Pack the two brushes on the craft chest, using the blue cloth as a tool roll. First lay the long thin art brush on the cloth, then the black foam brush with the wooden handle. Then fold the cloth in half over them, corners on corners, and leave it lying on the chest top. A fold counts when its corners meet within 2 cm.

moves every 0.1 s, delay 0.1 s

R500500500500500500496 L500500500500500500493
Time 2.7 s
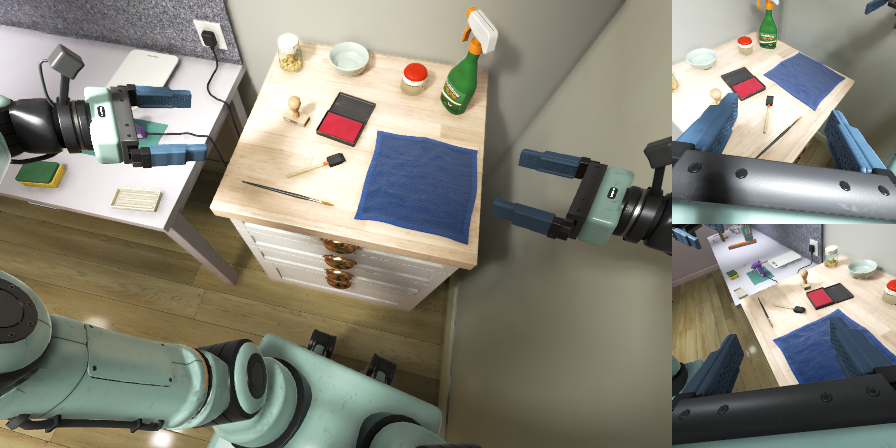C565 R563606316422534553557503582094e574563223 L448601338584540536536506407094e436559255

R501504507499501499500 L503506501500502502500
R502510518497503497492 L509516502499505504488
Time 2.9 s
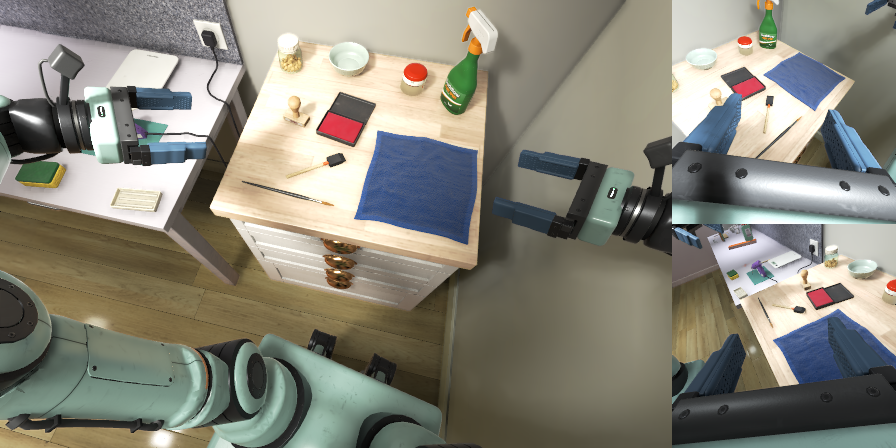C565 R563606316422534553557503582090e574563223 L448601338584540536536506407087e436559255

R504520533495505494500 L517531504499510508500
R506529548493507492492 L524545505498514512487
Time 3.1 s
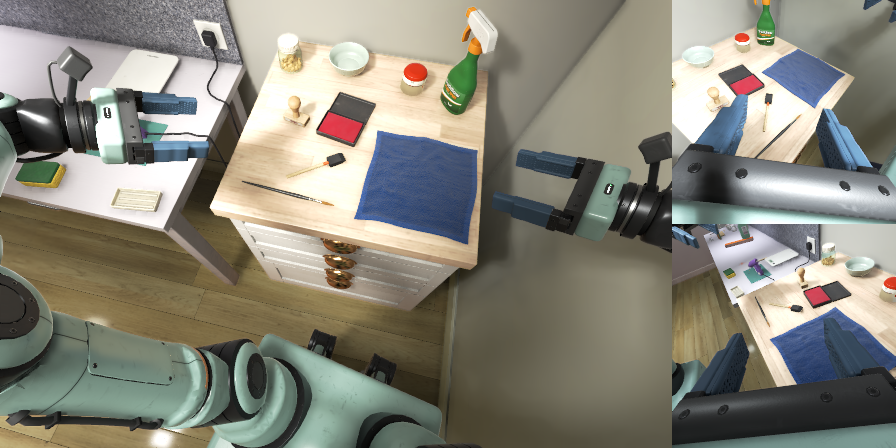C565 R564607319424536554559503581082e574563225 L449604339584543533534506406075e435559256

R507535558492509490500 L529555506498517514500
R508538563491510490492 L531560506498518516487
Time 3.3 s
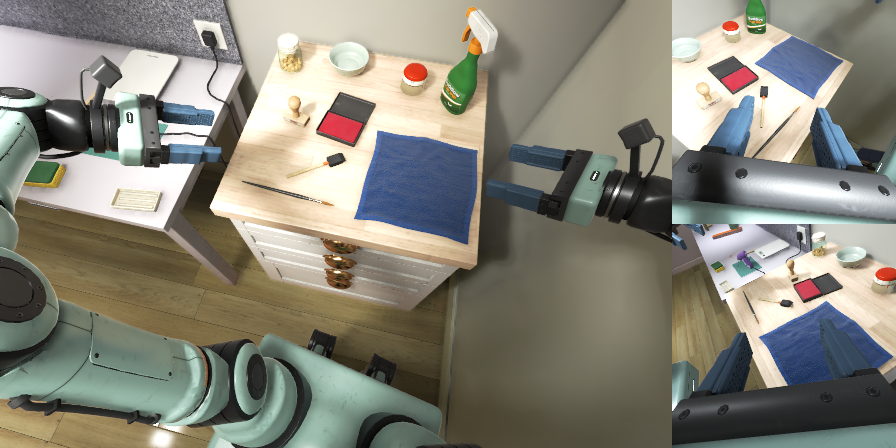C565 R565612327428542555562504579074e573564231 L453611339584548526525507404062e435559259

R508538565491510489500 L532561506498519516500
R509539565490510489492 L532562506498519517491
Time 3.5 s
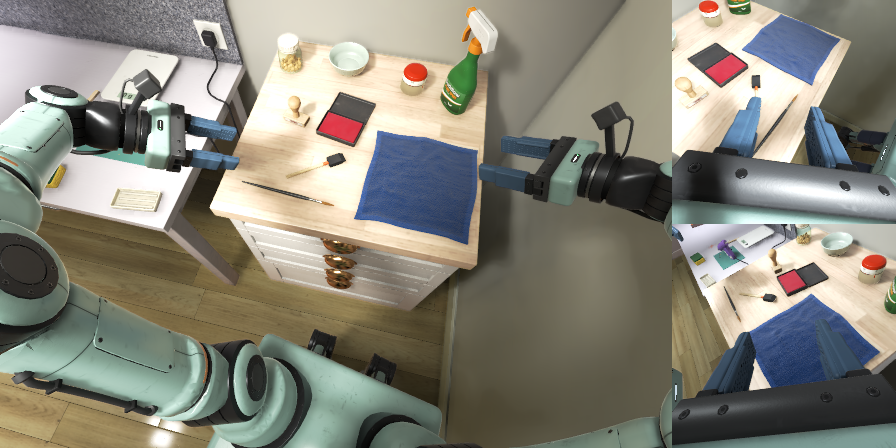C565 R566618337433549556566504575066e572566239 L459621340581556517515508401049e435560264

R509539566490510489500 L531562507498519517500
R509540566491511489493 L531562507498519517500
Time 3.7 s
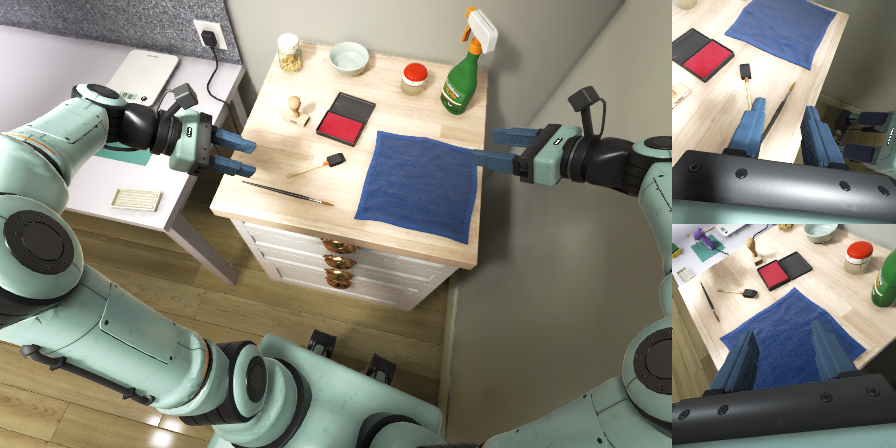C565 R567624348439556556570504571058e571569248 L464631341577563507503507400040e435561270

R509539565491511489500 L530561507498519516500
R509538563491511488496 L529559506498519516500
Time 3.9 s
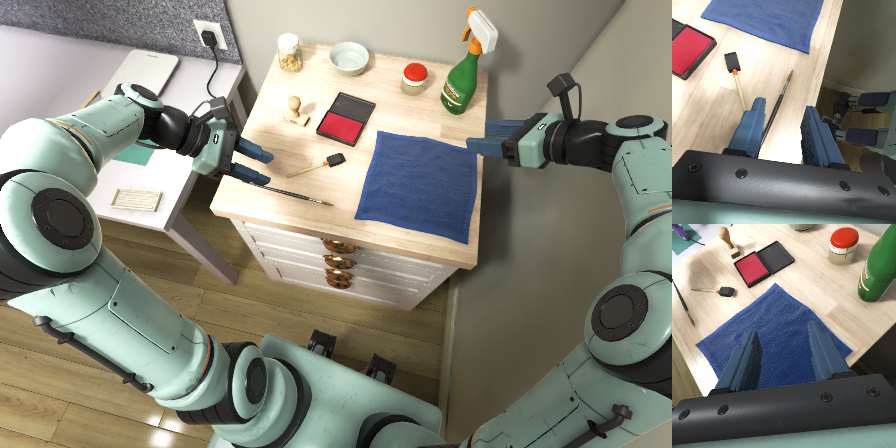C565 R569631358446563556574504567051e569573258 L469641343571570498492506401040e436563277

R508533556492509490500 L526553505498516514500
R506527546494507492500 L521543504498513512497
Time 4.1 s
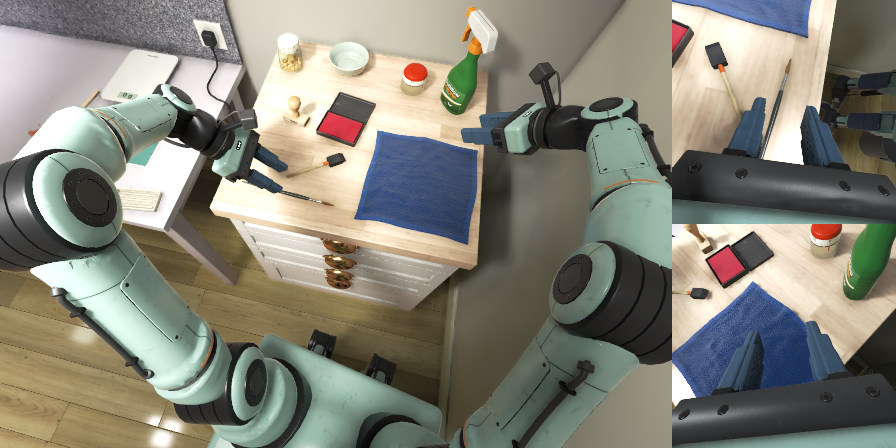C565 R570637368453569556578502563047e567579267 L473651344564576490481503402040e437566284

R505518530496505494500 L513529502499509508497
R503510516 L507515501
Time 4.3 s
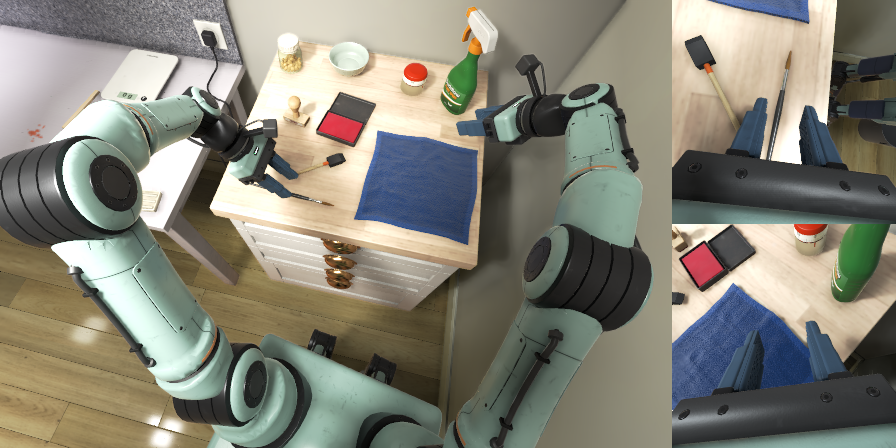C565 R571641376458573555580501560047e565586275 L477658344558580485474501404037e439569290

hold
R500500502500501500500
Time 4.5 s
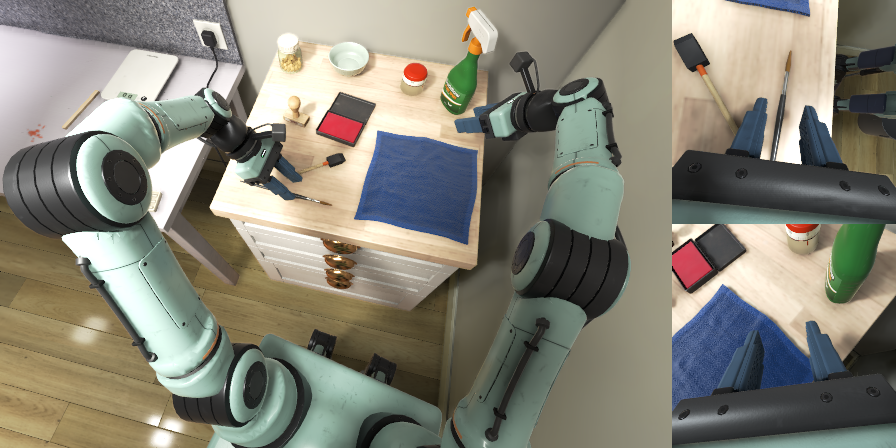C565 R572643378461574554581500558047e564590278 L478660344556581483471500404037e440570292

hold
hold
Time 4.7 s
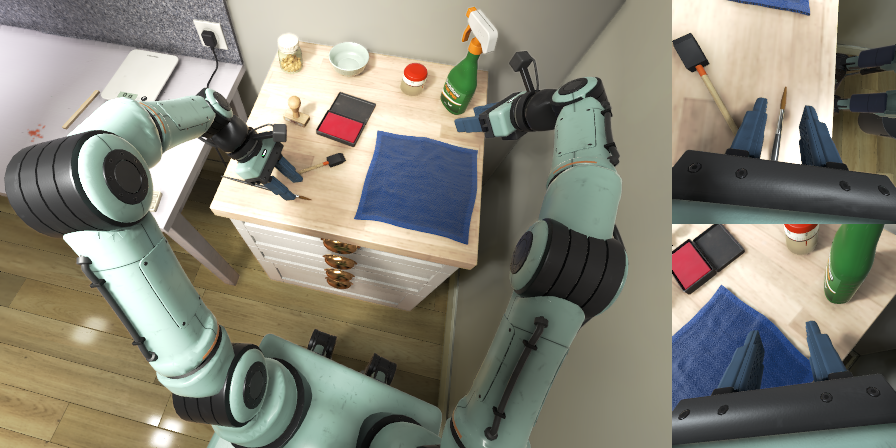C565 R572643378461574555581500558047e564590279 L478660345556581483471500404037e440570293

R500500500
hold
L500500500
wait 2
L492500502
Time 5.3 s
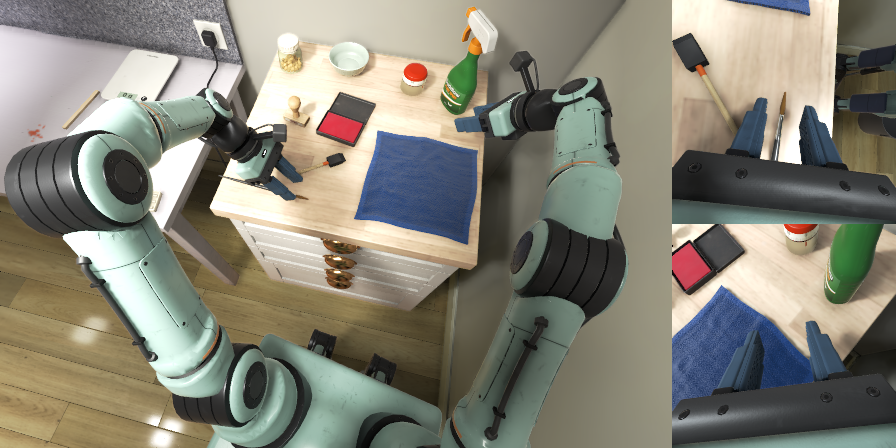C565 R572643378461574555582500558047e564590279 L478660344556581483471500404037e440570293

L483500505
L471501508
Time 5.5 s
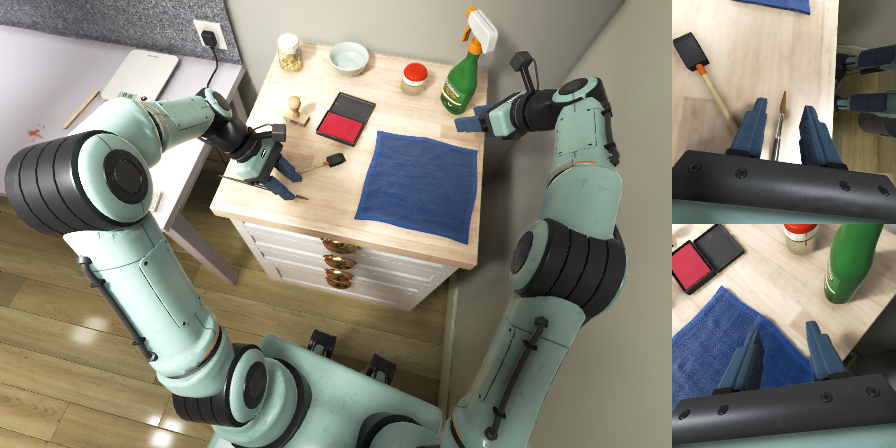C565 R572643378461574555582500558047e564590279 L477660345556581483471500404037e440570293

L465501511
L466501510
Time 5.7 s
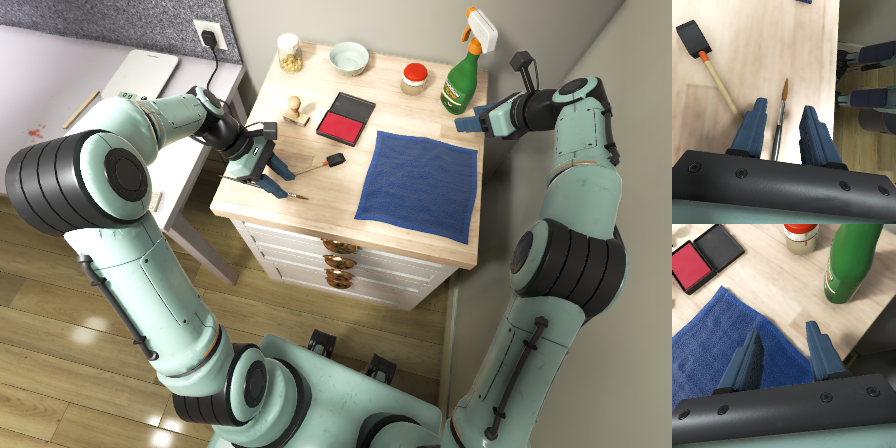C565 R572643378461574555582500558047e564590279 L472660346556581483471500404037e440571293

L471500509
L482500505
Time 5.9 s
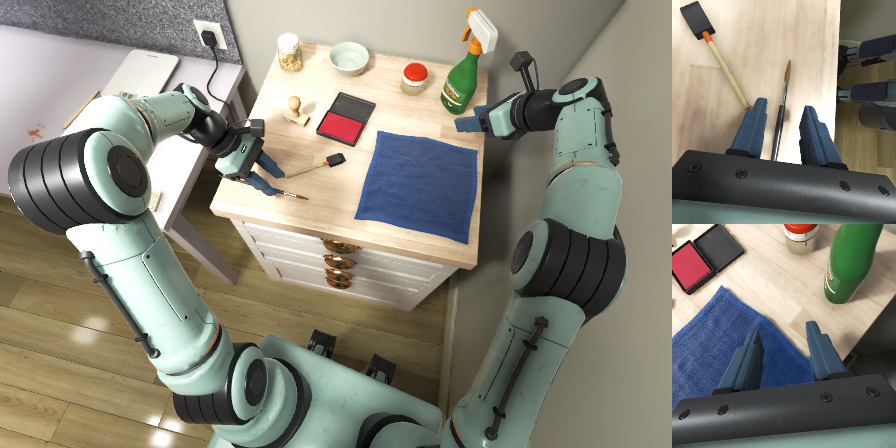C565 R572643378461574555582500558047e564590279 L467661348556581483471500404037e439572295

hold
L497500501
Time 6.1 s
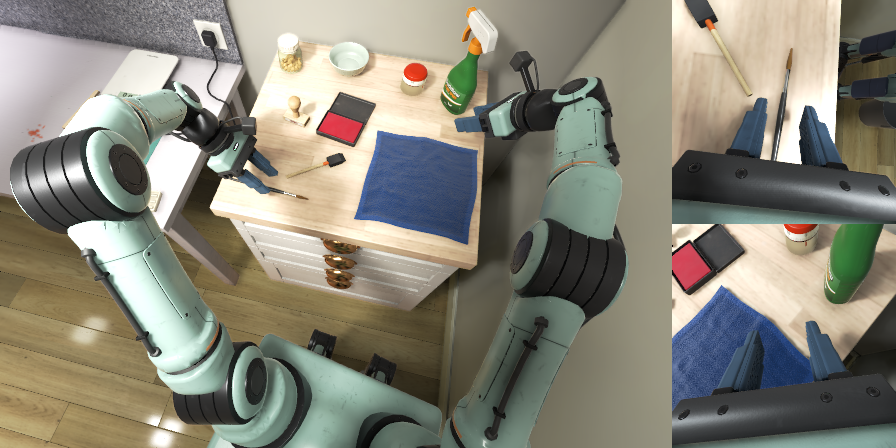C565 R572643378461574555582500558047e564590279 L464661349556581483471500404037e438573295

hold
hold
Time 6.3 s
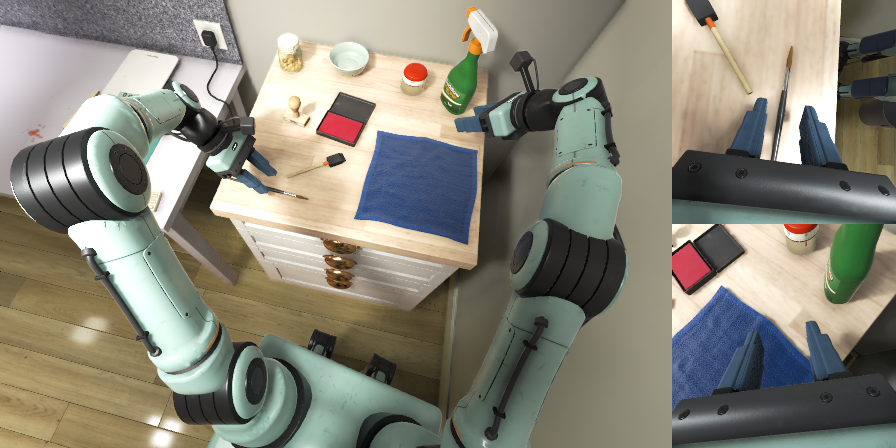C565 R572643378461574555582500558047e564590279 L463661349556581483471500404037e438573296

hold
L500507500
L501513501
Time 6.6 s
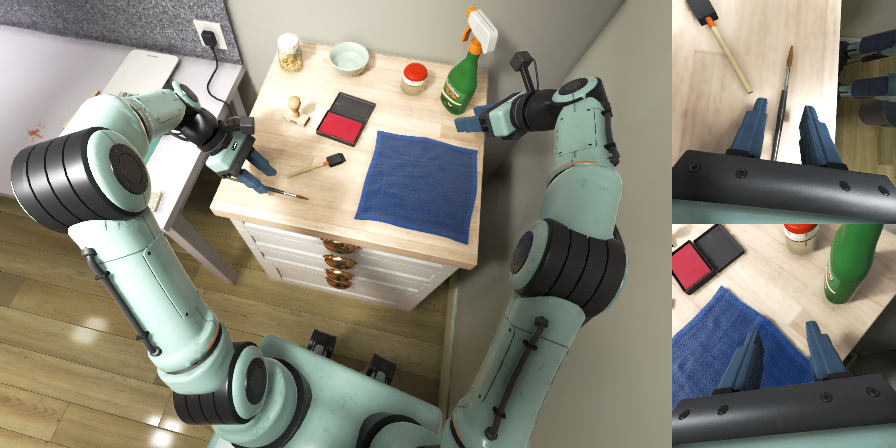C565 R572643378461574555582500558047e564590279 L463661349556581483471500404037e438573296

L501518501
L500517501
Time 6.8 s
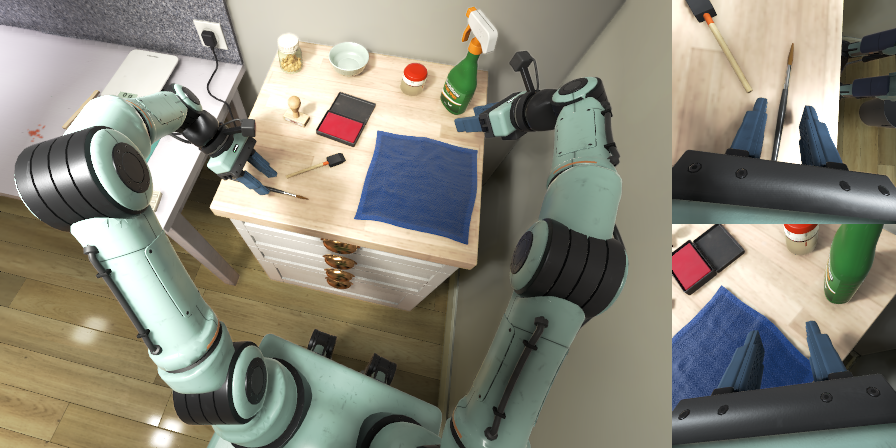C565 R572643378461574555582500558047e564590279 L463663349556581483471500404037e438574297

L500513500
L500507500
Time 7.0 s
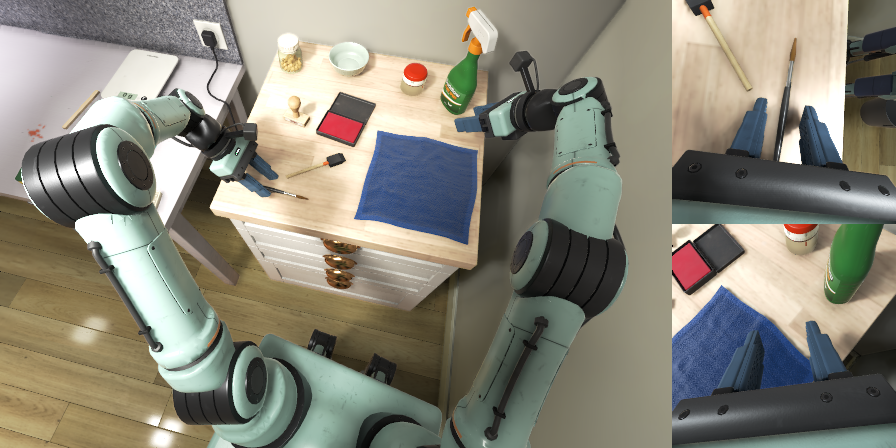C565 R572643378461574555582500558047e564590279 L463666349556581483471500404037e438575298

hold
L500501500500500500487
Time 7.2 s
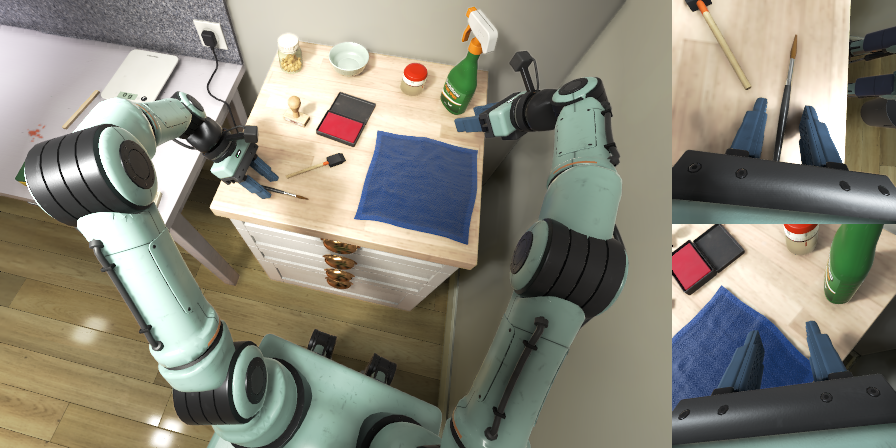C565 R572643378461574555582500558047e564590279 L463667349556581483471500404037e438575299

hold
hold
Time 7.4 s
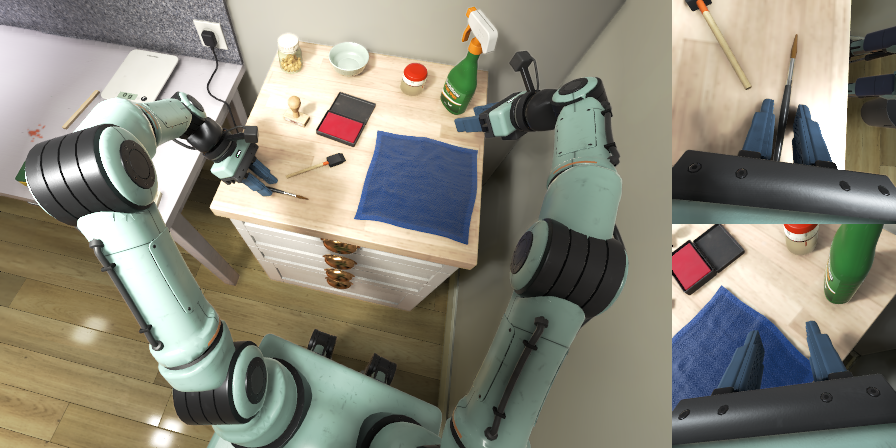C565 R572643378461574555582500558047e564590279 L463667349556581483471500404024e438575299

hold
L500500501500500500476
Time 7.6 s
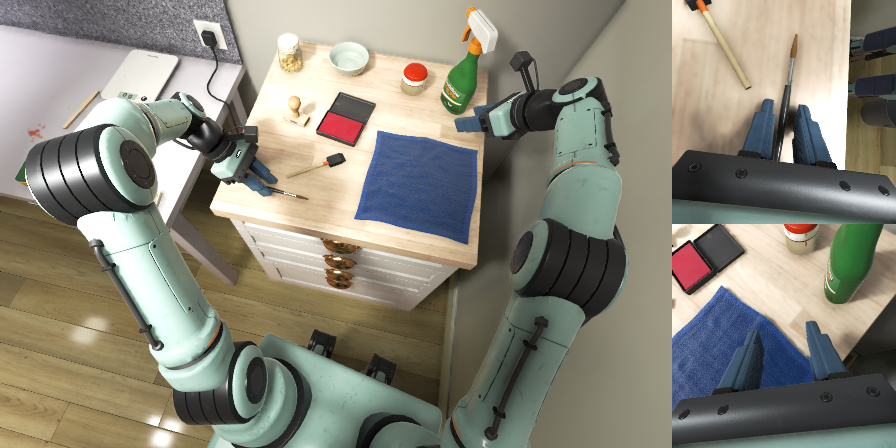C565 R572643378461574555582500558047e564590279 L463667349556581483471500404024e438575299

hold
hold
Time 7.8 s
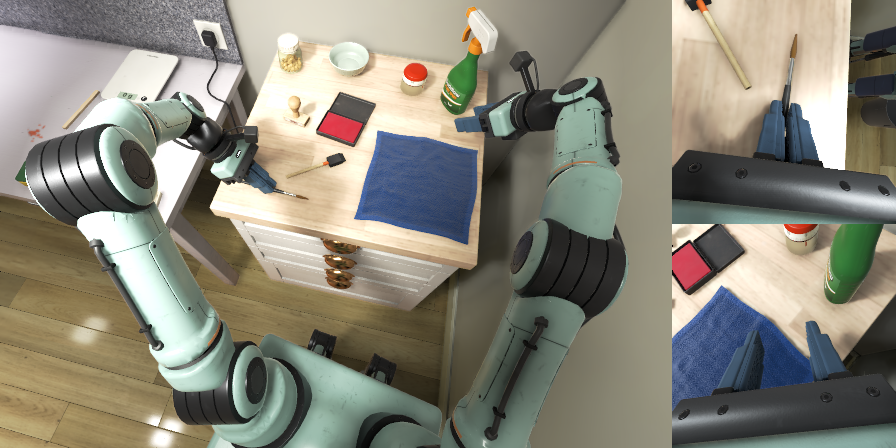C565 R572643378461574555582500558047e564590279 L463667349556581483471500404007e438575299

L500501500
hold
L500500500
L500499500
L500493501
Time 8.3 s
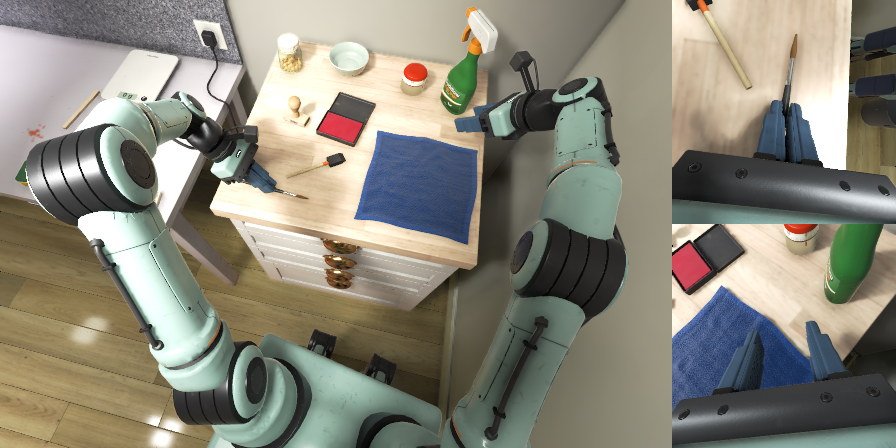C565 R572643378461574555582500558047e564590279 L463667349556581483471500404007e438575299

L501485503
L502477507
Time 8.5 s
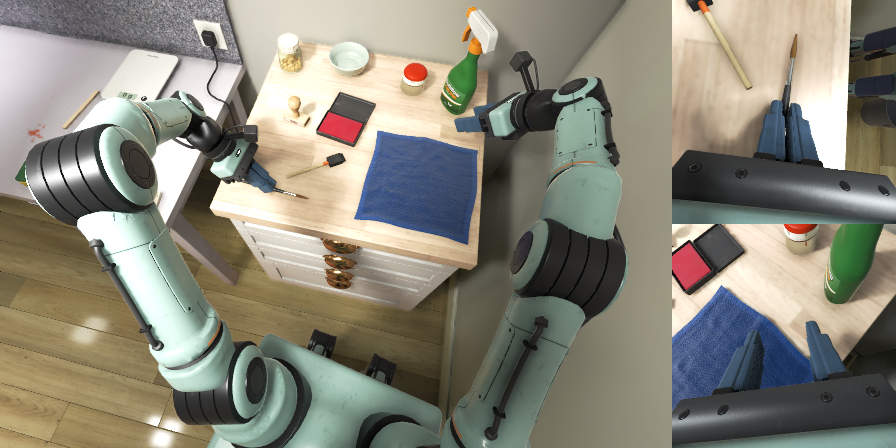C565 R572643378461574555582500558047e564590279 L463666349556581483471500404007e438575299

L504473510
L504475512
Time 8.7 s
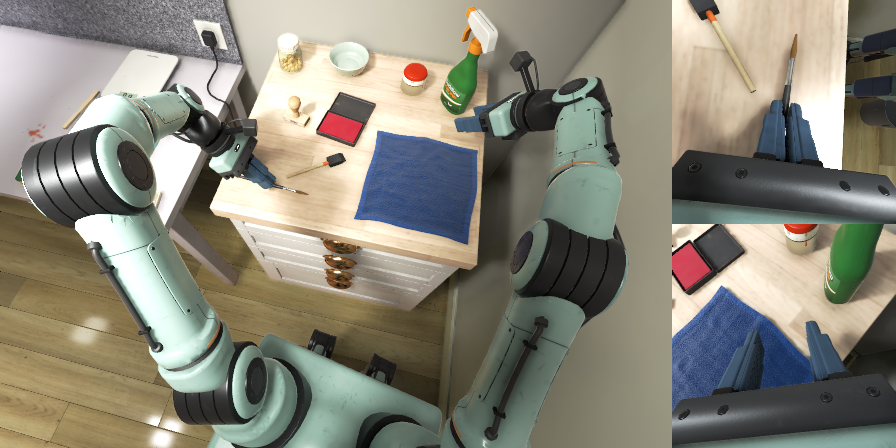C565 R572643378461574555582500558047e564590279 L464662351556581483471500404007e438574298

L504480511
L503487508
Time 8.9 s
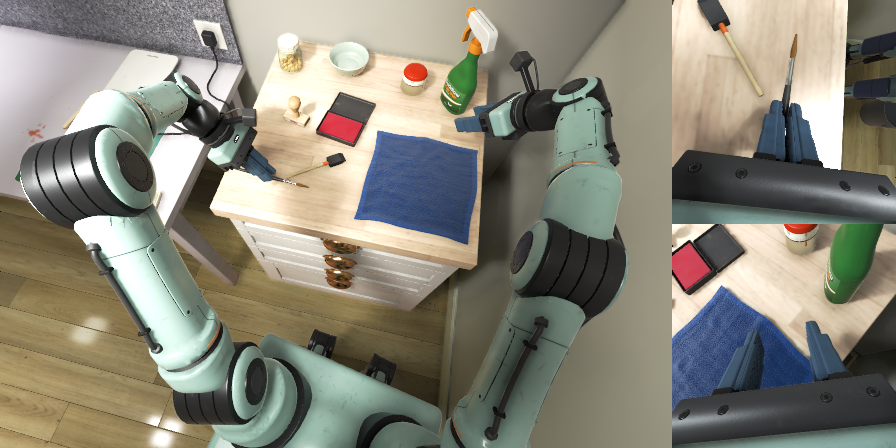C565 R572643378461574555582500558047e564590279 L464658353556581483471500404007e439574297

hold
hold
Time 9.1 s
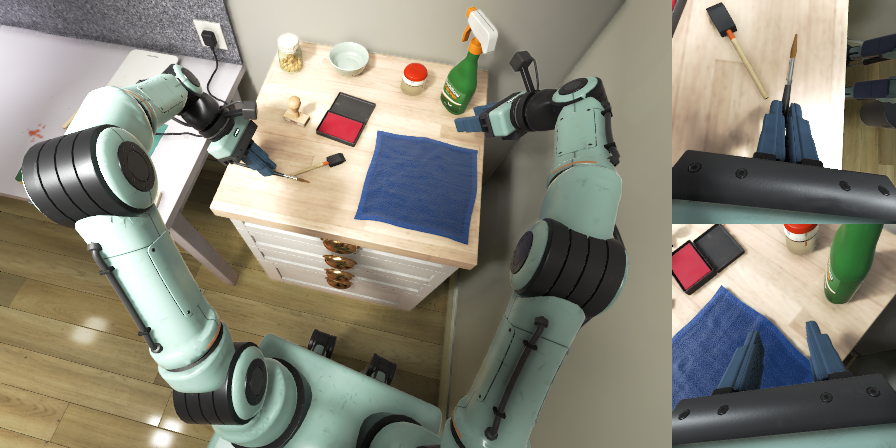C565 R572643378461574555582500558047e564590279 L465656354556581483471500404007e439574297

hold
hold
L511500498
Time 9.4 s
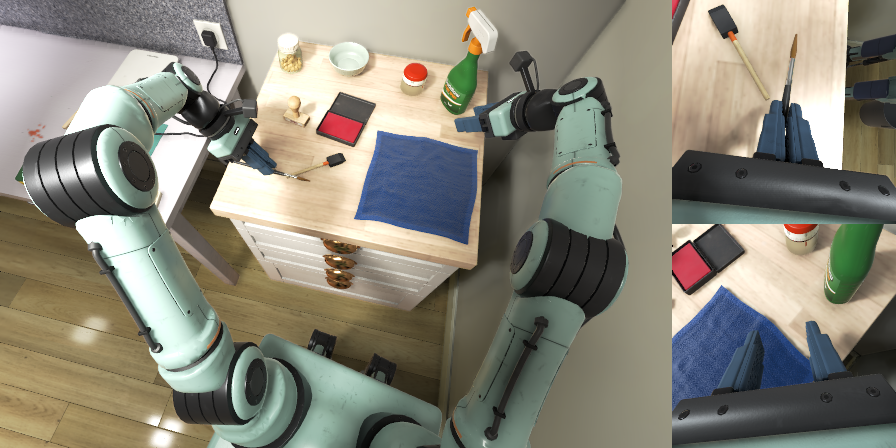C565 R572643378461574555582500558047e564590279 L465656354556581483471500404007e439574298

L523500495
L540500491500499500500
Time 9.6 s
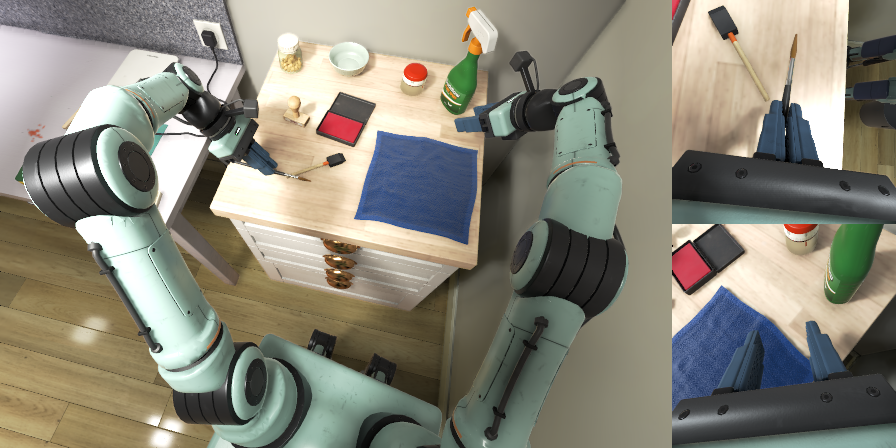C565 R572643378461574555582500558047e564590279 L466656354556581483471500404007e439574297

L553499488
L562499486
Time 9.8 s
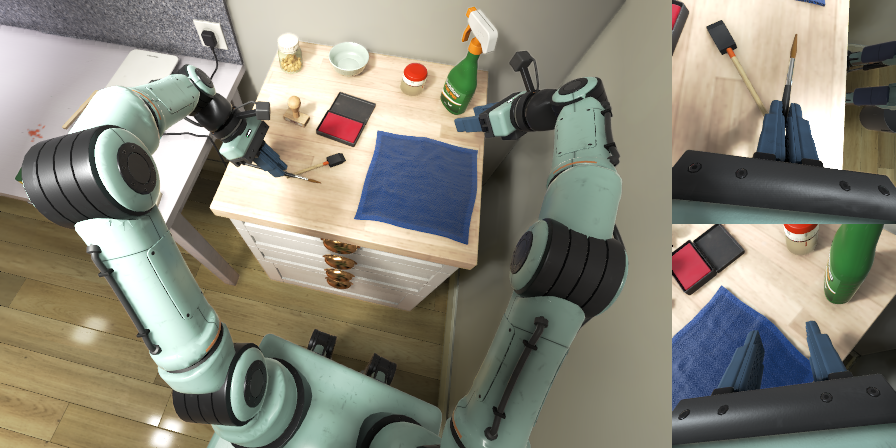C565 R572643378461574555582500558047e564590279 L473656352556581483471500404007e440573297

L566498485500499500500
L568499485
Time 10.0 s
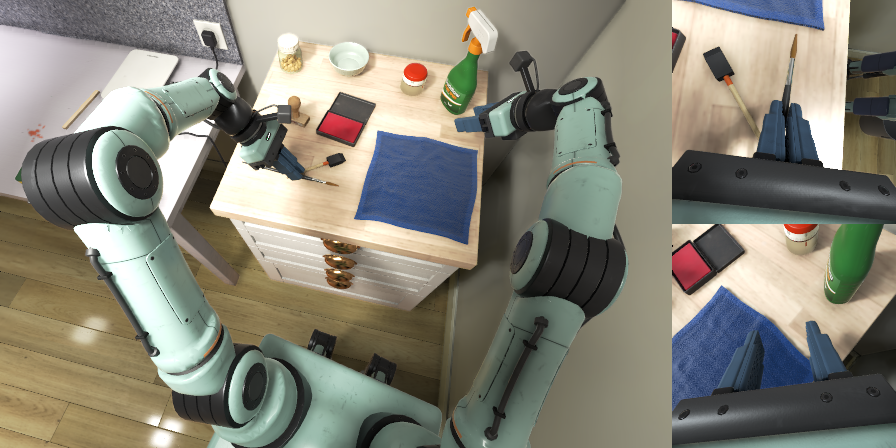C565 R572643378461574555582500558047e564590279 L483656350556581483472500404007e442571295

L568498485500499500500
L568498485
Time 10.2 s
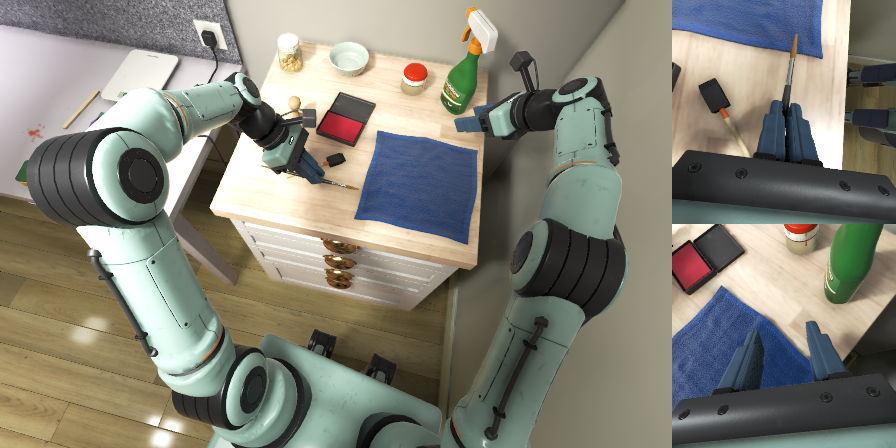C565 R572643378461574555582500558047e564590279 L494655348556581484472500404007e444570295

L568498485500499500500
L568499485
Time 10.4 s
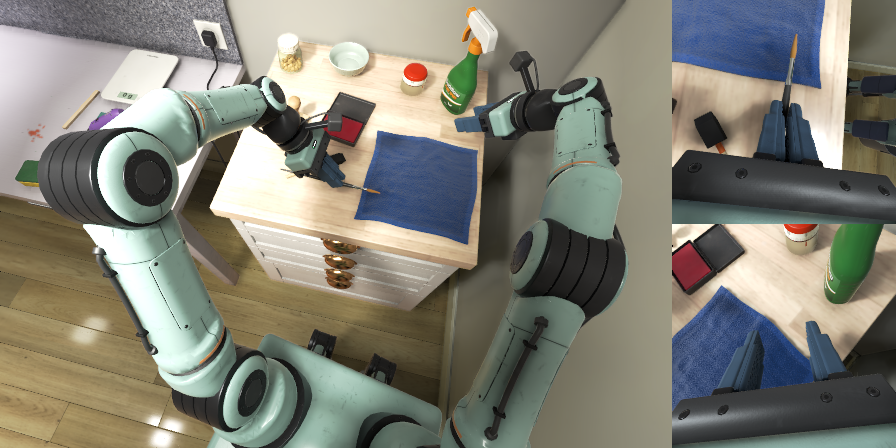C565 R572643378461574555582500558047e564590279 L505655345556582484472500404007e447570295

L569499485500499500500
L568499485
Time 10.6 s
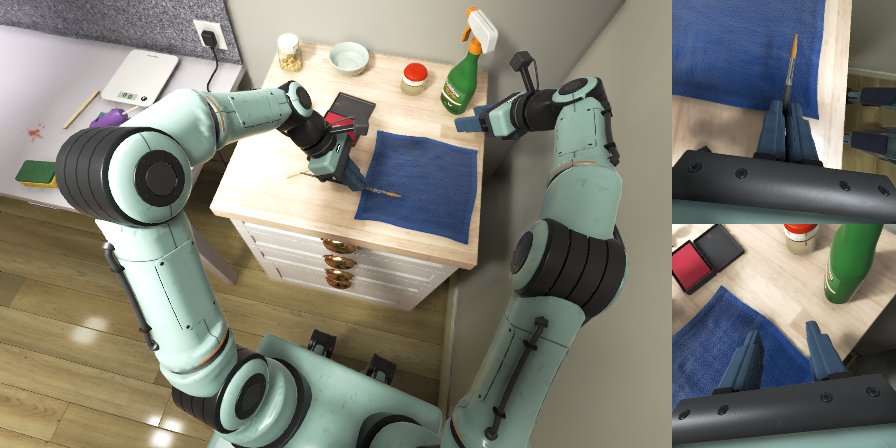C565 R572643378461574555582500558047e564590279 L516655343556582484473499404007e450570296

L568499485501499500500
L566501485
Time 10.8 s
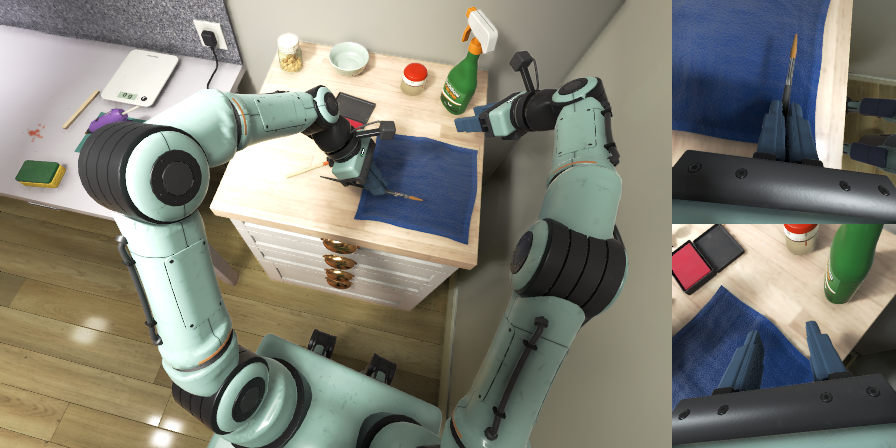C565 R572643378461574555582500558047e564590279 L527655341555582484473499404007e454571297

L561505486
L549515489500499499500
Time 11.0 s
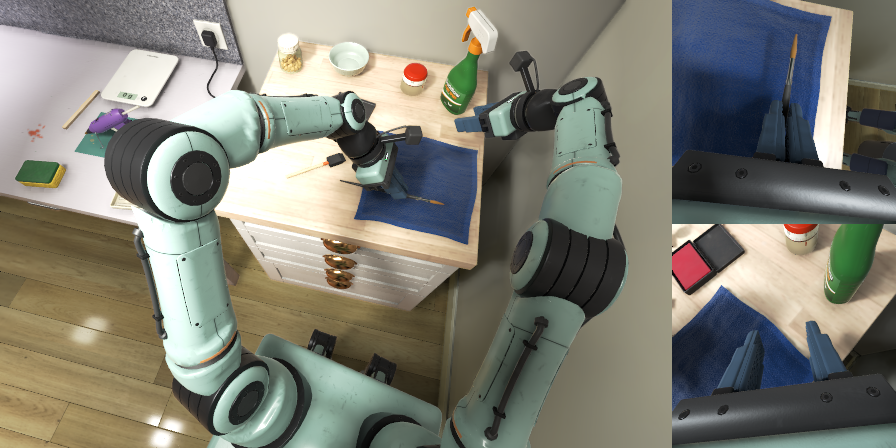C565 R572643378461574555582500558047e564590279 L538655338555582485474500404007e459571298

L535523492
L521527495
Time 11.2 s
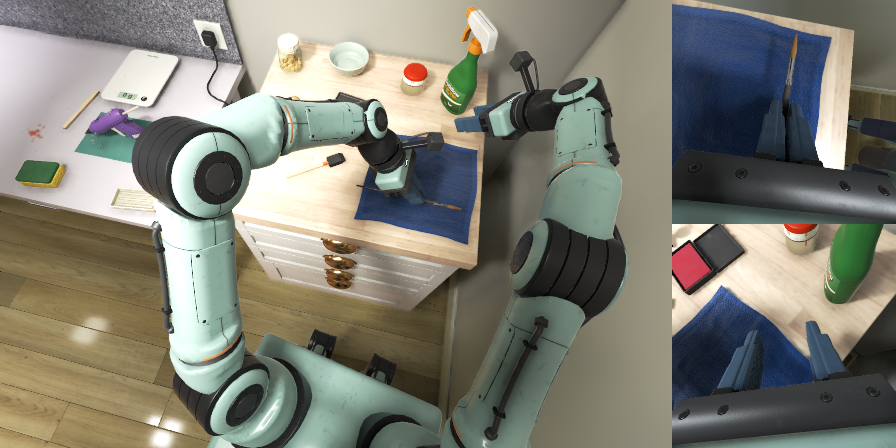C565 R572643378461574555582500558047e564590279 L546657336556582485474500403007e464573300

L512525497500499500500
L506518499
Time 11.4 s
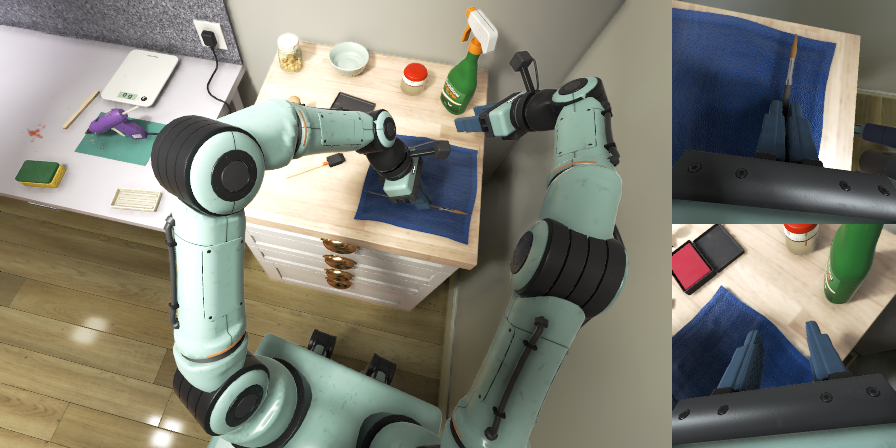C565 R572643378461574555582500558047e564590279 L549662336556581485474500403007e467575302

L502510500500500500515
L500505500500500500500
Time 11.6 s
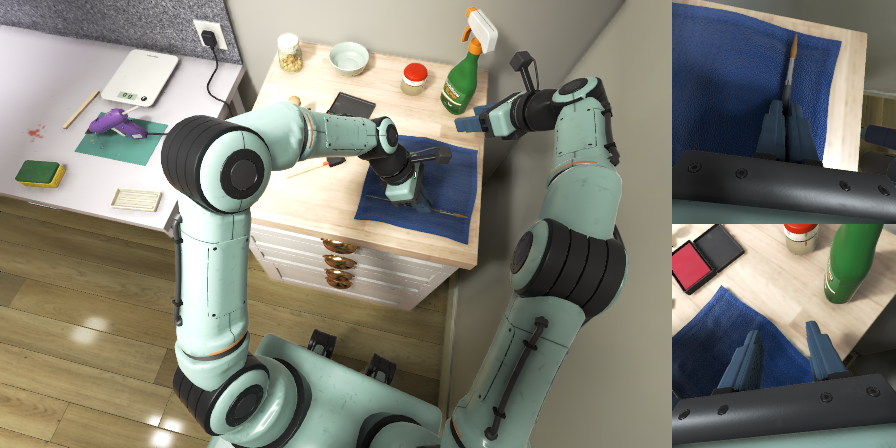C565 R572643378461574555582500558047e564590279 L550665335556582485475500403013e469576303

hold
hold
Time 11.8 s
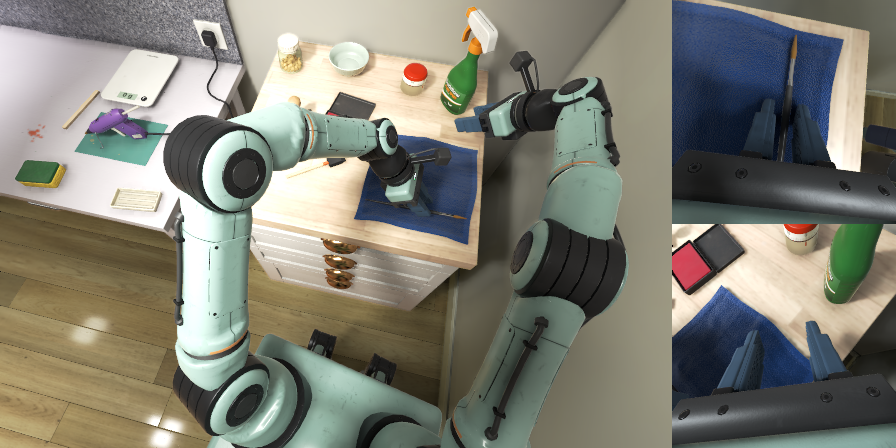C565 R572643378461574555582500558047e564590279 L550666335556582485475500403022e469577304

hold
hold
L498489501500499500500
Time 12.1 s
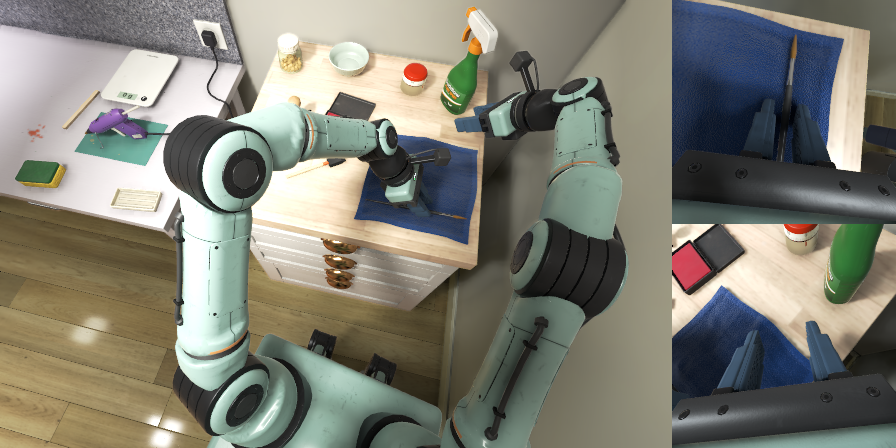C565 R572643378461574555582500558047e564590279 L550666335556582485475500403022e469577304

L495477503500498500500
L486464507500495500500
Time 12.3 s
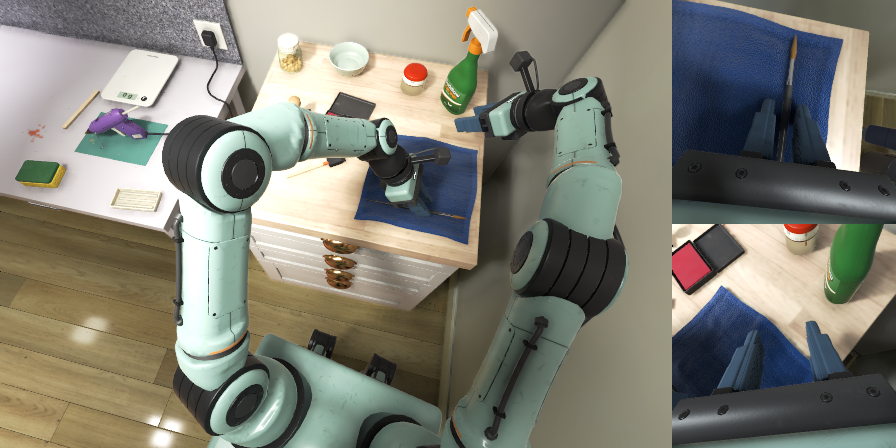C565 R572643378461574555582500558047e564590279 L550664335556582486475500403022e469577303

L474460513500492500505
L460468520500488499500
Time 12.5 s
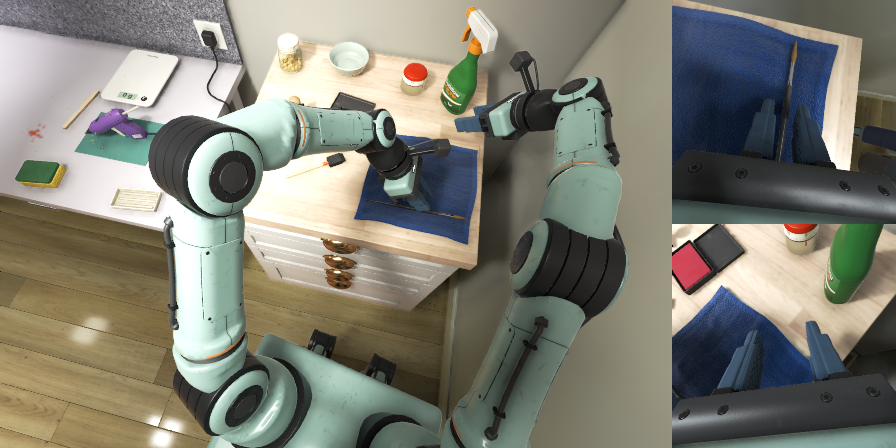C565 R572643378461574555581500558047e564590279 L548658337556582487478500402022e467574301

L448480525500485499508
L440492529500482499500
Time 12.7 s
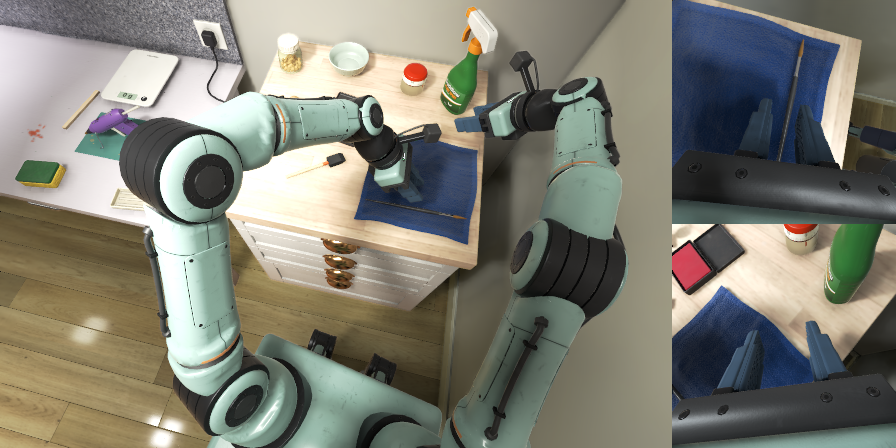C565 R572643378461574555581500558047e564590279 L541653340558581491485500401030e462571298

L437497530500482499503
L436499531500481499500
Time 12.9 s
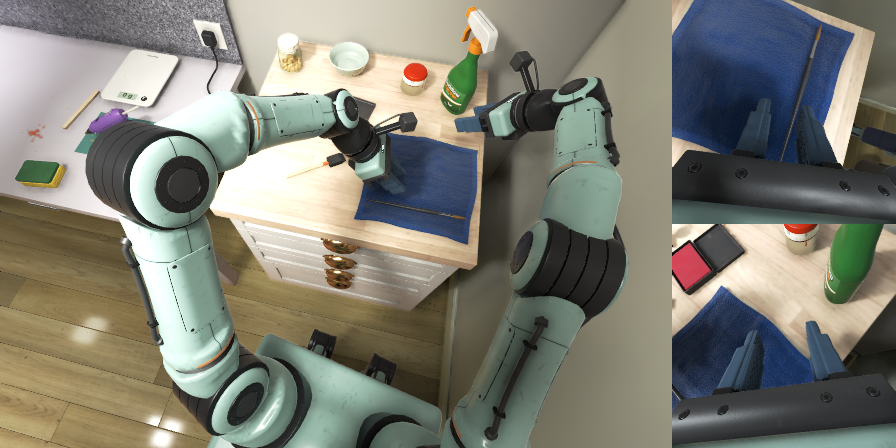C565 R572643378461574555581500558047e564590279 L531652345559581497495500400033e457569295

L436500531500481499503
L436501532500481499500
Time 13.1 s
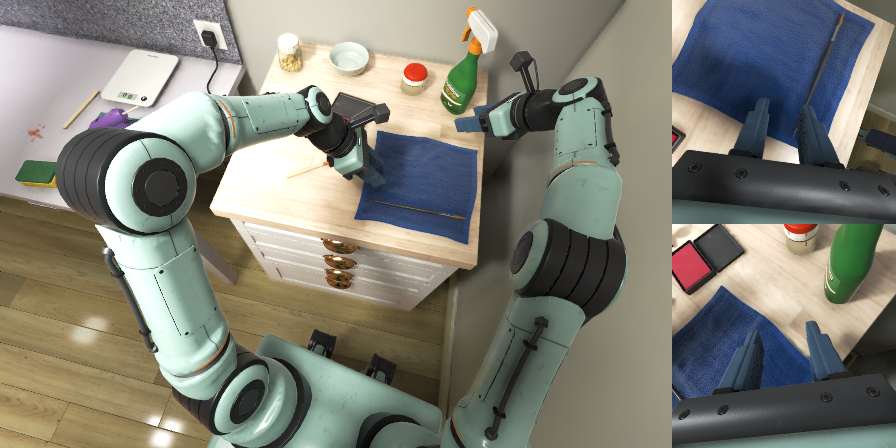C565 R572643378461574555581500558047e564590279 L521651350559580503505500400036e452568293

L437504531500481499500
L440512529500482499500
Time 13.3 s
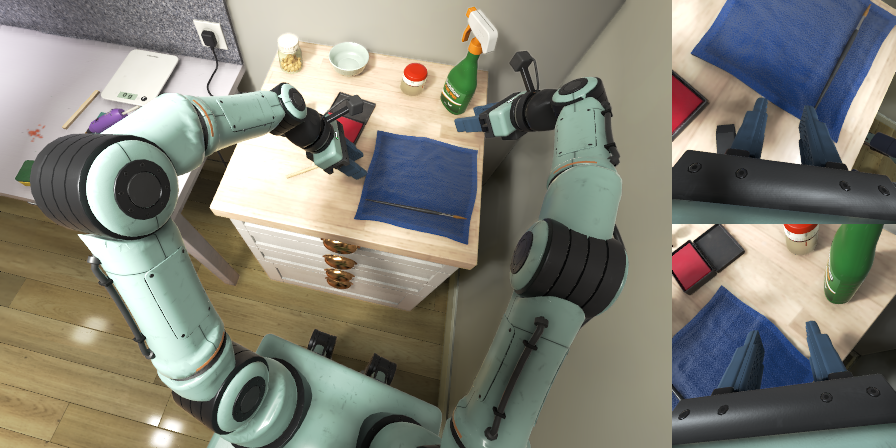C565 R572643378461574555581500558047e564590279 L511652355559580510516500401036e448567291

L446519526500482499500
L457524520500485500500
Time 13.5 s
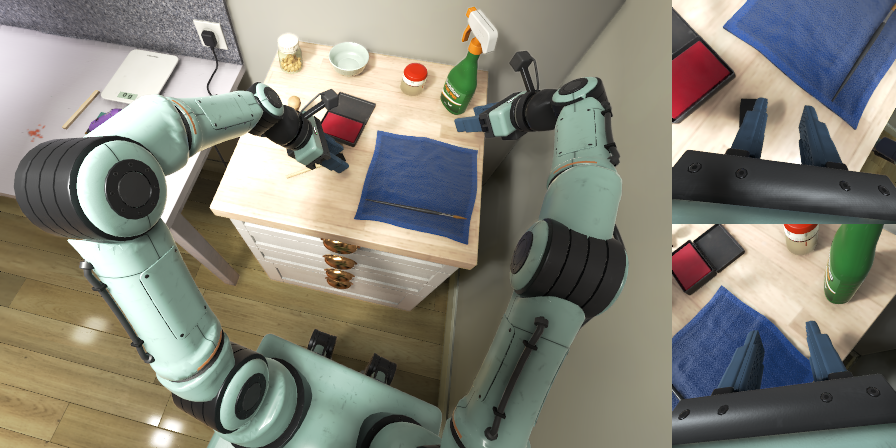C565 R572643378461574555581500558047e564590279 L501653360558580516526500403036e446567290

L469523515500488500500
L482516508
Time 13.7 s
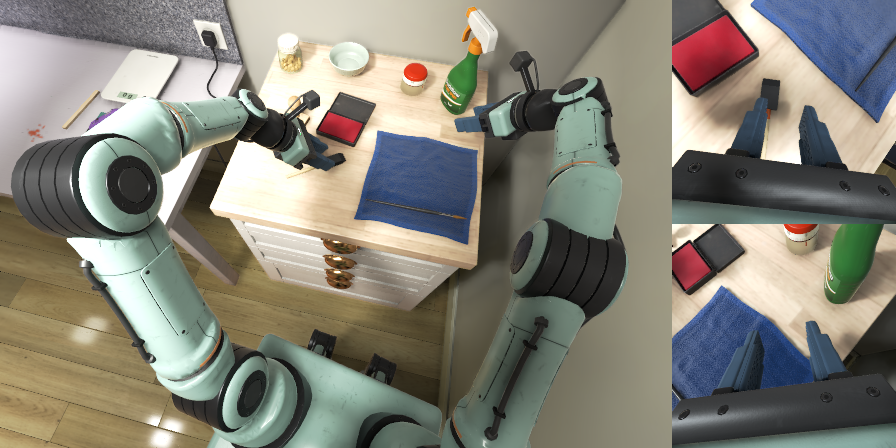C565 R572643378461574555581500558047e564590279 L494657363557579521534500406036e445568291

L491509504
hold
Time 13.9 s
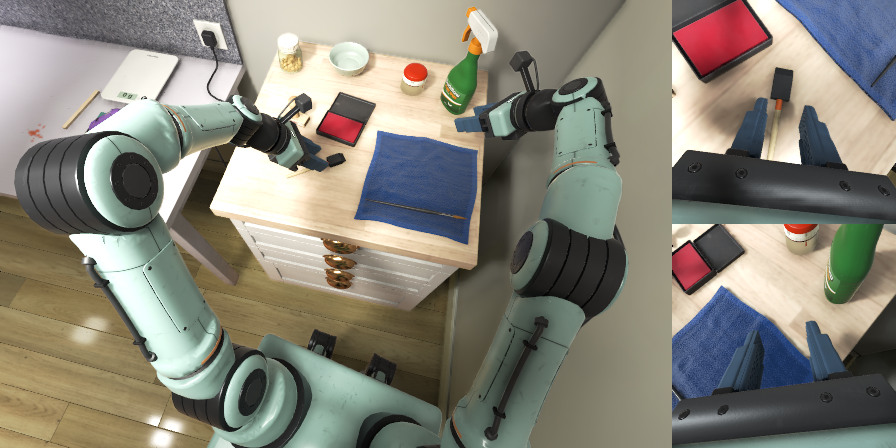C565 R572643378461574555582500558047e564590279 L491660364556579523538500407036e444569292

hold
hold
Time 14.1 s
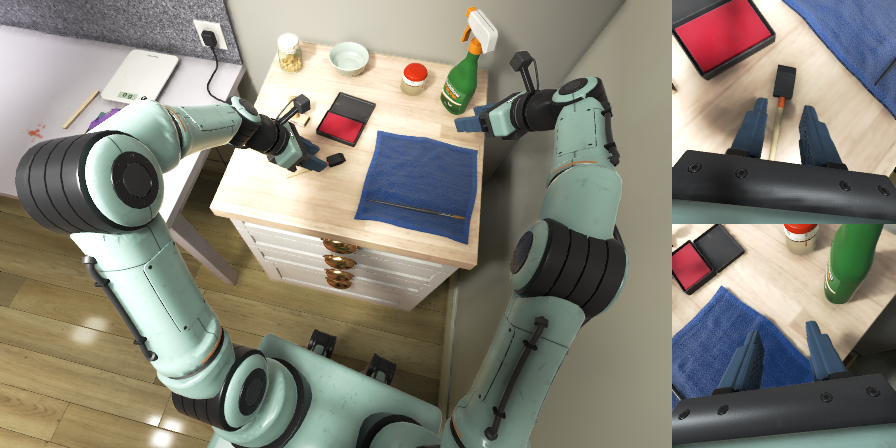C565 R572643378461574555582500558047e564590279 L491660364556579523538500408036e444569292

L499506501
L498512501
L498517501
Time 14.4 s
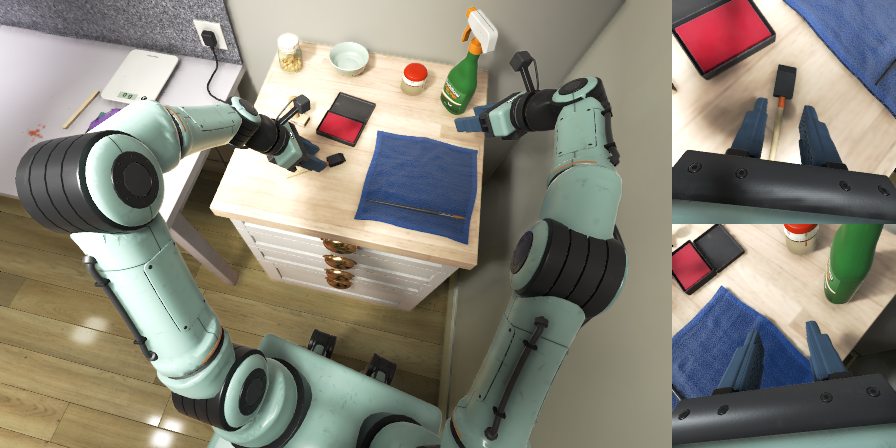C565 R572643378461574555582500558047e564590279 L491661365556579523538500408036e444569293

L498518501
L498513500
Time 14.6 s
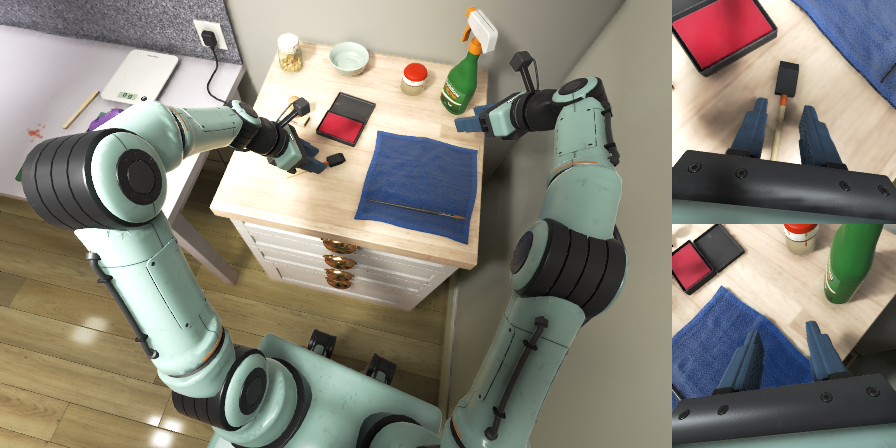C565 R572643378461574555582500558047e564590279 L490663365556579523538500408036e444570294

hold
hold
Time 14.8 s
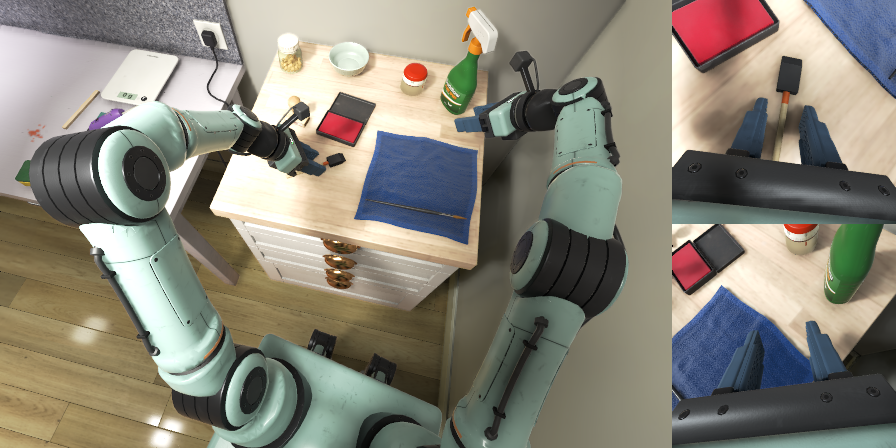C565 R572643378461574555582500558047e564590279 L490666365556579523538500408036e444571295

L500501500500500500488
hold
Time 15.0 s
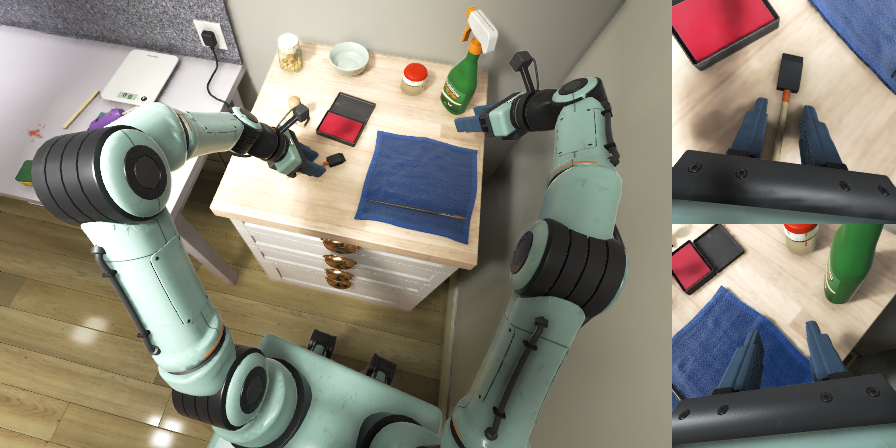C565 R572643378461574555582500558047e564590279 L490667365556579523538500408036e444571296

hold
hold
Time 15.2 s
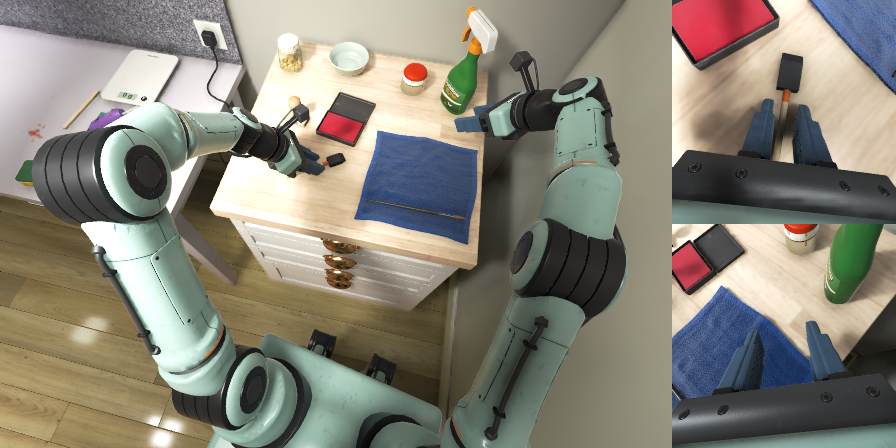C565 R572643378461574555582500558047e564590279 L490667365556579523538500408024e444571296

L500500500500500500476
hold
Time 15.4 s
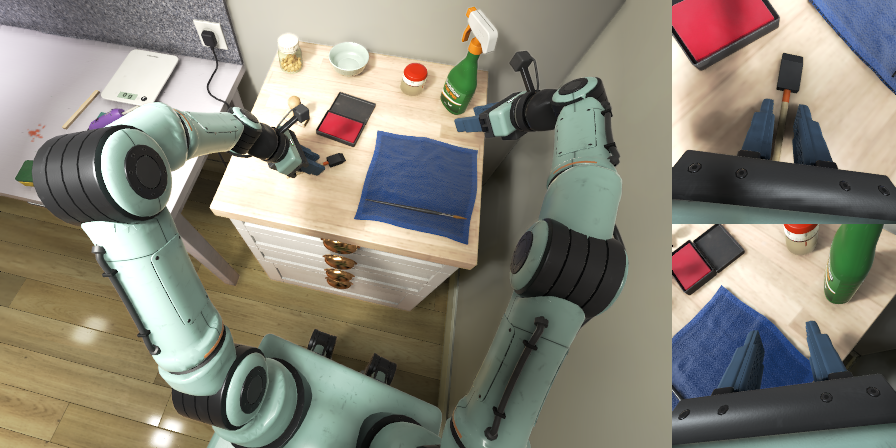C565 R572643378461574555582500558047e564590279 L490667365556579523538500408024e444571296

L500501500
hold
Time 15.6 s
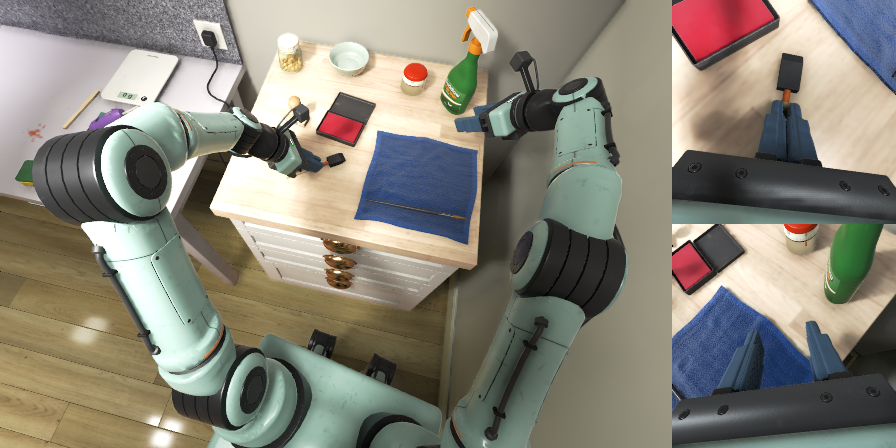C565 R572643378461574555582500558047e564590279 L490667365556579523538500408006e444571296

hold
L500500500
L500498500
L501488498
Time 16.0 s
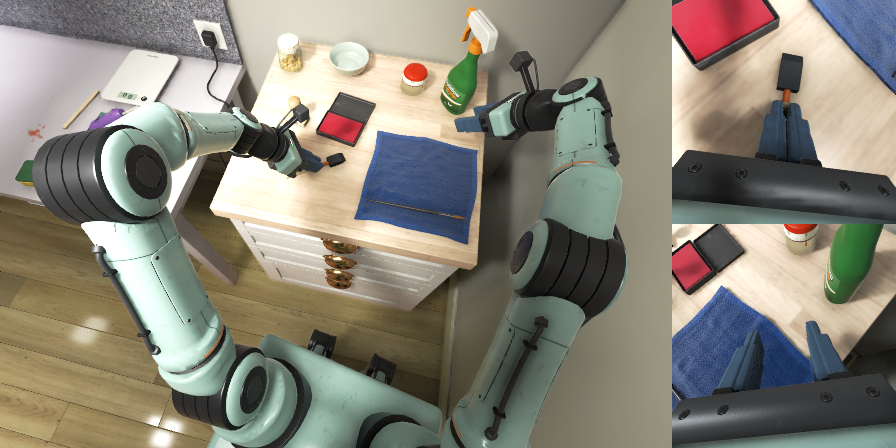C565 R572643378461574555582500558047e564590279 L490667365556579523538500408006e444571296

L502477496
L503469493
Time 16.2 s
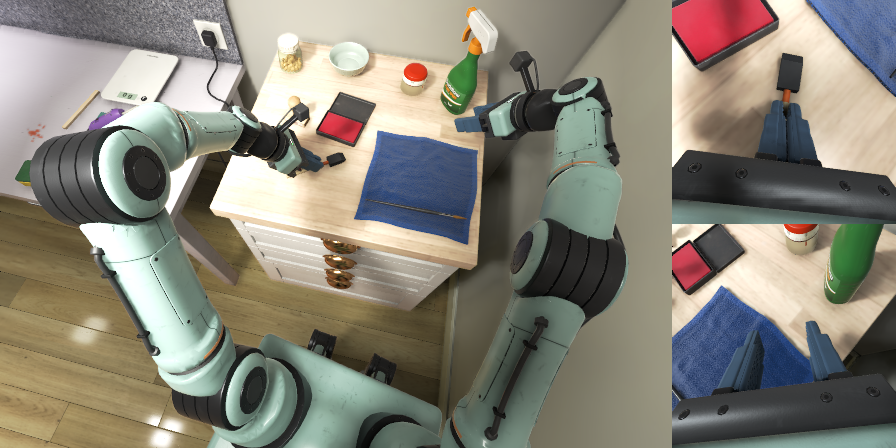C565 R572643378461574555582500558047e564590279 L490665364556579523538500408006e444571295

L503469492
L502478493
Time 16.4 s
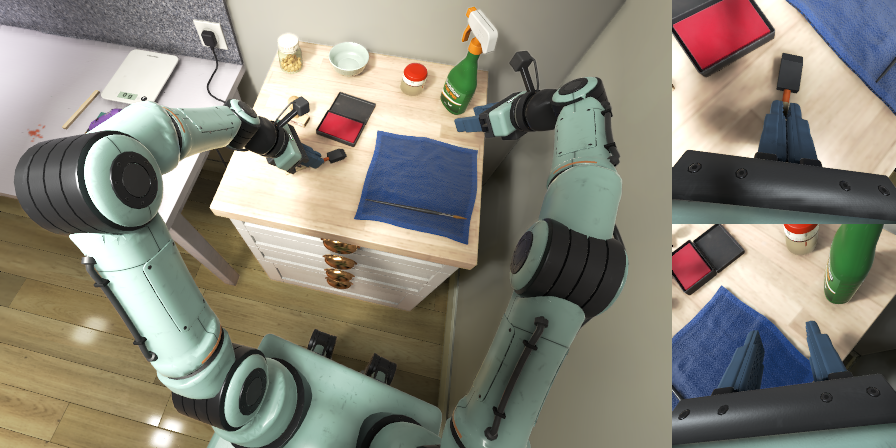C565 R572643378461574555582500558047e564590279 L490660363556579523538500408006e444569292

hold
hold
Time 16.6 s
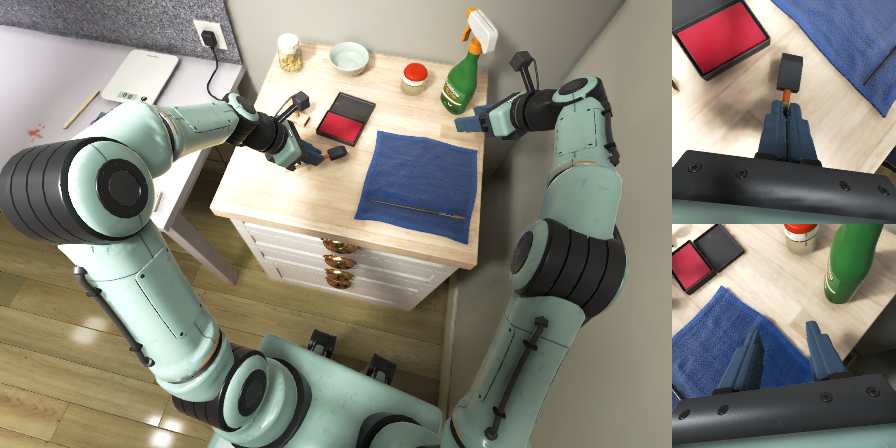C565 R572643378461574555581500558047e564590279 L491656362556579523538500408006e443567289

L501499500
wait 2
L510500497500503500500
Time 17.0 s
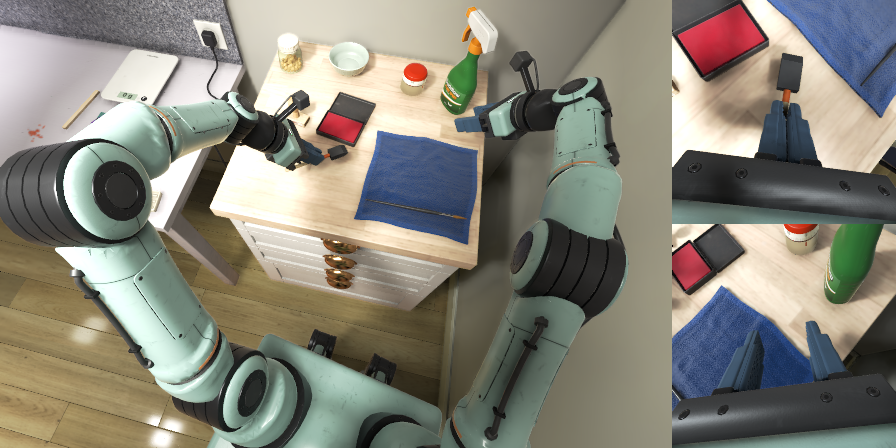C565 R572643378461574555581500558047e564590279 L491656362556579523538500408006e443567288

L522499493500507500500
L538499489500512500500
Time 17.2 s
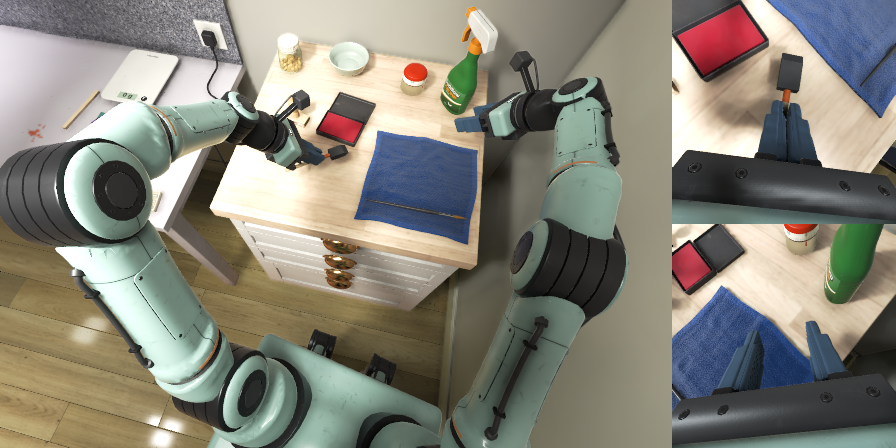C565 R572643378461574555582500558047e564590279 L491656362556579523538500407006e443567289

L550499485500516500500
L559498482500519500500
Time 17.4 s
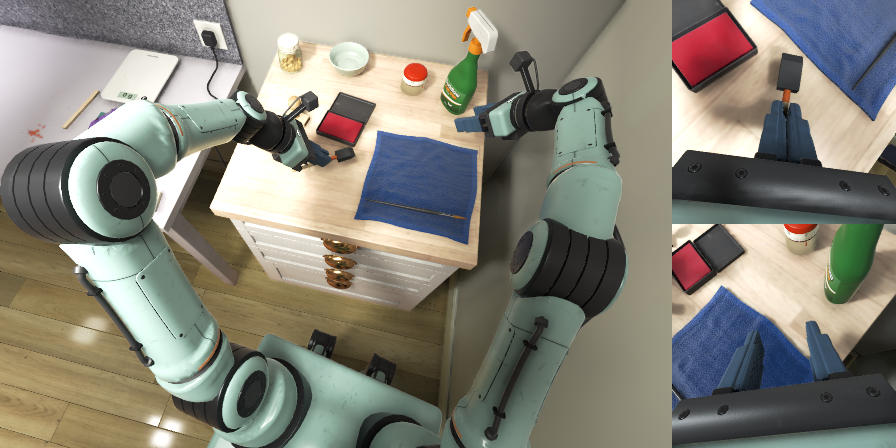C565 R572643378461574555582500558047e564590279 L497655360558579519532500405006e444567290

L563498481500520500500
L564498480500521500500
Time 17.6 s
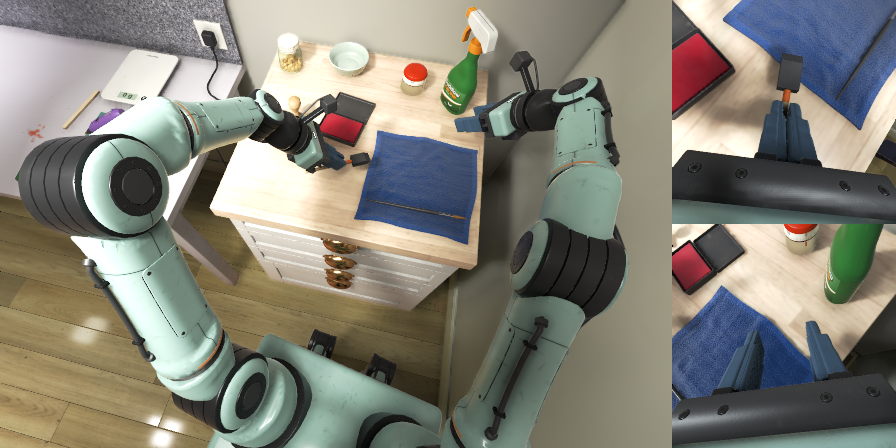C565 R572643378461574555582500558047e564590279 L506655358559580513523500403006e447568292

L565498480500521499500
L564498480500522499500
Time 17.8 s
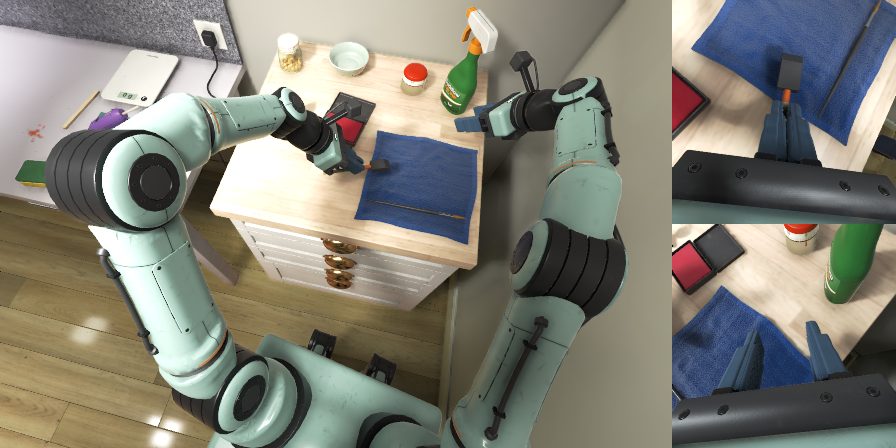C565 R572643378461574555582500558047e564590279 L516655355560580507511500401006e450569294

L564499480500521499500
L561502480500520500500
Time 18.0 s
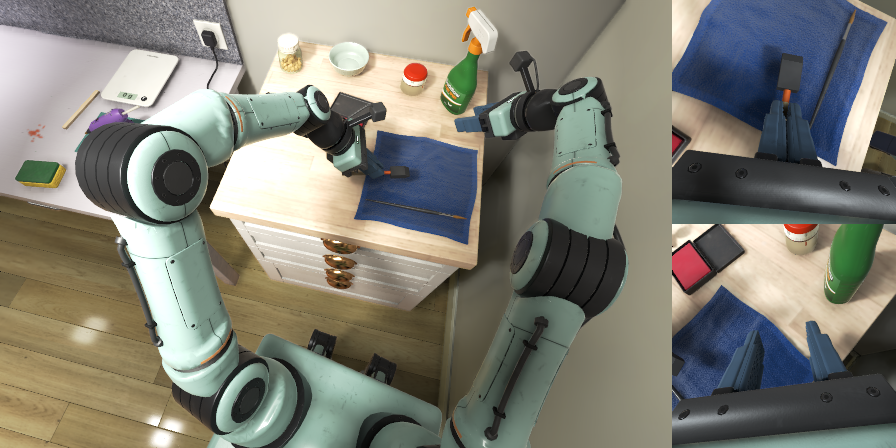C565 R572643378461574555582500558047e564590279 L526655351561579499499500400006e455571297

L556507482501518500500
L543516486501513500500
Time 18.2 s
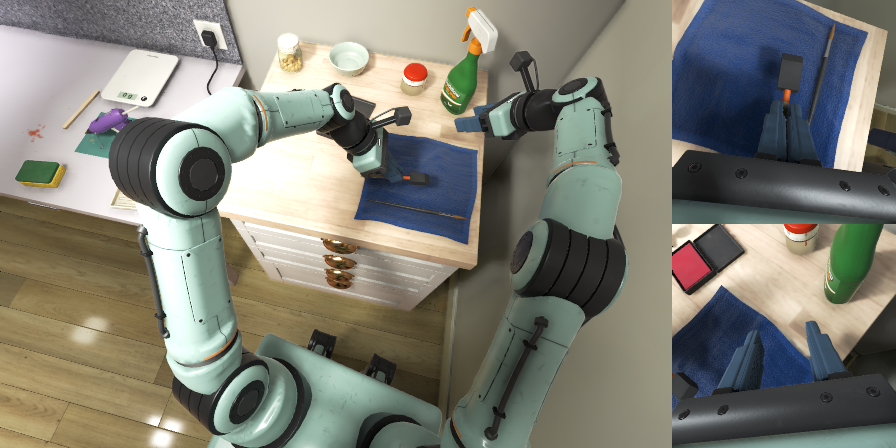C565 R572643378461574555582500558047e564590279 L537655348560579492487499401006e460573301

L530524490500509500500
L518527494
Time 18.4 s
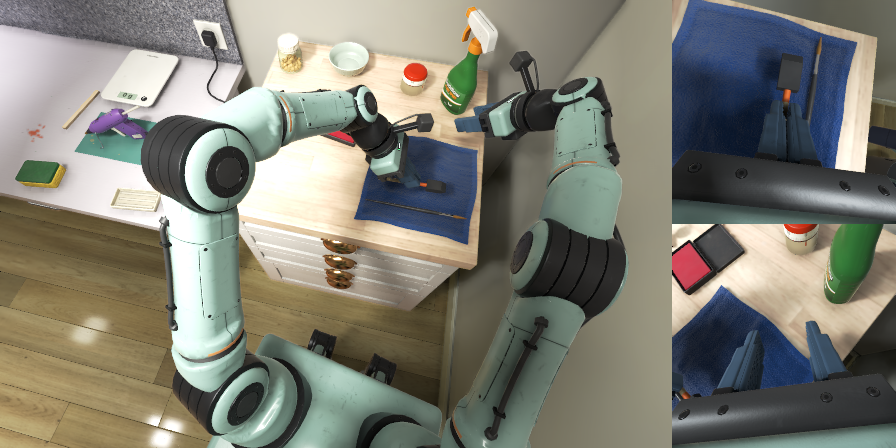C565 R572643378461574555582500558047e564590279 L545657346559580487478500402006e466576303

L510524497
L505517499
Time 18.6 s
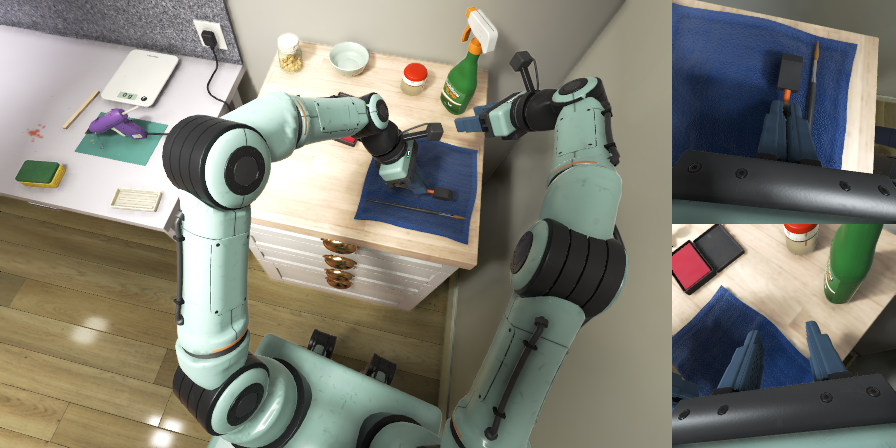C565 R572643378461574555582500558047e564590279 L548661344559580484475500403006e469578305

L502510500500500500516
hold
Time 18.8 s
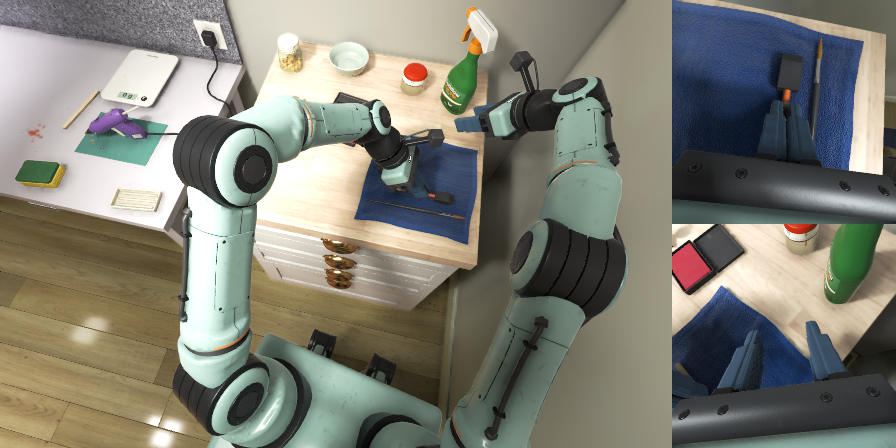C565 R572643378461574555582500558047e564590279 L549664344559579484475500403006e470580307

hold
hold
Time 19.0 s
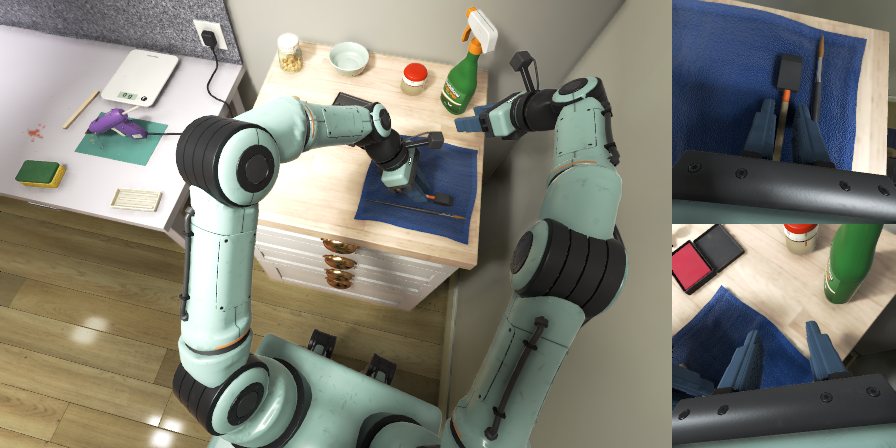C565 R572643378461574555582500558047e564590279 L550665344559579484475499403022e470580307

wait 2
L499489502500498499500
L499477505500497499504
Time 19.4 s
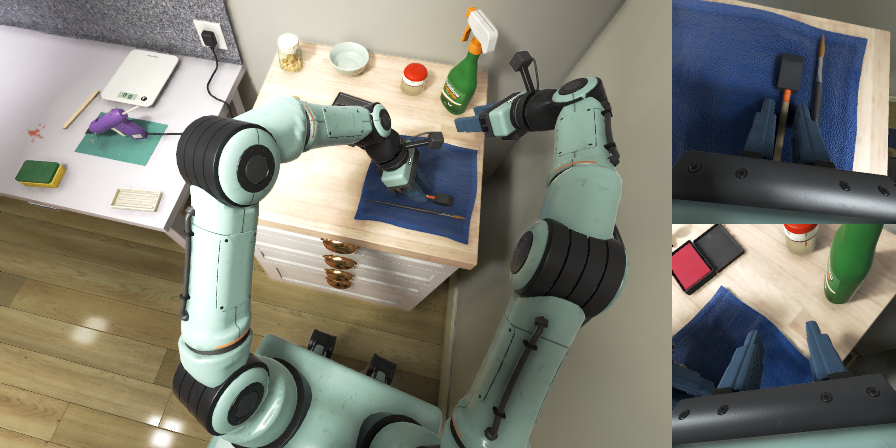C565 R572643378461574555582500558047e564590279 L550665344559579484475500403022e470581307

L497465515501492499500
L495461526500488499509
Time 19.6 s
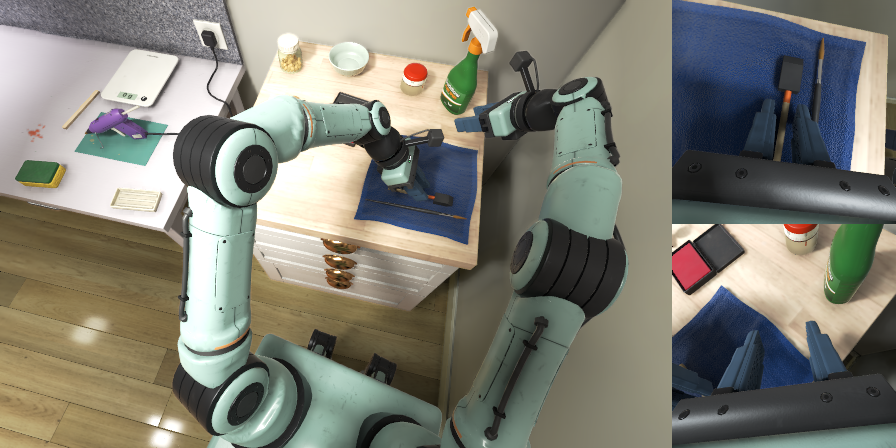C565 R572643378461574555582500558047e564590279 L549663345559579485476500403024e469579306

L492468538500482499500
L491479547500479498507
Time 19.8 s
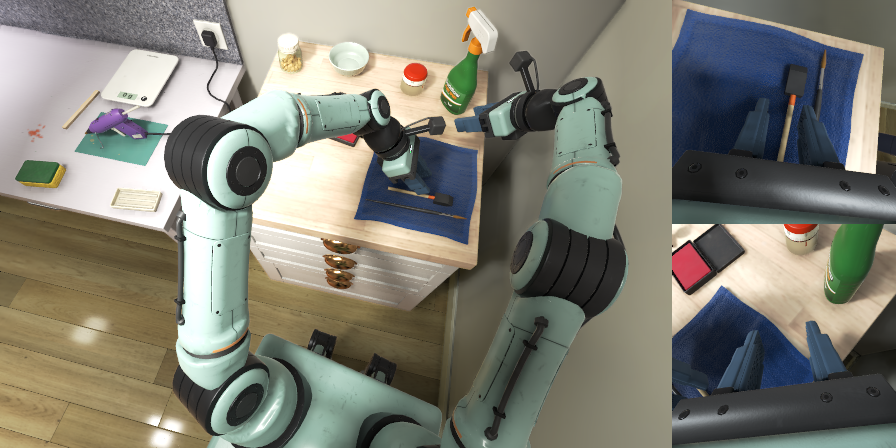C565 R572643378461574555581500558047e564590279 L549657348560579489481500402033e468577305

L490490552500477498500
R500502500 L489497554501477497506
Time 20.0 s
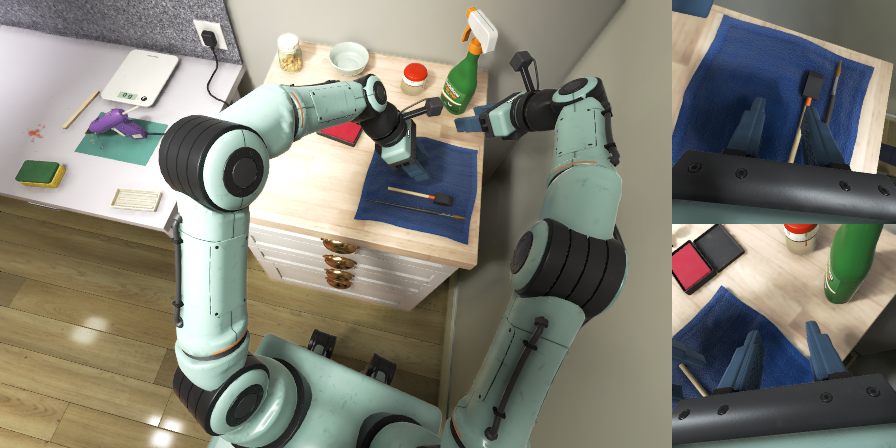C565 R572643378461574555582500558047e564590279 L548652355562578496492500400040e468577304

R501510500 L489503554501476497500
R501520500 L489507552501476497500
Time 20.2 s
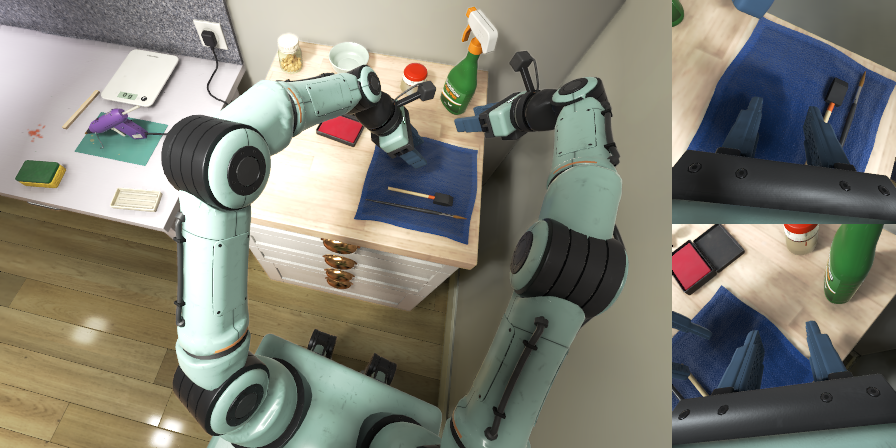C565 R572643378461574555582500558047e564590279 L546651364563578504505500400046e468578305

R501533500 L490515548500477498500
R501541500e500511507 L491520543500478498500
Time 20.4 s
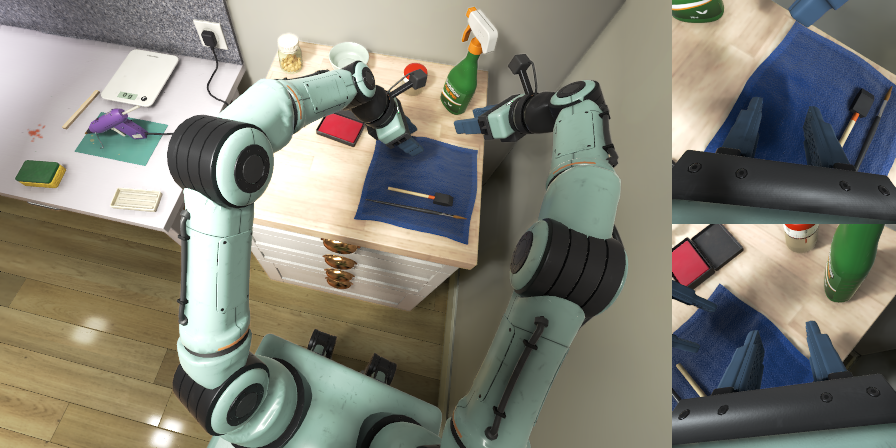C565 R572645378461574555581500558047e564591279 L544652372563576512519501402046e469580307

R501541500 L492522534500482498500
R501533500 L494519525501486498500
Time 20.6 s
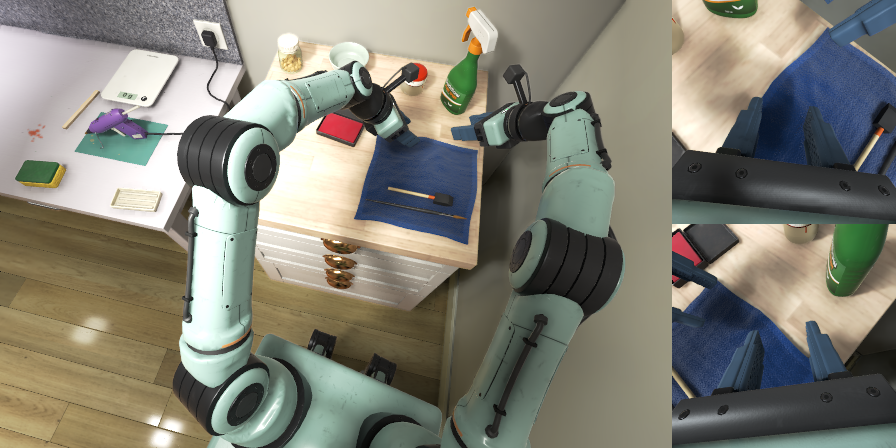C565 R572651378461574555581500558047e564592280 L543655380562576520531500405046e470582309

R500521500 L496513514501491499500
R500510500
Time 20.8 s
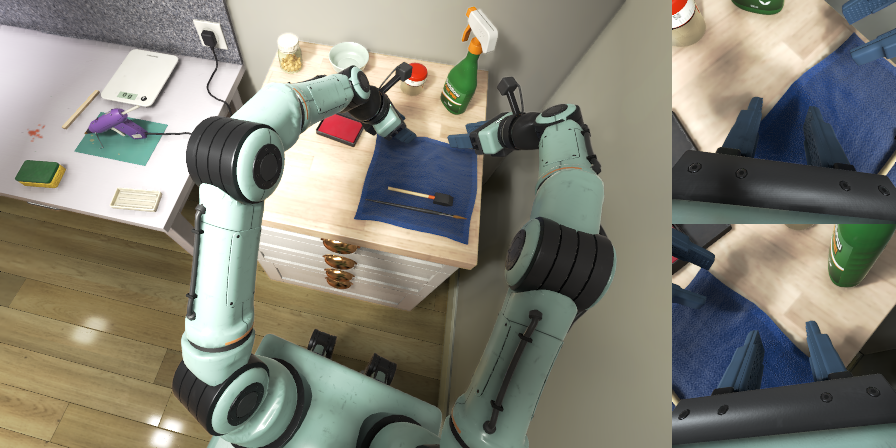C565 R572658378461574555581500558047e564594281 L542658384561575526539500408046e471584310

hold
hold
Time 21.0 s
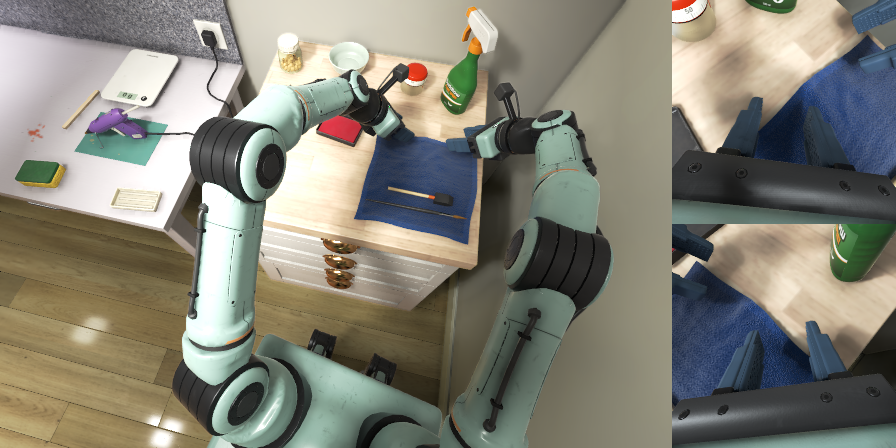C565 R572660378461574555581500558047e564595281 L541660386560575528543500410046e472584310

L500500500
hold
R500504500 L500503500
R499510499 L499509500
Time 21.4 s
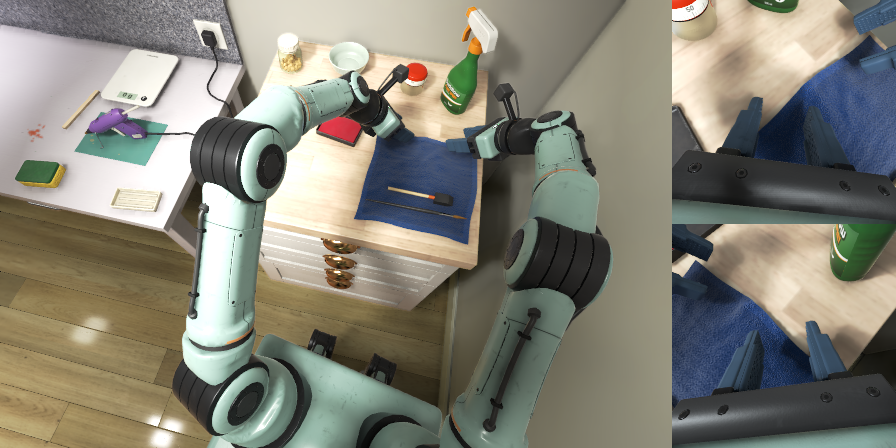C565 R572660378461574555582500558047e564595282 L541660386560575529543500410046e472584310

R499516499 L499516499
R499519498 L498519499
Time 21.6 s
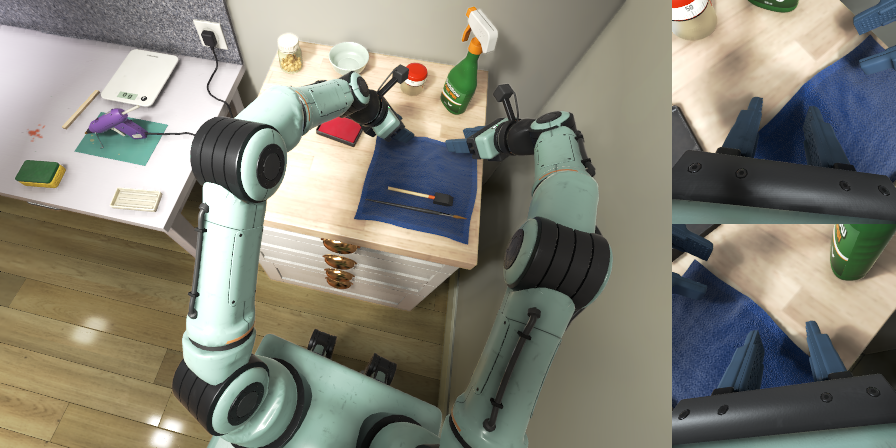C565 R572661378461574555581500558047e565595282 L541661386560575529543500410046e472585311

R498516498 L499516498
R497510497 L501510497
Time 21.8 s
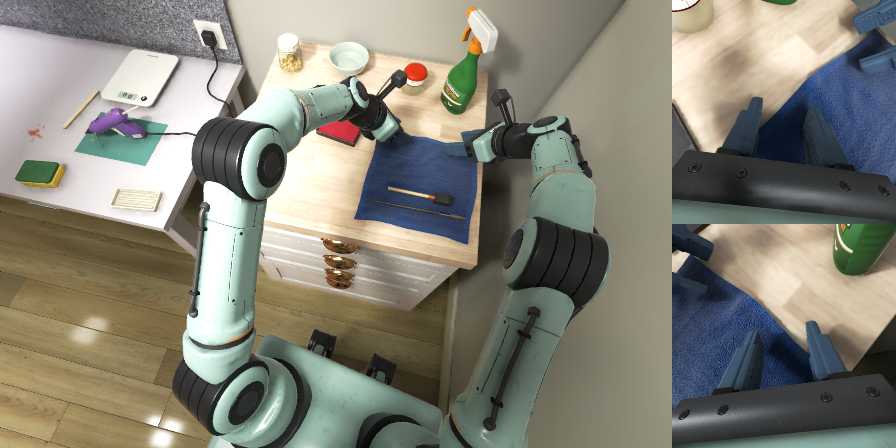C565 R572664378461574555582500558047e565596282 L541664386560575529543500410046e471586312

R495504496500500500487 L502505495500500500488
R493503495 L503502493
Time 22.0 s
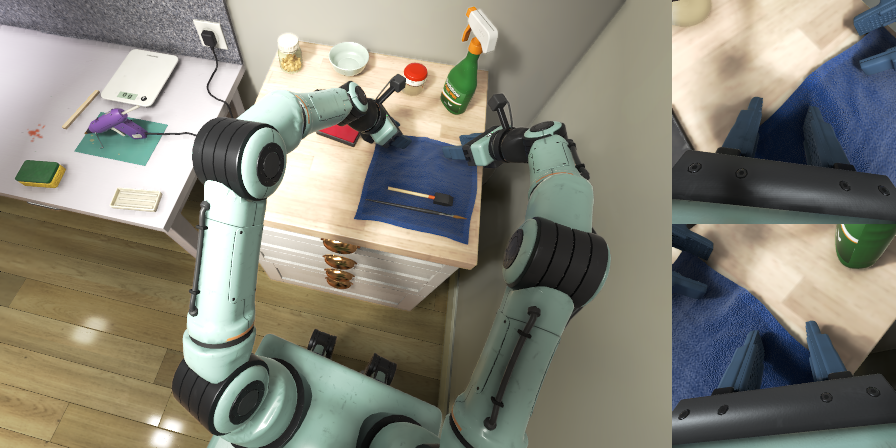C565 R572666378461574555582500558047e565596282 L541666386560575529543500410046e471586312

R493502495500500499490 L503502492500500501490
R492502495500500499490 L504502492499500501490
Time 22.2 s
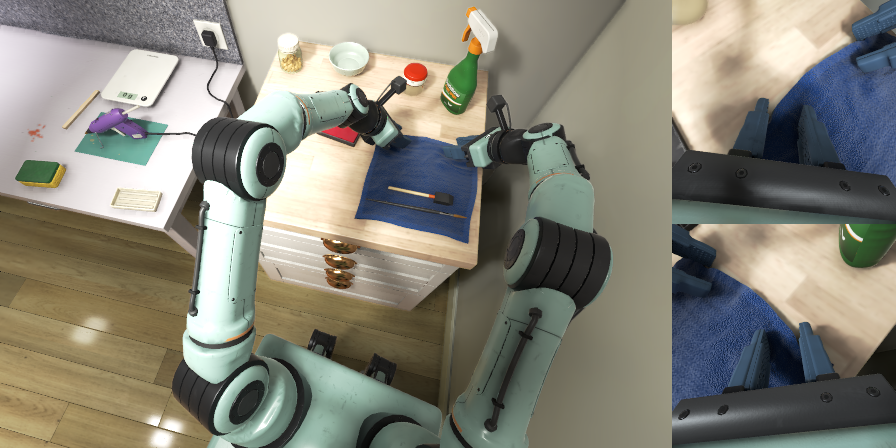C565 R571666377461574555582500558034e565595282 L541666385560574529543500410034e471586312

R494502495499500499490 L503502492499500501490
R494502495499500500490 L503502493500500500490
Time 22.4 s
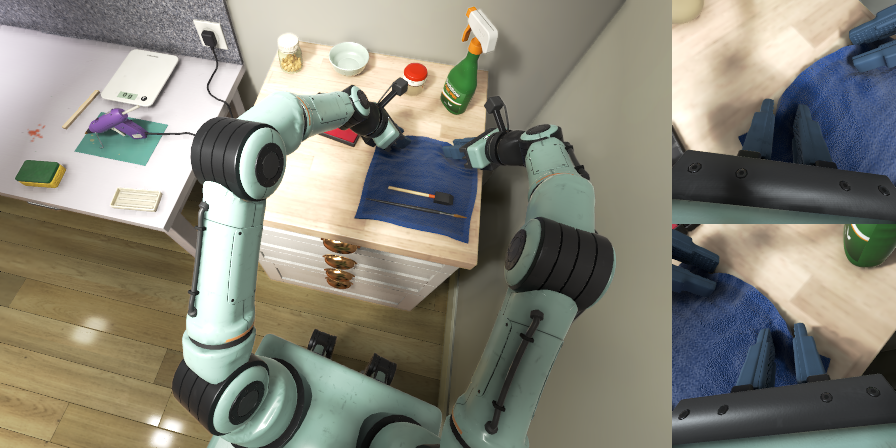C565 R570666376461574555582500558023e564594281 L542666383560575529543500410024e471585311

R495502497499499500490 L502502495500500500491
R497502498500500500493 L502501497500500500493
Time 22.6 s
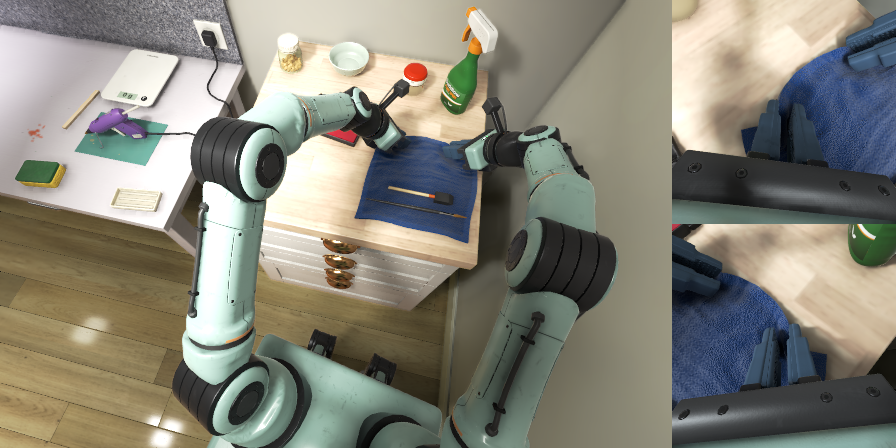C565 R569666376461574555582500558013e564593281 L542666382560575529543500410014e472585311

R498498498500500500494 L500497497
R498491495 L499490495
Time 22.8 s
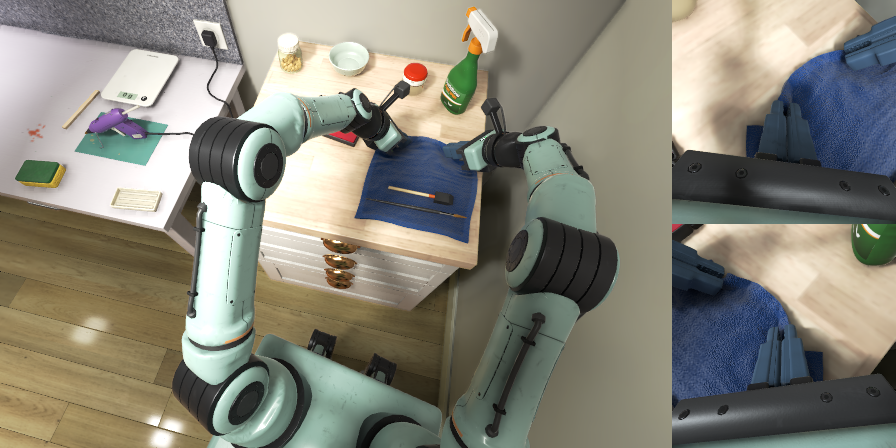C565 R568666375461574555581500558005e564592280 L543666382560575529543500410005e471585311

R498484493 L498484493
R498480491 L498480492
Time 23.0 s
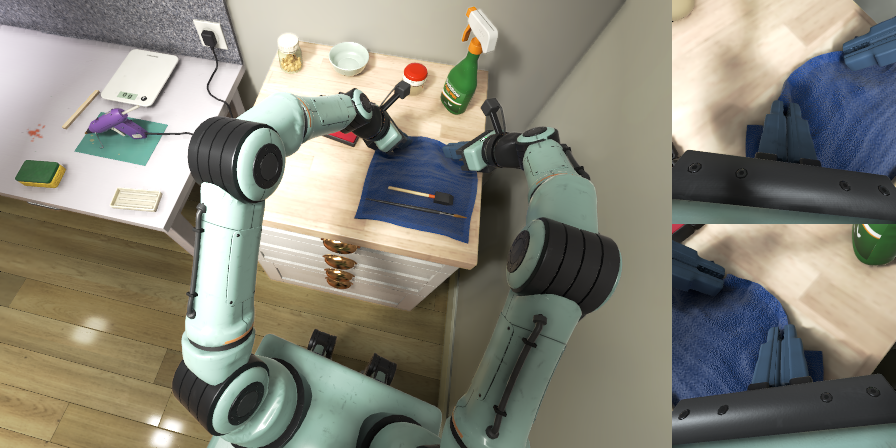C565 R567665375461574555582500558004e563591279 L542665381560575529543500410005e471584310

R498483493 L498483492
R499489496 L499489495
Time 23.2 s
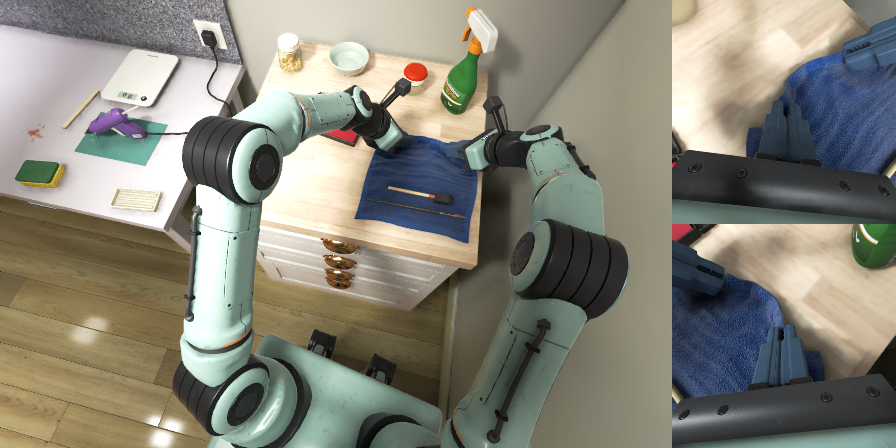C565 R567662373461574555582500558004e563589278 L542662380560575529543500410005e471582308

hold
hold
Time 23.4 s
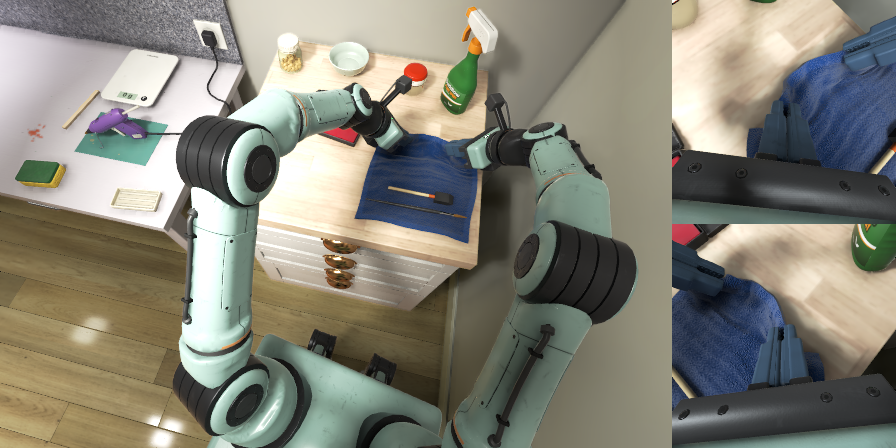C565 R567660372461574555582500558004e563587277 L542660379560575529543500410005e470580307

hold
R498492490500497499500 L497492491500503501500
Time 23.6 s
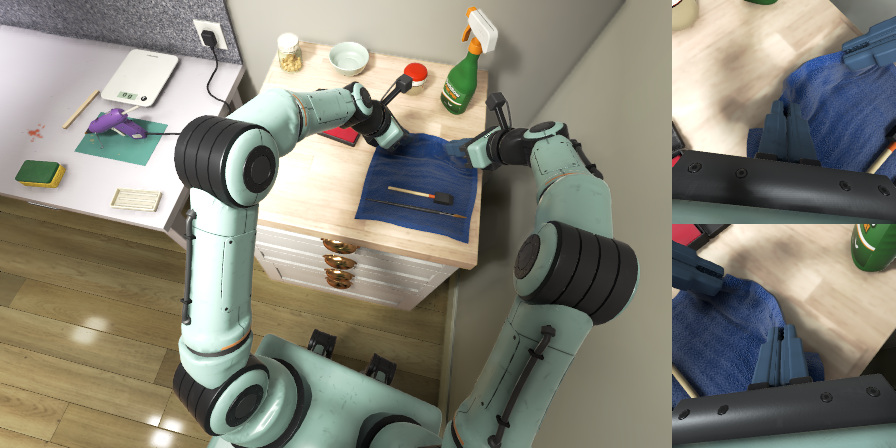C565 R567660372461574555582500558004e563587276 L542659378560575529543500410005e470580307

R495484479499493499500 L494485480500507501500
R492477464499488498500 L489477465499511502500
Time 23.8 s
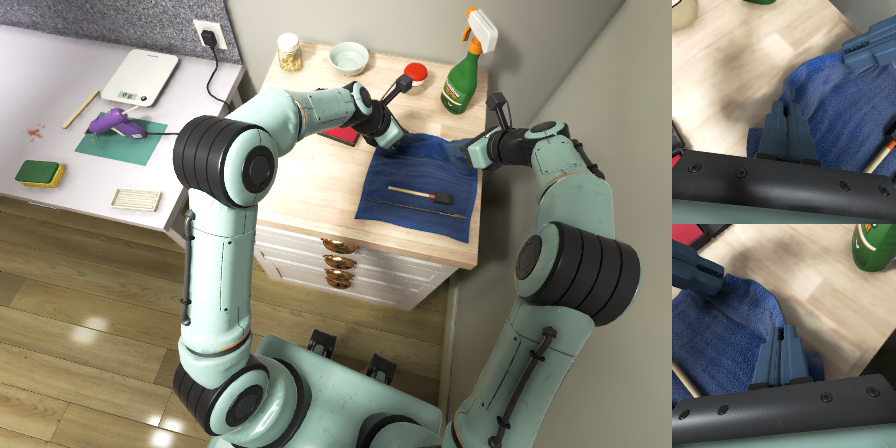C565 R567659371461574554581500559004e563587276 L542658377560575528542500409005e470579306

R489475452498485498500 L486475454499515502500
R488480444497482498500 L484480445499518503500
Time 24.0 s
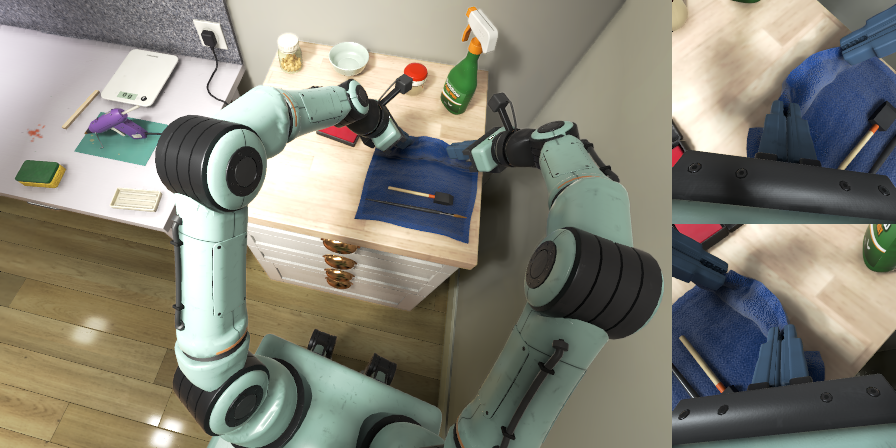C565 R565655365458575551577499564004e563583273 L540655371561576524536500407005e467577304

R487488439497481498500 L483488441499520503500
R487500439497480497500 L482499441499520504500
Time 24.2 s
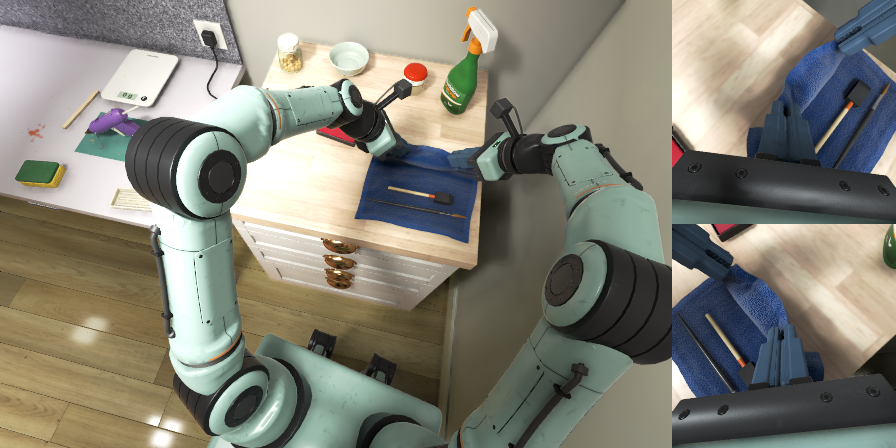C565 R563651356454576546570499571004e564578267 L537651363562577518527501404005e463573300

R488509441497481497500 L483509444499519503500
R489518447498482498500 L484519449499517503500
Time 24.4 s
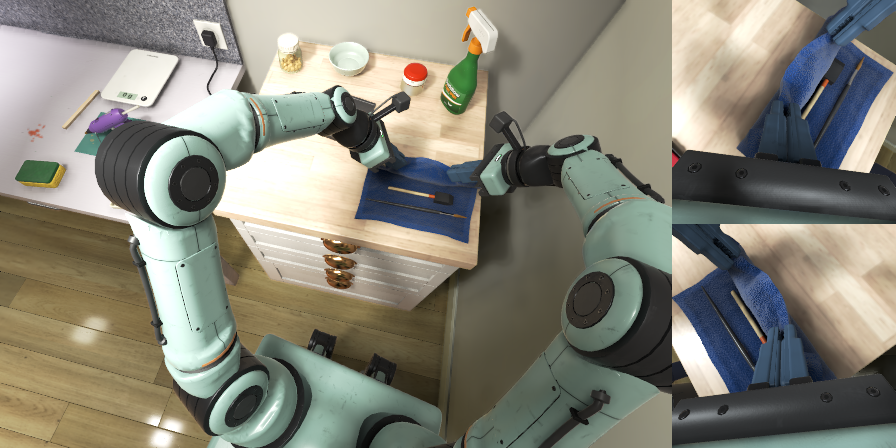C565 R561651346451577540562499578004e565574262 L534651353562578510516501401005e459570296

R491525453498485498500 L486525456499514503500
R493527461498488498500 L488526464500512503500
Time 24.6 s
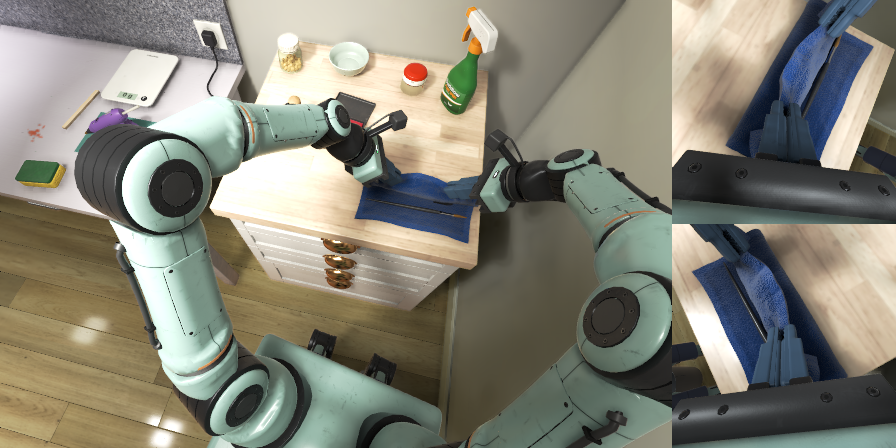C565 R559654338448578534554499584004e566571258 L532654345561579504506500400005e456568294

R495525470498490498500e501498498 L490524472500509502500
R498517480e499500501 L492517482500506501500
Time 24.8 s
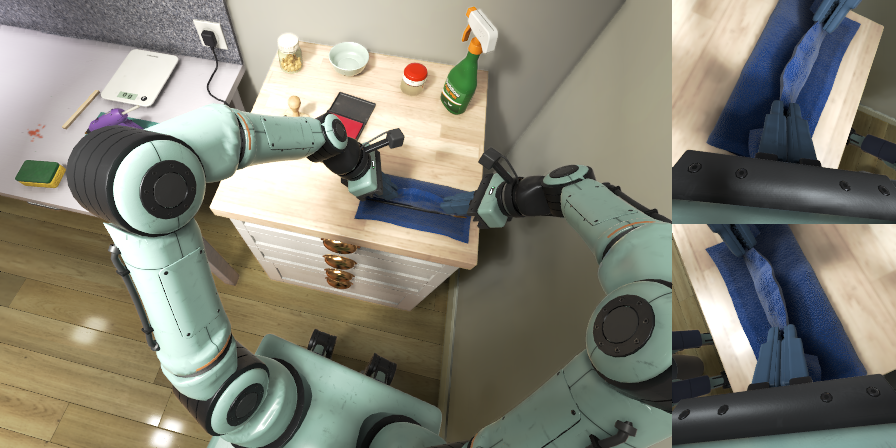C565 R558658332447579530549500587004e567571256 L530658339560580500500500400005e455568293

R500510490
hold
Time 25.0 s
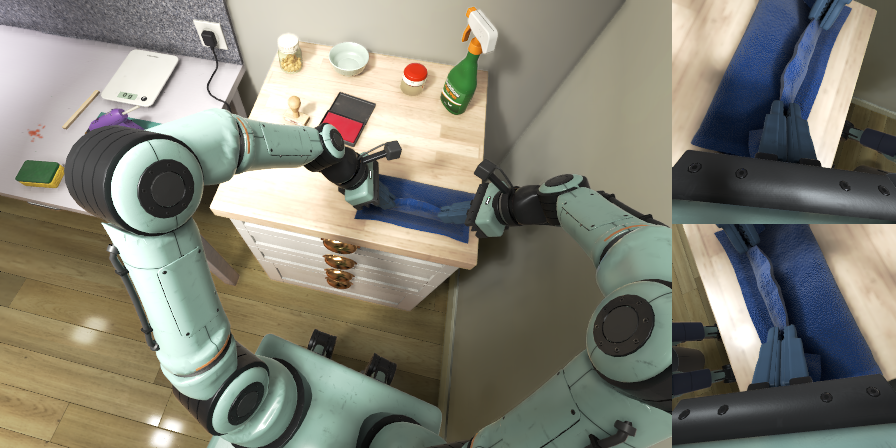C565 R557661328446579527545500589004e567571256 L529661336560580498496500400005e454568293

hold
hold
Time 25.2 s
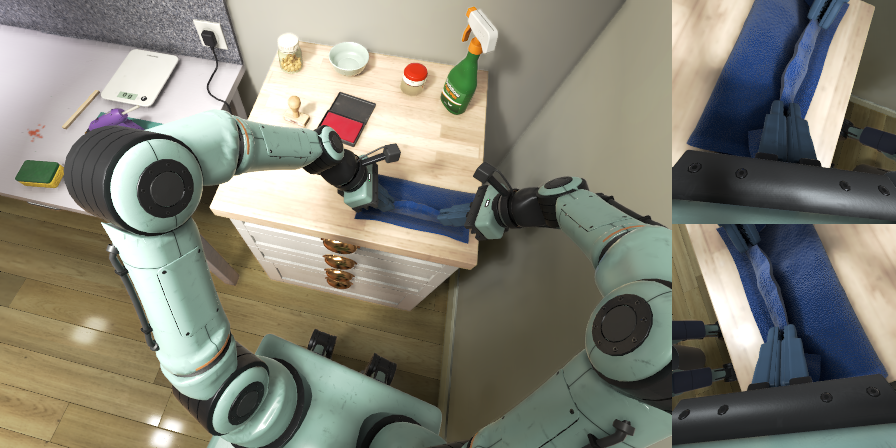C565 R557661328446580527545500589004e567571256 L529661335560580497496500400005e454568293

hold
R502501499500500499522 L498501500500500501521
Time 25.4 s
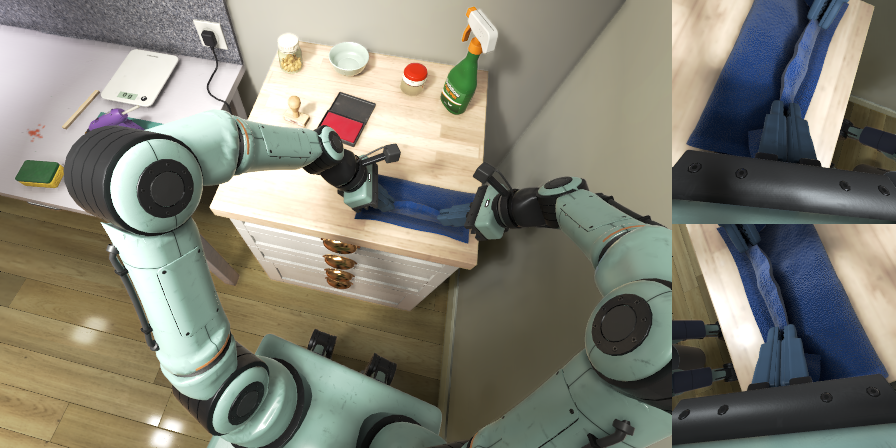C565 R557661328446580527545500589004e567571256 L529661335560580497495500400005e454568293

R500500496 L498501497
R496498490 L499498490
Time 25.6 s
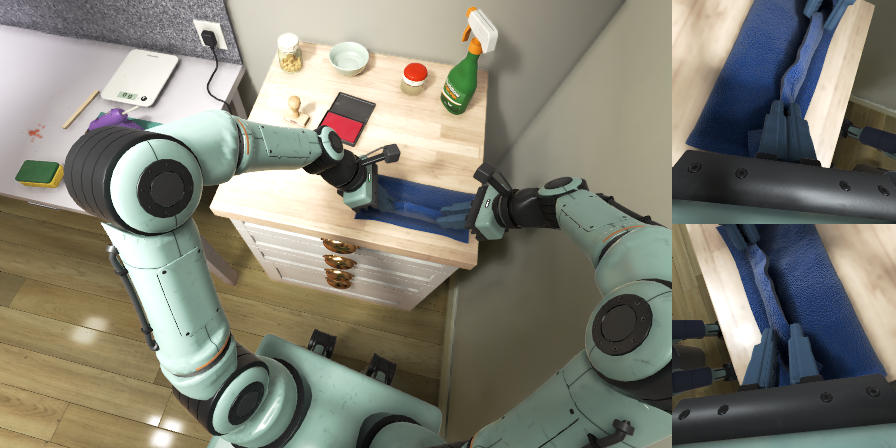C565 R557662328446580527545500589026e567571256 L529661335560580497495500400020e454568293

R492494484 L499493483
R492482481 L498479480
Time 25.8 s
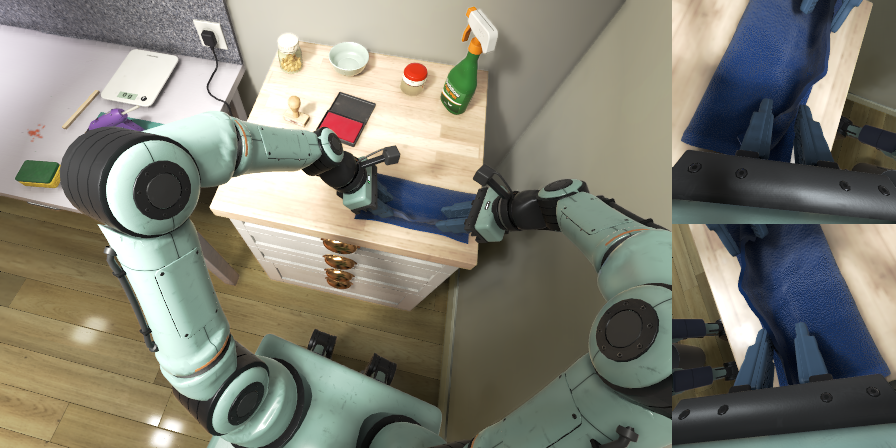C565 R557661326446580527545500590026e567570254 L529661333560580497495500400026e454568292

R495469481500500500518 L494465480500499500520
R500455482 L484452486
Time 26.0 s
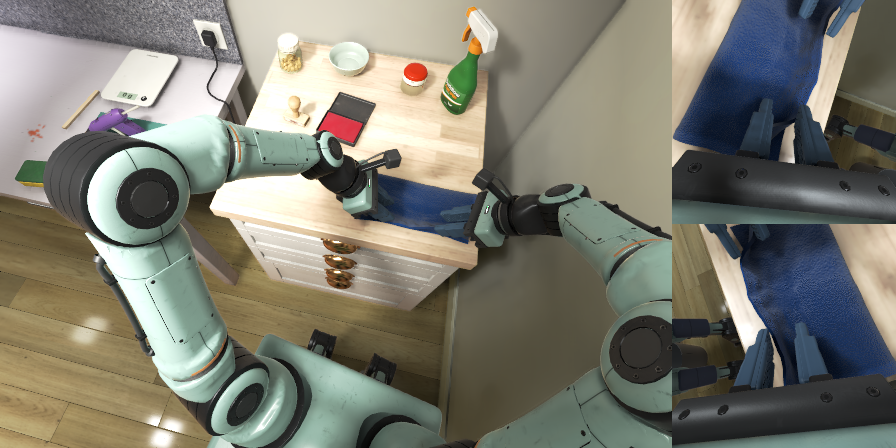C565 R555658323446580527545500589041e567568251 L528658330560580497495500400041e452566290

R506447483500500500524 L472445491500500500523
R511443485 L463445498
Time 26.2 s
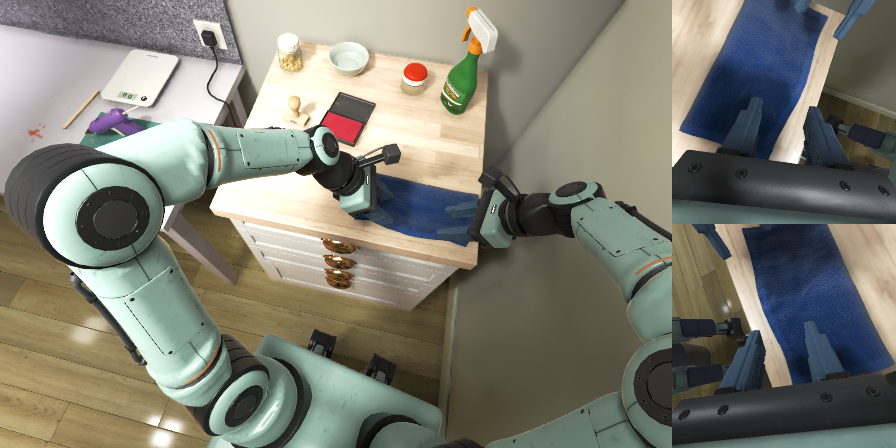C565 R555651320446580527545500589059e567566245 L526650327560580498496500400061e448564284

R515445487500500500512 L459448503500500500511
R515455490 L463458505
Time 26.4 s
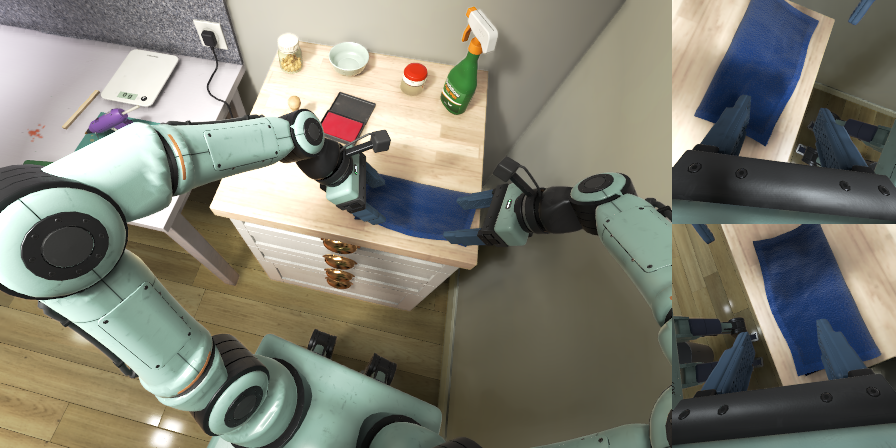C565 R557642318446580527545499589080e569563238 L520641327560580498496501400080e443562278

R513466493 L470468505
R507479496 L481481503
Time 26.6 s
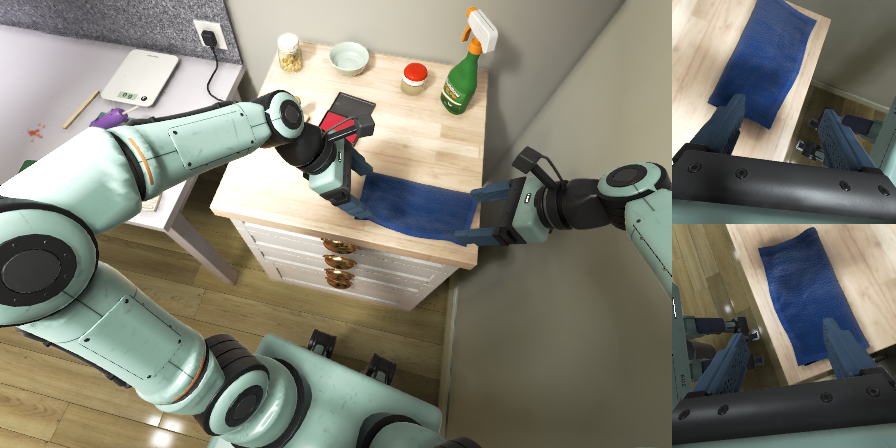C565 R560634316446580527545499589080e570563233 L514634328560580498496501400080e438561273

hold
hold
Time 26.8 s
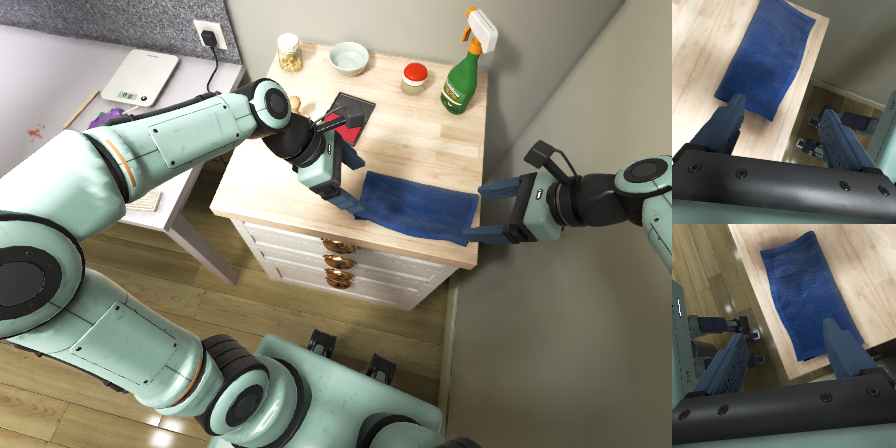C565 R561631315446580527545500589080e570562231 L510631329560580498496501400080e436561270

hold
hold
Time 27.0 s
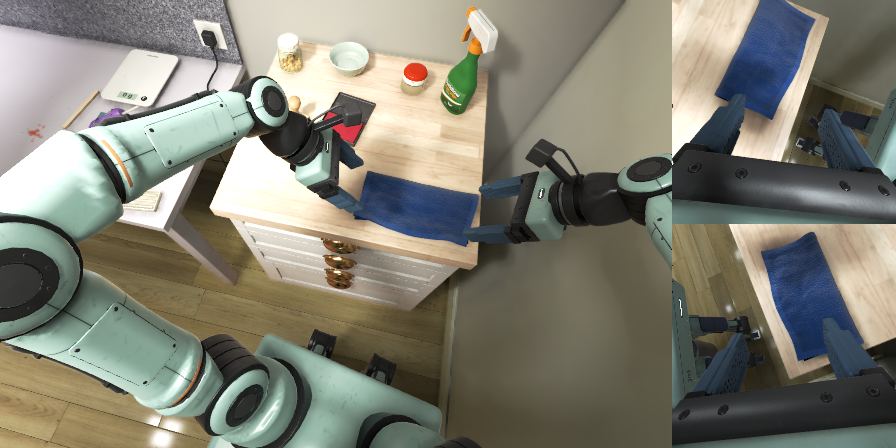C565 R561630315446580527545500589080e570562231 L510630329560580498496500400080e436561270

hold
hold
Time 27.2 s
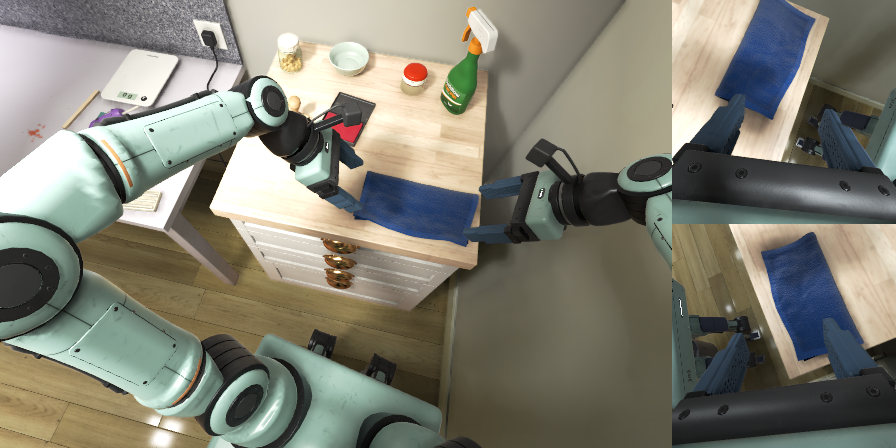C565 R561630315446580527545500589080e570562231 L510630329560580498496500400080e436561270

hold
hold
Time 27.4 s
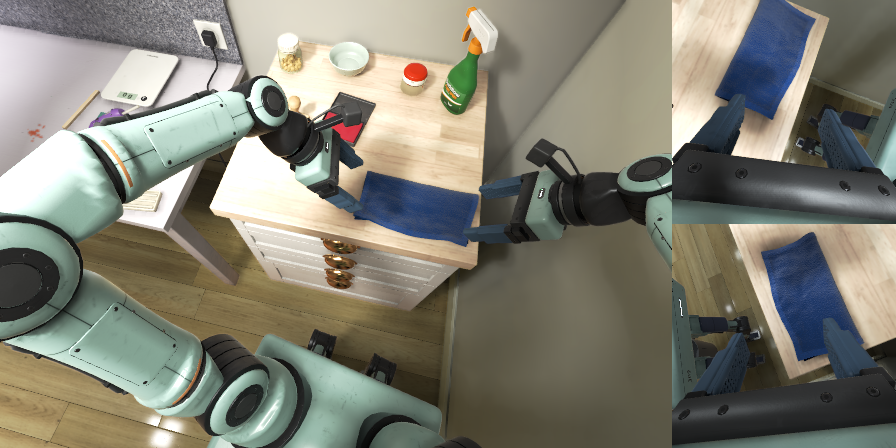C565 R561630315446580527545500589080e570562231 L510630329560580498496500400080e436561270

hold
hold
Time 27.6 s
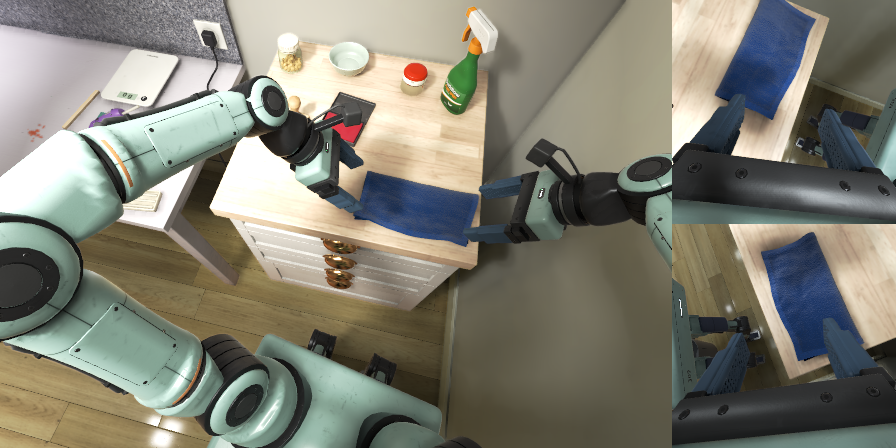C565 R561630315446580527545500589080e570562231 L510630329560580498496500400080e436561270

done
